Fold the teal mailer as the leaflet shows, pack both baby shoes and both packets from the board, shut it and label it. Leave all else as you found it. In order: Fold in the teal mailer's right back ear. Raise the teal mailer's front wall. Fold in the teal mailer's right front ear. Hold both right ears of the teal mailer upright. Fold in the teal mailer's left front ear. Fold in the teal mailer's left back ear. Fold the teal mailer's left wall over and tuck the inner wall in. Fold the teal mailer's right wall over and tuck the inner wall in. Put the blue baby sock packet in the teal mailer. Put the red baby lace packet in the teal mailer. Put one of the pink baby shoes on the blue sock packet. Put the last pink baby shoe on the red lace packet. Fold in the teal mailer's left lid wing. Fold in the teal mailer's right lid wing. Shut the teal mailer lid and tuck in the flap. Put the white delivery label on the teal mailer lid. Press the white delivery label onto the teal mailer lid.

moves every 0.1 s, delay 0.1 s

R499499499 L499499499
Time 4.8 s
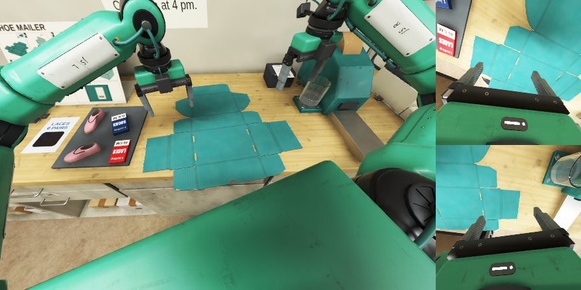C554 R562564352500600500593500537110e637550319 L466576337500600500592500538110e388550295 E478554

R499497499 L500498498
R500493498e499494501 L500493498e500495500
R500487498e500488500 L500487499e500489500
R499482498e499483501 L499482499e501484501
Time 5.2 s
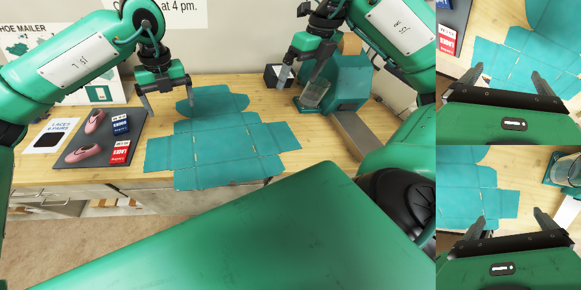C554 R562564352500600500593500537110e637550319 L466576337500600499592500538110e388550295 E478554

R499477498e499480502 L499478498e501480500
R499474499e498479503 L500474498e501477500
R500478499e498482502 L500478498e501481501
R499479499e499481502 L500479499e501481501
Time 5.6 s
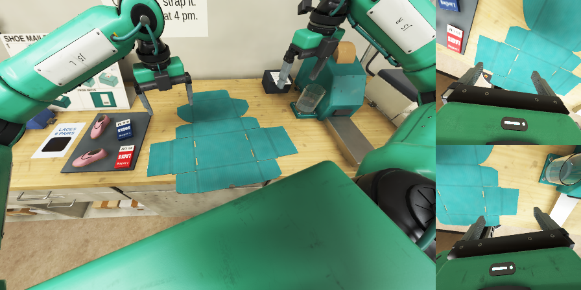C554 R562562352500600500593500537110e637549319 L466574337500600499592500538110e389549295 E478554

R499478499e500479501 L499479499e500480500
R499476498e499478501 L499476499e500478500
R500480498e500481500 L499480498e500481500
R500482498e500482500 L500482499e501483501
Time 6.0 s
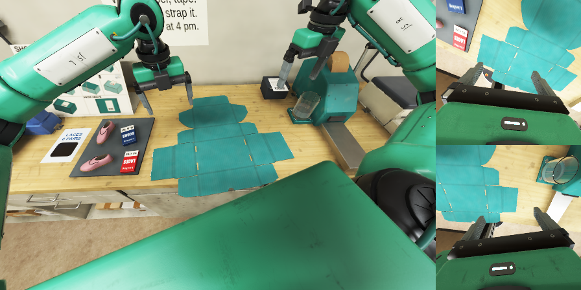C554 R562562352500600500593500537110e637549319 L466574337500600499592500538110e389548295 E478554

R500478499e499480501 L500479499e501481501
R499478499e499479502 L499478499e501480500
R499479498e499480502 L499479498e500480500
R499479498e499479501 L499479498e500480500
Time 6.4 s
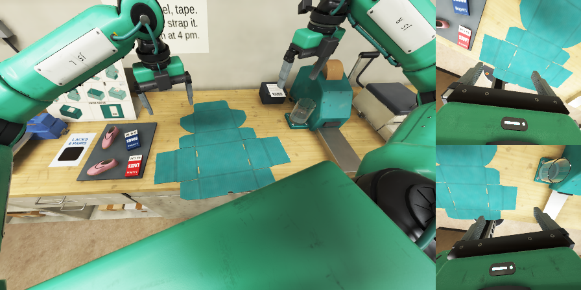C554 R562562352500600500593500537110e637549319 L466575337500600499592500538110e388549295 E478554

R499479498e499479501 L500479498e500480500
R500478498e499480501 L500479499e501481501
R500477499e499479501 L499478499e501480501
R499478499e499478501 L499478498e500479500
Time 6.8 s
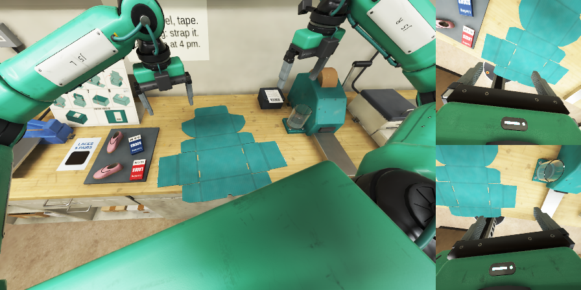C554 R562562352500600500593500537110e637549319 L466575337500600499592500538110e389549295 E478554

R499480498e499480501 L499480498e500481500
R499482498e500482500 L500482498e501483501
R499486498e501483499 L500487499e500486500
R499492499e500490500 L500493499e499492500
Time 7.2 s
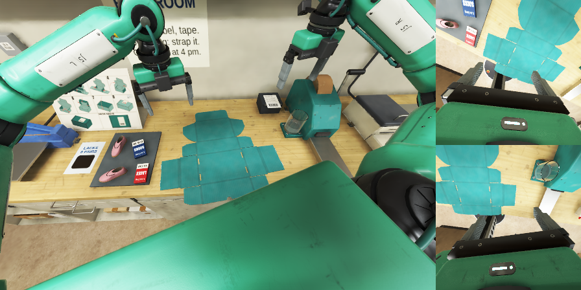C554 R562563352500600500593500537110e637549319 L466576337500600500592500538110e388549295 E478554

R500497499 L499497498
hold
hold
hold
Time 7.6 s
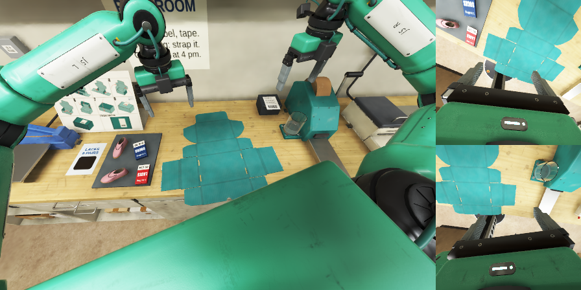C554 R562564352500600500593500537110e637549318 L466576337500600499592500538110e388550295 E478554

B499500498
B491501489
B479502474
B466504458
B455506445
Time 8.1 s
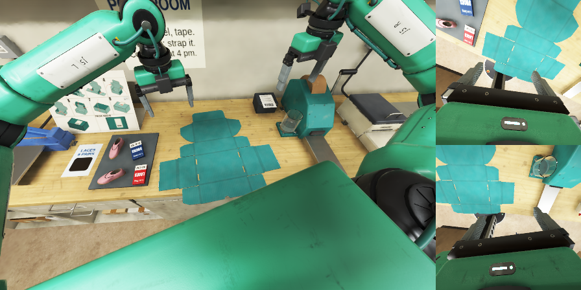C555 R562564351501600499593500537110e639549316 L467577336501600499592500538110e390549293 E478554

B449507437
B448508434
B451507438
B458506447
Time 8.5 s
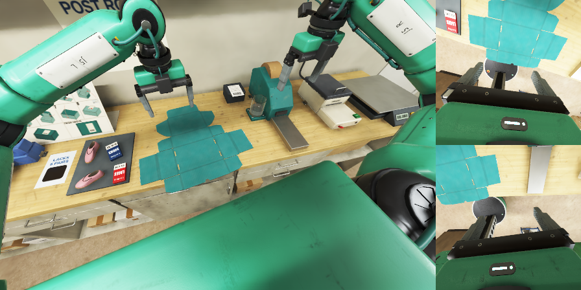C554 R562564352500600500593500537110e639549314 L466576337500600500592500538110e389550295 E478554

B469504461
B483502478
hold
hold
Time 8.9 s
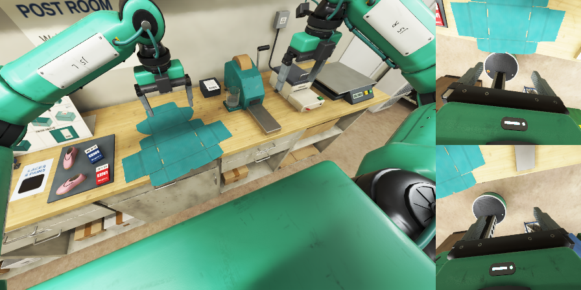C554 R561564353500600500593500537110e636550321 L466576338500600500592500538110e387550297 E478554

hold
hold
hold
hold
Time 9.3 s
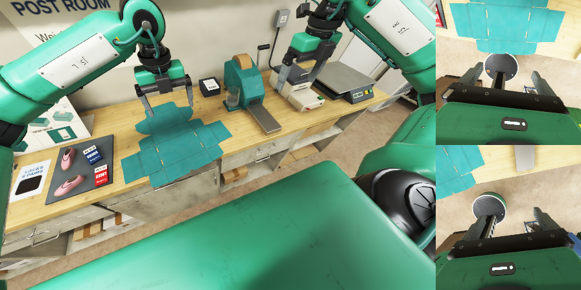C554 R562564352500600500593500537110e637549318 L466576337500600499592500538110e388549294 E478554

hold
hold
hold
hold
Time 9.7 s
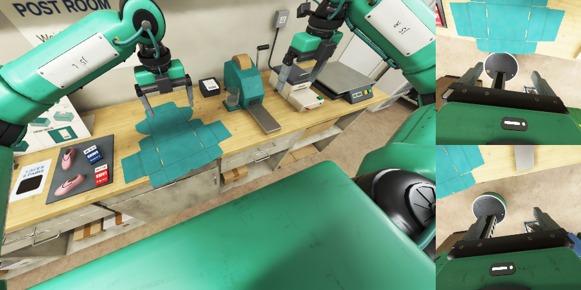C554 R562564352500600500593500537110e637549318 L466576337500600499592500538110e388549295 E478554

E508497
E531490
E560481
E579475
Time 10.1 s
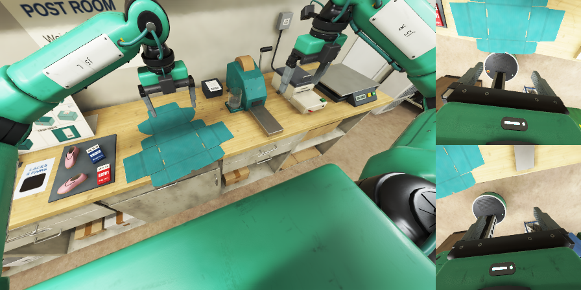C553 R570564347500600500595500531110e643550309 L473577339500600499595500532110e393550302 E482553

E578475
E555483
hold
hold
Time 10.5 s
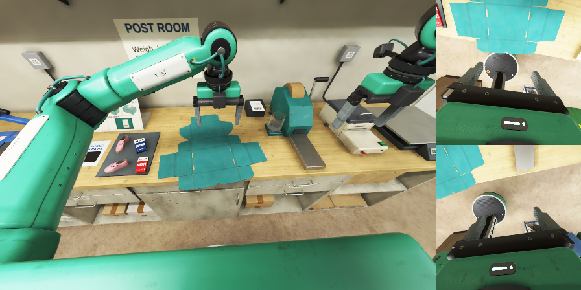C548 R601566321500600500600500502110e659552263 L506579341500600499600500503110e419552330 E499547

hold
hold
hold
hold
R489509509498511512460 L499509504494488492460e482495496
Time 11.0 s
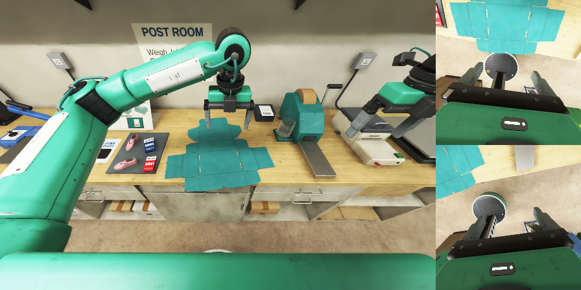C547 R603566319500600500600500499110e660552259 L509579341500600499600500500110e421552331 E500547

R479519519497523523460 L499518509487475484460e468500493
R474521523495528527460 L498518512483469481460e464519492
R474518522493529526460 L499516511482469481460e470532492
R474515521491529526460e502508494 L500513509481469482460e474542491
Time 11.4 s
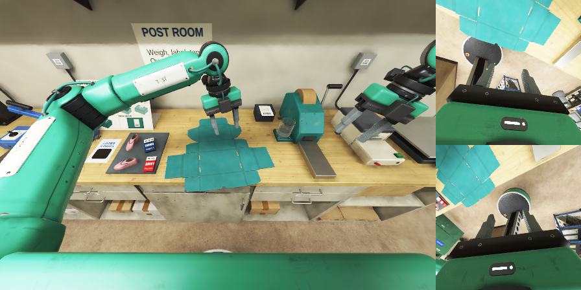C547 R594575328465594499587532462043e661555256 L509586345528594483589481542041e408557328 E500547

R475512521490529526460 L500510507480469483460e476543489
R476509521488528525476 L500507507480470484500
R476508521486528524500 L499506507479471485500
R476506522484528524500 L498503507477471486500
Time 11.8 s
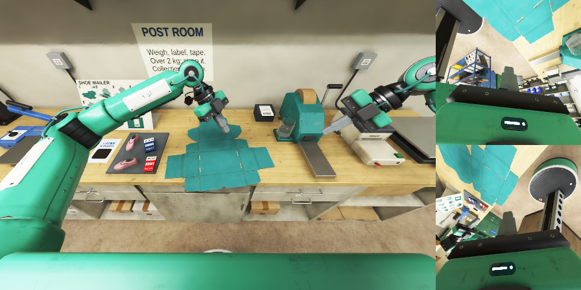C547 R585579336437578504554547430000e662557254 L510590348555580477560481578000e399570324 E500547

R477504522483527524500 L497502508476471486500
R479503521482526524500 L497501509476472487500
R480502522481526523500 L497500509475473487500
R482502522479525523500 L496499509474474487500
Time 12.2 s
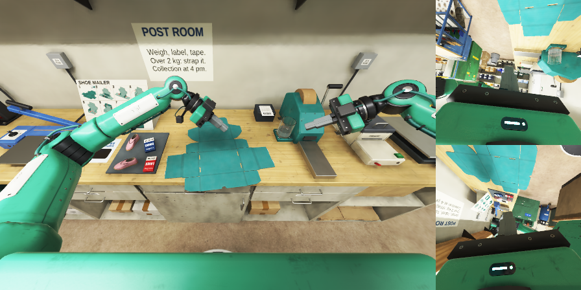C547 R575582347417552518500532405000e662560255 L509591353581556482515511598000e388585315 E500547

R483502523478524523500 L494499511473474488500
R485502523477523523500 L493500513472475488500
R486503523476522522500 L492500514472475488500
R488504523475521522500e497503512 L491501515472476488500
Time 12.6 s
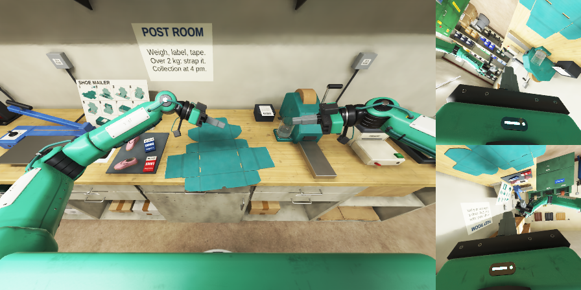C547 R569583357411532533463492407000e661563258 L507591359594535497484550585000e381592307 E500547

R489505523475521522500e496504513 L489502515471476488500
R490507524475521522500 L488505516470476488500
R491510523475520522500 L487506517471477488500e485496489
R493511523474520522500 L486508518471477488500
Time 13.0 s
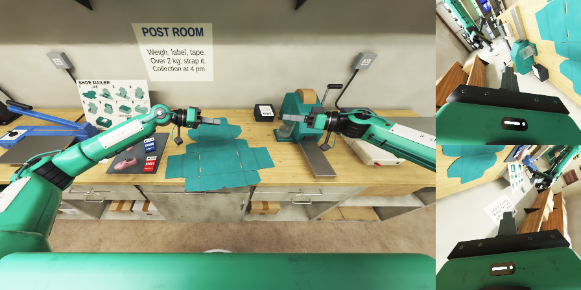C547 R565586367415519548449451429000e660565261 L503593366596522516473581552000e376593303 E500547

R494513523474519522500 L484510518470477488500
R495515522474519521500 L483512518471478488500e486470499
R496517521475518520500 L483513517472478489500e490452507
R497517520476517519500 L483513515473479489500e496438513
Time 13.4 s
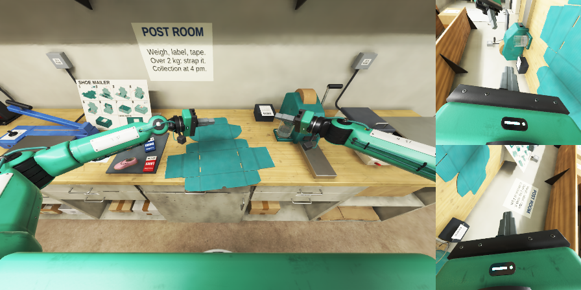C547 R563592377425515565457415470000e658568267 L496598374590518539480598503000e370585300 E500547

R497519518477517517500 L483514513474480489500e501440513
R498520517477518517500 L479518515474479490500e505451511
R497523517476519519500 L477522515473478489500
R497526517474520519500 L476524514472476489500
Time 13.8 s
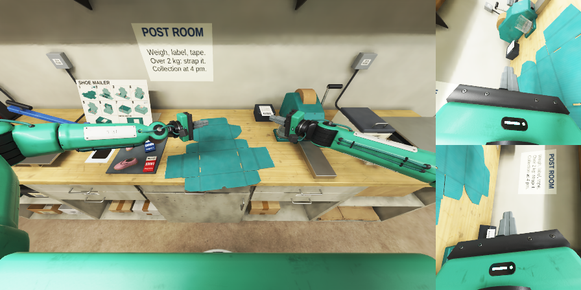C547 R562603387441523577485403517000e653572276 L486607381576524560506590457000e369559305 E500547

R498528516474521519500 L475526513471475489500
R499528515474522518500 L474526512472474489500
R499529513474523518500e485508524 L474528509473474489500e513481510
R498529511475523517500e484507524 L473528506473473490500e514481510
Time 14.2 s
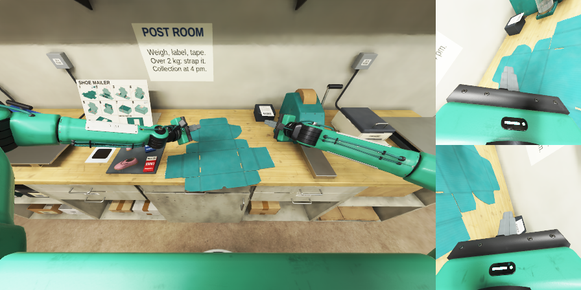C547 R562615394458540582523418552000e648575284 L475619387556540573541562434000e373550308 E500547

R498529509475524516500 L472527505473472490500e510488507
R498527507475525516500 L472526503474471490500e508498506
R498527505475526515500 L472525500475471491500e506503505
R498525503476527513500 L472523497476470492500e506502505
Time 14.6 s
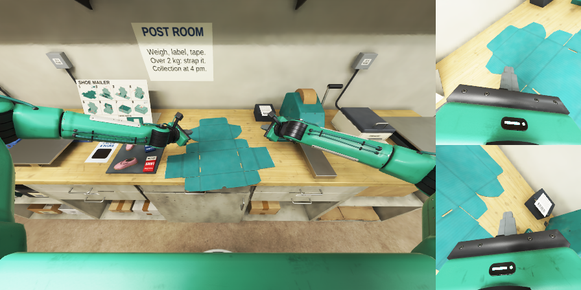C547 R561628398475561575562451561000e641579294 L463630388532562572576528442000e376548310 E500547

R498522501476527512500 L472521495476469493500e504506504
R498519499476528512500 L472519493476469494500
R497516497476529511500 L473515491477469495500
R496514494476529509500 L475510489477468496500
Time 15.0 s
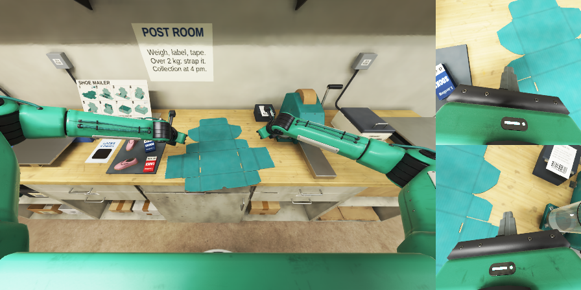C547 R561638398490582556590484540000e632583303 L451639386508583555597505478000e377549311 E500547

R495509493475528508500e473501524 L476506487477468496500e510494507
R496515493481522506500e478503518 L482513489482475497500
R498530496491511503500e485512508 L492529494491488499500
R500532498 L498532497
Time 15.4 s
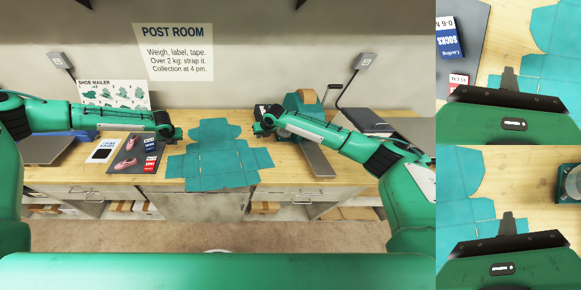C547 R559646396496594534599500512000e624585309 L444646382496594534599499512000e381549313 E500547

R500517499 L500516499
L500502499
hold
hold
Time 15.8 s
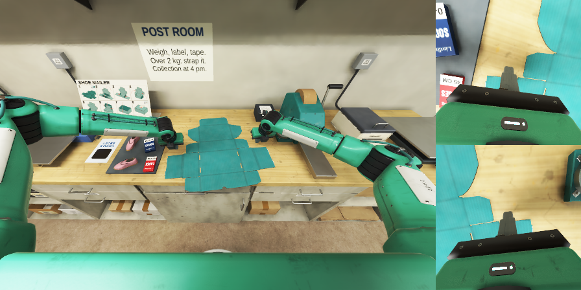C547 R559651396496594534599500512000e623587309 L443651382496594534599500512000e381552314 E500547

hold
hold
R500498498 L501499499
R500498498 L501498498
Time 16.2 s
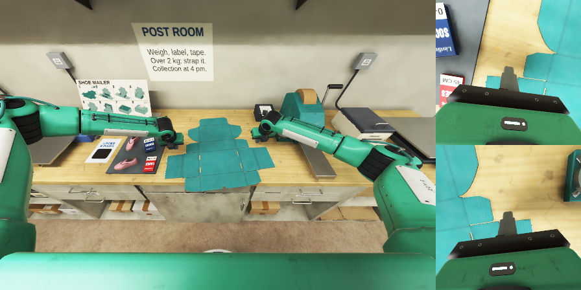C547 R559651395496594534599500512000e623587309 L444651382496594534599500512000e381552314 E500547

hold
hold
hold
R500508499 L498509498500499500500
R501517500 L496518496
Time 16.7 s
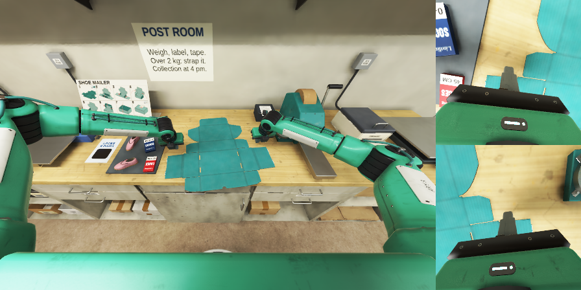C547 R559651395496594534599500512000e623587309 L444651381496594534599500512000e381552314 E500547

R500517500 L497518497
R500511499 L499512499
R500509498 L500509498
R500508498 L500508498
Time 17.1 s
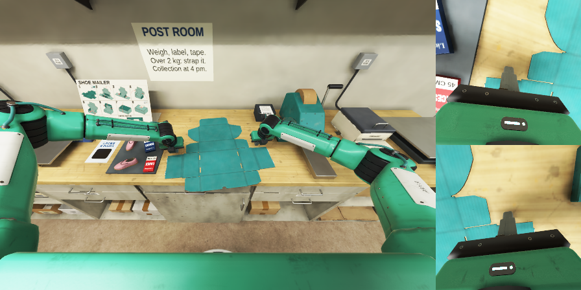C547 R559658396496594534599500512000e622590308 L443658381496594533599500513000e382557315 E500547

R500508499 L500505499
L500506499
hold
hold
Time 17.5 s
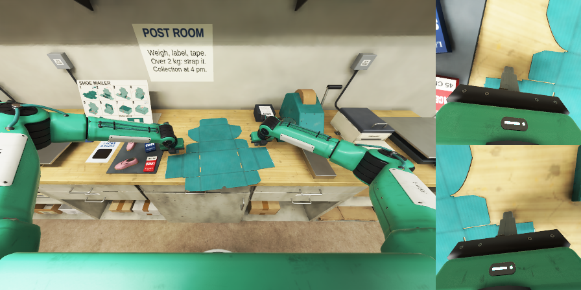C547 R559658397496594535599500512000e621591309 L443659382496594534599500513000e382557316 E500547

R502503491e498504501 L501503492e501498500
R503500483e510497494 L502500485
R504499470499502500500 L502500480499502500500
R503499460498504500500 L501499477500505500500
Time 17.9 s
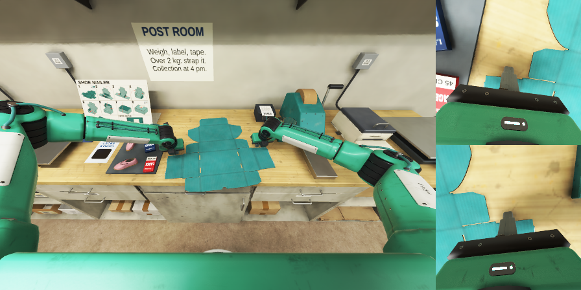C547 R560657390496593535599500511000e626589304 L443658377496594534599500511000e381555313 E500547

R502499459498505500500 L500500478500506500500
R501499462499506500500 L498500483500505500500e492505494
R500500464499506500500 L499500487500505500500e491508493
R500500466499505500500 L499500487500505500500e490508492
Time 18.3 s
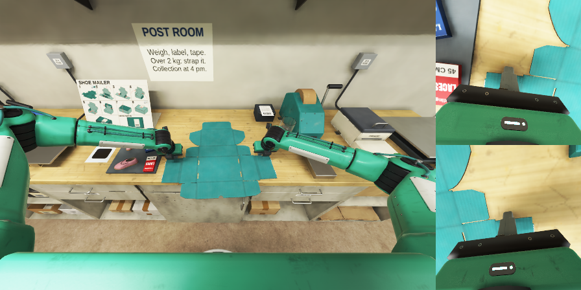C547 R560657374499594535600500503000e632590299 L443658370499594534600500503000e376557310 E500547

R501500473 L499500486500504500500
R500497483 L499497487
R500486493 L500487493
R499476501499500502540 L503477498500500500540
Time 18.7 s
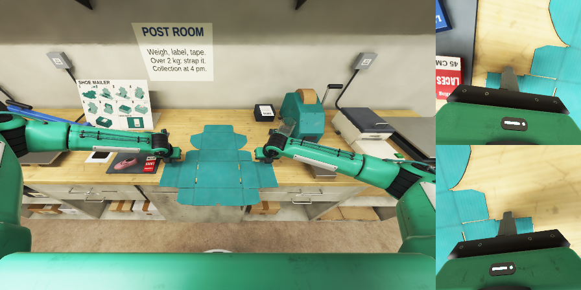C547 R561655366500594534600500501000e636590296 L443656366500594534600500500000e373557308 E500547

R494479507497499512540 L515482486
R489487509495497523540e509497491 L529494470e511499510
R488490510494496529540e509500489 L537500461e517503514
R487489510494496531540 L538500461e520506516
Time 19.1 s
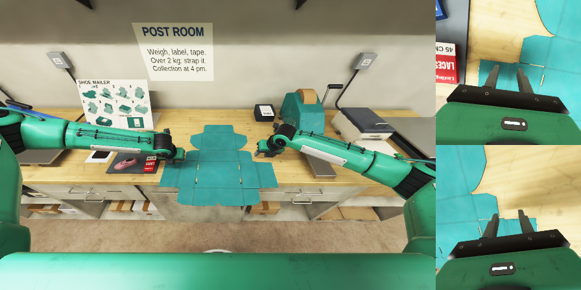C547 R557648370472592528596528503065e639588293 L453652356500594534600500500040e376555310 E500547

R487488510494496531540 L536501460e521509516
R486487510494496531526e500508496 L535501460e524510517
R486486510494496531500e493523495 L536501460e527512518
R488484511494497531500 L536500461e532511519
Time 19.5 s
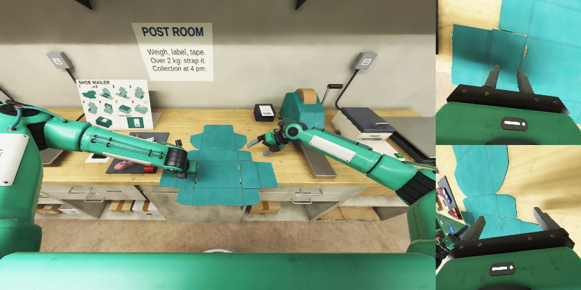C547 R551643375433572517574567504110e639593289 L469652339500594535600500500040e386560318 E500547

R489486509494497531500 L536501460
R490485509495497529500e480528503 L536500461
R493490505497498518500 L536500461
L533501462
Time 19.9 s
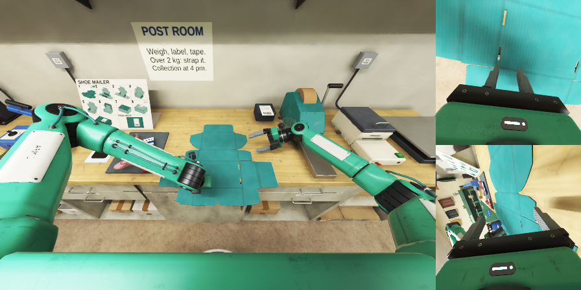C547 R547638379410543509543590500110e633604289 L485653323500594535600500500040e402566325 E500547

L520501476
R499498499500500500500 L506499491
hold
hold
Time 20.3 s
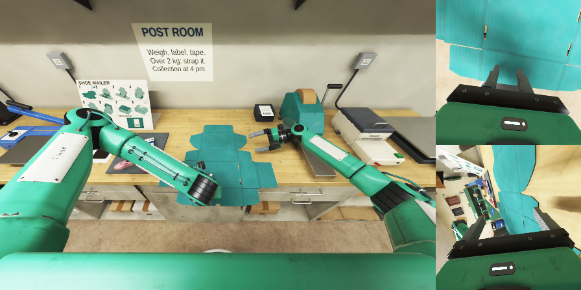C547 R547638379410542509542591500110e632605289 L490653317500594535600500500040e408569328 E500547

hold
hold
R499499498
hold
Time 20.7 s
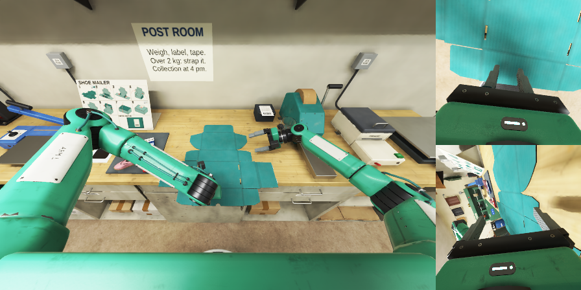C547 R547638379410542509542591500110e632605289 L490653317500594535600500500040e408569328 E500547

R499499498
hold
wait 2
R498502499 L500509500
R497504499 L501517501
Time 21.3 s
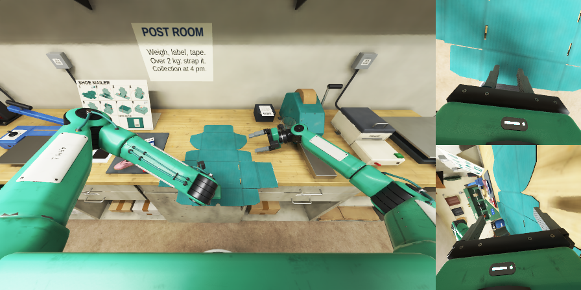C547 R547638378410542509542591500110e633605289 L490653317500594535600500500040e408569328 E500547

R496506499 L500517501
R496506499 L499514501e501505500
R496506499 L499512500e503504500
R495505499 L499511500e501507499
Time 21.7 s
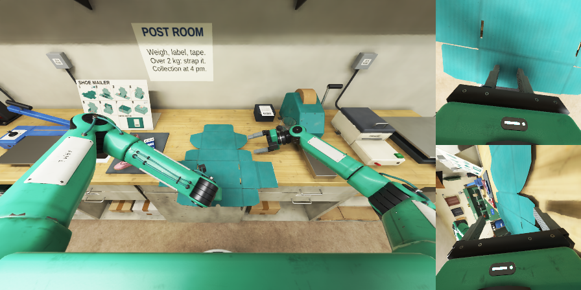C547 R546641379410542509542591500110e632606289 L491660318500594535600500500040e409573327 E500547

R486503499 L499507500
R477500499
R472499499
R473499499 L499498499
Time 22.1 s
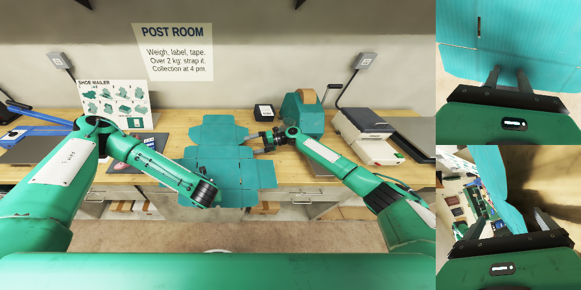C547 R540642379410542509542591500110e629608291 L490663318500594535600500500040e410575327 E500547

R483499499 L500490498
L500480498
L500472507499500500500
L499471518497500500500e490473500
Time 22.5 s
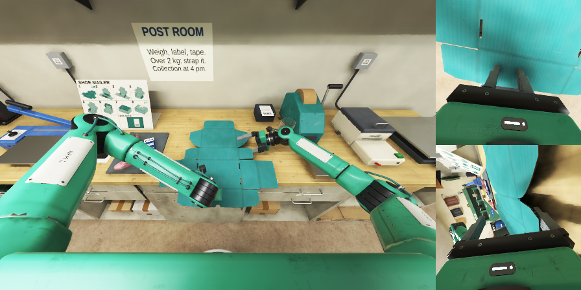C547 R533642379410542509542591500110e626609292 L491657318500594534600500500040e408571327 E500547

L499481532496500500500e490476499
L500493543495500500500e491486498
L500499547494500500500e494492498
L500499547493500500500e499492500
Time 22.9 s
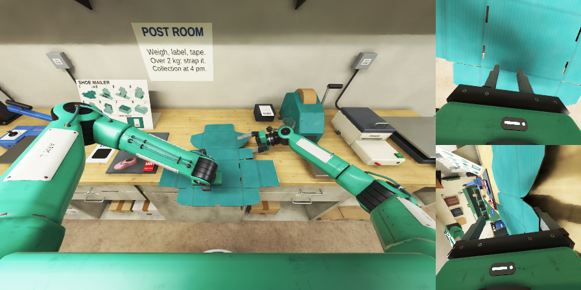C547 R534642379410542509542591500110e626609292 L491651333500596528600500500040e405563327 E500547

L500501545494500500500
L500503542495501499500
L500509531496501499500
L499515519498500500500
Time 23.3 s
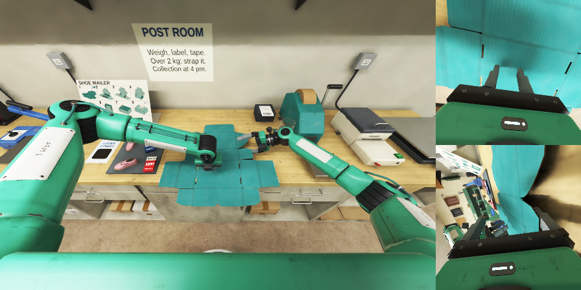C547 R533643379410542509542591500110e626609292 L491652350500598519600500499040e405563327 E500547

L499517508
L499514502
L499508499
L499505499
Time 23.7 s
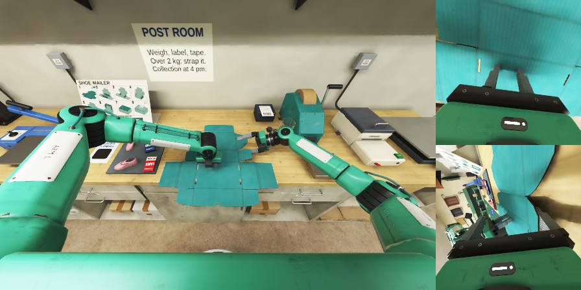C547 R534643379410542509542591500110e626609292 L491659356500598517600500499040e407567328 E500547

hold
hold
hold
hold
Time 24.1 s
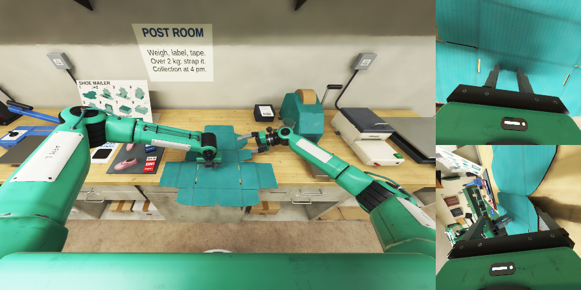C547 R534643379410542509542591500110e626609293 L491659356500598517600500499040e408567328 E500547

R498499500
hold
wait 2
R497490494500501499500 L499506499
R494481489500501497500 L499508499e503502501
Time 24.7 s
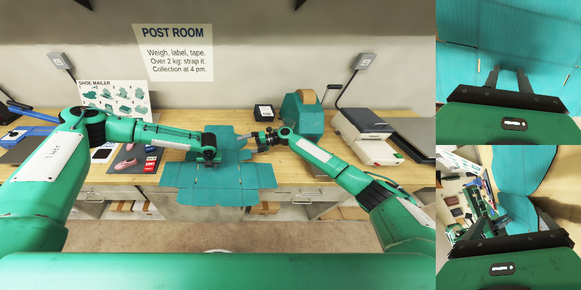C547 R533642378410543510543590500110e627608292 L491659356500599517600500499040e408567328 E500547

R487479490500501495500e507484506 Le502503502
R479483496500500494500
R473489500500500493500
R470496500499500493500
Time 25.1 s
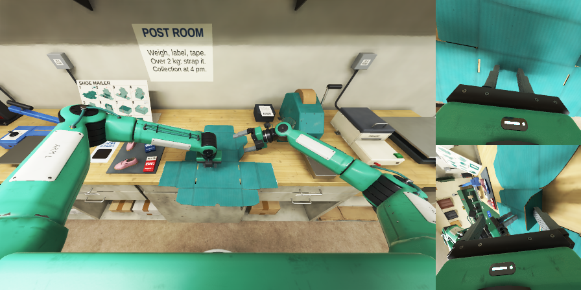C547 R525635376414550511551586500110e628602297 L491658357500598517600500499040e408566328 E500547

R470503500499500493500
R471509500500500493500
R474515500500500493500
R478520500500500493500
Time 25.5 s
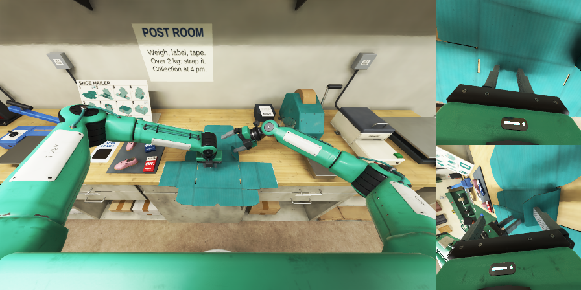C547 R513638376420559510560580499110e621601304 L491658357500598517600500499040e408566328 E500547

R485518500500500495500e487500511
R492514499500500497500
R497507500500500498500
hold
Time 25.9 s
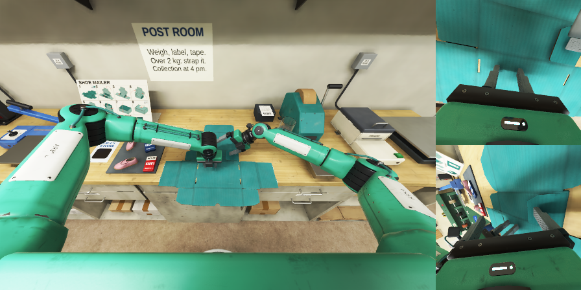C547 R509644376424564510564577499110e617600308 L491658357500598517600500499040e408566328 E500547

hold
R510484499500500500500
R522468497501501498460
R533469492502502492460
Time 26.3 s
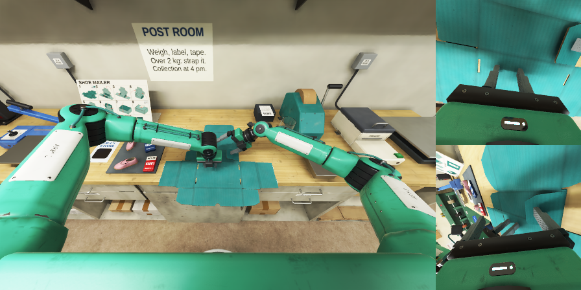C547 R514637376425565511566575499109e621596306 L491658356500598517600500499040e408566328 E500547

R538481487504503486460
R540493481505504481460
R538500475505504479460
R527505468505504481460e518479489
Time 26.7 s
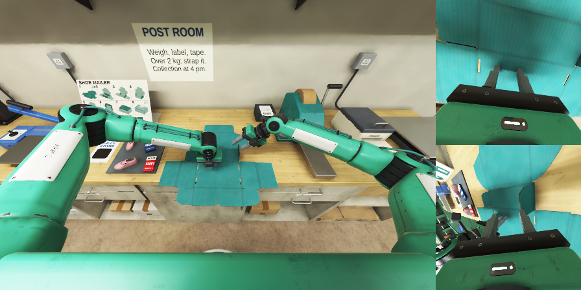C547 R530633368445581519582557500028e633585301 L491658357500598517600500499040e408566328 E500547

R514509462505503484472
R502511457504502486500
R495512453503501488500
R492513452503501489500
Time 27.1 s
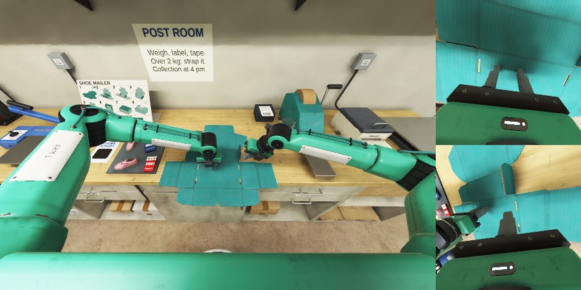C547 R533637350463589527592538499000e637582298 L491658357500598517600500499040e408566328 E500547

R491513452504501490500
R491512452504501490500e489512507
R491512452503501490500e485512511
R491512452503501490500e480516513
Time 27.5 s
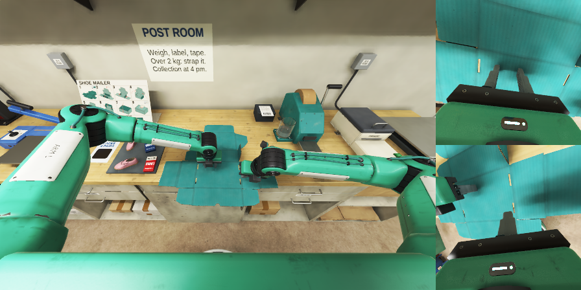C547 R529643329477592533597524500000e633587300 L491658357500598517600500499040e408566328 E500547

R491512453504501490500e474521514
R490515455506502490500e469528515
R489518457509502492500e464535511
R487522462513502494500e462540506
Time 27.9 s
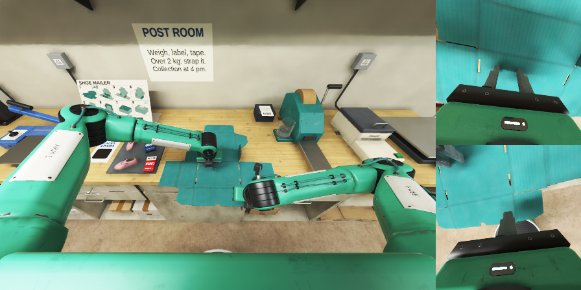C547 R526648312490591540599512499000e624595305 L491658357500598517600500499040e408566328 E500547

R487526470517502496500e461541501
R490530484523502497500
R495531500526502499500
R497527518517501500500e492510497
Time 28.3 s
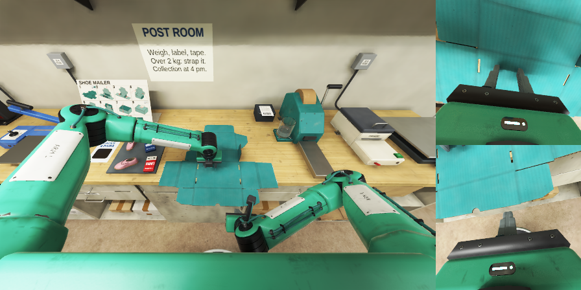C547 R522662302496573568600507498000e606616304 L491658357500598517600500499040e408566329 E500547

R499519530506500500500e502493504
R500497523e505487507
R500476509e504488507
R500464507e503484509
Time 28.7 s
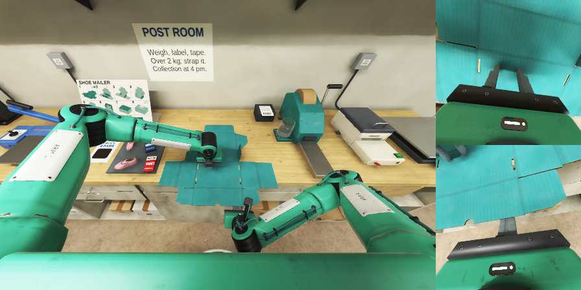C547 R521662311496569572600507498000e607612306 L491658357500598517600500499040e408566328 E500547

R500462514e504480511
R500465521e506478511
R501472526e508478509
R501481529e509479507
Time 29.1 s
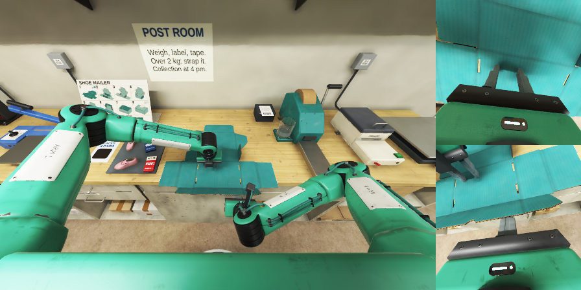C547 R522648318496570572600507498000e609604311 L491658357500598518600500500040e408566328 E500547

R501490533e509480505
R500500534
R500507531
R500507519
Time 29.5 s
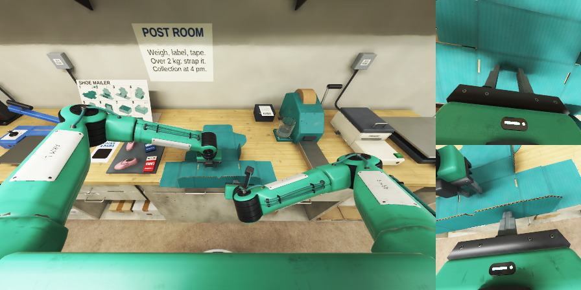C547 R522647332496569572600507499000e613598312 L491658357500598518600500500039e408566328 E500547

R500504508
hold
hold
R506498478489497504500e518493492
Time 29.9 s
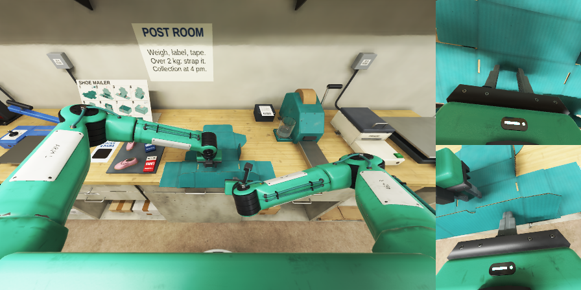C547 R522648334496569572600507499000e613598312 L491658357500598518600500500039e408566328 E500547

R514497457478495509500e537486480
R528497459477495510500e554478467
R538498473480496509500e560470458
R540498489484496507500e557465455
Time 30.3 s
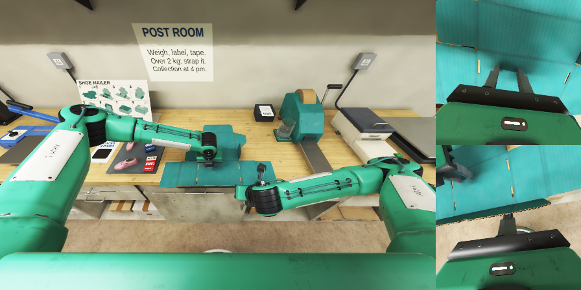C547 R532647319482586548598520501000e633589299 L491658357500598518600500500039e408566328 E500547

R536497502488497506500e545466459
R523493520493499503500
R509491533
R495492539
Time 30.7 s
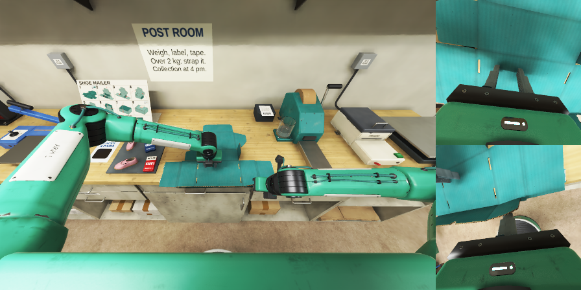C547 R542645324476590537597526501000e644579289 L491658357500598518600500500039e408566329 E500547

R487495538500500500500
R477497533e478500528
R469499526e472503532
R462499514e468507532
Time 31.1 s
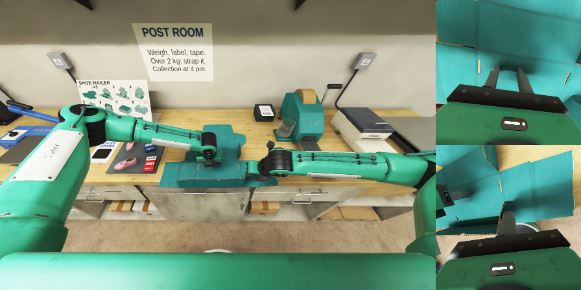C547 R534643340476590537597526501000e635578301 L491658357500598518600500500039e408566328 E500547

R462499503e469508528
R475499498
hold
R499500499
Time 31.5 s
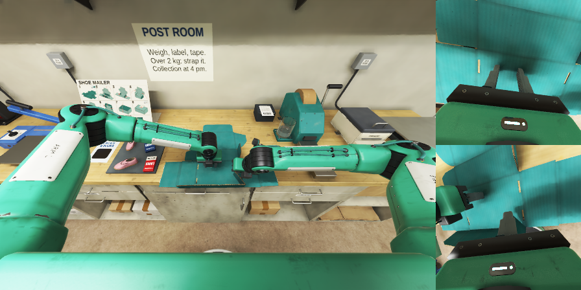C547 R524643341476590537597525501000e627580308 L491658357500598518600500500039e408566328 E500547

hold
hold
hold
R499500500
R499501500
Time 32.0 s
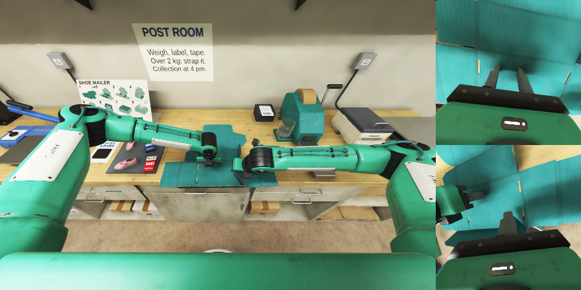C547 R524643341476590537597526501000e627580308 L491658357500598518600500500039e408566328 E500547

hold
hold
hold
R507483497499500497500
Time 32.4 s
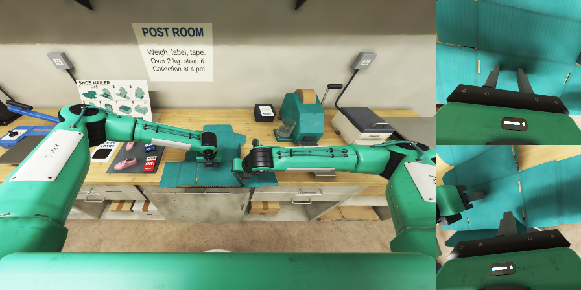C547 R524643341476590537597526501000e627581308 L491658357500598518600500500039e408566328 E500547

R514469496498500495540 L498505497
R513472506492499494500 L496487492
R508483520485498493500 L495465486e487479497
R502491534479498492500 L496452483500500498500e485472496
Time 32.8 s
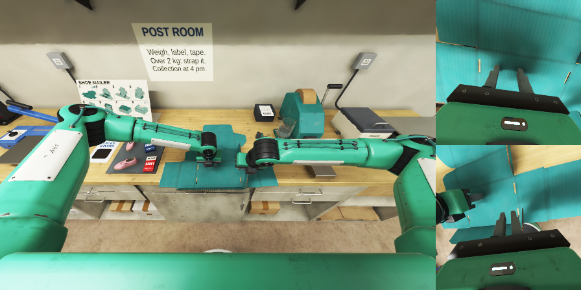C547 R529634342482594529598519500034e627571310 L490654355500598517600500499040e405562327 E500547

R500497542475497492500 L498454479500500496460
R499500546473497493500 L501463474501499491500
R499500547473497493500 L505473469501499485500
R499500543475498494500 L508484464501499481500e467509485
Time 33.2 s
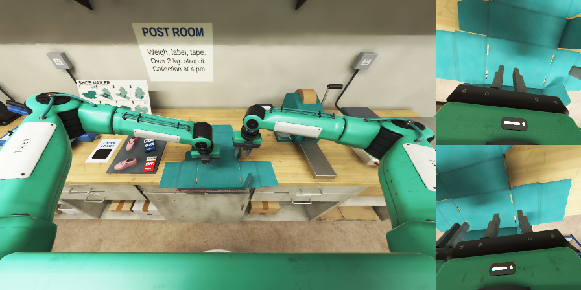C547 R529633361492599492600508500040e610569321 L491637345510598519600490500000e395556323 E500547

R498501540478498495500 L509493460502499478500
R499504535482498496500 L510497461502499477500
R500508529486499497500 L510498465501499479500e471526480
R501511525488500497500 L510499468501499480500e476526480
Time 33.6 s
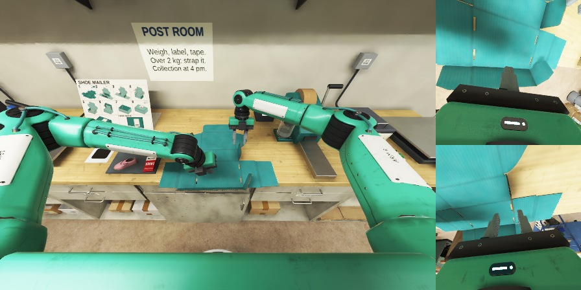C547 R529634376498593463600502501040e592570328 L494633331536591522593463501000e384563316 E500547

R501511521490500498500 L511502468502499481500
R501507511 L514507467502499480500
L519515469501499481500
L525527479501500488500
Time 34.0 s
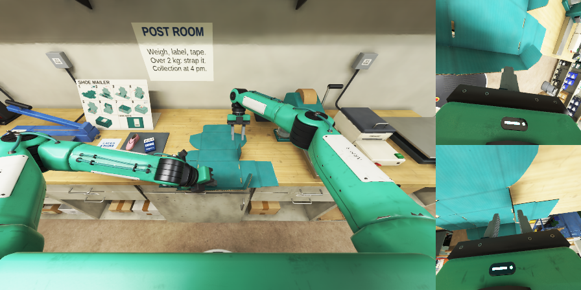C547 R529637385500586449600501501040e572574331 L500635317560576524578438501000e376577307 E500547

L525531491501500495500e516538498
L515520498e512518502
hold
L500500499
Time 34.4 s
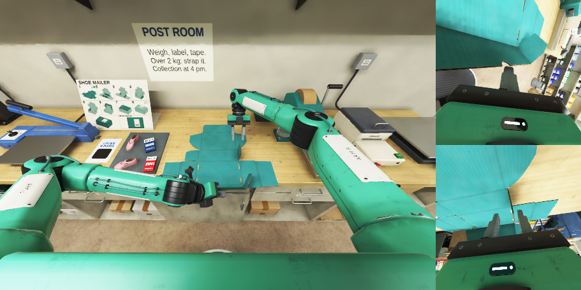C547 R529638385500587450600500501040e571574331 L508645312568569525571429501000e379594304 E500547

hold
hold
hold
R502499498
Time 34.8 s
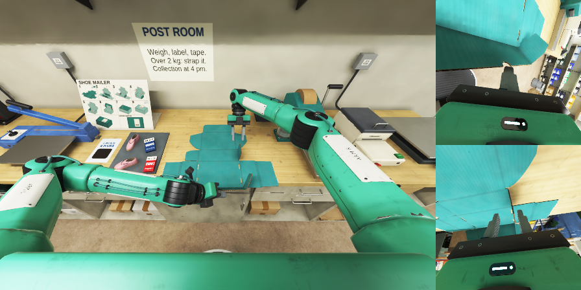C547 R529638385501587450600500501040e572574332 L508645312568569525571429501000e379594304 E500547

R502498497
hold
R501499498
hold
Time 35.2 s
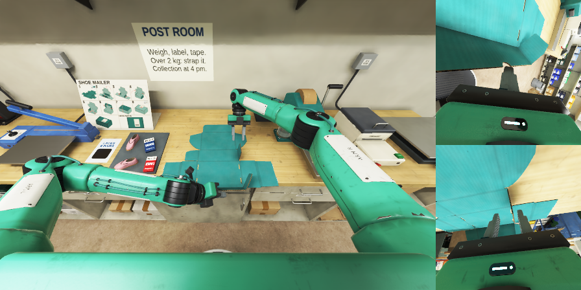C547 R530638385501587450600500501040e573574331 L508645312568569525571429501000e379594304 E500547

hold
R502512490
R504525481
R504528480e514513496
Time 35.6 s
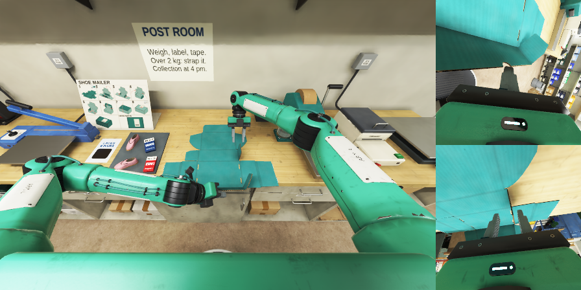C547 R530643381501587450600500501040e577577330 L508645312568569525571429501000e379594304 E500547

R502523484
R500513490
hold
hold
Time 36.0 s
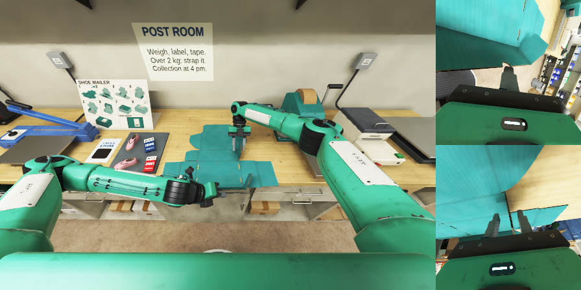C547 R530650377501587450600500501040e580579329 L508645312568569525571429501000e379594304 E500547

R501499499500500500460
hold
hold
hold
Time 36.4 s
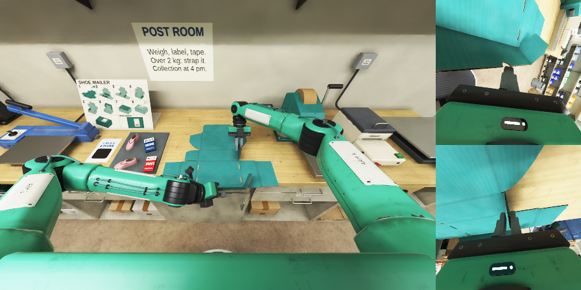C547 R531650377501587450600500501003e580579330 L508645312568569525571429501000e379594304 E500547

R500499498501500500500
R500497496508499500500
R501494493515498500500
R501493491519498501500
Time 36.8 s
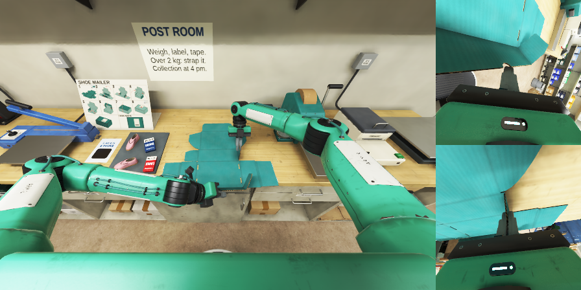C547 R531649376501592460600499503002e588577328 L508645312568569525571429501000e379594304 E500547

R501494491520498501500
R501494490520498501500
R501495490519498501500
R501495490520498501500e525491491
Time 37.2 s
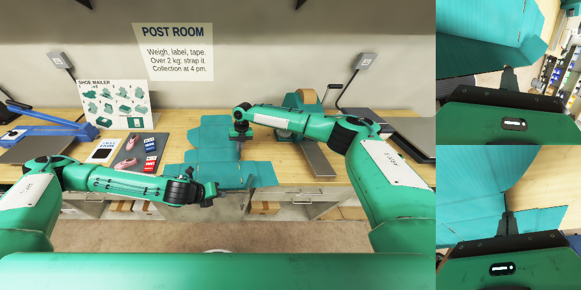C547 R530646373501599488600500504002e602573325 L508645312568569525571429501000e379594304 E500547

R501496490520498501500e523490491
R501497489520497501500
R501497489519497501500 L501500500
R502498489519498501500 L503499504500499500500
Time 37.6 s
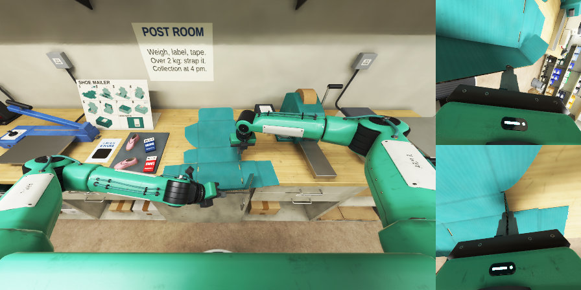C547 R530644368499599517600500507002e612570320 L508645313568569525571429501000e379594305 E500547

R502499489519498501500 L505499509500497500500
R501499489519498501500 L506499511500496500500
R501500489519497501500 L506500511500496500500
R501501488520497501500 L506500510500496500500
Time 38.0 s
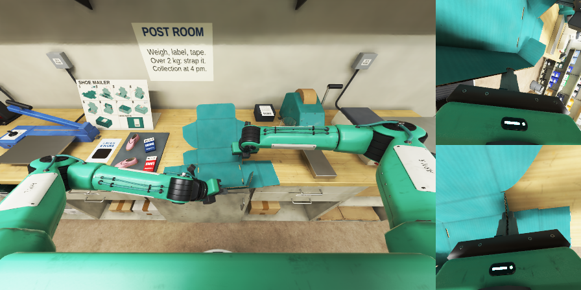C547 R531644364496590544600500510002e619572316 L510645317567569528571429505000e382595306 E500547

R501501488519498502500 L506499510500496500500
R502502488518498502500 L506500511500496499500
R502503489519499502500e506517491 L505500511500496499500
R501503490520499501500 L503499506
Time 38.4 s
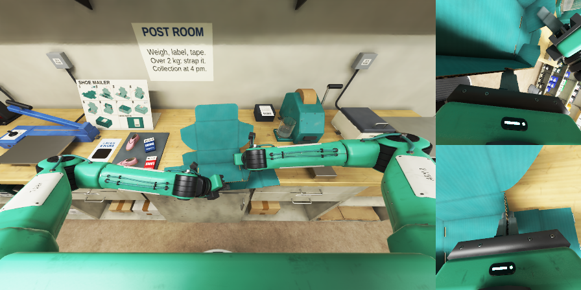C547 R531644360492576565599501512002e623577312 L512645321566569531570429508000e384596307 E500547

R500504490519500501500 L501499502
R501508491518500501500
R501511493515500501500 L500499500
R501510495509500501500
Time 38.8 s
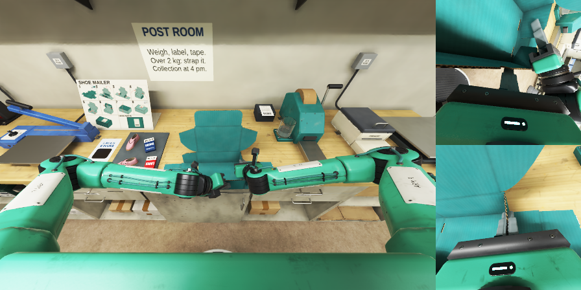C547 R532646357490555583599500512002e624587308 L513645323566568532570429509000e385597308 E500547

hold
hold
hold
hold
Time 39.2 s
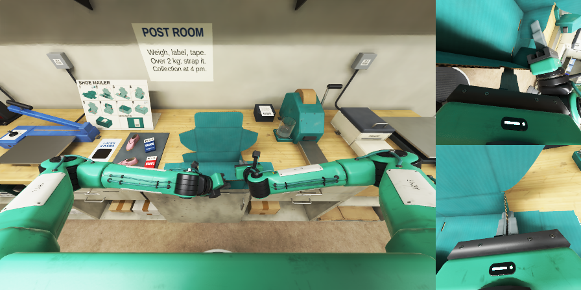C547 R532646357489553584599500513002e625588307 L513645323565568532570429509000e385597308 E500547

R500510498503501500500
hold
L499499499
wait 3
L478499492500500501500e480489490
L456499485501500503540e460481478
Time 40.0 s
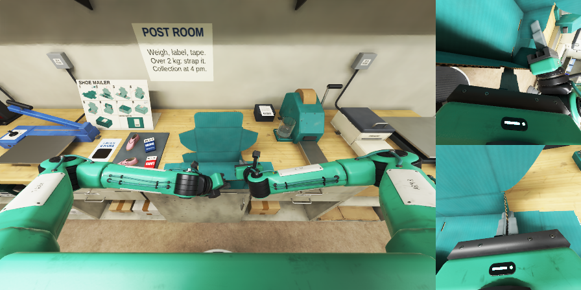C547 R532646357489553584599500513002e625588307 L512645322565568532570429509000e381595306 E500547

L444499486501501507540e457473475
R499510498 L443503491500502512540e463468479
L443504496500502516540e469466481
L443505497501502517540e473466481
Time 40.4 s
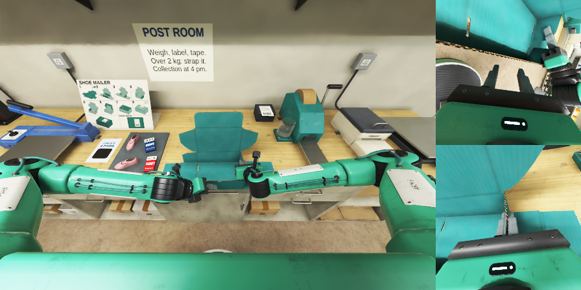C547 R532646357489552584599500513002e625588307 L492646318559574532577436507050e368587298 E500547

L442504497501502518539
L441504497501502518500
L442504498500502518500
L446504502500502517500e484479478
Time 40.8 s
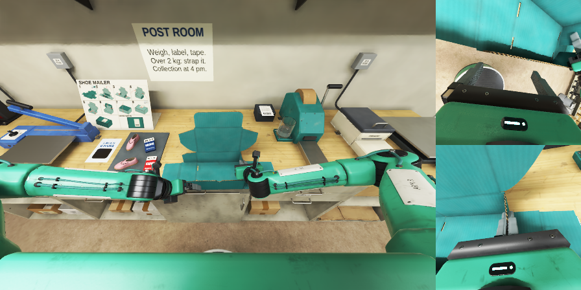C547 R532646357489553584599500513002e625588307 L466647316539586532590457504110e356574288 E500547

L461502515500501512500e490482488
L478500528500500506500e498489499
L496500535e507494514
L509499535500500501500e515498525
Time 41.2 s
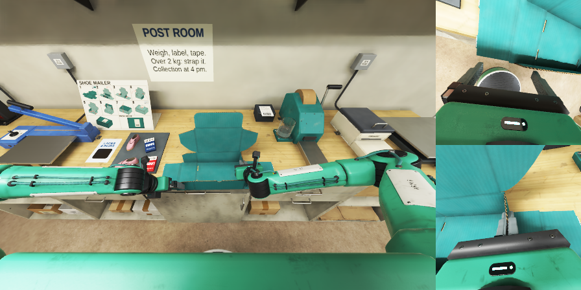C547 R532646357489552584599500513002e625589307 L449649322525592531596473502110e352567281 E500547

L522498531e521500533
L531498523e527503537
L536499511e528506535
L539500499e529510532
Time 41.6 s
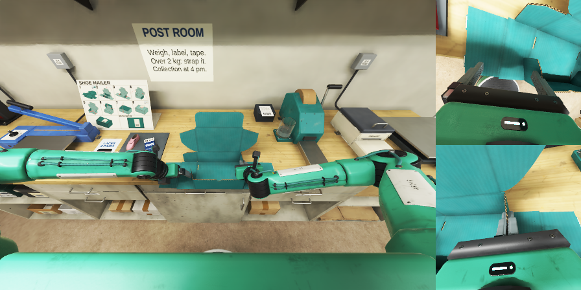C547 R533647357491554584599500511002e625589307 L458648336524592531597474502107e362567297 E500547

L539500487e527511528
L534502478e523512522
L519500483
L506500493
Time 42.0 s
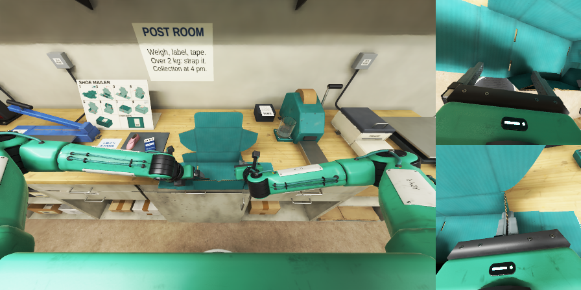C547 R531646356489553584599500513002e625589307 L472648331524592531597474502110e370571305 E500547

hold
hold
hold
L492482500
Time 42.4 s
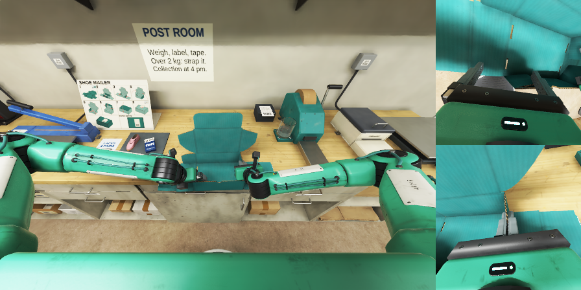C547 R531646356487553584599501515002e626589307 L473649330524592532596474503109e372572306 E500547

L482466503502500500500
L468472512506498500500
L458490519508497501500e468489466
L454502525508497501500e470494464
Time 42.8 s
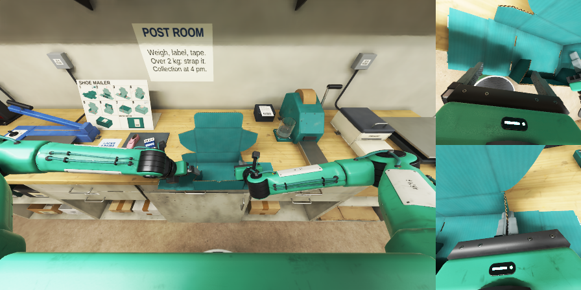C547 R531646356489553584599501513002e625589307 L461639334523589539596474503110e361565295 E500547

L455508528506498500500e477497467
L458514529504499500500e482498473
L462518530
L469517535
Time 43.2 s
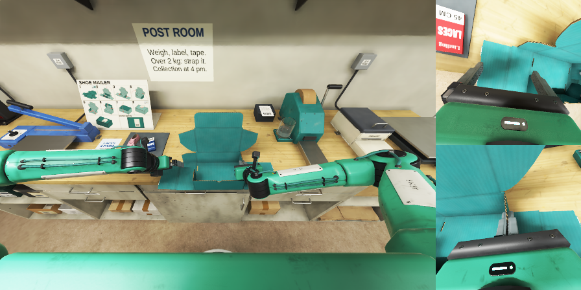C547 R532646356489553584599501513002e625589307 L443644347522587544596473503110e353564284 E500547

L478514540
L490510544
L501506542e517500526
L516502525e519500527
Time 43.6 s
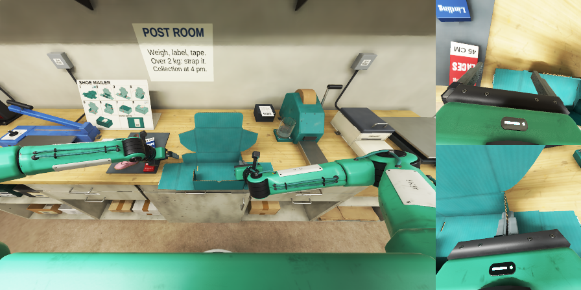C547 R532646356489553584599501513002e625589307 L437649363522587544596473503110e355565286 E500547

L527500505
L523498484
R502509500 L514497470
L514497465
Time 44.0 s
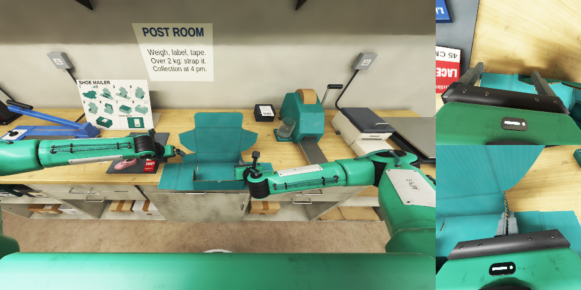C547 R531646356489553584599501513002e625589307 L445649361522587544596474503110e359566293 E500547

L520498467e502504502
L528499475
L534499484
L537500495
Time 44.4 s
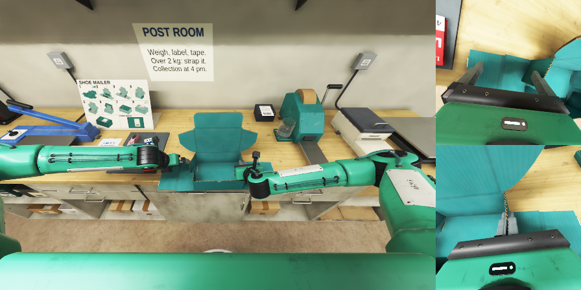C547 R531646356488553584599501514002e625589307 L457648350522587545596474504110e362569297 E500547

L537500506e529505530
L532500519500500500500
L526501526
L515501518
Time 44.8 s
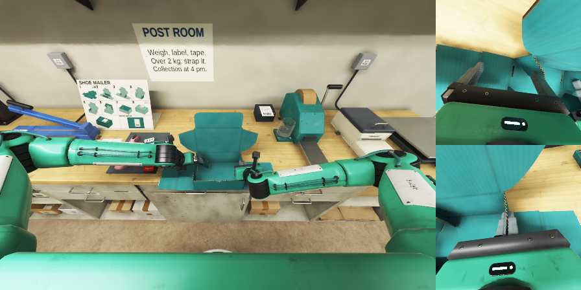C547 R531646356489553584599501513002e625589307 L470649357522587545596474504110e374571308 E500547

hold
hold
hold
hold
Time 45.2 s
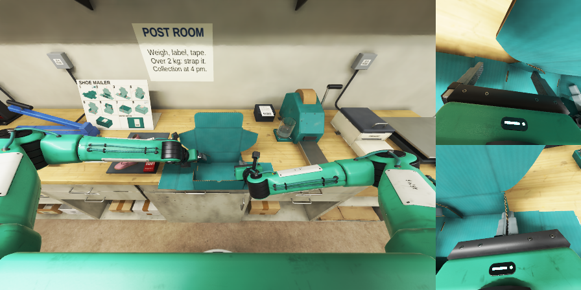C547 R532646356489553584599501513002e625589307 L471649358522587545596474504110e375571309 E500547

hold
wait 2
L500500501
hold
hold
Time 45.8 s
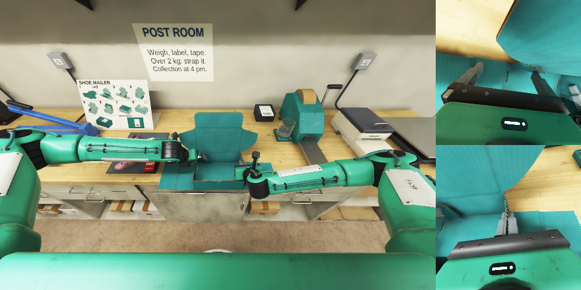C547 R531646356489553584599501513002e625589307 L471649359522587545596474503110e375571309 E500547

hold
L497480496
L493464491500500499500e486480491
L483469484501500495500e473484477
L472486478501501491500e460494460
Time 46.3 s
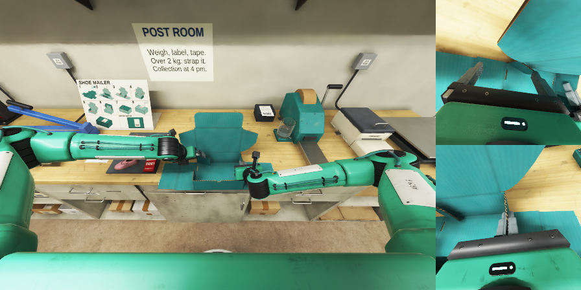C547 R531646356489553584599501513002e625589307 L469640356523586545596472503110e368566304 E500547

L465497474501501488500e454501447
L462501473501501487460e457504440
L462506474501501486460e463502438
L463510475502500487460e469500439
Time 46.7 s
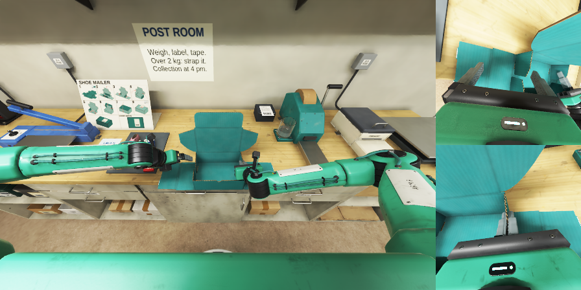C547 R532646356489553584599500513002e625589307 L454638345539580546590455502087e351566279 E500547

L464515477502499487460e476499444
L464518478502499487460
L463519479502499487460
L465519480501499488474
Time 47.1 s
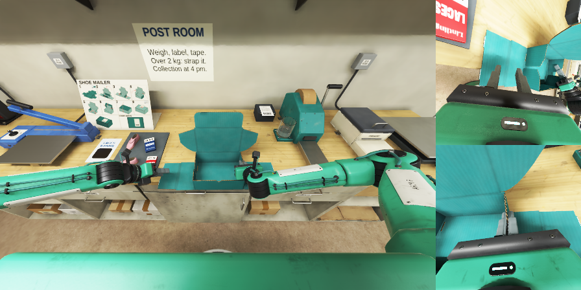C547 R532646356489553584599500513002e625589307 L440644337552571549580441501026e343566261 E500547

L473524485501499491500
L483528491501499494500
L494526496
L501521500
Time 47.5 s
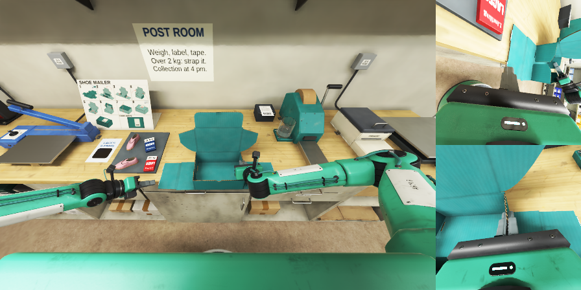C547 R532646357489553584599500513002e625589308 L427656330561561551571429501000e341565252 E500547

L505518500500500500500
L506517500
L509513500
L513510500
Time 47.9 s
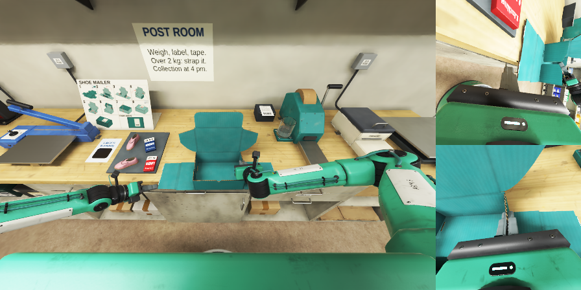C547 R532646356489553584599500513002e625589307 L429663330561561550570429501000e342572252 E500547

L516509499
L513497499e502511498
L508477500
L505462502
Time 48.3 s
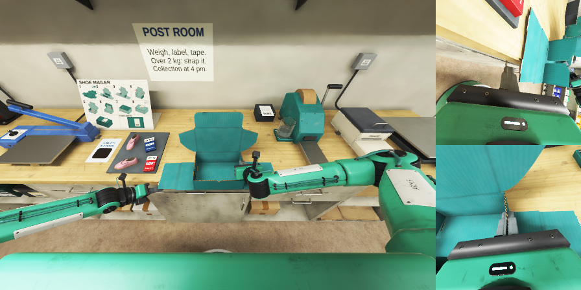C547 R532646356489553584599500513002e625589307 L434664330561561551571429501000e343578250 E500547

L507459502500500502500
L511461503499501504500
L517465505497502507500
L521470509496503510540
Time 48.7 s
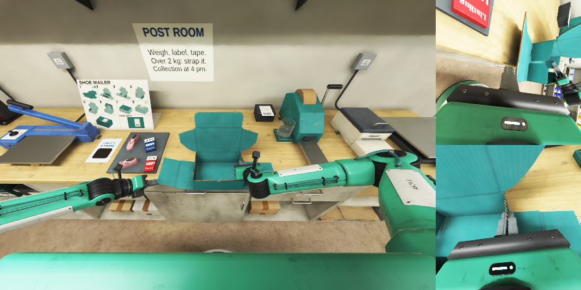C547 R532646357489553584599501513002e625589308 L437650331559563550573431501000e342573249 E500547

L522474514496504513540
L521478517495504516540e512509541
L520480520494503518526e517510550
L521482520495502516500e521509552
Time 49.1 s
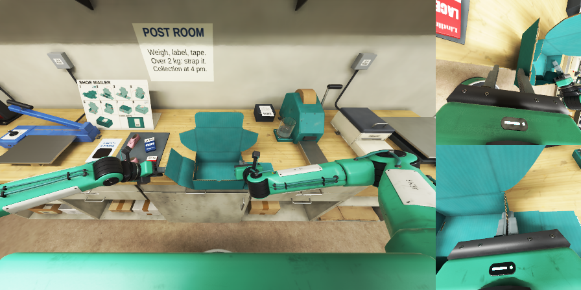C547 R532646357489553584599501512002e625589308 L445638337548576543584446501050e345575261 E500547

L525484518496502513500
L528485516497501510500
L530486516498501508500
L524489512498500506500
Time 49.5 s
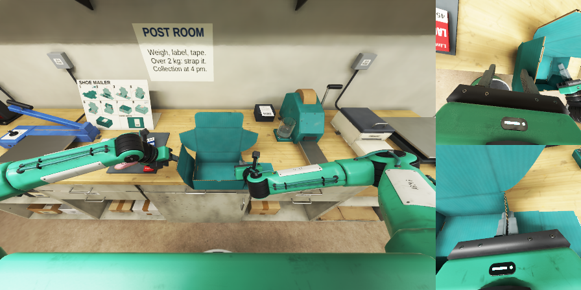C547 R532646356490553584599501512002e625589307 L456630345532588536594465501057e357579286 E500547

L512494506499500503500
L504498501
L500500499
hold
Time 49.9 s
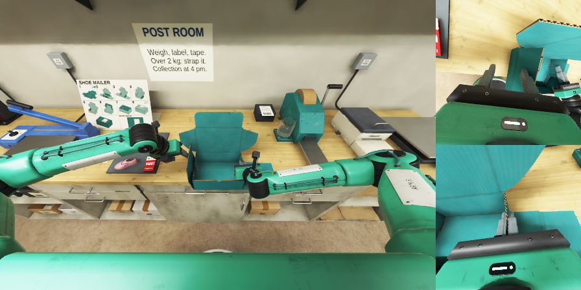C547 R532646356489553584599500512002e625589307 L461628347528589534595469501057e360579291 E500547

hold
hold
L502501500
hold
hold
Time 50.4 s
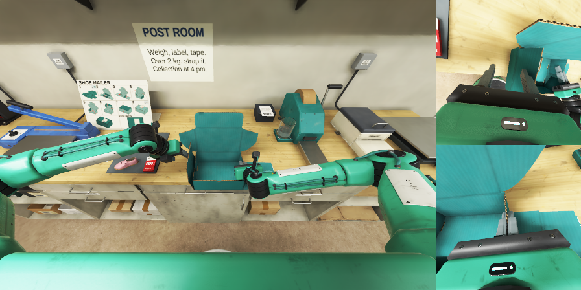C547 R532646356489553584599500512002e625589307 L461628347529589535595469501057e360579291 E500547

hold
L513501502
L526503504
L532507505
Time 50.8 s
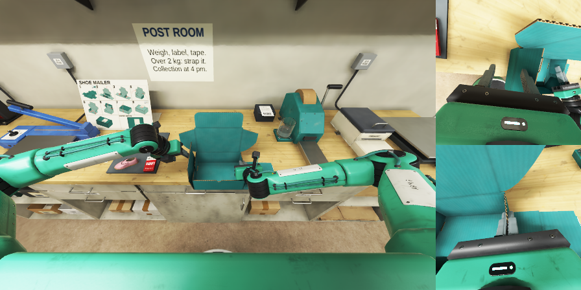C547 R532646356489553584599500512002e625589308 L464629348529589535595469501057e364581295 E500547

L531511504e523508523
L527515501e521510518
L523519501
L517525499
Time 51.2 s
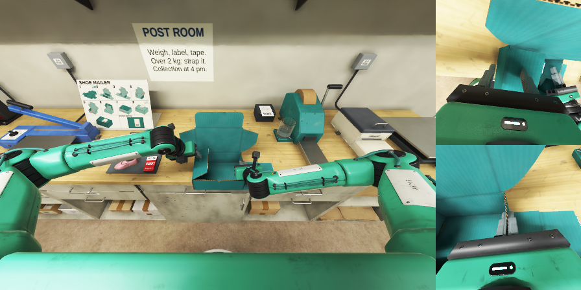C547 R532647356490553584599500512002e625589307 L476635349528589535595469501057e373586303 E500547

L511528500
L505530499500501501500
L501532499500501503500
L496525501500500510500
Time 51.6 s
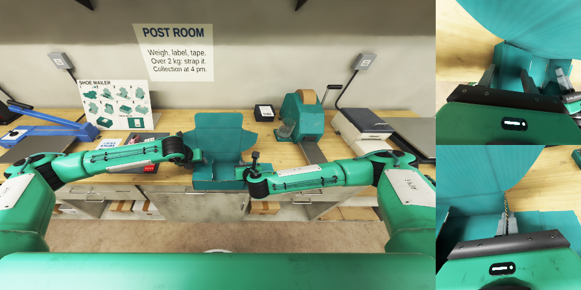C547 R532647356490553584599500512002e625589308 L480646350528589535595470500058e376593303 E500547

L492519502500500517500e519498517
L488513503500500520500
L485510503500499519472
L489505502500499512500
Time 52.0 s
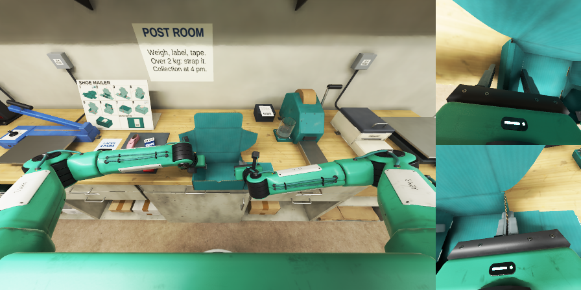C547 R531647356489553584599500512002e624589307 L476653350507594535600493500058e383592309 E500547

L495500502500500504460
L499497502500500501475
L500496501
hold
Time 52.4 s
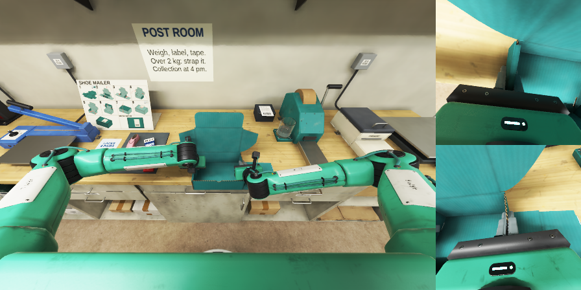C547 R531646356489553584599501512002e625589307 L474654351499594534600501501011e385591311 E500547

hold
hold
R502507501 L499505500
R502504501 L499511500
R502502501e499500501 L500515500500500499497
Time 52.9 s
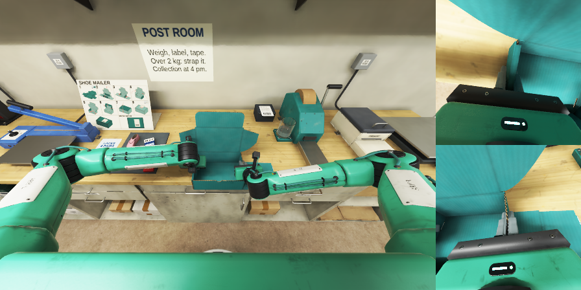C547 R531646356490553584599500512002e624589308 L474655351499594535600501501010e385592310 E500547

R502500501503501500500 L500515500500500499503
R500500502503509500500 L500517500
R497500503504519500500 L499519500500500500497
R495502503504525500500e460528515
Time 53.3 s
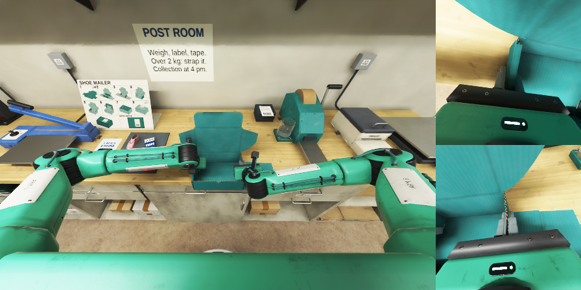C547 R531646356497554584600500504002e618592311 L474657351500594534600500500012e384593311 E500547

R495502503504525500528e459527513 L498517502
R498502502504516500500e474518507
hold
hold
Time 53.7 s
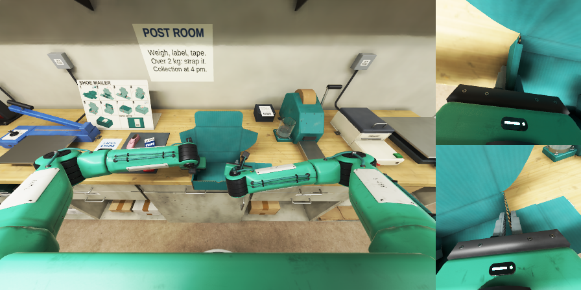C547 R529646356520553582597500477023e609598315 L474657351501595531600499500011e385593311 E500547

R501500499501500499500
R502491493494495500500
R503480487487489501500
R503473484484486502500e529470495
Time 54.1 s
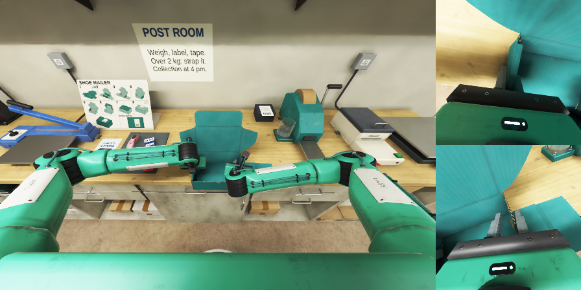C547 R530643354516558580598499482030e613594314 L474657351500595530600499500010e385593310 E500547

R505474481482487503470e530470492 L499515502505499500497
R513482476481489507500e539475480
R523491471480492511500e549478467
R531497467479495514500e554479455
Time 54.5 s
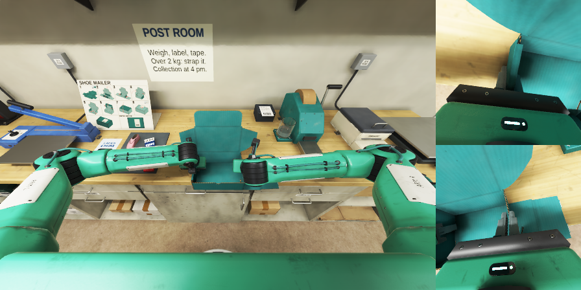C547 R534634344496577563600505499000e630583305 L474657351501595530600499500009e385593311 E500547

R532501465479497515500
R523509470483498512500
R511518478488499508500
R498524488
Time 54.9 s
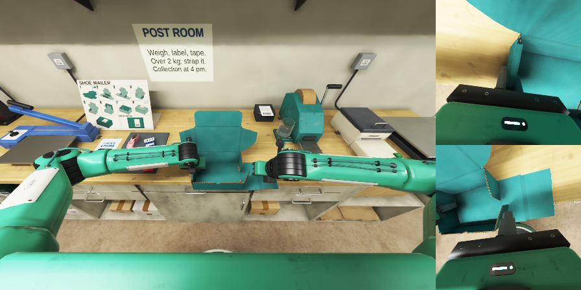C547 R544634332480588543597522500000e644579290 L473657351500595530600500500009e384593311 E500547

R490524498498500501500
R484515512
R480506522
R473501522e475505529
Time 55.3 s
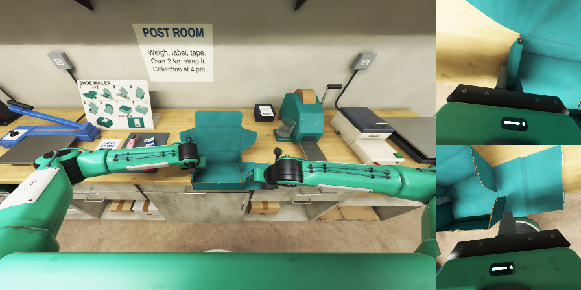C547 R540643332476589538597526500000e640584293 L474657351500595530600500500009e385593311 E500547

R468500515e472504531
R465499504e470509528
R465499494e471512524
R469499485
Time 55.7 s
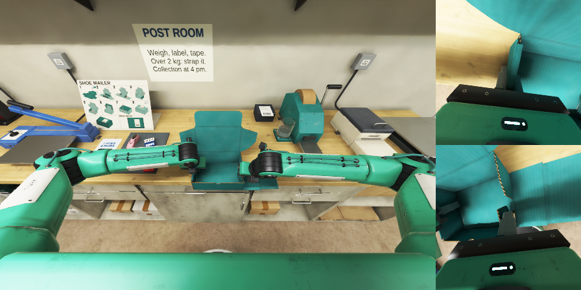C547 R526644337477590538597526499000e628588305 L474657351500595530600500500009e385593311 E500547

R474500479
R485500484
R495500493
hold
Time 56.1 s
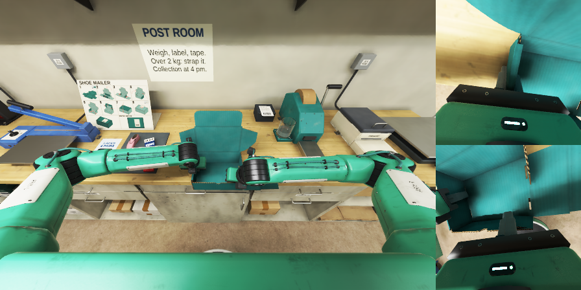C547 R518643330477589538597526499000e622591309 L474657351500595531600500500009e385593311 E500547

hold
R500500500
hold
L500500500500500500500
hold
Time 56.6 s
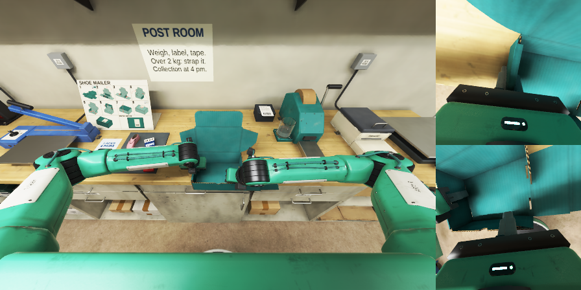C547 R517643330476589538597526500000e622591309 L474657351500595531600500499009e385593311 E500547

hold
hold
hold
hold
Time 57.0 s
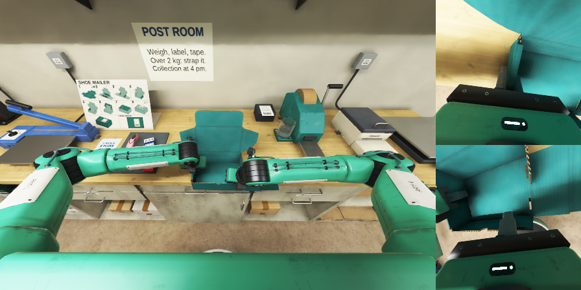C547 R518643329476589538597526499000e622591308 L474657350500596530600500499009e385593310 E500547

hold
L500499499500500500500
hold
hold
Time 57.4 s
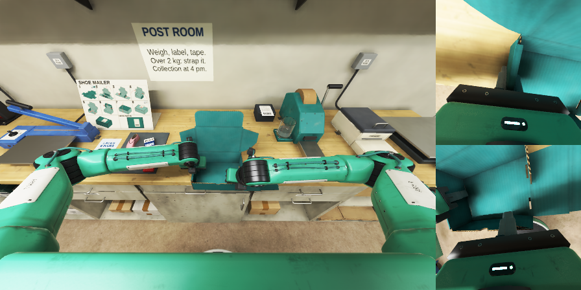C547 R518643329476589538597526500000e622591308 L474657350500596529600501499009e385592310 E500547

hold
L500499499500500500503
hold
hold
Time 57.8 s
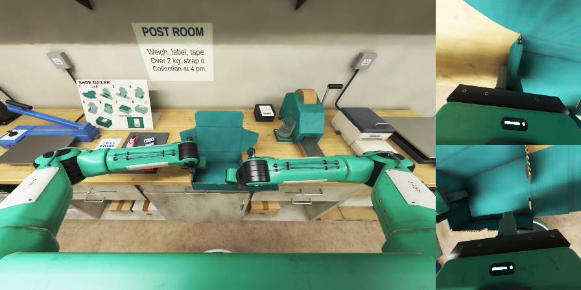C547 R518643329476589538597526499000e622591308 L474657350500596530600501499010e385592310 E500547

hold
hold
hold
L499513499
L499523499
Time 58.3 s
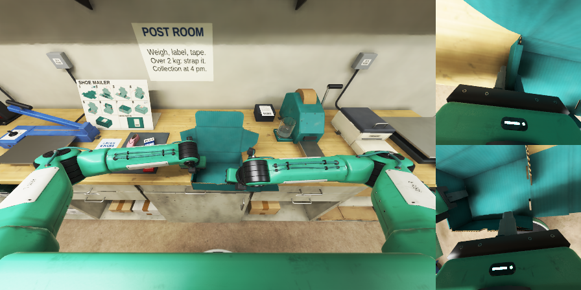C547 R518643329476589538597526499000e622591308 L474657351500596529600500499012e385593310 E500547

L497525498
L496526498
L495526499
L495525499503499501500
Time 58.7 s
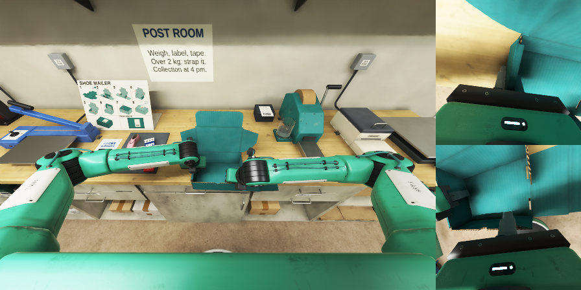C547 R517644330476589538597526500000e622592309 L474658352501596527600500498012e385594311 E500547

hold
hold
hold
hold
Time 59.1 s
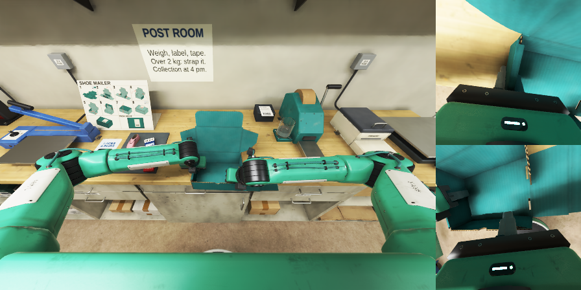C547 R517644330476589538597526500000e622592309 L474658352501596527600500499012e385594311 E500547

hold
hold
hold
hold
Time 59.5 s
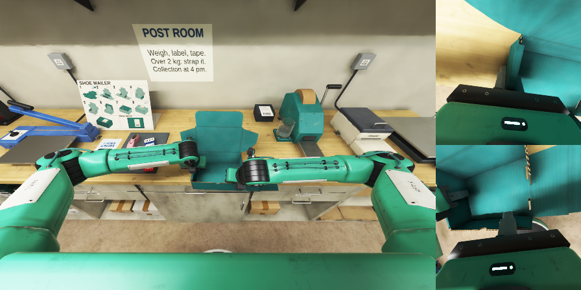C547 R517644330476589538597526500000e622592309 L474658351501596527600500499012e385594311 E500547

R503480503 L497518500
R510464506500500501500 L497512500504500501495
R525472507501501505500 L498511500
R539491505503502508500e548486459 L498511500
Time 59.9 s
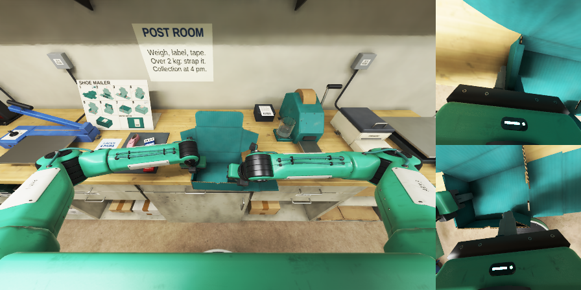C547 R521634331475589538596527500000e629586305 L474658351500597526600500498009e386593310 E500547

R549503504504503509500e554488445
R551507505504503510500e551487437
R550509504503503511500e545485434
R549511502503503511500e537483435
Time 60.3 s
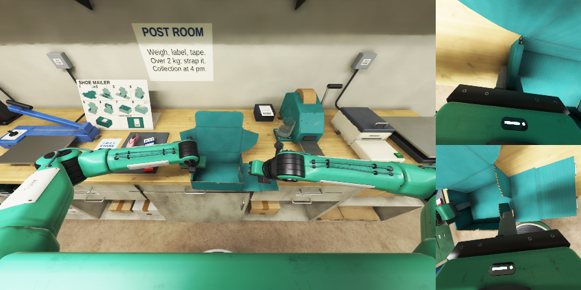C547 R539635333466584543592539498000e646581286 L474658351500596526600500498009e385593310 E500547

R547515498504502512500e530480437
R545518493504502514500
R543521489503502515500
R541523488502501514500
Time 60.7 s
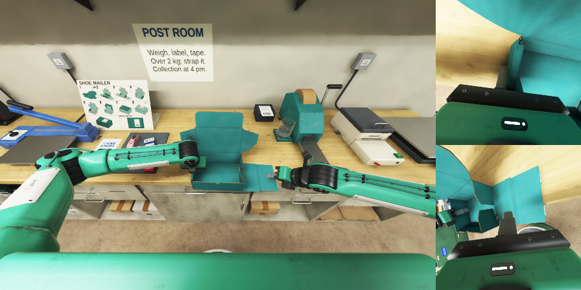C547 R562642332451572549582557497000e661571254 L474658351500596526600500498009e385594310 E500547

R535526490502501512500
R526529493502501510500
R511533497501501506500
R499535500
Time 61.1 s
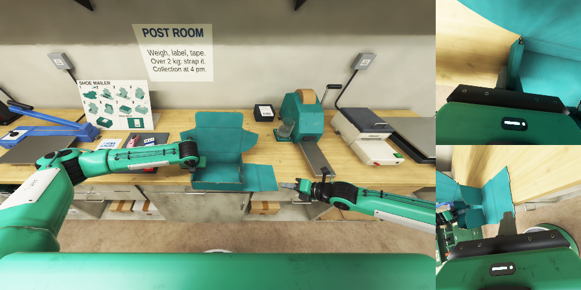C547 R575653328441562552572570498000e662568247 L474658351500596526600501498009e385594311 E500547

R485531500e494534507
R477521500e493535504
R481497502e496516502
R490473501e502490500
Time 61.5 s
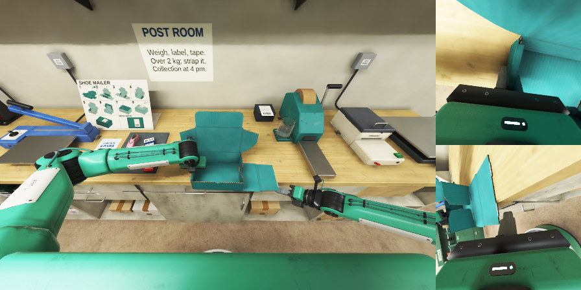C547 R570665328440561552571571498000e660580249 L474658351500596526600501498009e385593310 E500547

R494461502500500499500e505477500
R493460503499500498500
R488462505498499495500
R482466507497497492540
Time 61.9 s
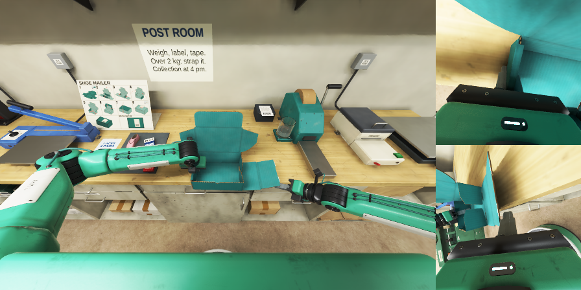C547 R567650330442563552572569497000e662572250 L474658351500596526600500498009e385594311 E500547

R478471511496496489540
R479475515495496486540
R480478519495496483533
R481480520494497482500
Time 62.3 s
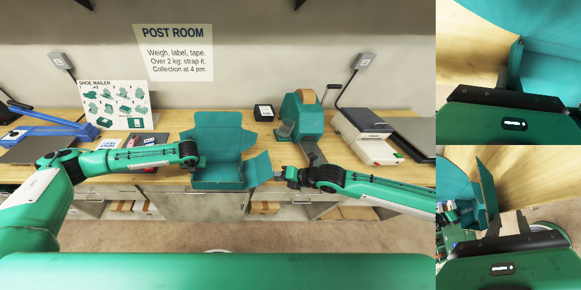C547 R559638335452576544584555497054e658576262 L474658351500597526600500499009e385594311 E500547

R478482520495498485500
R474484518496498488500
R472485517497499490500
R471486516498499492500
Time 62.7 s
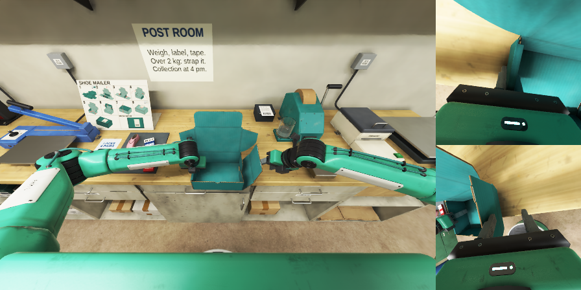C547 R550630343467587537593536497058e648580284 L474658351500597526600500499009e385593310 E500547

R480490511499500495500
R491496505499500498500
hold
hold
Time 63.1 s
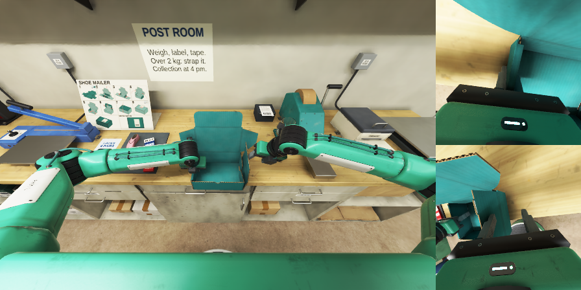C547 R543627346473590535595530497058e643581291 L474658351500597526600500499009e385593310 E500547

hold
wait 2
R498500501
R497500502
R498500501
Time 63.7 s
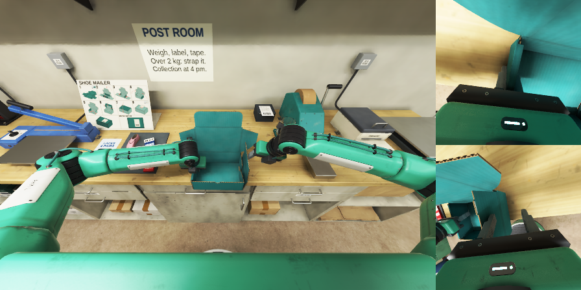C547 R543627347473590535595530497058e642581292 L474658351500597526600500499009e385593310 E500547

hold
hold
R486501502e491501512
R473503505500499500500e482505522
R468506506500498500500e477509524
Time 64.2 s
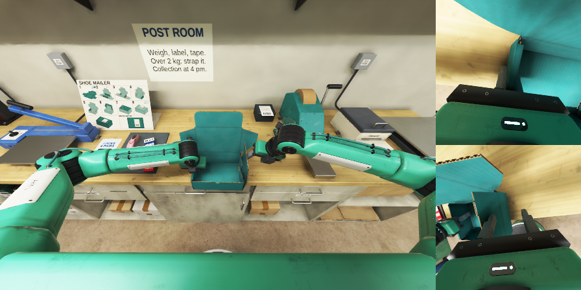C547 R539628348472589535595531497058e638582297 L474658351500596526600501499009e385594311 E500547

R471511504e478512520
R474516502e480514516
R477520501e481515513
R484525500e486515507
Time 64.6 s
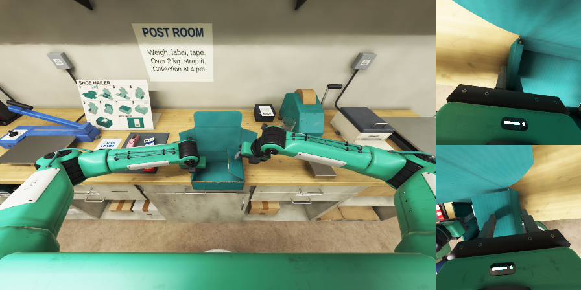C547 R528633349472590534595530498058e630587304 L474658351500597526600500499009e385594310 E500547

R490529499
R496530499500500499500
R499529499500500497500
R502527500500500490500
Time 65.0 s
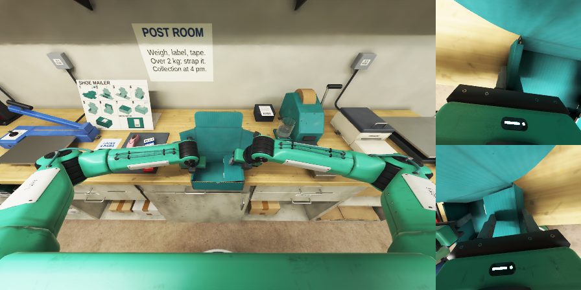C547 R525644349473590535596529498058e626593304 L473658351500596526600501499009e385593311 E500547

R507521502500500483500
R512513503500500480500
R516509503499500482472
R511504502499500489500
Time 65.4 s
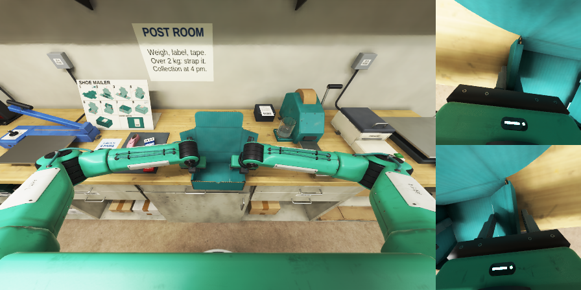C547 R528652350494594535600506498058e620593309 L474658351500596526600500499009e386593310 E500547

R505499502500500496460
R502497502500500498474e500495503
R503497501e499494503
hold
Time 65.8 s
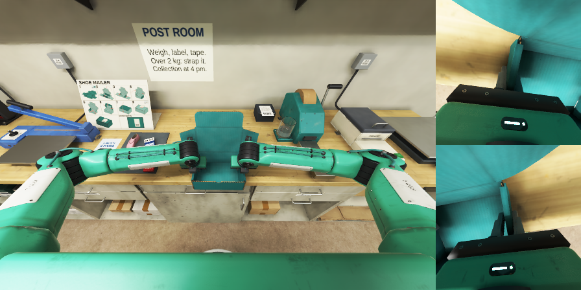C547 R530652351500594534600500498015e619592311 L474658351500596527600500499009e386594310 E500547

R499499500501500500500
hold
hold
R499506500
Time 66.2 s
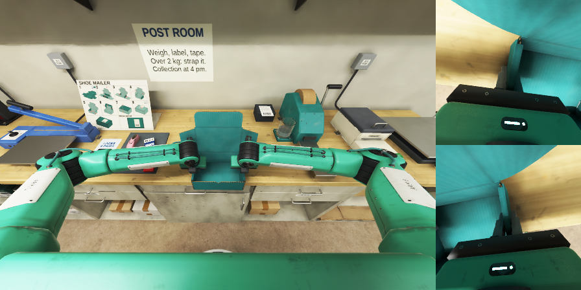C547 R530652351501594534600500498013e619591311 L474658351500596527600500499009e385594310 E500547

R499513500
R500517500
R500520500
R500520499
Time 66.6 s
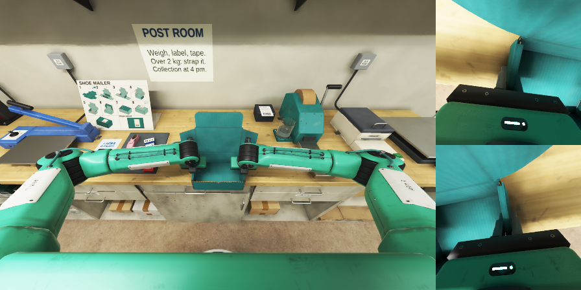C547 R530655351501594535600500498013e618593311 L474658351500596526600500499009e385594311 E500547

R500519499
R500519499
R500518500500500500495
hold
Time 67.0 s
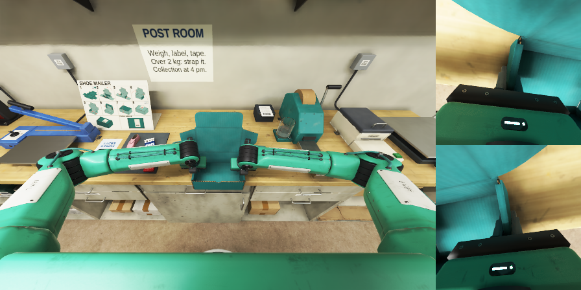C547 R530656352500594534600500498013e618594311 L474658351500596526600501499009e386594311 E500547

R500517500
hold
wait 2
R500508500
R500501500
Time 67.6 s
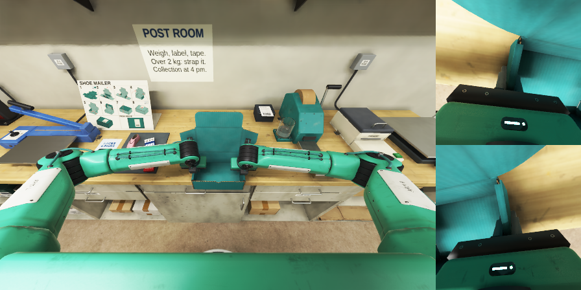C547 R531656351500594534600500498012e618594311 L474658351500596526600501499009e386594311 E500547

R500499500
hold
hold
hold
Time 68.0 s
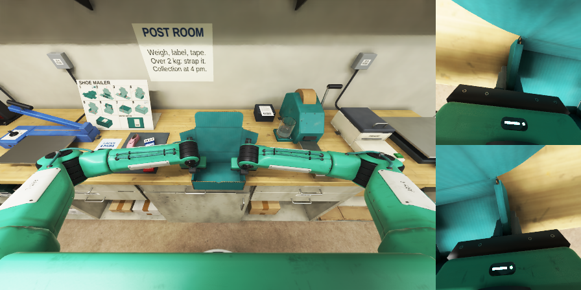C547 R531656351500594534600500498011e619594310 L474658351500596527600500499009e385594310 E500547

R500500500
R501501500
R502505500
R502511500e500501500
R502516500e499504499
R502520500
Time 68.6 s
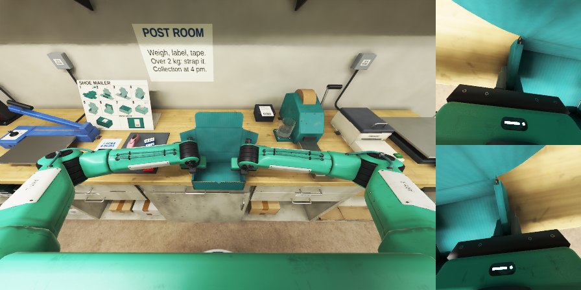C547 R531656351500594533600500498010e619593311 L474658351500596527600501499009e386594311 E500547

R502521500
hold
hold
R502521500502499499503
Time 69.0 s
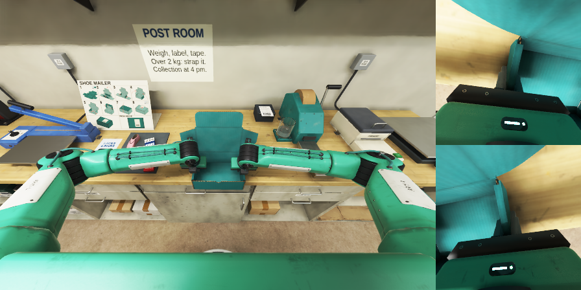C547 R531656352500594533600500498010e619593311 L474658352500596526600501499009e386594312 E500547

hold
R502522500
hold
R502521501503500499500
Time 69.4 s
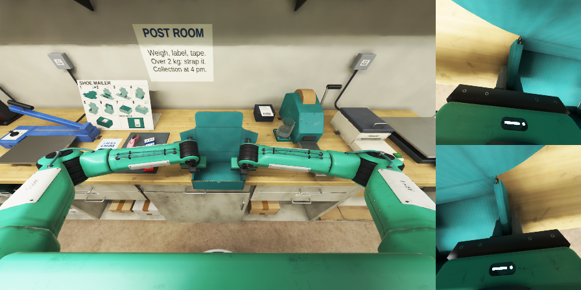C547 R531657351500595531600501499013e619593311 L474658352500596527600501499009e386594312 E500547

hold
hold
R504510502
R505502502
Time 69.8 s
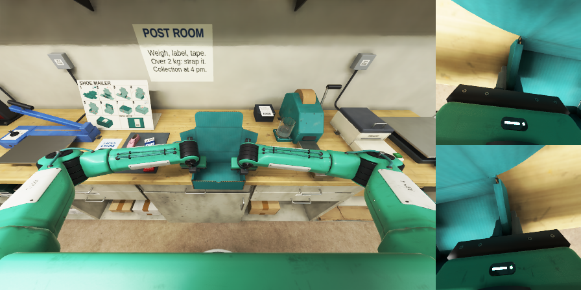C547 R531657351500595530600501499013e618593311 L474658352500596527600501499009e386594312 E500547

R505501502
hold
R503509501
R503514500
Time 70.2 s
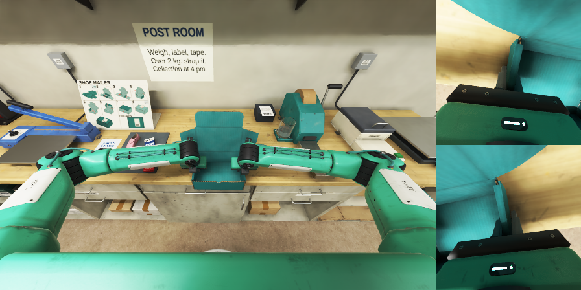C547 R531656351501594533600500498013e619593310 L474658351500596527600501499009e386594311 E500547

R502518500
R501521500
R501521500
hold
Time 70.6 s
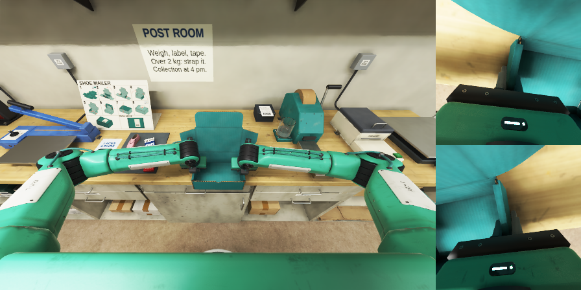C547 R531657351500595531600501498013e619594311 L474658351500596527600501499009e386594311 E500547

hold
R502521503507500499500
R502522505510500499500
R502523504
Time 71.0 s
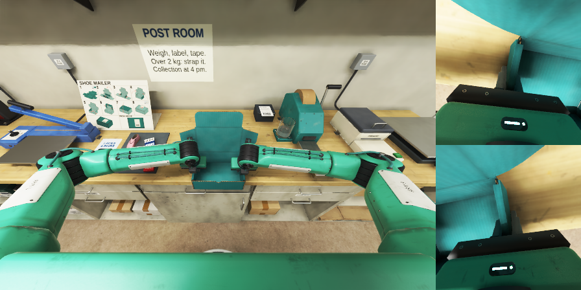C547 R531657352499594533600501499013e619594311 L474658352500596527600501499009e386594312 E500547

hold
hold
R503511501503500498500e499502500
R503500500501500498500e500496502
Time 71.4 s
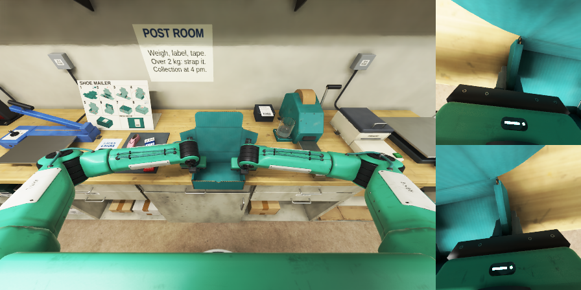C547 R531656352499595533600501499013e619593311 L474658351500596526600501499009e386594312 E500547

R502498505502501498500
R501499510503500499487
R501501509
hold
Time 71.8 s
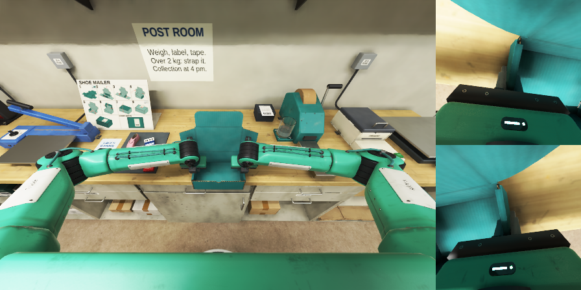C547 R531655353500595532600500500009e619592311 L474657351499596527600501500009e386594311 E500547

hold
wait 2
R503507502
R504512500502502500510
R504516500502502500503
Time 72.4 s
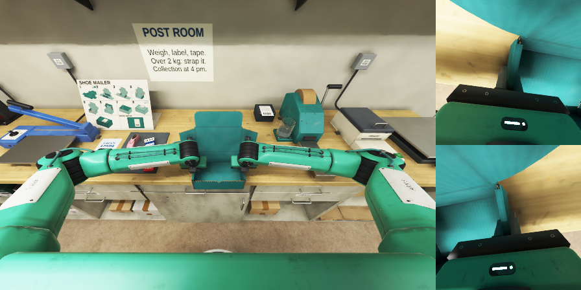C547 R531655353500595533600500500010e619593311 L474658351499596527600501500009e386594311 E500547

R504519500
R504517501
R504518501
R504518501
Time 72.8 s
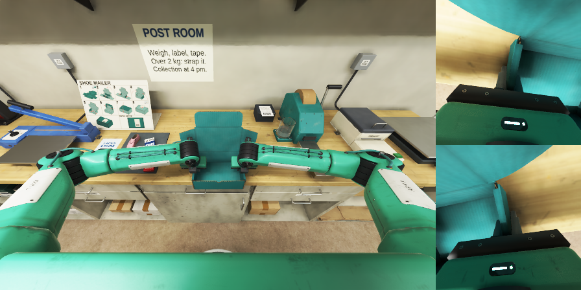C547 R531657353500595532600500499012e619593311 L474658351499596526600501500009e386594312 E500547

R504518501
hold
hold
R501508500504500499496 L499505500
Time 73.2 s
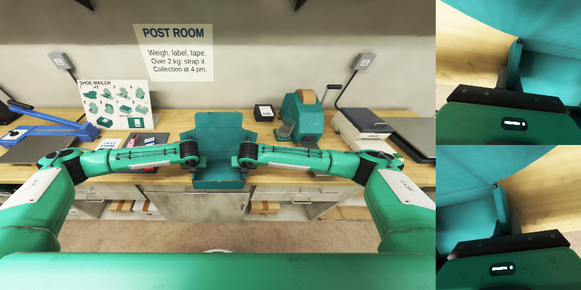C547 R531657353500595531600500498012e618593311 L474658351499596526600501500009e386594312 E500547

R499500502 L499500502
R499498515e497497504 L499499515e500495502
R499498530e493495507 L499499530e505493506
R499499537503501500497e490495508 L500500537e509495507
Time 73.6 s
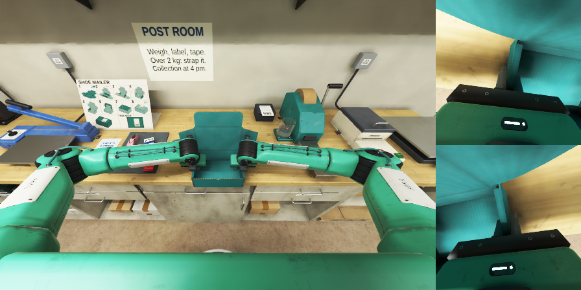C547 R531655358501594533600500499009e617592312 L474657357499596528600501500009e387591312 E500547

R500500538502501500500e488497508 L501501538e511497508
R500501538e487498509 L501501538
R500501535e487498509 L501501535
R500500522 L501501522
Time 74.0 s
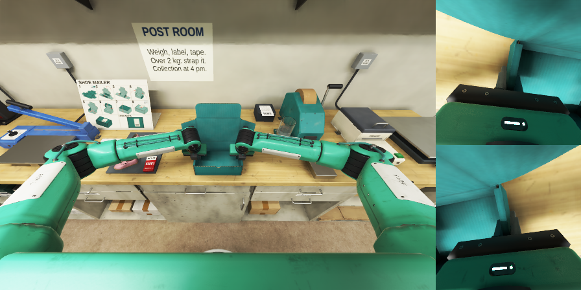C547 R531656374501595533600500499009e612590315 L474657372500596528600501499009e392590315 E500547

L500501508
hold
hold
R500501499501501500535 L500502499502501500540
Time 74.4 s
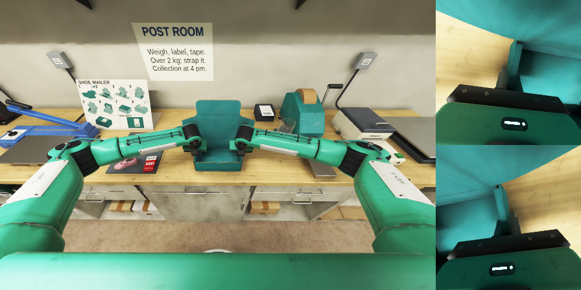C547 R531655376501594533600500498009e611590316 L474657375500596529600501499009e392590315 E500547

L500502499501501500540
L500502499501500499533
hold
R499498499 L500498499
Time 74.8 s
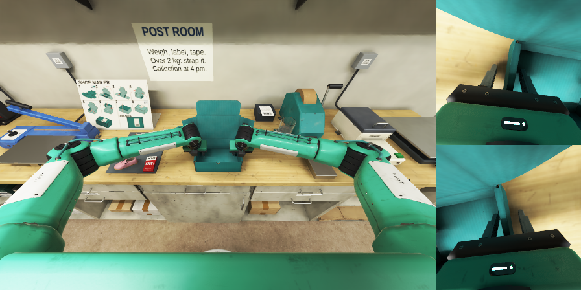C547 R531655376501594534600500498044e611590316 L474657375500596529600500499050e392590315 E500547

R499479495499499500500 L501481496499500500500
R498457490497499500500 L501461492496500500500
R501446487495498502500 L500451489495500500500
R505448488494498505500e513477499 L496455488495499500538e495478504
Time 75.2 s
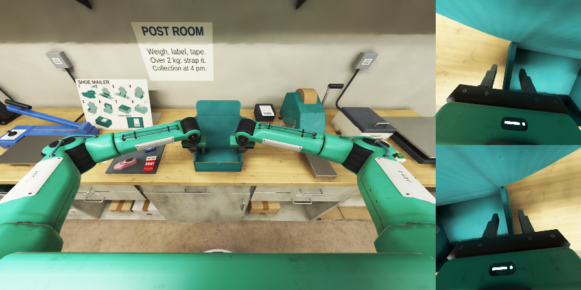C547 R530641372499595530600501499044e614584316 L474643372500597525600500499050e391584316 E500547

R515453493494498512500e527481488 L483468487494496500500e487482497
R525457498493498520500e539489475 L468480484494493499500e476489488
R531459500492498525500e543495467 L459490483494492499500e469494481
R532459500493497526500 L455494486495491499500
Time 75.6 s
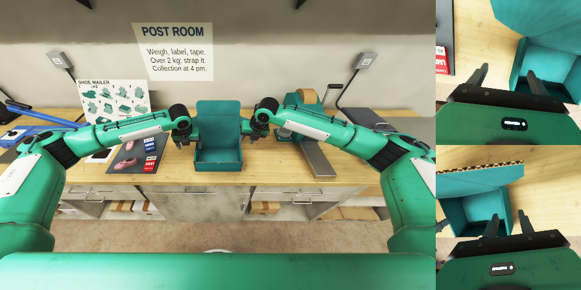C547 R539622371474594520596527501044e629578307 L462633366500599517600499507088e381578311 E500547

R530462501495495524500 L454496493495491499500
R526466504498492521500 L455498502495492500500
R518474507504486515500 L456501512496494500500
R512481510510480510500 L458503520497494500500
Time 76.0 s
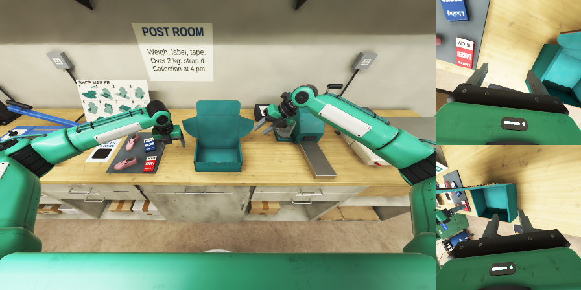C547 R551607373445582512583554513044e639578297 L443632367499599510598499519088e370577303 E500547

R505488512515476506500 L458504525497494500500e494496495
R502491513518473503500 L459504527497495499500e497496498
R501492513520472502500 L459503528498495499500e500499500
R500493513521472502500 L459503528498495500500e503499503
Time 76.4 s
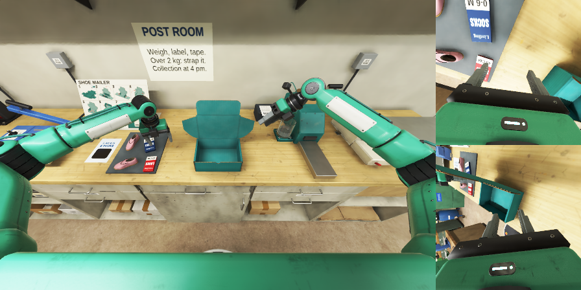C547 R552603379436576508566550556044e637580298 L425634378500600505596499527088e368576301 E500547

R501493513521473502500 L459503527498495500500
R501493513521473502500 L460503527498495500500
R501493513521472502500 L460503528498495500500
R501493512521472502500 L463502526498496500500
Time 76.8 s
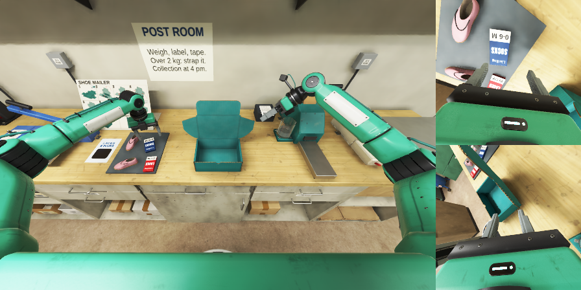C547 R553600385431572504534528590044e632583303 L407636390500600501594499534088e371576303 E500547

R501493513521473502500e484497516 L477501516
R502493512519475501500 L493499505501499501500
R501495505512484501500 L500498499
R501497500
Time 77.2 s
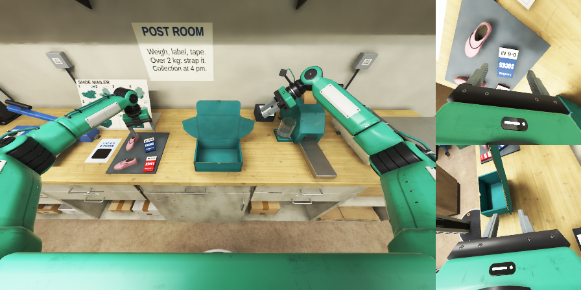C547 R554598390429570497501505600044e627582307 L401637394500600501593500536088e372576305 E500547

R500499499501499500500 L501499498500500500500
R500499499
R500500499
hold
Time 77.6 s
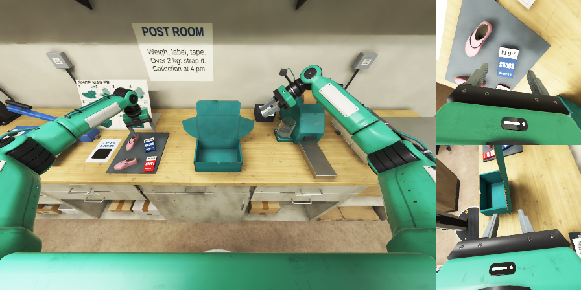C547 R554598390429570497500504600044e626582308 L401637394500600500593500536088e372576305 E500547

L500499499
R501499498
R501498497
hold
hold
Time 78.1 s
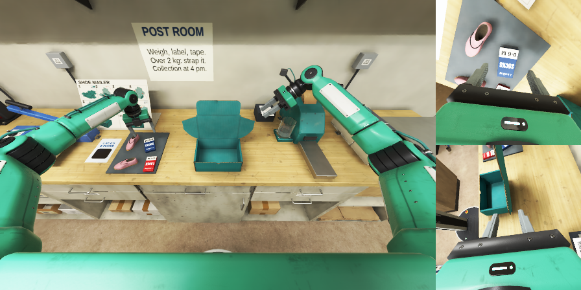C547 R554598389429570497500504600044e627582307 L401637395500600501593500536088e372576305 E500547

hold
L502516493500500500497
L503532488e500512497
L502538489
L501533494
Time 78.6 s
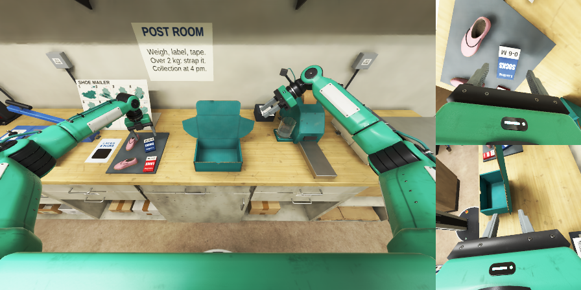C547 R554598389429570497500504600044e627582307 L402646392500600500593500536085e372580303 E500547

L501526497
L501516499
L501507499
hold
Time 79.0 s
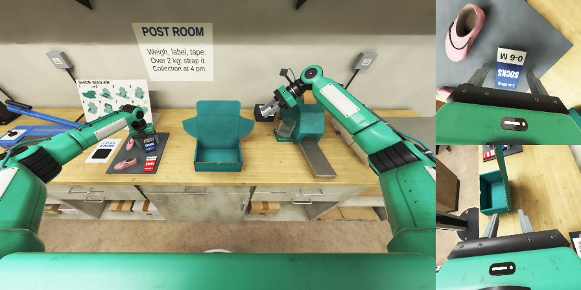C547 R554598389429570497500504600044e627582307 L402656391500600500593500536085e373583303 E500547

hold
L500499499500500500460
L500499499500500500460
L500499499500500500460
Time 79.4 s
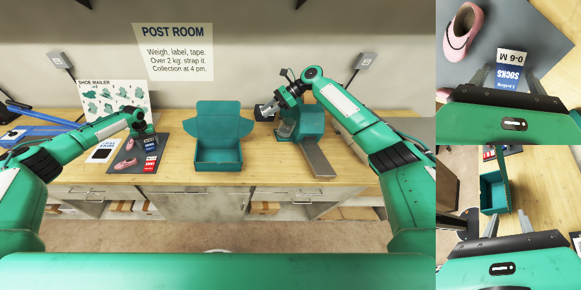C547 R554598389429570497500504600044e627582308 L402656391500600500593500536060e373584303 E500547

L500499499500500500460
L500499499500500500490
L500499499500500500490
L500499498500500500490
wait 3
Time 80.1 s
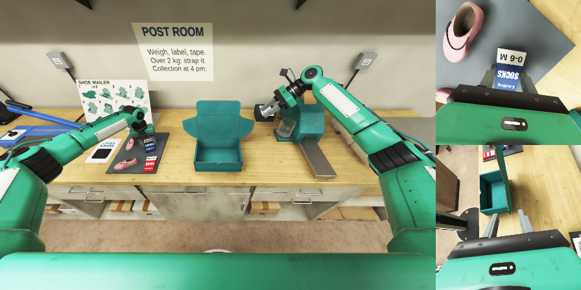C547 R554598389429570497500504600044e627582307 L402656391500600500593500536052e373584303 E500547

hold
hold
L500498499
hold
L500497498
L500498498
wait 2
L503478498
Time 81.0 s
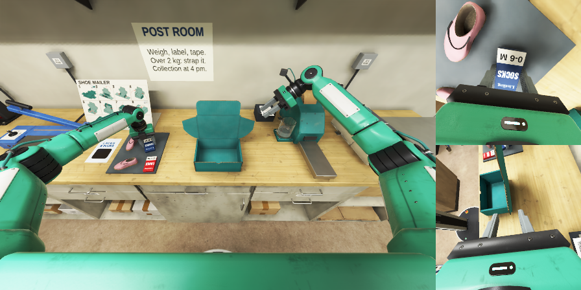C547 R554598389429570497500504600044e627582308 L402656391500600500593500536052e373583303 E500547

L507458495
L514452489500501500500e493479500
R501499498 L523459484500502500500e495483500
L530467480500504500500
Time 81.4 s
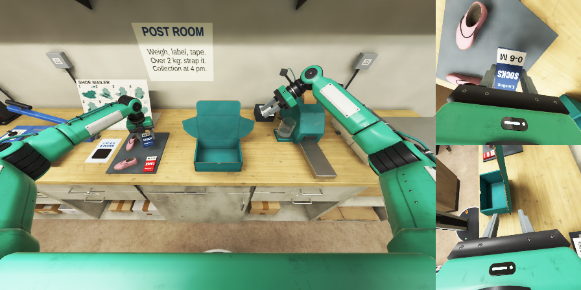C547 R554598389429570497500504600044e627582308 L408638387500600501594500535052e369576302 E500547

L537477476499505500500
L540487473499505500500
L543494472500505499500
L544499471500505499500
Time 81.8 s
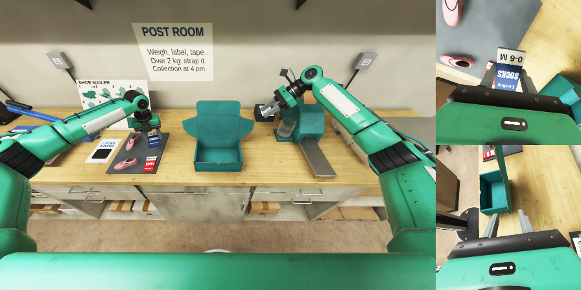C547 R554598389429570497500504600044e626582307 L422632378499600501596500529052e368575301 E500547

L545500471499505500500e508501508
L545500472499506500500e513503512
L546499476500506500500e516504514
L547499481500505499500
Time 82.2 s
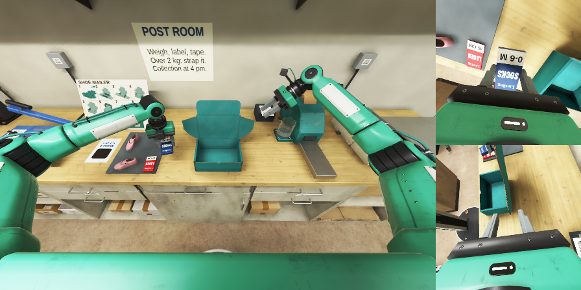C547 R554598389429570497500504600044e626582308 L442632366500600500598500521052e371576304 E500547

L548499487500505499500
L549499495500505500500
L550499501500505500500
L552499504500506500500
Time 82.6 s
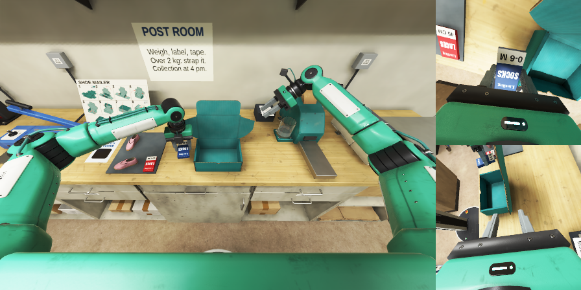C547 R554598390429570497500504600044e626582308 L465632363500600500599500512052e386579315 E500547

L552499505500506500500e544502524
L551499505500505500500e545499522
L551499506500505499500e545500519
L551499506501505499500e547501517
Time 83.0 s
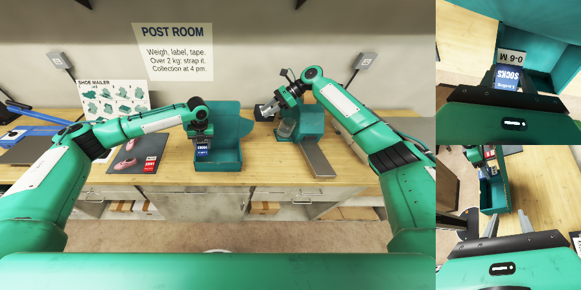C547 R554598389429570497500504600044e626582307 L485632365499600500600501505052e400579322 E500547

L551499506501505499500e549500515
L549503506
L544509505
L529522503501501500500
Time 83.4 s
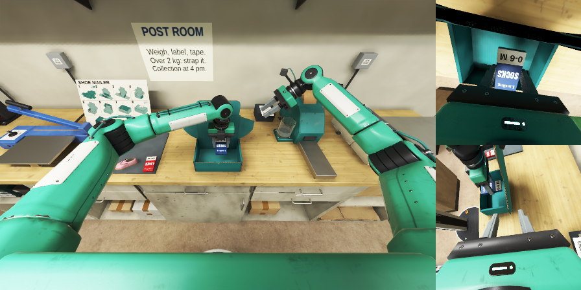C547 R554598389429570497500504600044e626582307 L509634369500600500600500500052e424580329 E500547

L514535501
L503544499
L499544499e507520495
L498533499
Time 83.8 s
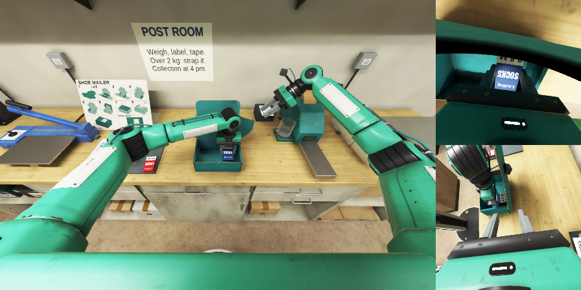C547 R554598389429570497500504600044e626582307 L513652369500600500600500499052e430588327 E500547

L499519499
L499507499
L499501499
hold
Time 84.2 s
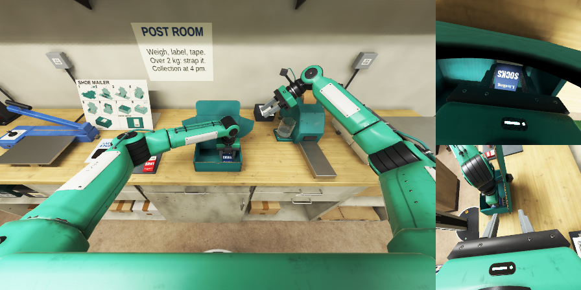C547 R554598389429570497500504600044e626582307 L513657369500600501600500499052e430591327 E500547

hold
hold
hold
L498499499
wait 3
L499499499500500500516
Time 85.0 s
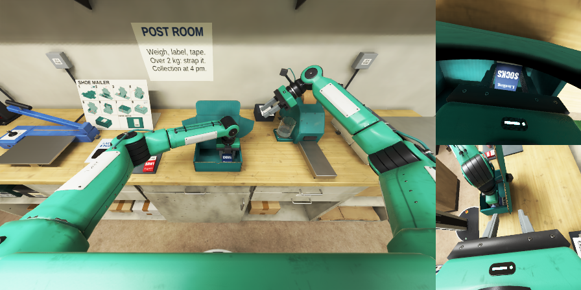C547 R554598389429570497500504600044e626582307 L513657369500600501600500499052e430591327 E500547

hold
hold
hold
L499487498
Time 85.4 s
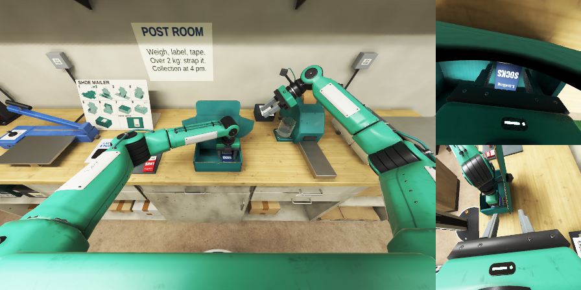C547 R554598389429570497500504600044e626582307 L513657369500600501600500499068e430591327 E500547

L499466496
L498452496
L496449496e494476506
L487459495499499500511e487479504
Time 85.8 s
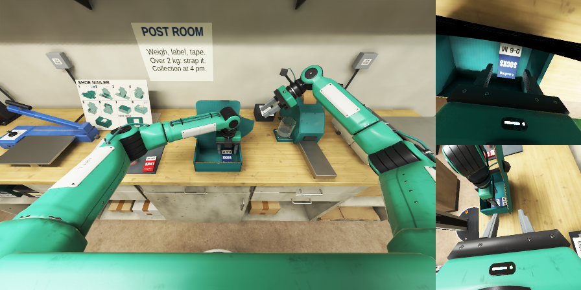C547 R554598389429570497500504600044e626582307 L512640368500600501600500499068e427583329 E500547

L471474494e474488499
L457487494500499500500e462496494
L450494493500499500500e456498490
L448497493e456500487
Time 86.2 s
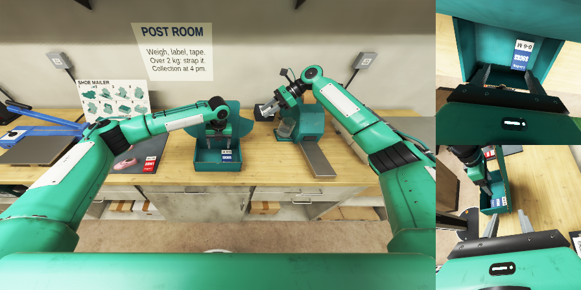C547 R554598389429570497500504600044e626582307 L496632366500600501600500500079e411579326 E500547

L448498493500499500500e455499484
L448498493
L447498493500498500500
L448498497
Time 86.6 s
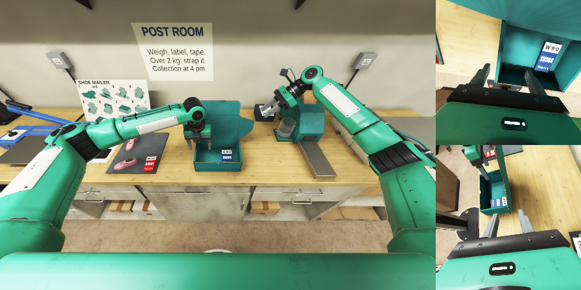C547 R554598389429570497500504600044e626582307 L474632363501600501600499502079e391579318 E500547

L449499502499499501500
L449500504499499501500e470494481
L448502502500498500500e469495478
L448504499500498500500e470498476
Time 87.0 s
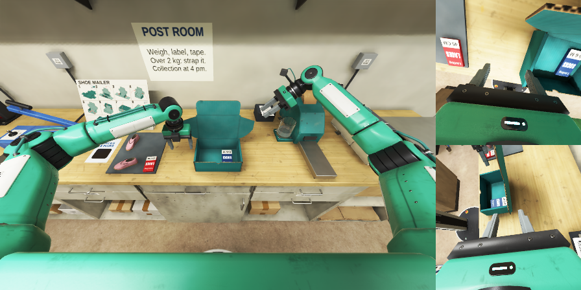C547 R554598389429570497500504600044e626582307 L452632364500600500600500504079e377577308 E500547

L448505497e471497475
L448504496500499500500
L448504496500498501500
L448505496500498501500
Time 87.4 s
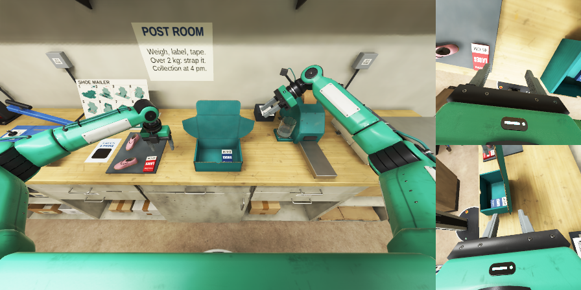C547 R554598389429570497500504600044e627582308 L432634363500600500600500506079e367576299 E500547

L449505496500498500500
L460504496
L481501497
hold
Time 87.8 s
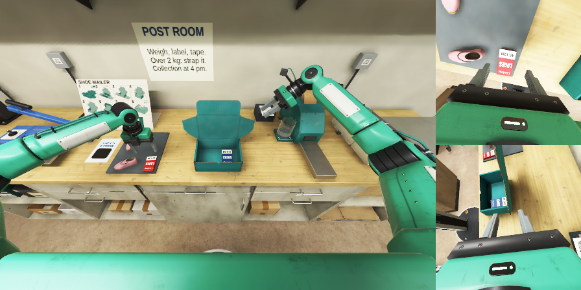C547 R554598390429570497500504600044e627582308 L414636362501600500600499508079e357575288 E500547

L502499500
hold
hold
hold
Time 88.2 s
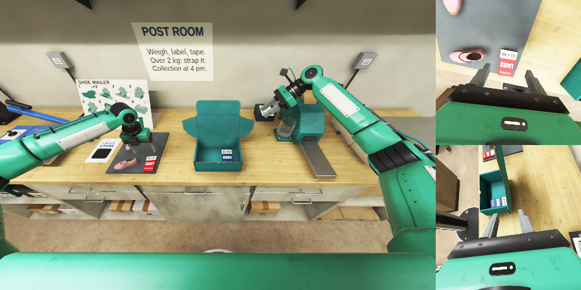C547 R554598390429570497500504600044e626582308 L414636362500600500600500508079e357575288 E500547

L501499498
hold
hold
hold
L500516492500500500491
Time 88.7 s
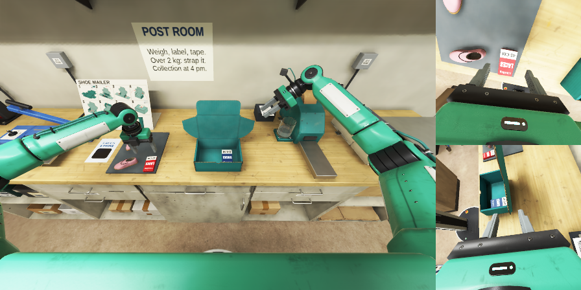C547 R554598390429570497500504600044e626582308 L414636362500600500600500508079e357575288 E500547

L500533485500501500500e498508494
L499538487
L499534494
L500526497
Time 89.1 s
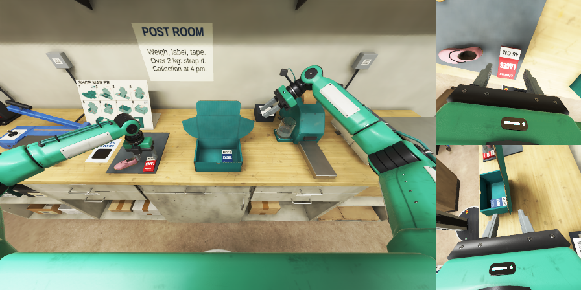C547 R554598390429570497500504600044e627582308 L414650358500600500600500507070e357579286 E500547

L501516499
L501507499
hold
hold
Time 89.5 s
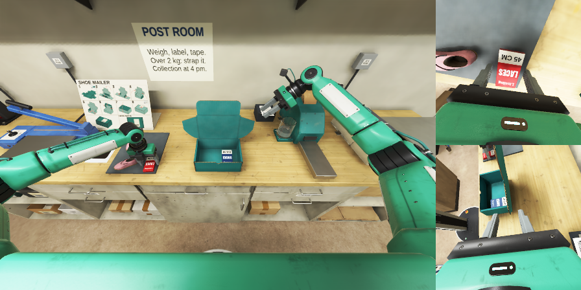C547 R554598390429570497500504600044e627582308 L414656357500600500600500507070e357581285 E500547

L500499499501500500460
L500499499501500500460
L500499499500500500460
L500499499500500500490
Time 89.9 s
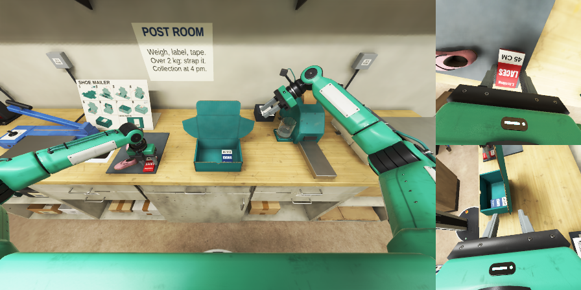C547 R554598390429570497500504600044e627582308 L414656357500600501600500507049e357581285 E500547

L500499499500500500490
L500499499500500500490
L500499499500500500490
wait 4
L504477500
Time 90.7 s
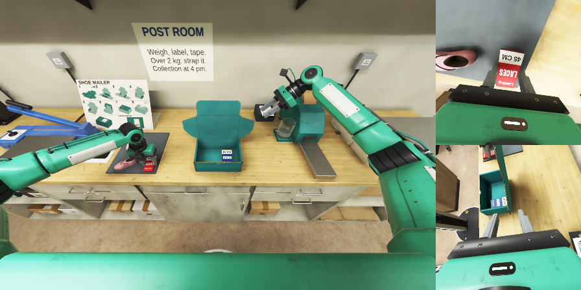C547 R554598390429570497500504600044e627582308 L414656357500600500600500507045e357581285 E500547

L509457500
L518452501
L528459501500501500500e510490518
L538468503e517492526
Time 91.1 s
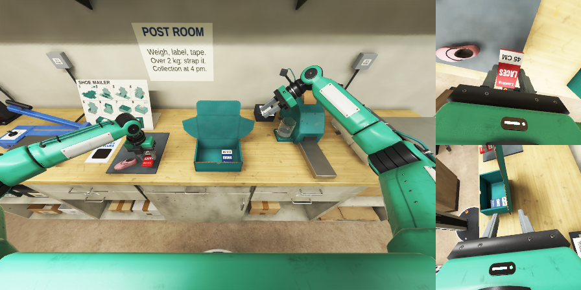C547 R554598390429570497500504600044e627582308 L419640358500600501600500507045e358576289 E500547

L544478504499501500500e522496530
L549488505499502500500
L551495505
L553499505501502500500
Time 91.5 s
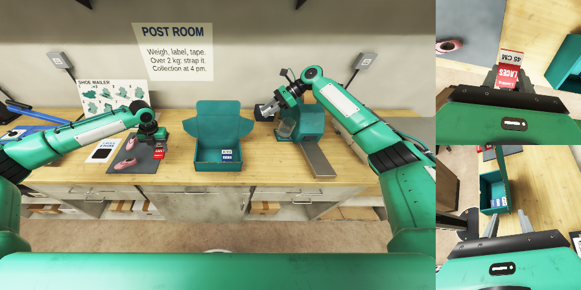C547 R554598390429570497500504600044e626582308 L438632361500600500600500505045e369576302 E500547

L553499505
L553499507500502500500
L552499508500502500500e541502529
L552499509500502499500e544500528
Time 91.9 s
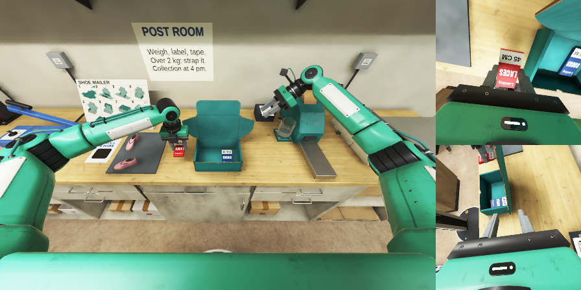C547 R554598389429570497500504600044e626582308 L461632364500600500600500502045e385578315 E500547

L552499509501503499500
L550503508
L546508507
L531522504
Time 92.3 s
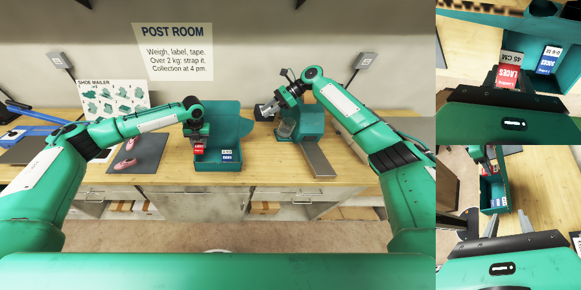C547 R554598389429570497500504600044e626582307 L483633368500600500600500499045e404580324 E500547

L515535501
L504544500e510519498
L499545499
L498533499
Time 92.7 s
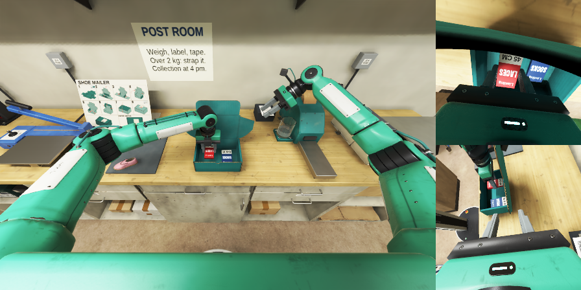C547 R554598389429570497500504600044e626582307 L490647369500600500600500499045e408586324 E500547

L499520499
L499508499
hold
hold
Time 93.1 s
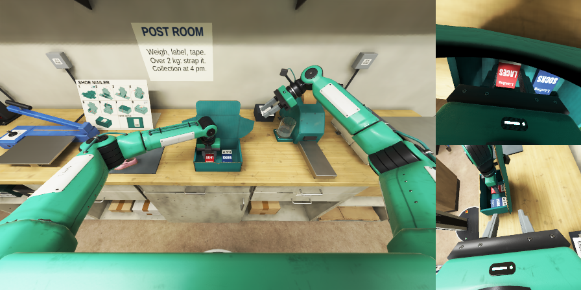C547 R554598389429570497500504600044e626582307 L490657369500600501600500499045e409591322 E500547

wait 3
L499498500
hold
L499499499
hold
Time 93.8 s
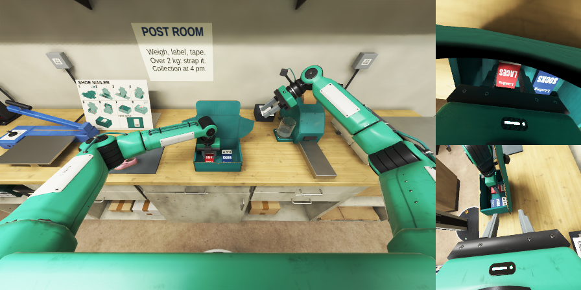C547 R554598389429570497500504600044e626582307 L489657369500600501600500499045e409591322 E500547

hold
L499499499500500500516
hold
hold
hold
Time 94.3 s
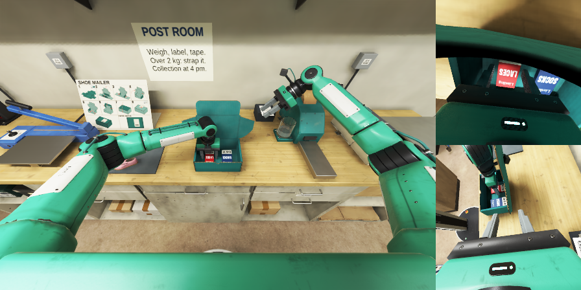C547 R554598389429570497500504600044e626582307 L489657369500600501600500499061e409591322 E500547

L499495499
L499477498
L499457496
L497448495500501500500e495476506
L492452495499503500511e492476504
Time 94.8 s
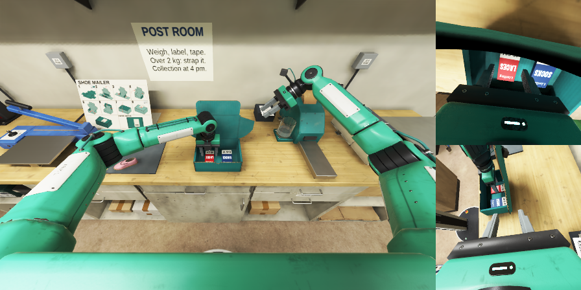C547 R554598389429570497500504600044e626582307 L489648369500600501600500499061e408587323 E500547

L478467495499508500500e482482498
L463483494500513500500
L451493494500517500500
L447496494500518500500
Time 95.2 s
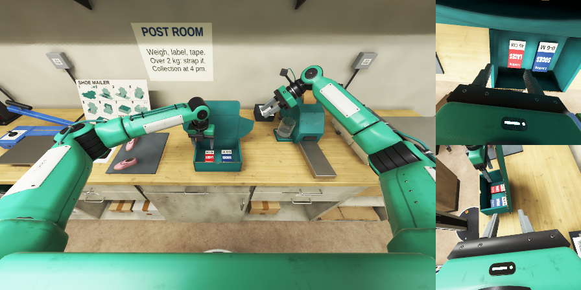C547 R554598389429570497500504600044e626582307 L480633367500600500599500488072e398579322 E500547

L446497493500519500500
L447498493500519501500e462492477
L447499494500519501500
L447499495500518500500
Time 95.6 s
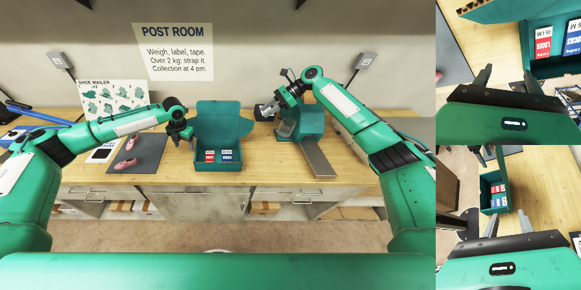C547 R554598389429570497500504600044e626582308 L455632364500600501590500457072e377575309 E500547

L446500494500517500500
L446501494500516501500
L447502495500516501500e474493473
L448502495500516500500e476492473
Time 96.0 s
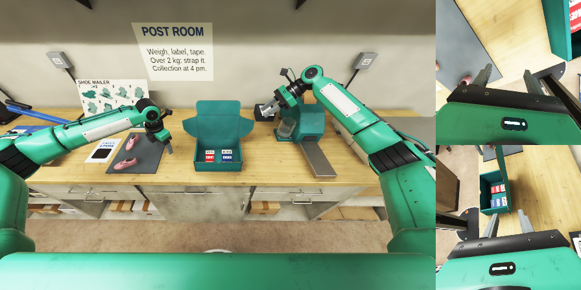C547 R554598389429570497500504600044e627582308 L435632362500600500579500438072e366574299 E500547

L447502495500515500500
L447503494500515501500
L447503494500515501500
L447503495500515501500
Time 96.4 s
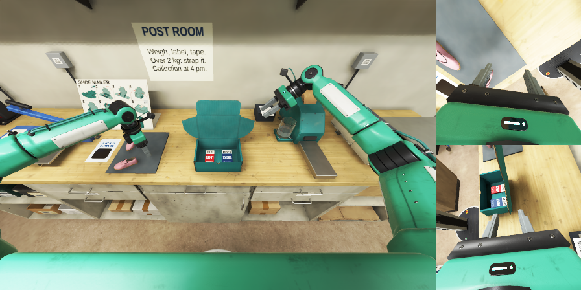C547 R554598390429570497500504600044e627582308 L409634360501600500560500420072e354570283 E500547

L447503495501515501500
L452502495501514500500
L470501496500509500500e494494489
Le500495501
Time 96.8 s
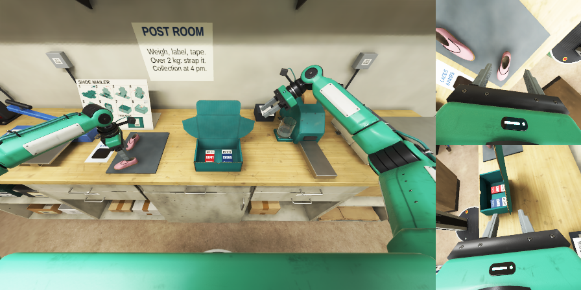C547 R554598390429570497500504600044e627582308 L390635358501600500543500410072e349569274 E500547

L500498500
hold
hold
hold
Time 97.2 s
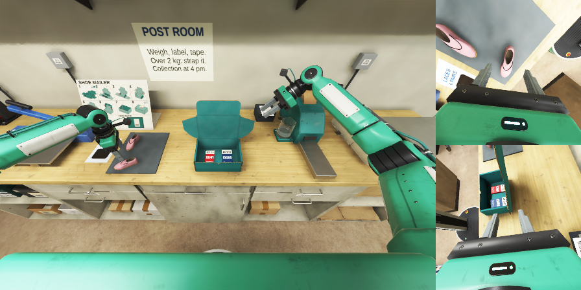C547 R554598390429570497500504600044e626582308 L387636358501600500540500409072e348568274 E500547

L501499499
L502499499
hold
hold
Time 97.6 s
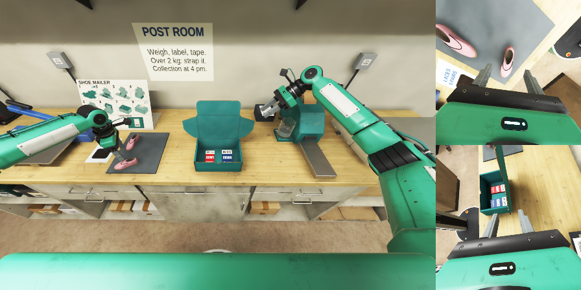C547 R554598390429570497500504600044e627582308 L387636358500600500541500409072e349568274 E500547

hold
L494516496500500500495
L487533494
L489538495500499500500
L495534497
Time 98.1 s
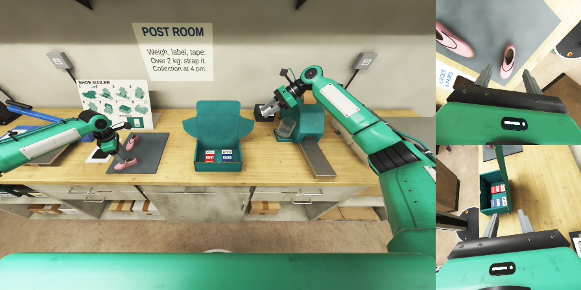C547 R554598390429570497500504600044e627582308 L384645357500600500541499409067e348571273 E500547

L499525499
L500516499
L501507499
hold
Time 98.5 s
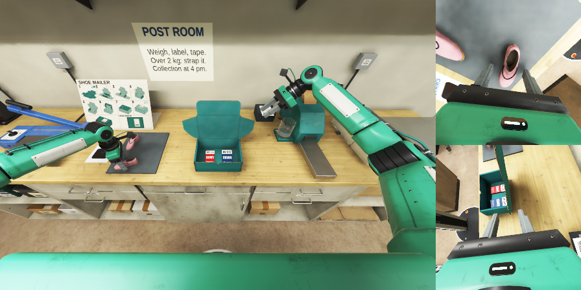C547 R554598390429570497500504600044e627582308 L383655357501600500541499409067e349574273 E500547

hold
L501498499501500500460
L501498499500500500460
L500499499500500500460
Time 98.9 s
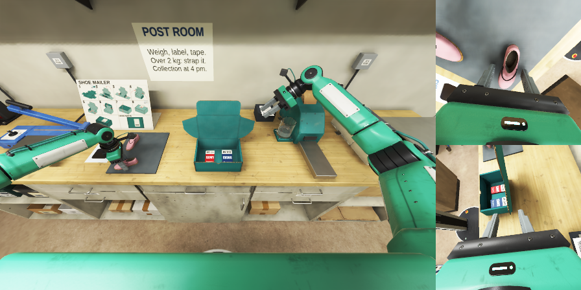C547 R554598390429570497500504600044e627582308 L383655357501600500541500409038e349574273 E500547

L500499499500500500462
hold
hold
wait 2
L504478500500499500500
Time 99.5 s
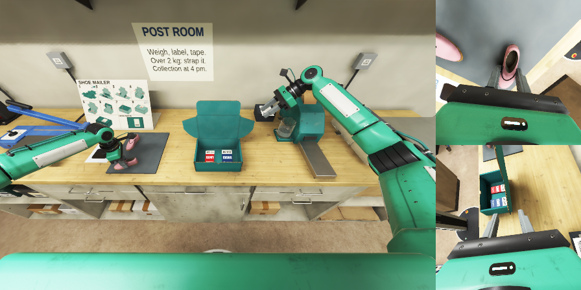C547 R554598390429570497500504600044e627582308 L383655357501600500541500409033e349574273 E500547

L509457500500498500500
L519451500500495500500
L530457501500493500500
L539468503500490500500e509495520
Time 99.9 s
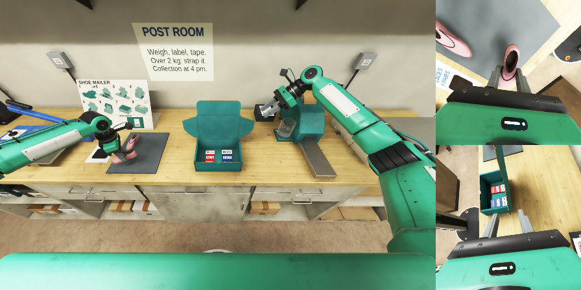C547 R554598390429570497500504600044e627582308 L391637357501600500547500412033e349570274 E500547

L545478503500488500500e513497526
L550488503499487500500e516502529
L554495504500486499500e519507531
L555498504500485499500e522507533
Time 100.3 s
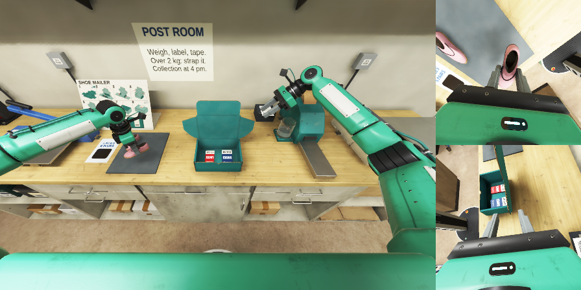C547 R554598390429570497500504600044e627582308 L412631359500600500564500423033e355570285 E500547

L555499504500485500500e525507534
L555499504500485500500e527506534
L555499504500485499500
L554499504500485499500
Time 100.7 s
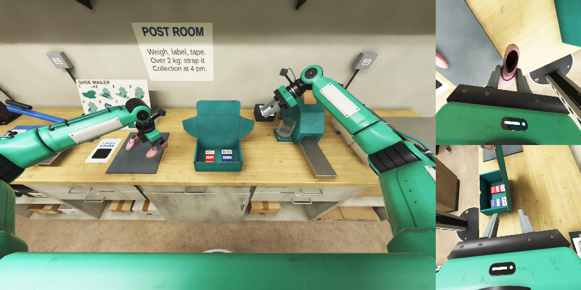C547 R554598390429570497500504600044e626582308 L432631361500600500578500437033e363572296 E500547

L554499504500485500500
L554499503500485500500
L555499503500485499500
L554499503500485499500e541504528
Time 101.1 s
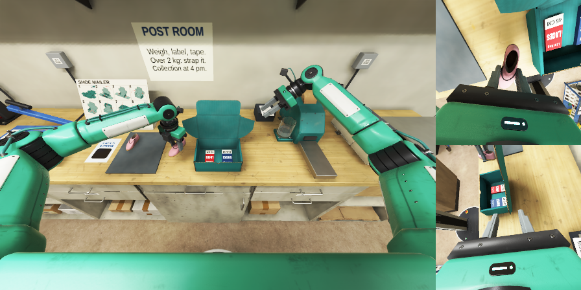C547 R554598389429570497500504600044e626582308 L459631364500600500591500459033e381576312 E500547

L554499503500486500500
L554498504501486500500
L554499503501486499500
L553499503500486499500
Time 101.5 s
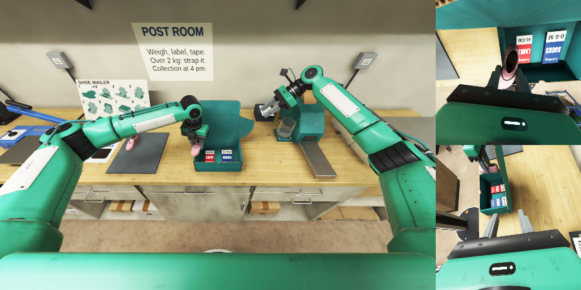C547 R554598389429570497500504600044e626582307 L479631366500600500597500477033e395577320 E500547

L553499504500486499500e549502517
L554500504500488500500e552500515
L552503504501491500500e550502511
L541514503501495499500e541508506
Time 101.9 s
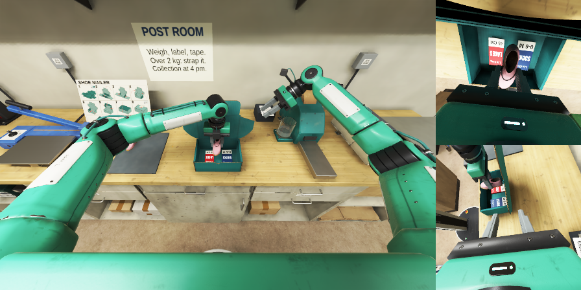C547 R554598389429570497500504600044e626582307 L505632368499600500600501497033e421579329 E500547

L527526503
L512538502
L502543500500500500500
L498534499
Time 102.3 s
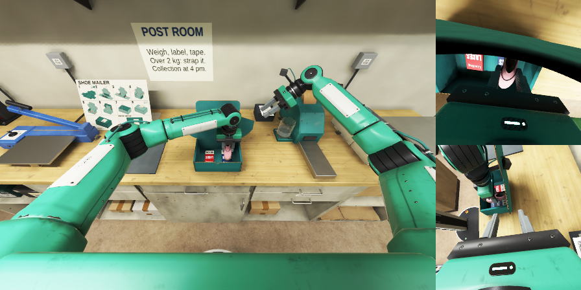C547 R554598389429570497500504600044e626582307 L513645369500600500600500499033e429584329 E500547

L498520499
L499508499
hold
hold
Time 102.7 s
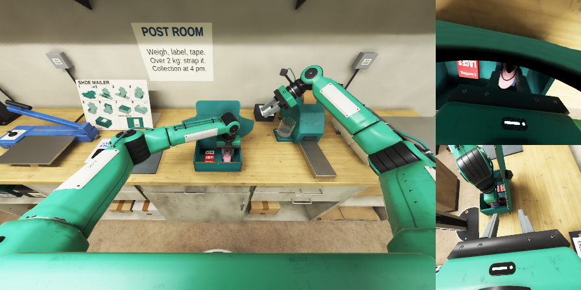C547 R554598389429570497500504600044e626582307 L513653369500600500600500499033e430589327 E500547

hold
hold
hold
L497499499
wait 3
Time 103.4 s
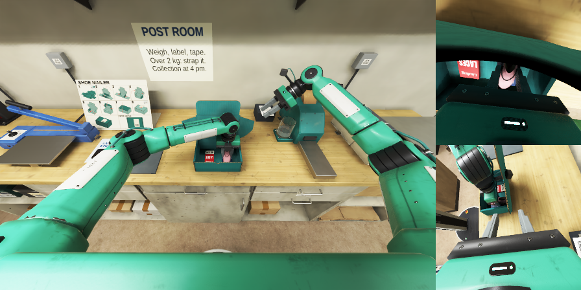C547 R554598389429570497500504600044e626582307 L513653369500600500600500499033e430589327 E500547

L499499499500500500516
hold
hold
hold
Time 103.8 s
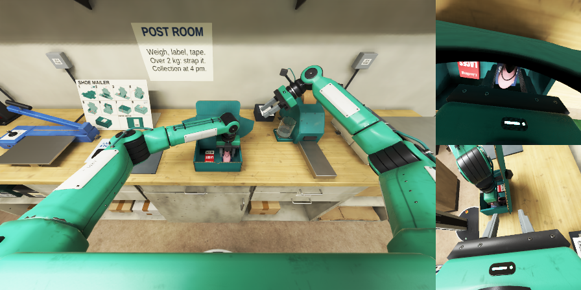C547 R554598389429570497500504600044e626582307 L513653369500600500600500499049e430589327 E500547

L499487498
L499465496e497482505
L495453495501500500517e491476506
L487456494e486479504
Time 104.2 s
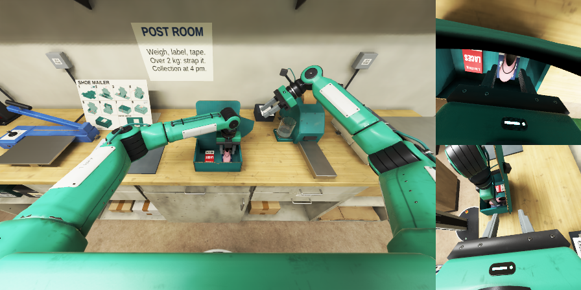C547 R554598389429570497500504600044e626582307 L512641368500600501600500499052e427583329 E500547

L474469493e477487500
L459484493499501500500e462494494
L448495493499502500500e453499489
L445498493500502500500e452500486
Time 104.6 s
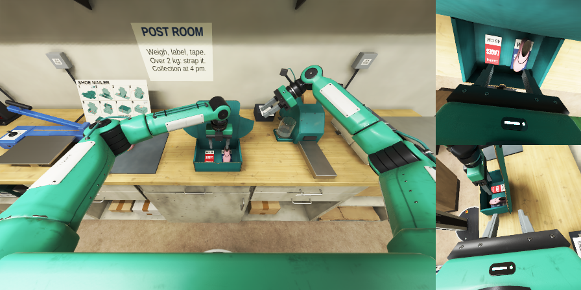C547 R554598389429570497500504600044e626582307 L496632366500600501600500497066e411579326 E500547

L445498493500502500500e454499484
L446498492500502500500e455499481
L446498493499502500500e458497480
L446499493499502500500e459496478
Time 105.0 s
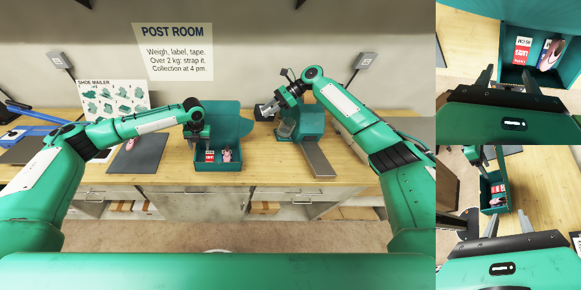C547 R554598389429570497500504600044e626582307 L473632363500600501600500494066e391578318 E500547

L446499496500502500500
L446499499
L448499505500502501500
L449500510
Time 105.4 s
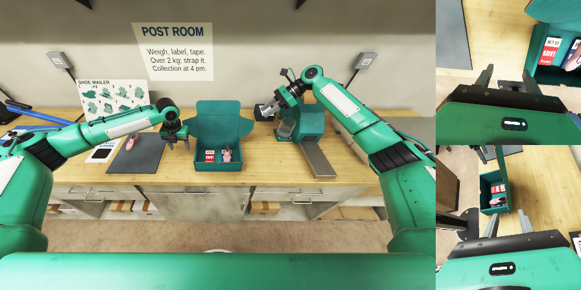C547 R554598389429570497500504600044e627582308 L450632363500600501600500492066e375576307 E500547

L450501516500502500500
L451502520500502500500e486494488
L452502523500502501500e490494491
L452501523500503501500e493495494
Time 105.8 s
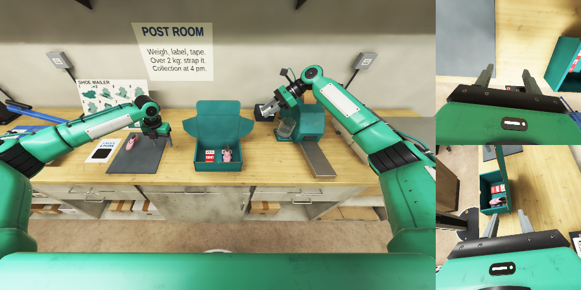C547 R554598390429570497500504600044e627582308 L429633372500600500599500488066e368574301 E500547

L451502523
L451501523501502500500
L451501523501502500500
L452502523500502501500
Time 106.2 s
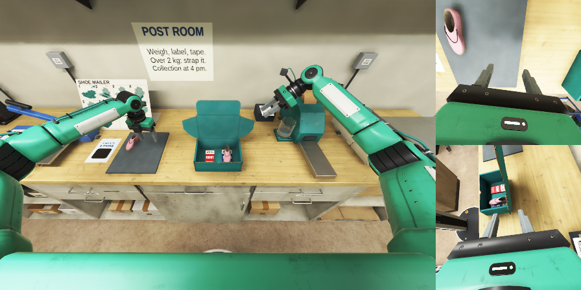C547 R554598389429570497500504600044e627582308 L410634380501600500599499485066e365573299 E500547

L452502523500502501500
L452502523501502500500e507497509
L452501523501502500500
L452501523501503501500
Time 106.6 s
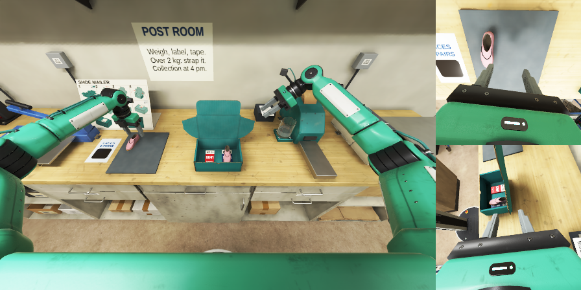C547 R554598389429570497500504600044e627582307 L387635392501600500598499482066e367572300 E500547

L464501517
L483500508
hold
hold
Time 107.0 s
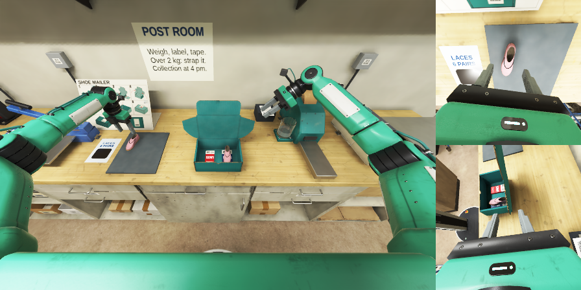C547 R554598389429570497500504600044e627582307 L377636397501600500598499480066e370573303 E500547

L501498498
hold
L501499499
L503499499
hold
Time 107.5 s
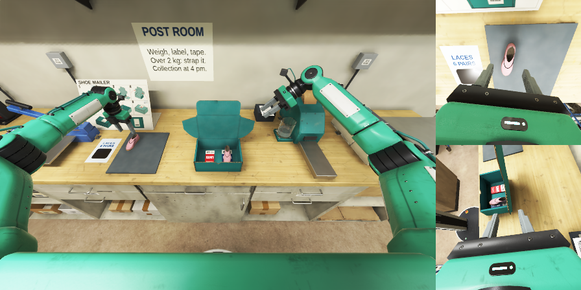C547 R554598389429570497500504600044e627582307 L377636397500600500598500480066e370573303 E500547

hold
hold
L499516496
L499534493500501500500
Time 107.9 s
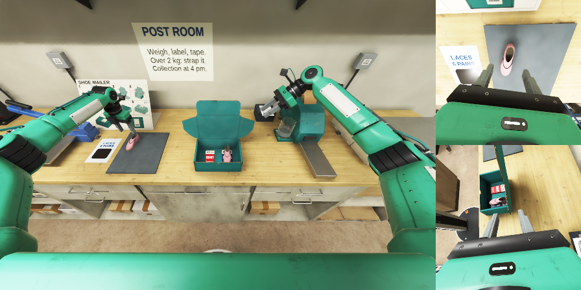C547 R554598389429570497500504600044e627582307 L377636397500600500598500480066e370574303 E500547

L499539494
L500533497
L500524498e508508505
L501515499
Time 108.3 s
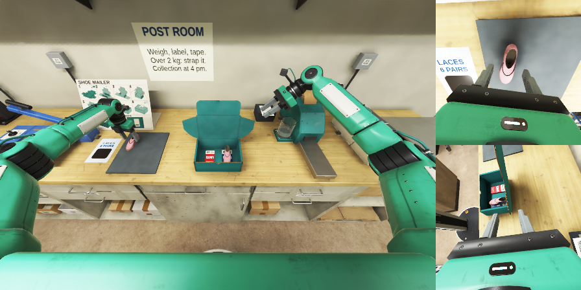C547 R554598389429570497500504600044e627582307 L377651395500600500598500479066e371579303 E500547

L501506499
hold
hold
L500498499500500500460
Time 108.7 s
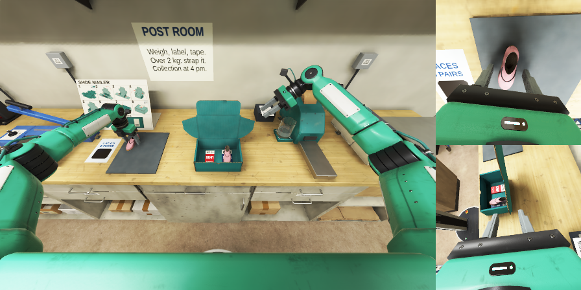C547 R554598389429570497500504600044e627582307 L377655395500600500598500479066e372580303 E500547

L500498499500500500460
L501499499500500500460
L501499499500500500466
hold
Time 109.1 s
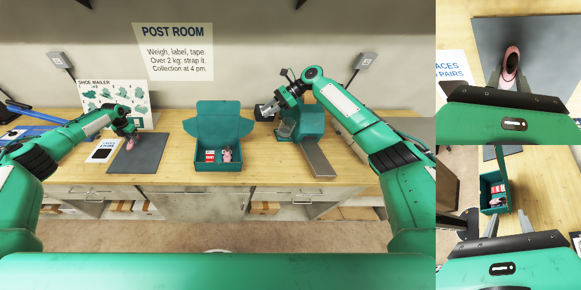C547 R554598389429570497500504600044e627582308 L377655395500600500598500479032e372580303 E500547

hold
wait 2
L503478498
L507458496
L515452491500499500500
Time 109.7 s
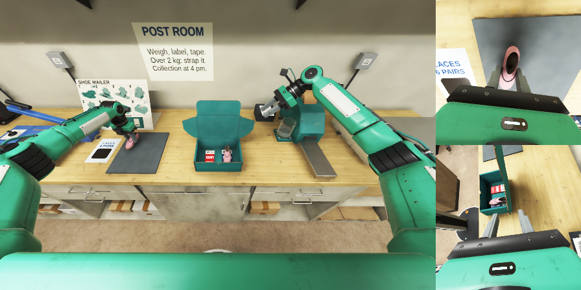C547 R554598389429570497500504600044e627582307 L378649395500600500598500479032e371579303 E500547

L524459487500498500500
L532468484
L538476482500498500500e495492496
L543486479e497494498
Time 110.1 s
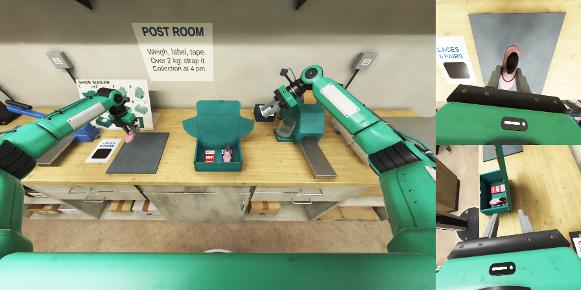C547 R554598389429570497500504600044e627582308 L389634390500600501598501481032e366573299 E500547

L546494478499498499500
L548499477499498499500
L548500477500498499500
L548499477500498499500
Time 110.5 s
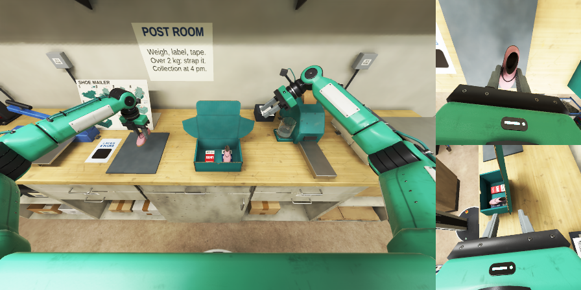C547 R554598389429570497500504600044e627582307 L411632380500600501599501484032e365573298 E500547

L548499477499497499500
L548499477e511503511
L547500478500498500500e512502512
L547499478500498500500e514502514
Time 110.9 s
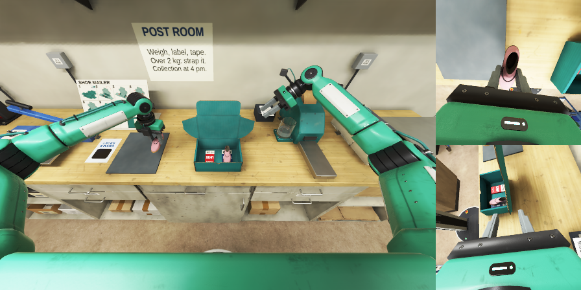C547 R554598389429570497500504600044e627582308 L429632371500600500599500487032e367574300 E500547

L547499478500498500500
L547499482499497499500
L547499488499497499500
L548499495500497500500
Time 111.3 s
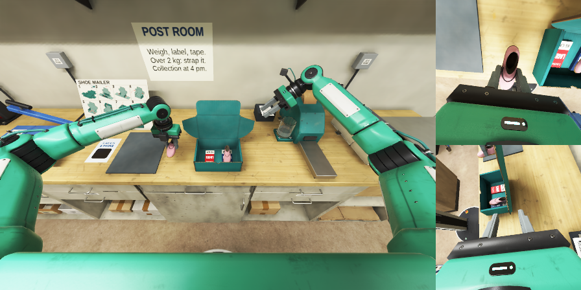C547 R554598390429570497500504600044e626582308 L449631364500600500600500492032e373575306 E500547

L549499501500497500500
L550499506500497499500e541504526
L550500510500497499500e543501525
L549501511501497500500
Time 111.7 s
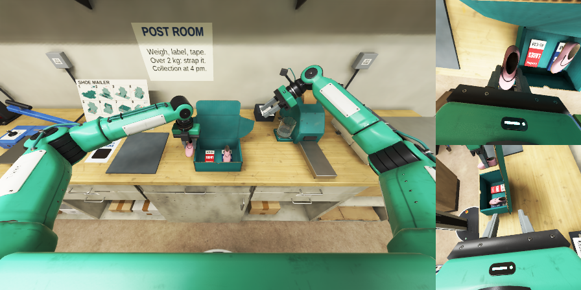C547 R554598389429570497500504600044e626582307 L473632366500600499600500497032e393578319 E500547

L547504509501498500500
L536514506
L523526503
L510537501
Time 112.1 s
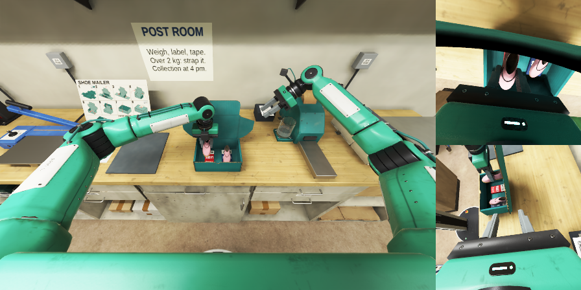C547 R554598389429570497500504600044e626582307 L489638369500600500600500499032e407581325 E500547

L502541499
L498533499e504514497
L499519499
L500507499
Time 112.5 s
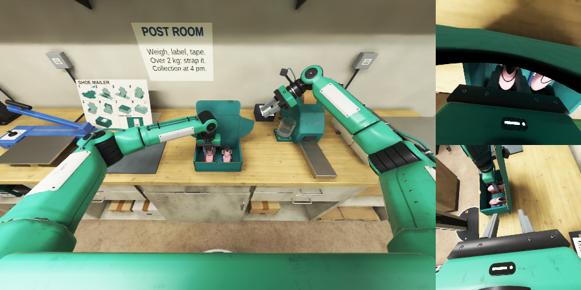C547 R554598389429570497500504600044e626582307 L490652370500600500600500498032e409588323 E500547

hold
L499499499
L499499499500499500500
hold
hold
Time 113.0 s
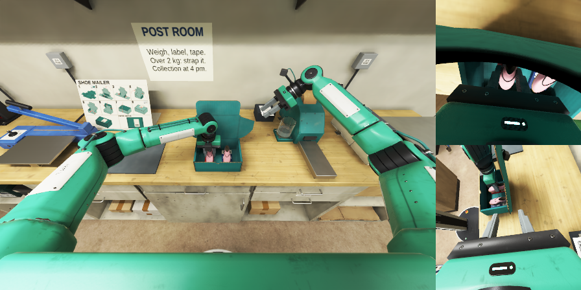C547 R554598389429570497500504600044e626582307 L490653370500600500600500499032e409588323 E500547

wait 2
L498499499
hold
L498499499
hold
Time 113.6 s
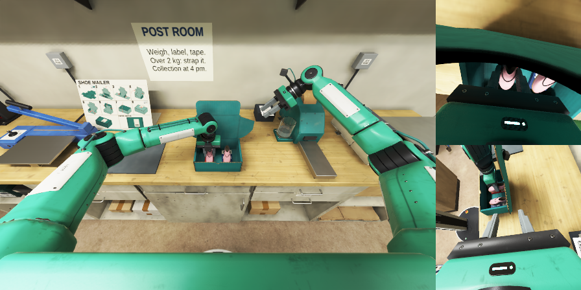C547 R554598389429570497500504600044e626582307 L490653370500600500600500499032e409588323 E500547

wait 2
L499499499500500500516
R498499498 L499495498
R497500498 L499477497
L498457496500500499496
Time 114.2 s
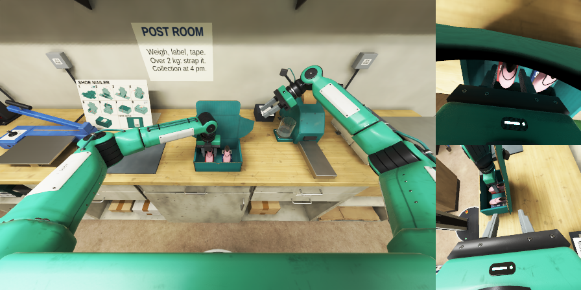C547 R554598389429570497500504600044e626582307 L490651369500600500600500499048e409588323 E500547

R498500498 L493449495500500497500
L486453495500500494500e478481497
R497499498 L474462496500500489500
R497499499 L463469497500500484500
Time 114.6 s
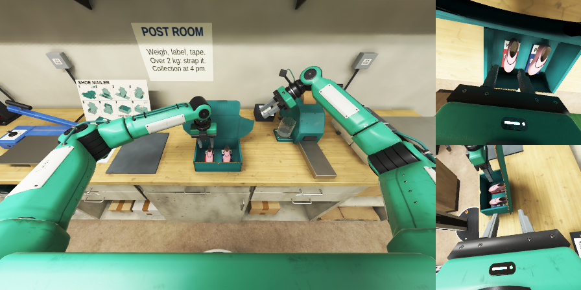C547 R553599389429570497500504600044e626582307 L486631368507600501600493499044e402580323 E500547

R497500499 L457473496500501482500
R497500498 L458473497501502482500
L464475501503506483500
R499500498 L471478505505511486500
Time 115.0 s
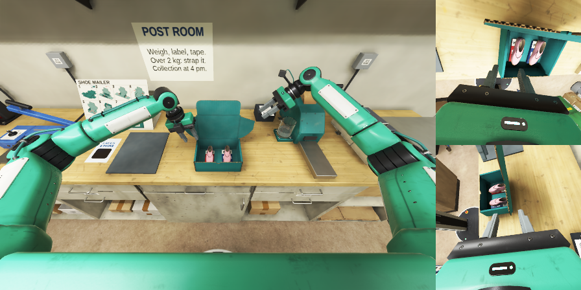C547 R553599389429570497500504600044e627582308 L467618367535594502593465494044e377580308 E500547

L478482508509516489500
R499500499 L484485512513520491500
R499500499501501500500 L489487514516524492500e495501495
R499500498 L493488515518526493500e499500499
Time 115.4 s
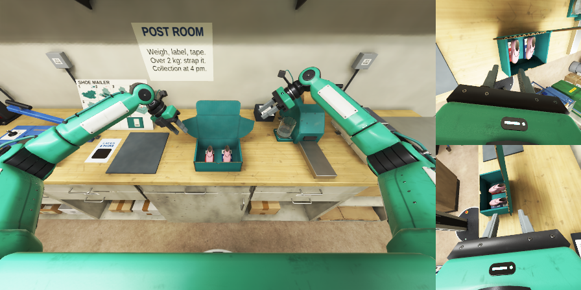C547 R552599389429570498500503600044e626583307 L460611372550587505581456461044e370580302 E500547

R499500498 L493489516519527494500
L493489516519527494500
R498500498 L493489516519527494500
L493489515519527494500
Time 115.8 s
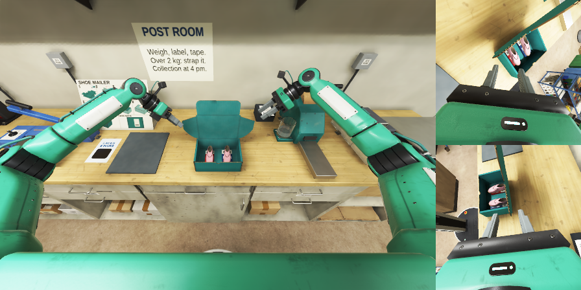C547 R551600389429570498501503600044e627583307 L457607380560580506553465422044e371582302 E500547

R499500498 L494489514519527494500
L494489515519527494500
R499500499 L493489515520527495500
R499500499 L494490513518525495500
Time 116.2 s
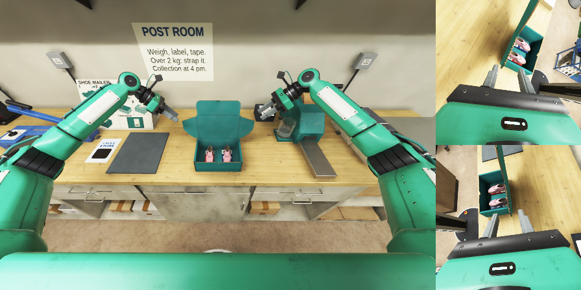C547 R551600389429570498501503600044e627583307 L454603387569573500514488402044e375584305 E500547

R499500498 L496493507511516496500
hold
hold
hold
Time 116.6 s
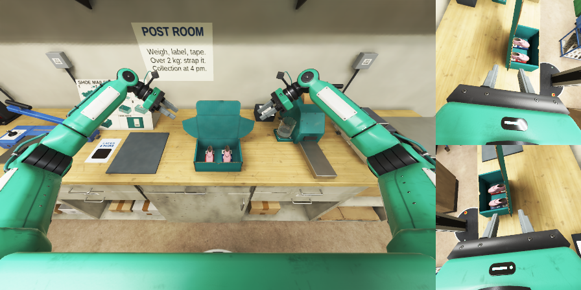C547 R551600388429570498501503600044e627583307 L453601389571570497499497400044e378585307 E500547

L500499499
hold
L500499500501500500500
R500499499 L501499499
hold
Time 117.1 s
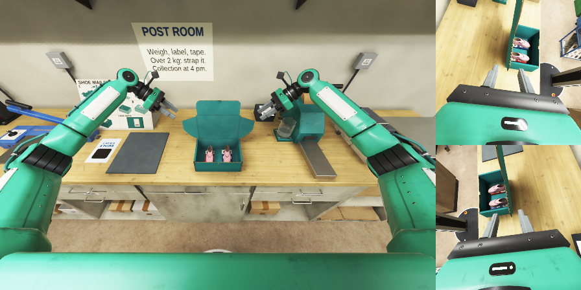C547 R551600388429570498501503600044e627583307 L453601389571570498499497400044e378585307 E500547

L500499499
hold
hold
R491508498 L510508497
R481518497 L520518495e507507503
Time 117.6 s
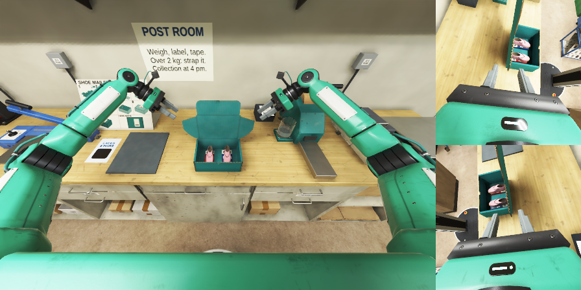C547 R551600388429570498501503600044e626583307 L453601389571570498499498400044e378585307 E500547

R475525497 L526525495
R474524498500500500460 L525525497500500500460
R483516498500500500460 L516516498500500500460
R494504498501500500464 L506504499500500500470
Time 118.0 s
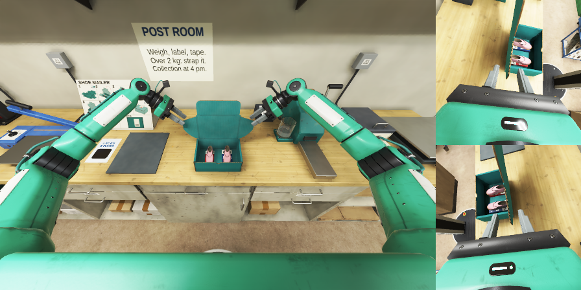C547 R540611388429570498500503600025e622589308 L464612388571570498499497400019e381590308 E500547

hold
R500498497500502500500 L500499497501497501500
R499499493501515499500 L501499492501485501500
R498500486501528499500 L501500485502472501500
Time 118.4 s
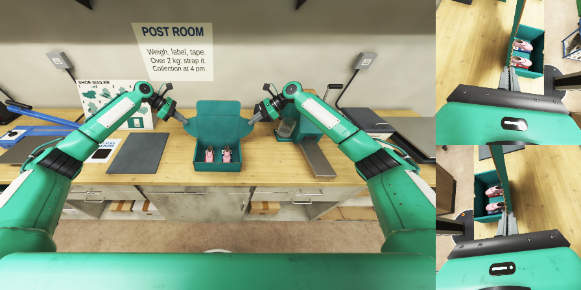C547 R540611387429571502505502600002e625590305 L464612387571570501504498400002e378590305 E500547

R497499480502534499500 L504499480503467501500
R495500480502535499500e524495478 L505499481502466501500
R493501483502534500500 L507501483503466500500
R491502485503534500500 L509502484504466500500
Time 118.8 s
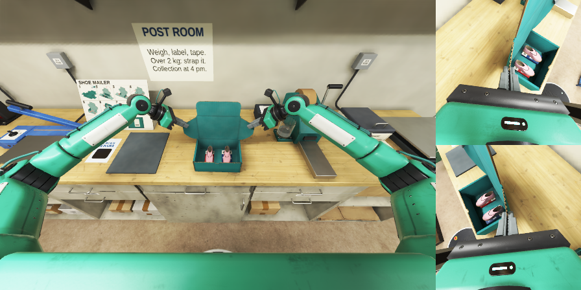C547 R538611381440570538552498585002e637589295 L466612381561570537551501414002e367591295 E500547

R489502485503534501500 L511502485504466499500
R488503486503534502500 L513503486504467498500
R486504487505533503500 L514504487505468497500
R486505488507531503500 L514505488507469497500
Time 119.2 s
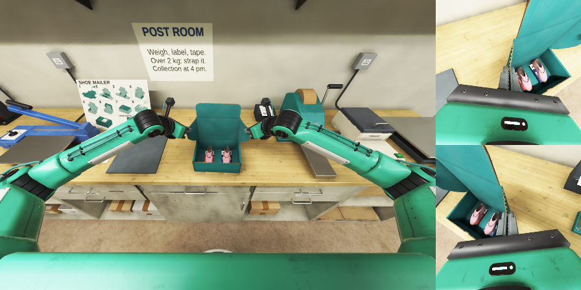C547 R534612374467565568588496547002e631597297 L470613375534565568587504451002e373599295 E500547

R485505490507530504500 L514505489507470496500
R485506491507528505500 L514505490507472495500e544531514
R487509489510523506500 L513509489511477495500e537528507
R490512486515517505500 L511512487515483495500e527528496
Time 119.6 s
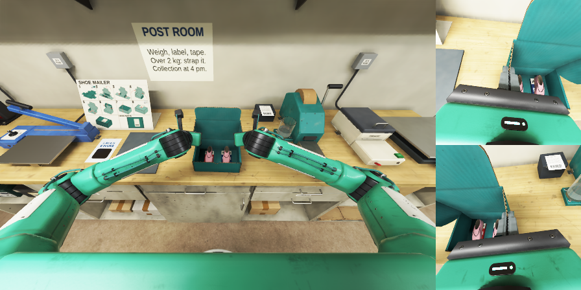C547 R529614370498554584600499503002e613612302 L475615370503554584600501496002e390613300 E500547

R493515484519510504500 L507515484519490497500e512526485
R495518484521504502500 L504518484521496499500e500521480
R497520485521500501500 L503520486521500500500e494517478
R498519487519499500500 L502519488519501501500e495514481
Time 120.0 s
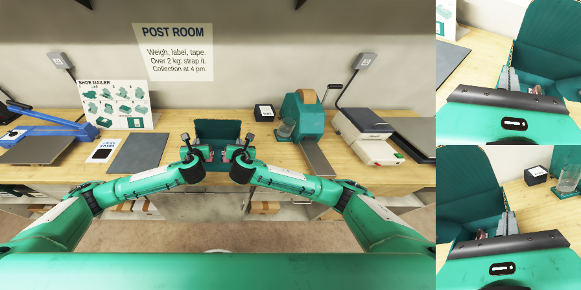C547 R527620364509526596599505489002e611622295 L477621364492526596599494510002e392623292 E500547

R498513492511498500500 L502512492511501502500
hold
hold
hold
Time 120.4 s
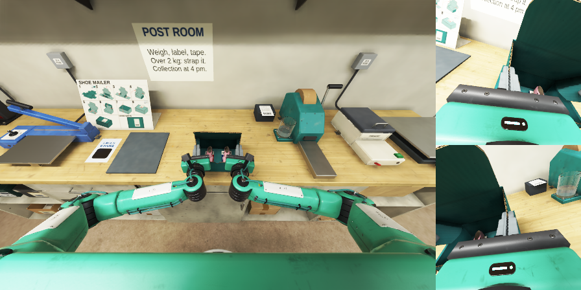C547 R527624362509511599599507490002e612624292 L477625361492511599599493509002e391626289 E500547

R498502499499499500522
hold
hold
hold
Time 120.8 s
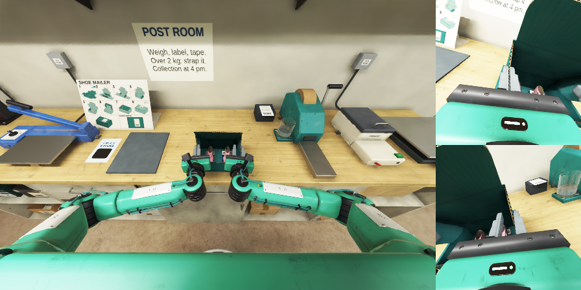C547 R526624362508512599599507491024e612624292 L478625361493512599599493508002e391625289 E500547

R500500497
R499498483
R498494468499500500500
R497484466496499499500e498502499
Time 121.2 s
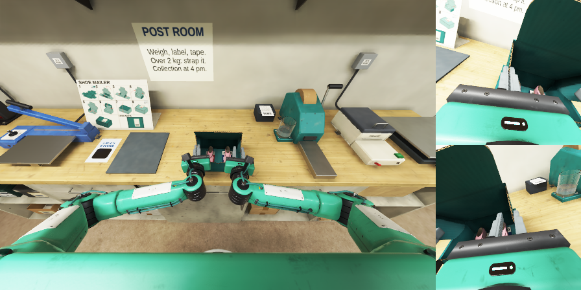C547 R525623355508513599599507491024e612626289 L478625361493512599599493508002e391625289 E500547

R496474472492498498500e494496509
R495464479488498498500e488493517
R494461484487498498500e482490523
R496473491491499498500e489480528
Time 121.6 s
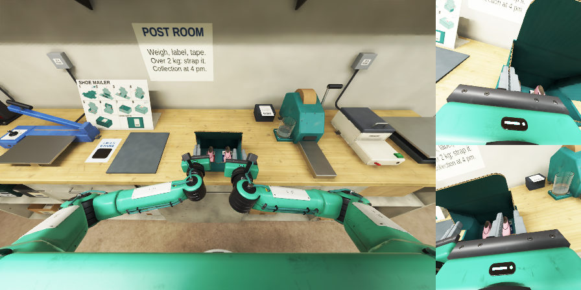C547 R523610345505527596600503494024e607623296 L478625362493512599600494507002e391625289 E500547

Re501470528
Re506464527
Re506462525
Re504462524
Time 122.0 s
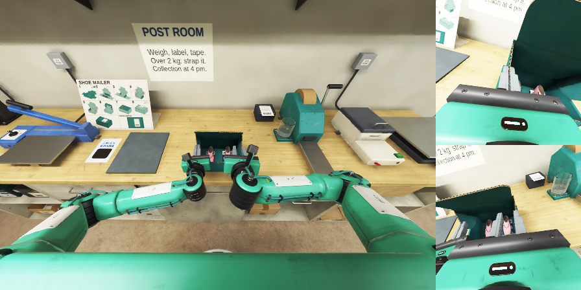C547 R523607345506530595600502493024e608613305 L478625361493512599600494507002e391625289 E500547

R500499499e502462522
Re500462521
Re498460520
Re496460518
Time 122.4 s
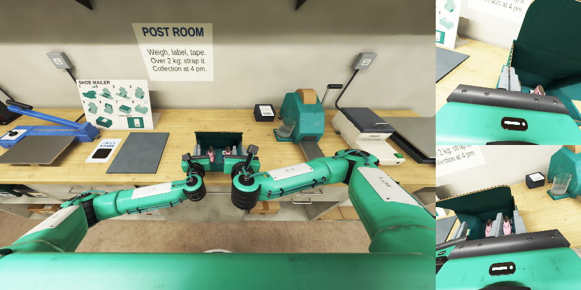C547 R523607345505530595600502493024e609597314 L478625361493512599600494507002e391625289 E500547

Re494460517
R500500499500500500500e492459516
Re490460514
Re488461512
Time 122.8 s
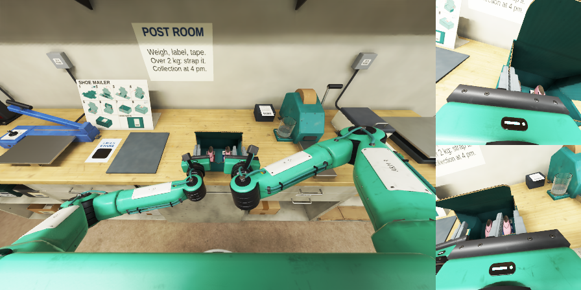C547 R523608345505530595600503494024e605575323 L478625361493512599600494507002e391625289 E500547

R500499499e486460511
R501499499e485457510
Re483458508
Re479460506
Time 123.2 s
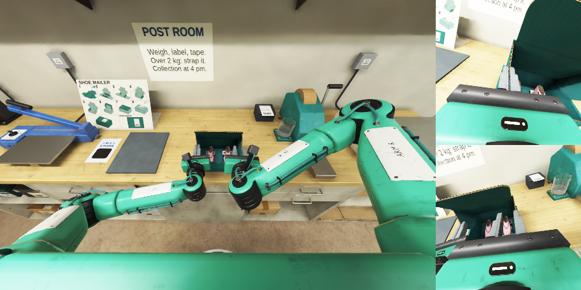C547 R523607344505530595600503494024e598557328 L478624361493512599600494507002e391625289 E500547

R500495499499500499476e478456504
R497481495493500498500e488451498
R492465492487499498500e505454491
R487459496484499499500e513462487
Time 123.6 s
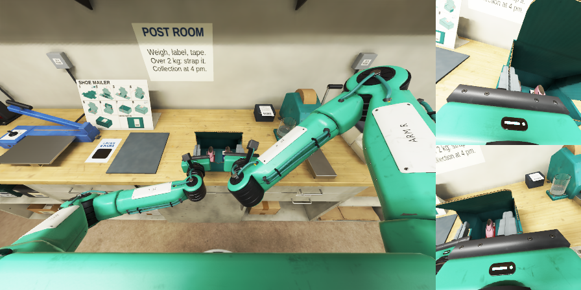C547 R522602343505536593600501494000e592542328 L478625361493512599600494507002e391625289 E500547

R482461503484500500500e512469489
R478468511484500501500e506478491
R476476519485500501500
R476491528488500501500
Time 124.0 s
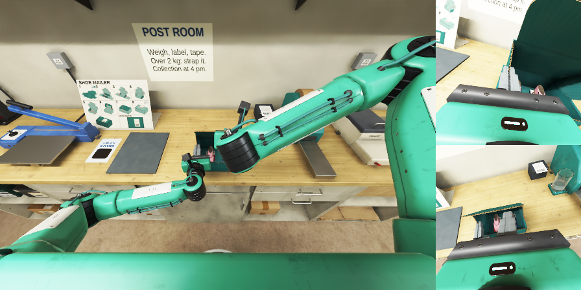C547 R512586348505559581600500495000e595527324 L478625362493512599600494507002e391625289 E500547

R477505531491500501500
R484518522494500500500e489513508
R492526507497499500500e492515507
R497527492e493515506
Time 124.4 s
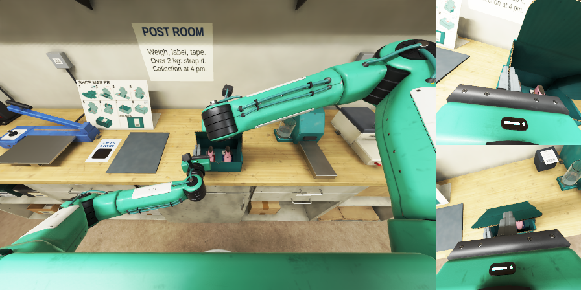C547 R505592357504567574600500495000e591532326 L478625361493512599600494507002e391625289 E500547

R499525483e493515506 L500501500
R500526482e493516506
R500529485e493519506 L500500500499500500500
R500530491e492518505
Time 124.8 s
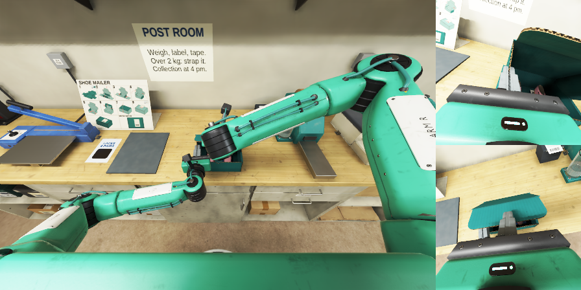C547 R505602352504567574600500495000e589536328 L478625361493511599600494508002e391626289 E500547

R500530496
R501519499
R501508499 L500500500
hold
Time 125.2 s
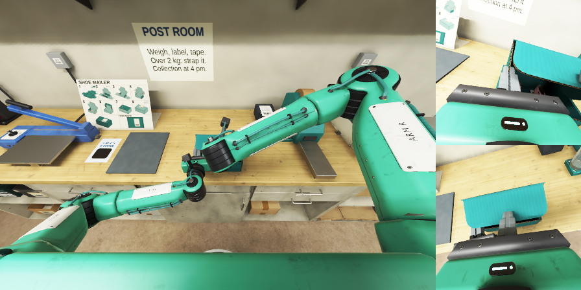C547 R505611350504567574600500495000e586543330 L478625361493511599600494507002e391625289 E500547

hold
L500500500498499500534
hold
L500499499499500500500
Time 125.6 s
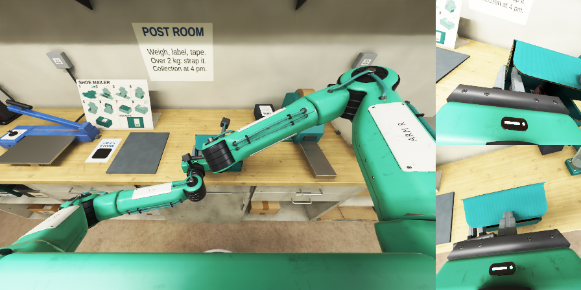C547 R505611350504567574600500495000e586543330 L478625362493512599599494508035e391625289 E500547

hold
L500499496
L499497481498501500500
L494495467496502498500e487500488
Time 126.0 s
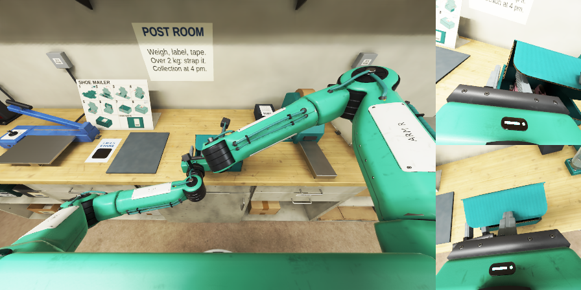C547 R505611350504567574600500495000e586543330 L477625358494513599600494507036e390626288 E500547

L478496473490505495500e467486484
L463498489483508493500e450469481
L462498504478509492500e448457487
L472499516475509491500e459454496
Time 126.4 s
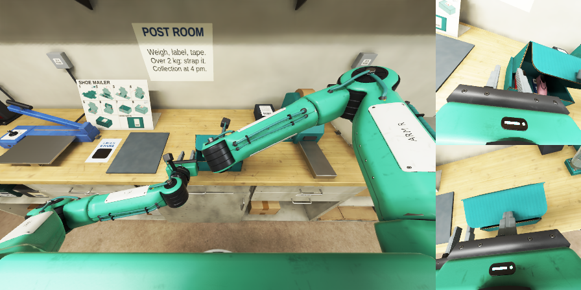C547 R505611350504567574600500495000e586543330 L467624352503531595599487501036e378620282 E500547

L485499527473508492500e476458510
L495499535471508493500e490463521
R502503499 L501499539470508493500
R503506498 L504499539470507494500
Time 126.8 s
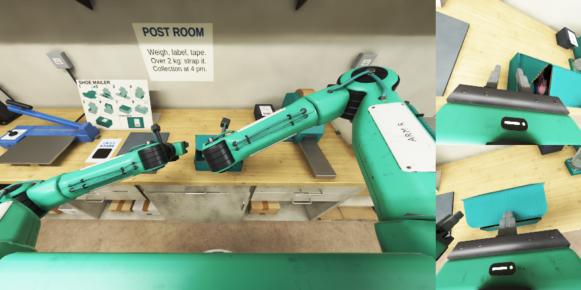C547 R505612350504567574600500495000e586543330 L461625367521568570596473497036e367599288 E500547

R503508497 L512500536473507497500
R502508496 L521501534476506500500
R502507497 L530503532479505504500
R502507497 L536504530482505506500
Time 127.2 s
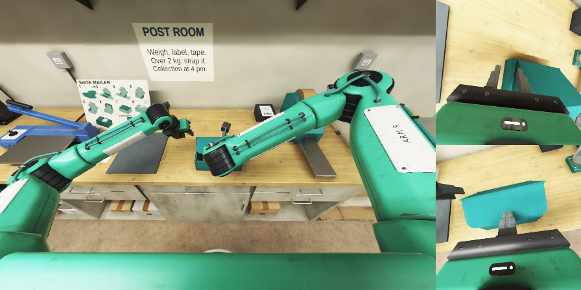C547 R505615349504567574600500495000e586546330 L468625383526588539596472499036e381593306 E500547

R503508497 L539505528483505508500
R502508497 L539506526485504509500
R502507497 L542508519488503509500
R502507497 L544511511490501510500e565486526
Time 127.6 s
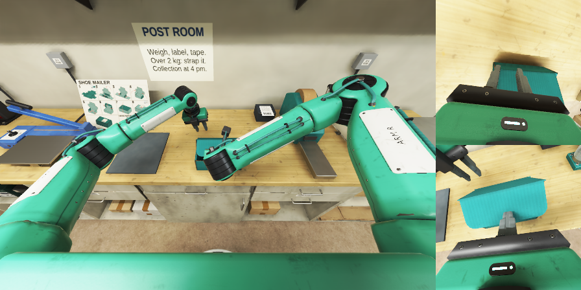C547 R506618348504567574600500495000e586548330 L482628393518597517598482498036e401589320 E500547

R501504497 L546514504493500511500
L546516501495500511500
R500500499 L536524497497501508500
L523530495499500505500
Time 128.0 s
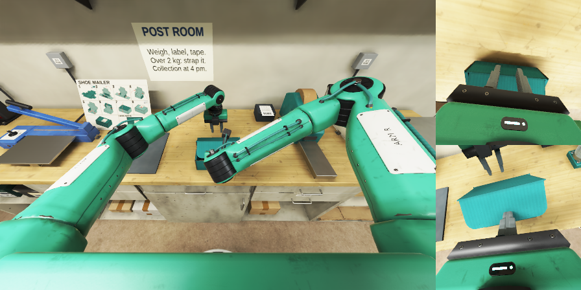C547 R506620347504567574600500495000e585549330 L502634396504600506600496498036e428585329 E500547

L509526489500500503500
R499500500 L502513485
R499507506e500502500 L499504488
R499514513e499507500
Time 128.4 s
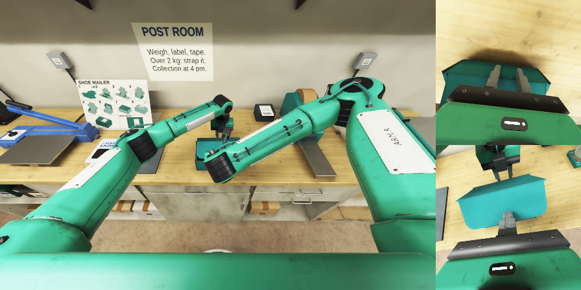C547 R506621348504567574600500495000e585549331 L506643391500600506600500498036e435589328 E500547

R500517515e500509501 Le500499500
R501516511
R501517503
R500520496
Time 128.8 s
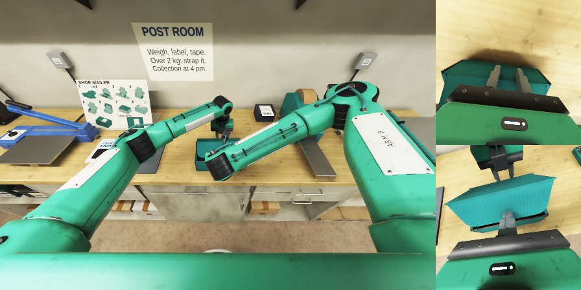C547 R506627352504567574600500495000e585552331 L506643391500600506600500498036e434588328 E500547

R500520494
R500517494e495511502
R500510496
R500504499
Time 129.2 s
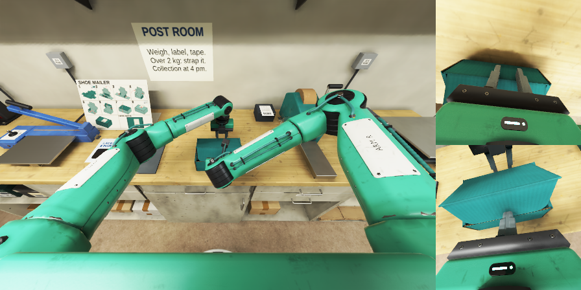C547 R506635350504567574600500495000e583558331 L506643391500600506600500498036e434588328 E500547

hold
hold
R500499503494497500500
R500498506488494500500
R500497507485495500500
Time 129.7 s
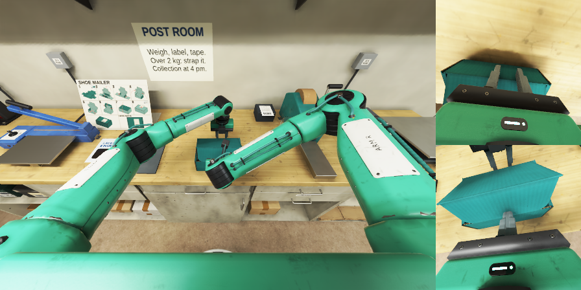C547 R506634351502571571600500498000e587556331 L506643391500600506600500498036e435588328 E500547

R500498505484498500500e512491496
R499501502487500500500e506493498 Le503501500
R499503499492500500500
R500504496496500500500
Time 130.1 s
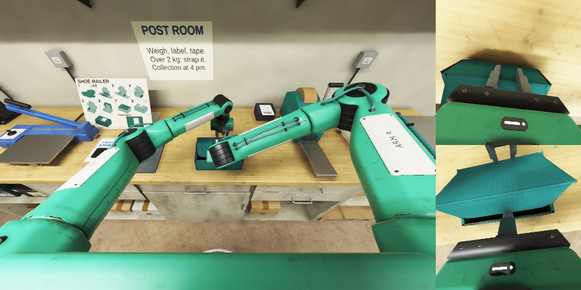C547 R505634352500584555600500501000e590553329 L506643391500600506600500498036e434588328 E500547

R500507494
R500504496
hold
hold
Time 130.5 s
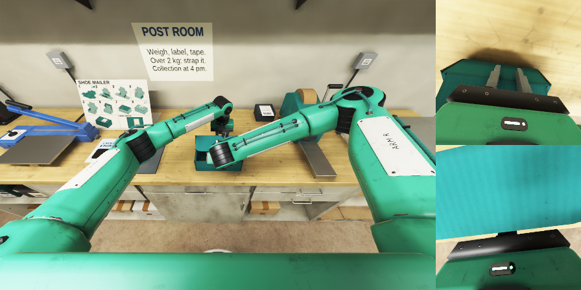C547 R505637351500585553600500501000e590554330 L506644391500600506600500498036e434589328 E500547

hold
hold
hold
R499499500
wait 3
R500492483500502502540
R501484468501505504500e502499499
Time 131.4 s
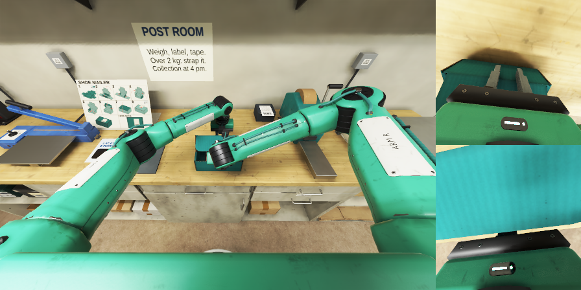C547 R505637351500585553600500501000e590554330 L506644391500600506600500498036e434589328 E500547

R501480470503511509500e505499499
R500478480504516514500
R499478486504520517500
R500478489504522519500
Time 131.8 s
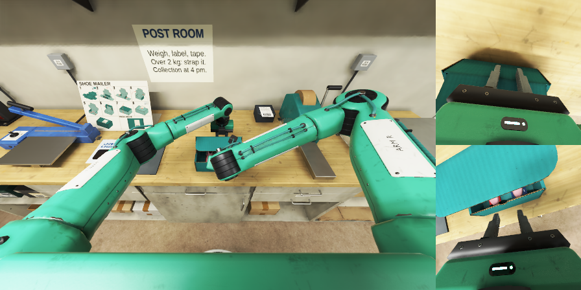C547 R506629340496582557597516483040e592556329 L506645391500600506600500498036e434589328 E500547

R500477491504523520500e508509498
R499477492505523519500
R499476495505523519500
R499476499505523519500
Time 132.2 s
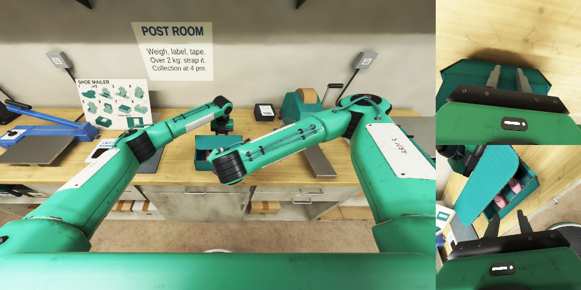C547 R506616336494576565573548451040e595560328 L506643391500600506600500498036e434589328 E500547

R500478503505522520500
R499478507505522520500
R499477511505523519500e498537496
R498477513505523519500e494566491
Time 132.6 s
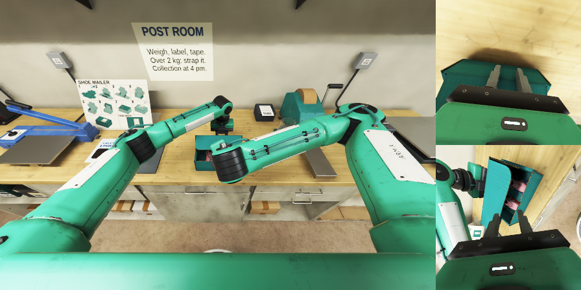C547 R505607339496570572536568436040e595570327 L506644391500600506600500498036e434589328 E500547

R499478514505523520500e488577486
R501480514505521518500e483568484
R501488510504512511500e488540488
R500496503502504504500
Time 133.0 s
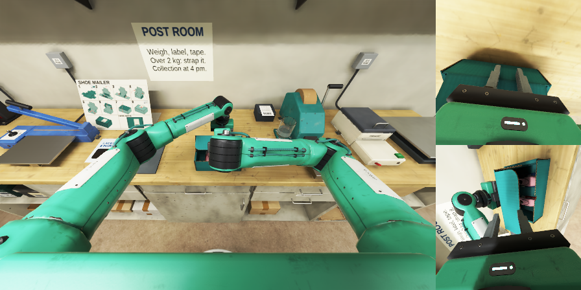C547 R506600345500565576500576435040e589596322 L506644391500600506600500498036e434589328 E500547

hold
hold
hold
hold
R495502512500501499504
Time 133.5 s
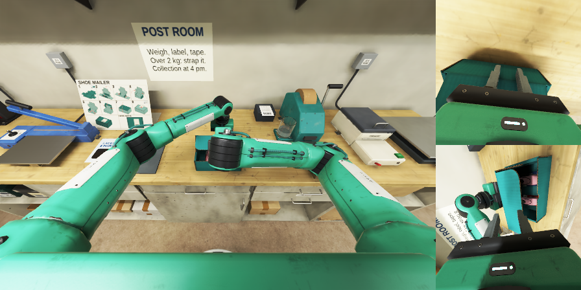C547 R506600345500565576499576435040e589597322 L506644391500600506600500498036e434589328 E500547

R491505524
R491510525e498508497
R493515518e498519492
R497519508e499527487
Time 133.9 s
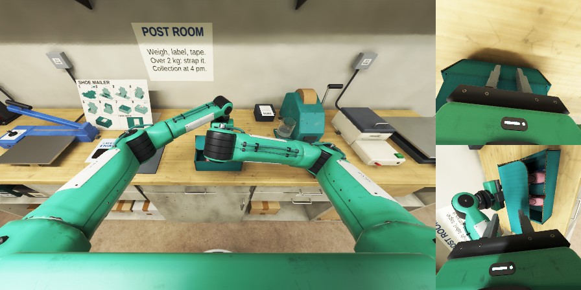C547 R503603354501565576499576435044e587601320 L506644391500600506600500498036e434589328 E500547

R499520502e500530484
R499520502e500530483
R499519504e499527484
R500517506e499524484
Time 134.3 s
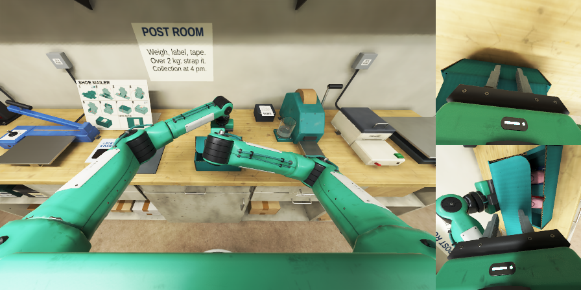C547 R502612357501565576499576435044e586613314 L506644391500600506600500498036e434589328 E500547

R499516507e498523484
R500517505e497524483
R501519503500500500500e497525481
R501525504e498525478
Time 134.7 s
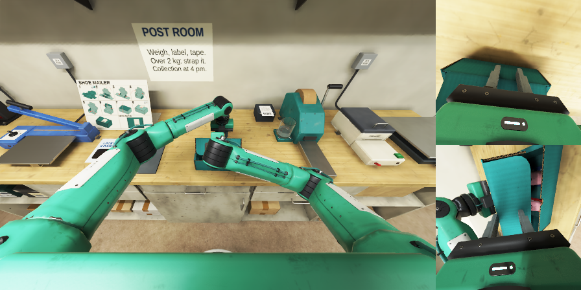C547 R502617358500564577500577436044e584623307 L506644392500600507600500498036e435589329 E500547

R501529506e498525477
R501532506e498525476
R501531508e498522477
R502523511e500513485
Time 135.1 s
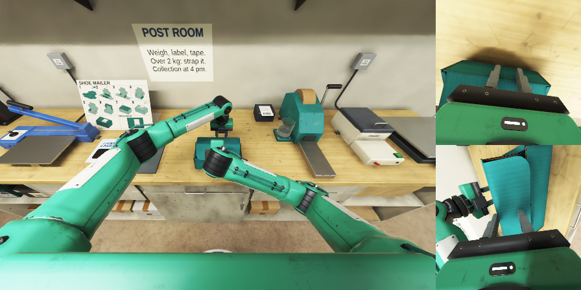C547 R502624356500562578500578438043e582630301 L505644394500600508600500498036e435589329 E500547

R502515513 L500499489497500500500
hold
R502511515
R502509514
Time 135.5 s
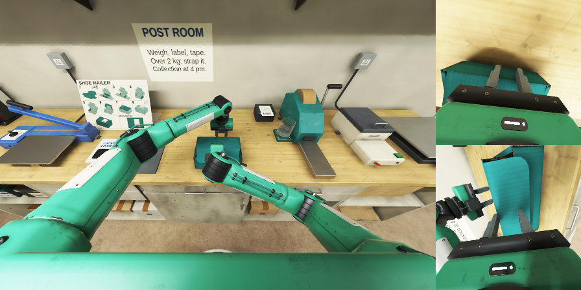C547 R502627355501563578500578437042e581634296 L505644394500600508600500498036e435589329 E500547

R502504508e497505495
R501497501e491510490
R501493495e487512488
R500489493498500500517e485511489
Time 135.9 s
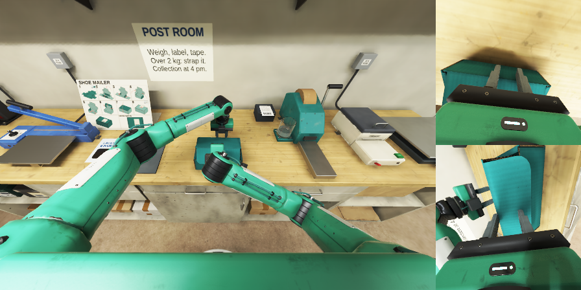C547 R502625352501564577500577436044e578638292 L506644392500600506600500498036e435589328 E500547

R500484498
R500482504
R500481509
R500482510
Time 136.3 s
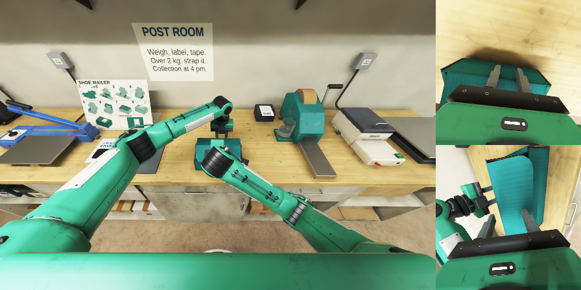C547 R502619353501565576500576435060e574638292 L506644391500600506600500498036e434589328 E500547

R500488507
hold
hold
hold
R499505504
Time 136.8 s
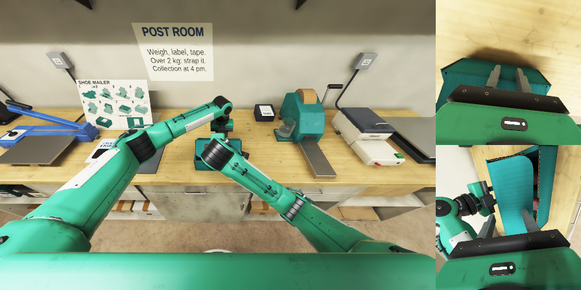C547 R502616356501565576500576435060e572636295 L506644391500600505600500498036e434589328 E500547

R499511509501501500487
R500512508
R500510504e506501498
R500509502
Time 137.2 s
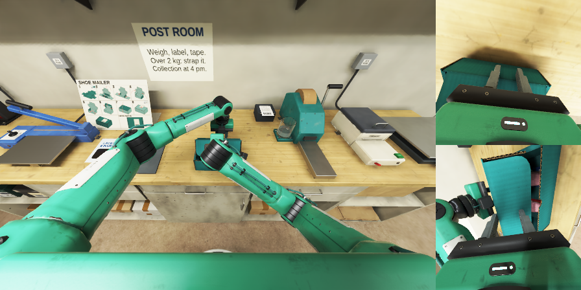C547 R502620359502565576499576435047e573637294 L506644391500600506600500498036e434589328 E500547

R500508503
R500505502
R500502501
hold
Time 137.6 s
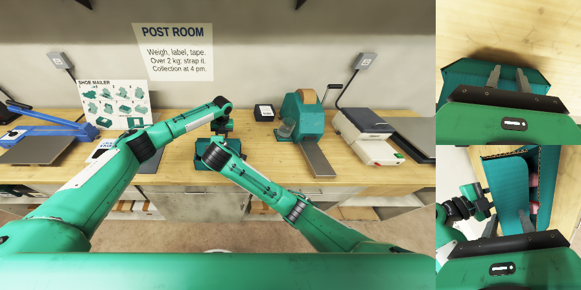C547 R502622360502565576499576435047e574637293 L506644391500600506600500498036e434589328 E500547

hold
R500504498505500500500
R500508496509500500500
R500511495511500500500
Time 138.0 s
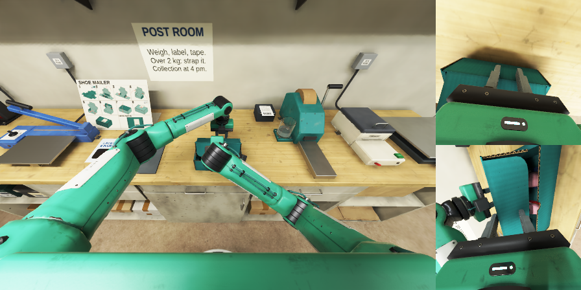C547 R502623359502563578499578437047e575638292 L506644391500600505600500498036e434589328 E500547

R500511495511500500500
R500511496510500500500e514504490
R500510497509500500500e512503493
R500506499506500500500
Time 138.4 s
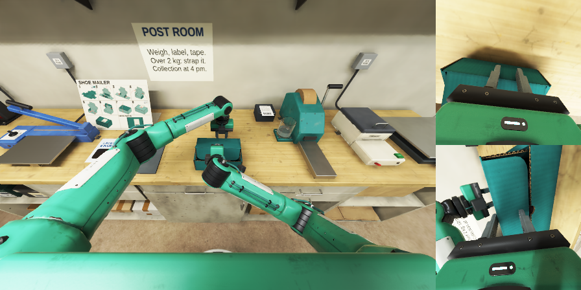C547 R502628357502549587499587451047e581641286 L506644391500600506600500498036e434589328 E500547

hold
R500499500501500500500
hold
L499496498
L493481499
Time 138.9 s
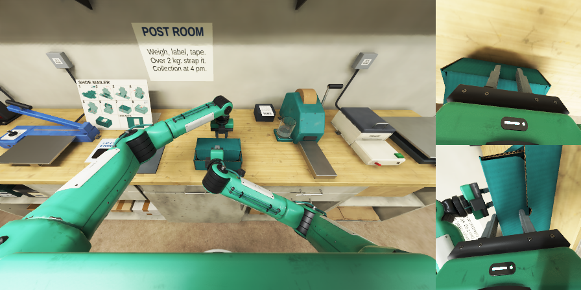C547 R502629357502546589499589454047e582641286 L506643391500600505600500498035e434589328 E500547

L487464497499500500500
L486463485496500500500
L488473471494501500500
L490479463492501500500e481497498
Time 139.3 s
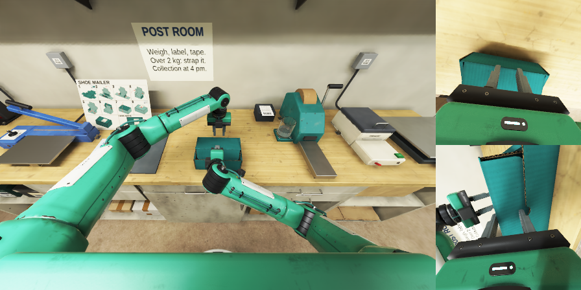C547 R502629357502546589499589454048e582641286 L501631387500600502600500498036e427585328 E500547

L491481460491500500500e482498498
R500500499 L491484461491500500500e483497498
R501499496500500500482 L492489464492501501500e484492499
R507496481501501500500e498512480 L495501475494501501500e489495499
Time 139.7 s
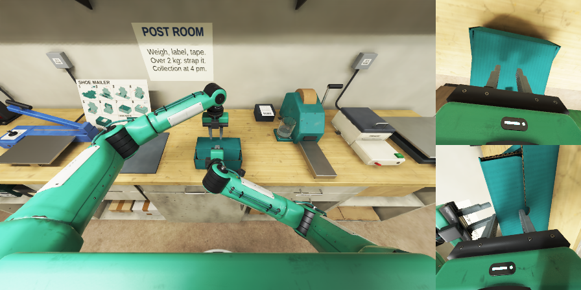C547 R502629357502546589499589454048e582641286 L497624371500600491600500497036e418583328 E500547

R516494466e504517470 L498513485
R530494467502502500500e520511470 L499517490
R542495478504503499500e530508465 L500516493
R550498485505504499500e538504464 L500519494
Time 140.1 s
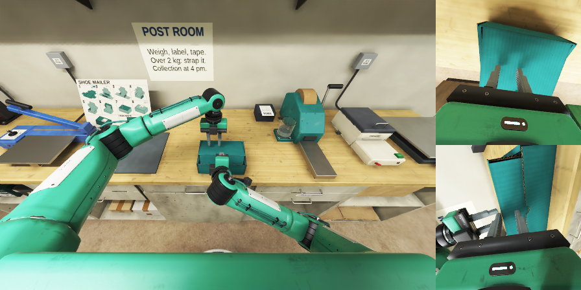C547 R511627346504544590499590456030e589647272 L496629365500599487600500497036e416586326 E500547

R552499488505504499500e546497470 L500523494
R552499492505504499500e549489475 L500523496
R550500496505504498500e548485478 L500518498
R548500503506504498500e545482482 L500510499
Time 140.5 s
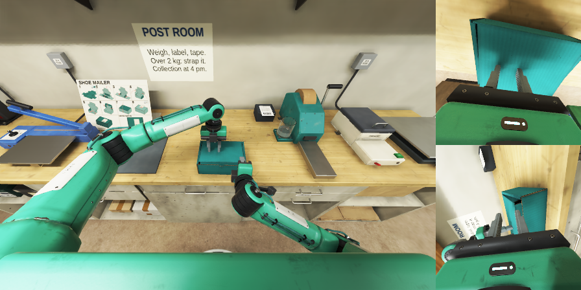C547 R533627342509537592498593463030e609643260 L496638364499599487600500497036e416590325 E500547

R545501510506504499500e538482484 L501502501
R541502519505504499500e523490481 L506485508
R538503527505505498500e509499480 L513467517
R536503533506505498500e500503484 L516456521
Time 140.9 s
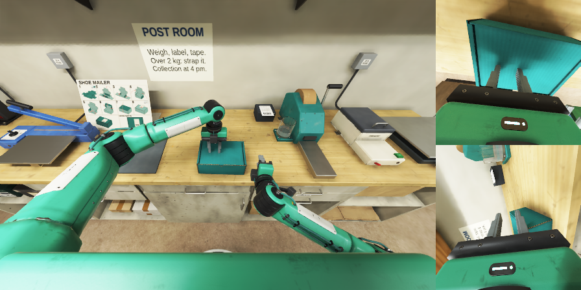C547 R552627348515530594498595470030e621638252 L498634366499599487600500497036e420586327 E500547

R534504537506505499500e494506489 L516455521
R533504539506504499500e487510493 L515455521
R531503540506504498500e483512498 L514459519e526469509
R528504541505504498500e478513504 L509474511e516477505
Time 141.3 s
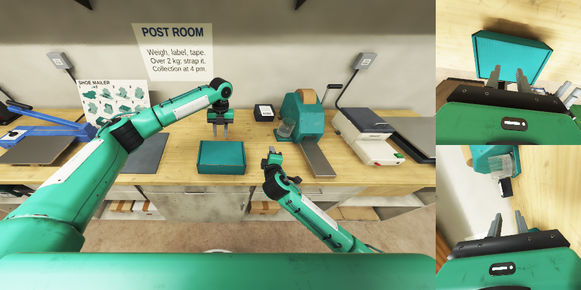C547 R567629365522521595499598479030e616642248 L505616376499599486600500497036e430573332 E500547

R523504543505503499500e480509514 L502490503
R517504545504503499500e483505523
R512503547503502499500e475507527
R506504549
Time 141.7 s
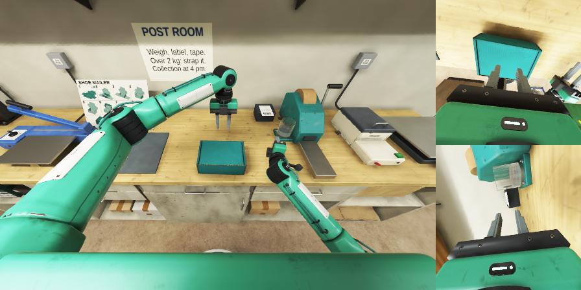C547 R576631381526515595500599485030e611644253 L507611378499599487600500497036e431571332 E500547

R502505550
R500504551e481493542
R498504551e481490543
R497504552
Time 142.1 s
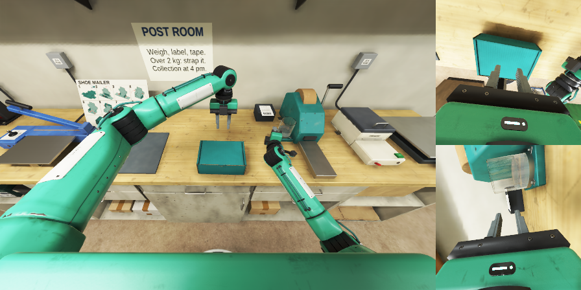C547 R580634406527514595500599486030e599643272 L507611378499599487600500497036e431571332 E500547

R497504552e467491541
R497504552
R496503547
R497500529
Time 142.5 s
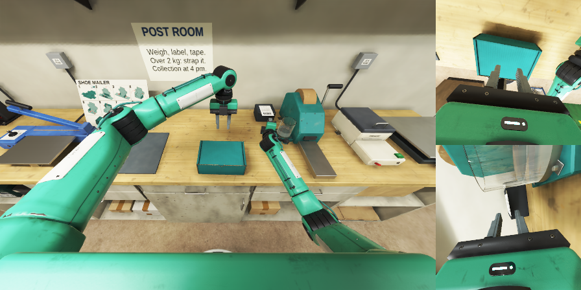C547 R580637428527514595500599486030e587638288 L507611377499599487600500497036e431571332 E500547

R497499510
hold
hold
hold
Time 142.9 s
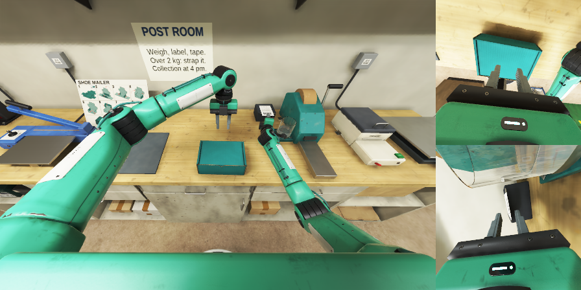C547 R580637433527514595500599486030e586637290 L507611377499599487600500497036e431571332 E500547

hold
hold
R498498499 L499499499
hold
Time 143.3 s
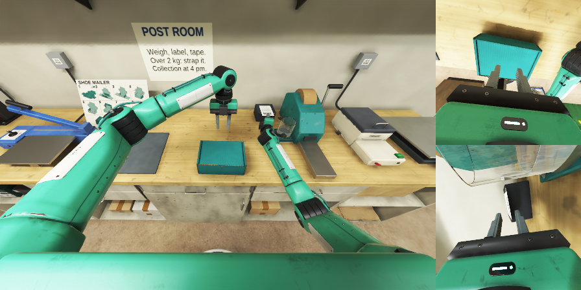C547 R580637433527514595500599486030e585637290 L507611377499599487600500497036e431571331 E500547

hold
hold
R499500514e483494514
R498502528e471487526
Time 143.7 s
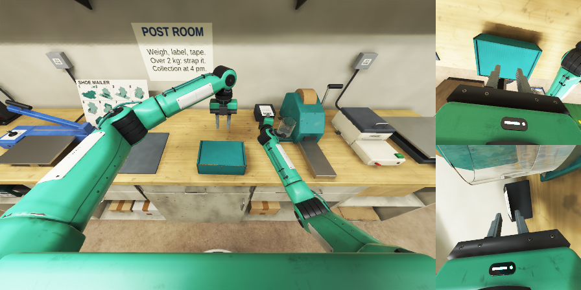C547 R579637436527514595500599486030e583636293 L506611378499599487600500497036e431571332 E500547

R496503529e470484527
R498502522e475486521 L498500499
R499500510
R499499501
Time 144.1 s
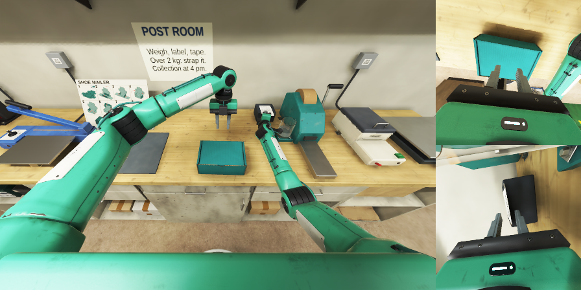C547 R579638446527514595500599486030e574631300 L506611377499599487600500497036e431571331 E500547

R500499498
R500499499500500500470 L500499499
hold
hold
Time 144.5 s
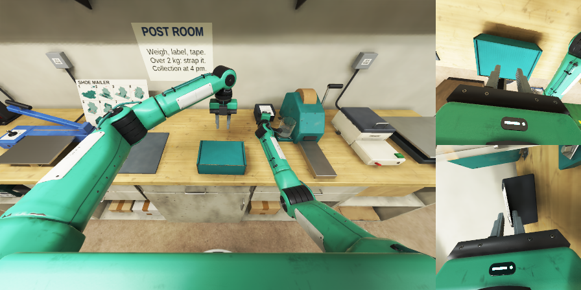C547 R579639446527514595500599486001e573631300 L506611377499599487600500497036e431571331 E500547

R500498498
hold
hold
R500487497
R500476494
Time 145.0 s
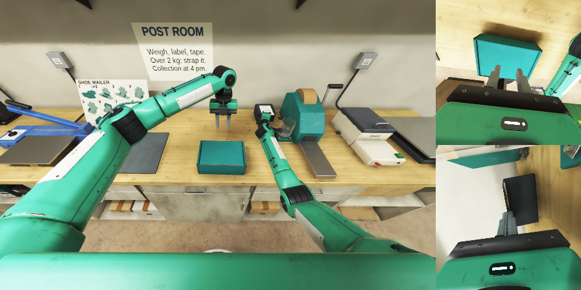C547 R579638446527514595500599486000e573631300 L506611377499599487600500497036e431571331 E500547

R498472484
R496477474
R494484462e513517475
R494489453e514521467
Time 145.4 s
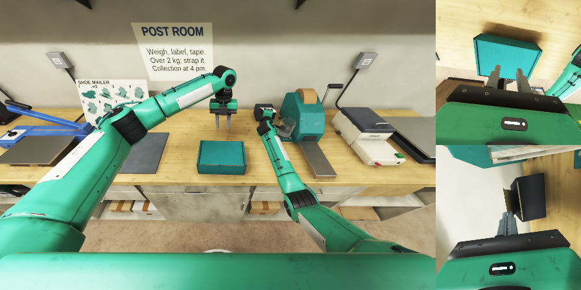C547 R578628438527514595499599486000e579637293 L506611377499599487600500497036e431571332 E500547

R493492447e511523463
R492492446e509522462
R491492446e507519462
R492492446e506516462
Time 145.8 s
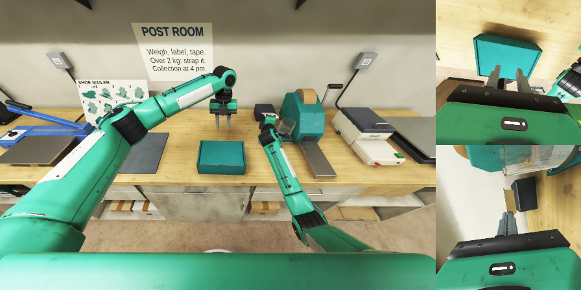C547 R574625415527514595500599485000e584646275 L506611378499599487600500497036e431571332 E500547

R492493445e505515461
R492493445e504513462
R492493446e502511462
R492492447501501500500e500509462
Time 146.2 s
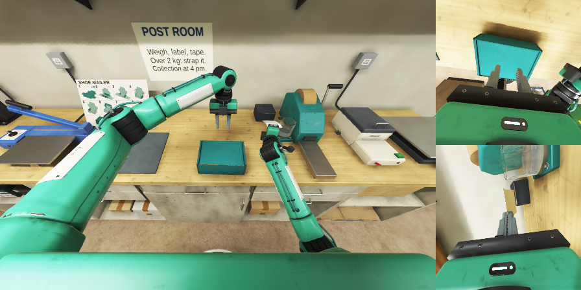C547 R571623392526514595500599485000e587652258 L506611378499599487600500497036e431571332 E500547

R489493449e497508464
R484493453e492507468
R476494460e484507474
R469495467500501500500e477506480
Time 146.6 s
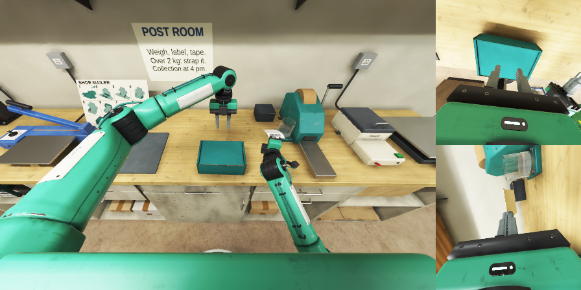C547 R565620371527514595500599486000e584655243 L506612378499599487600500497036e431571332 E500547

R461496474e468506487
R455497479e463506492
R450498484e459504496
R447497486501501500500e458502498
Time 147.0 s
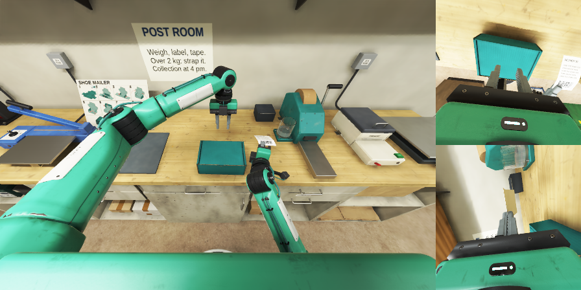C547 R548619361527514595499599486000e569658238 L506612378499599487600500497036e432571332 E500547

R446498487e459499499
R447499487e461498499
R449501488500500500500e464497499
R453505490e469496499
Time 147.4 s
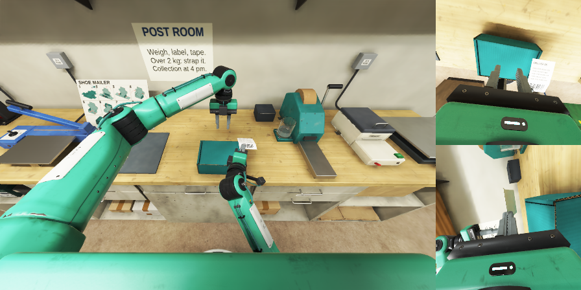C547 R528619356529514595499599486000e556658237 L506612378499599487600500497036e432571332 E500547

R459513494500500500500e477496500
R467519497e490498506
R481513499e500500509
R495504500500500500500
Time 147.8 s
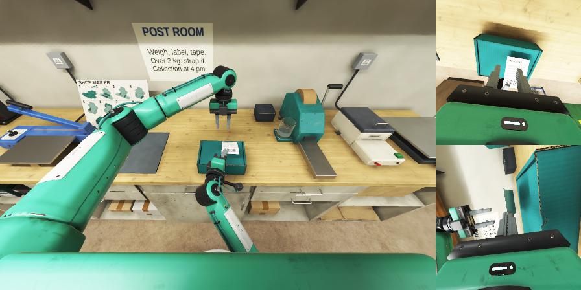C547 R510625354529514595499599486000e547656237 L507611378500599487600500497036e432571332 E500547

hold
hold
hold
hold
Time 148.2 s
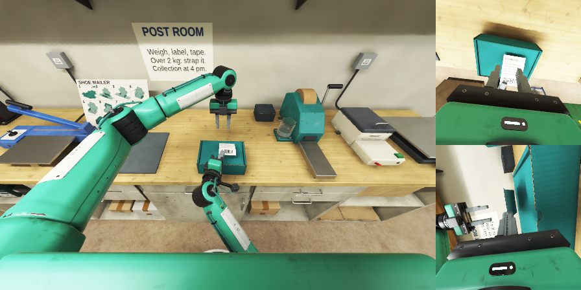C547 R508626354529514595499599486000e547656238 L506611378499599487600500497036e432571332 E500547

R501500499
R502500498
hold
hold
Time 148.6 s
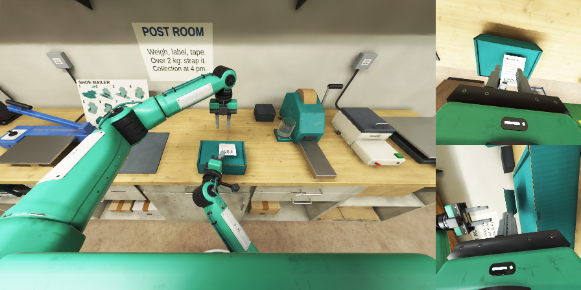C547 R508626353529514595499599486000e547656237 L506611378499599487600500497036e432571332 E500547

hold
R499505503 L503515496
R499511506500499500500 L506531492
R499514504 L507538491
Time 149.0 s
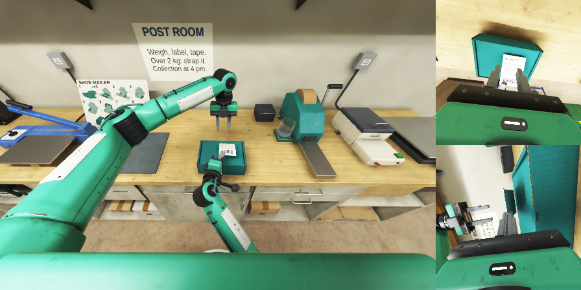C547 R508628355529514595499599486000e547656238 L507616377499599487600500497036e432572332 E500547

R500513501 L507536492
R500507499 L507536491
L507535491e504517496
L504529494e503512497
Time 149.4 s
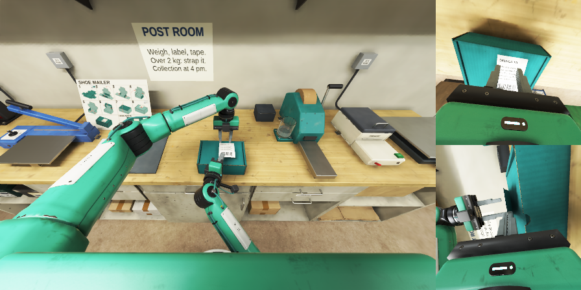C547 R508632355528514595500599486000e549657237 L510632374499599487600500496036e433582330 E500547

L501521498
R500500499 L500512499
hold
hold
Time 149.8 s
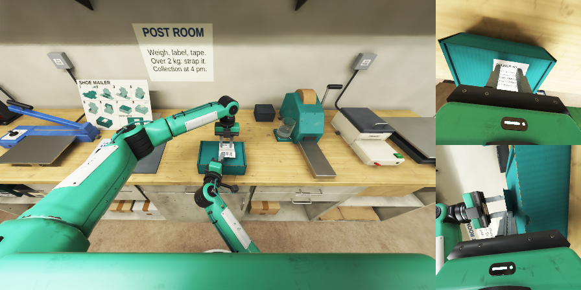C547 R508633356528514595500599486000e549657238 L511638373499599487600500497036e434585330 E500547

hold
R500500500500500500500
hold
hold
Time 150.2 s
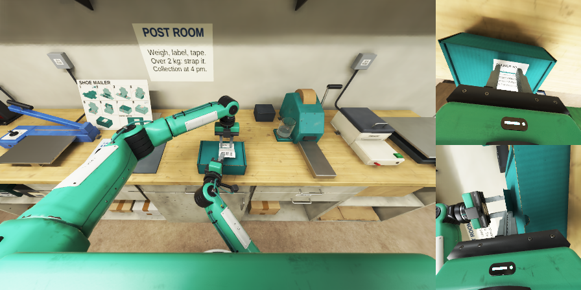C547 R508633357528514595500599485000e549657239 L511638374499599487600500497036e434585330 E500547

hold
R501499500500500500512
hold
hold
hold
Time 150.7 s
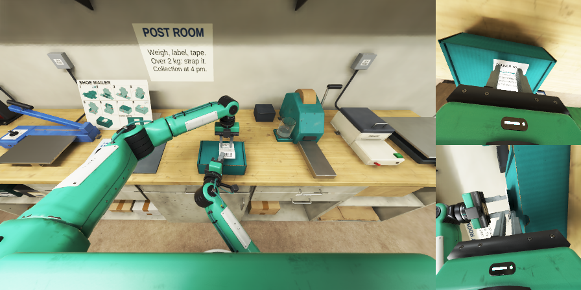C547 R508633356528514595500599485012e549657239 L511638374499599487600500496036e434585330 E500547

hold
R501498491
R502496478
R506495471 L500503497505500499500
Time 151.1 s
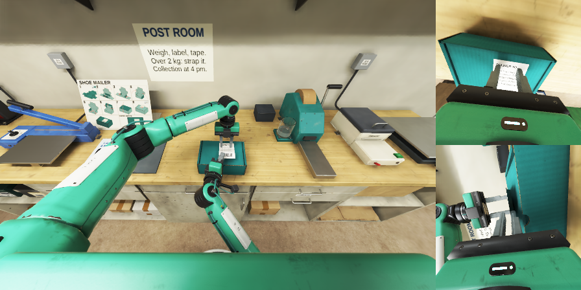C547 R508633354528514595500599485012e550657235 L511638374499599487600500496036e434585330 E500547

R510494474501500500500 L500493492512500499500
R521490483e517501487 L499489482511500499500
R534484491500500500540e523501494 L499491473
R543483496500500500540e526501497 L500504478
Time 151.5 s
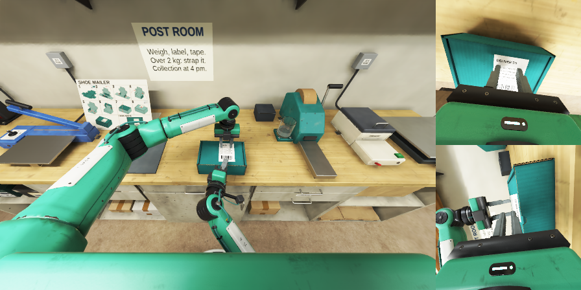C547 R515629344528514595500599486014e557657227 L511635368500600500600500496036e426585328 E500547

R545483498500501500535e528500498 L501515490
R546487499e530499497 L500515498
R546490498e534499496
R547494498e537498494 L500500497
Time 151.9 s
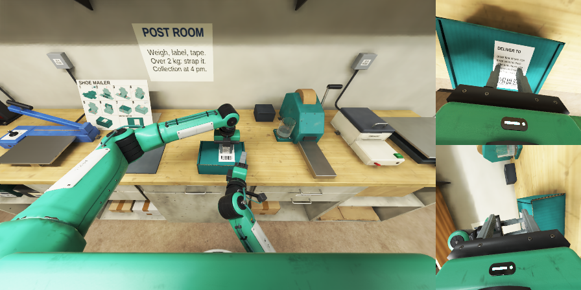C547 R534623344528514595499599485060e570658226 L511639365500600501600500497035e425588328 E500547

R548495499e538496494 L500491492
R547494498e539494494 L499488483
R546493497e540492493 L499491473
R532495497e528493495 L499504476
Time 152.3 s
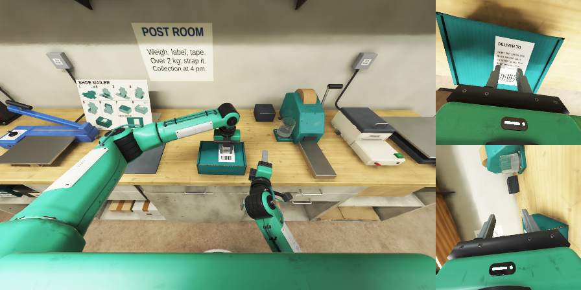C547 R555620343528514595500599485060e587655222 L510636359500600500600500496036e423587327 E500547

R513498498 L499517489
L499517498
R499500500
hold
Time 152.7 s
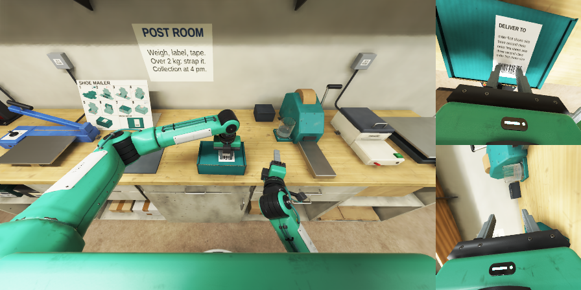C547 R561619343528514595500599486060e590654222 L511639356500600501600500496035e422590327 E500547

hold
hold
R499499500
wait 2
R499500501
hold
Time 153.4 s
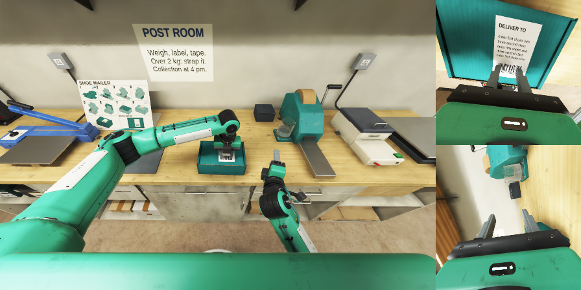C547 R561619343529514595500599486060e590654223 L511639356500600501600500496035e422590327 E500547

hold
hold
R499499499 L495489499
L490472498500500499524
L482463496502500499500
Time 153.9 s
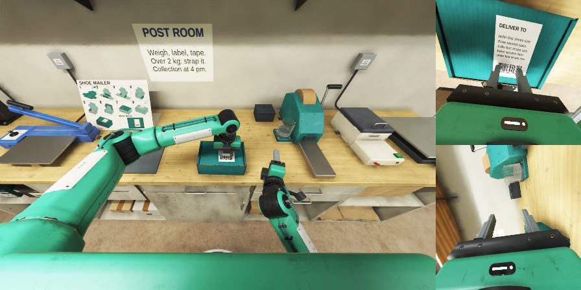C547 R560619343529514595499599485060e589654222 L509636355500600500600500497036e420587327 E500547

L473467492502500500500e474483499
R499499498 L464474491502500500500
L457479491502500500500
L454482491503500500500
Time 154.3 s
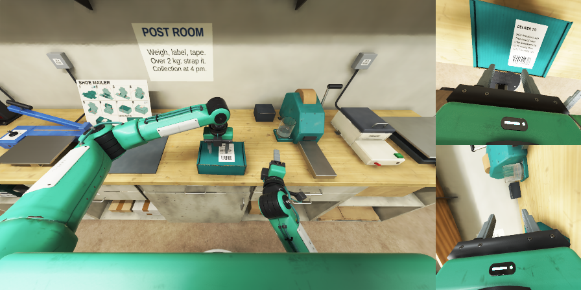C547 R560619343529514595500599486060e590654222 L497623352500600504600500497059e406582325 E500547

L454482491503500500500
L454482490503500500500
L457483491
L473490494501500501500e476491488
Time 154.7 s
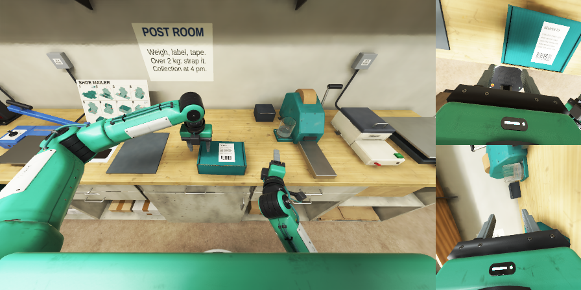C547 R560619343529514595500599486060e590654222 L479617349501600508600499497059e392579319 E500547

hold
hold
hold
hold
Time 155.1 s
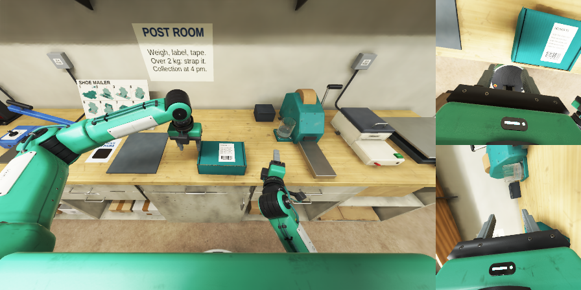C547 R560619343529514595500599486060e590654222 L473614348500600509600500496059e386577316 E500547

hold
L500499498
L501499498
hold
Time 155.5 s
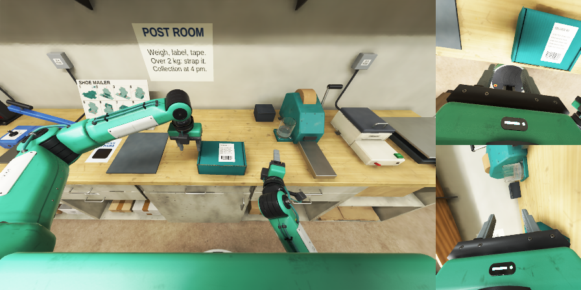C547 R560619343529514595500599486060e590654222 L473614348500600509600500497059e386577316 E500547

hold
hold
hold
hold
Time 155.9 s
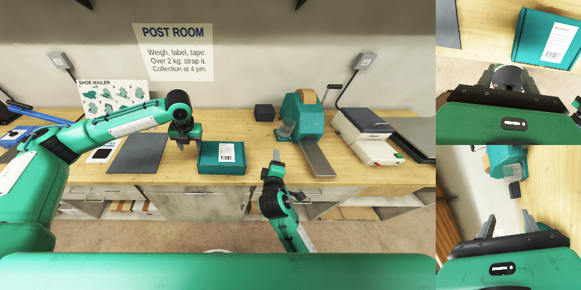C547 R560619343529514595500599486060e590654222 L473614348500600509600500497059e386577316 E500547

hold
hold
hold
hold
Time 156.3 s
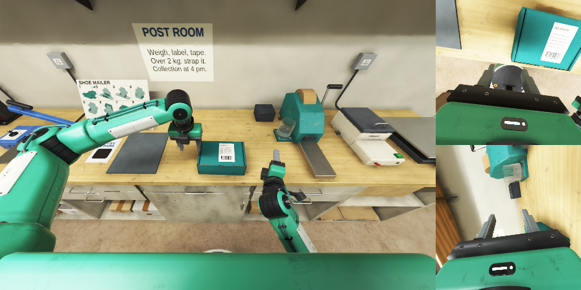C547 R560619343529514595500599486060e590654222 L473614348500600509600500497059e386577316 E500547

done
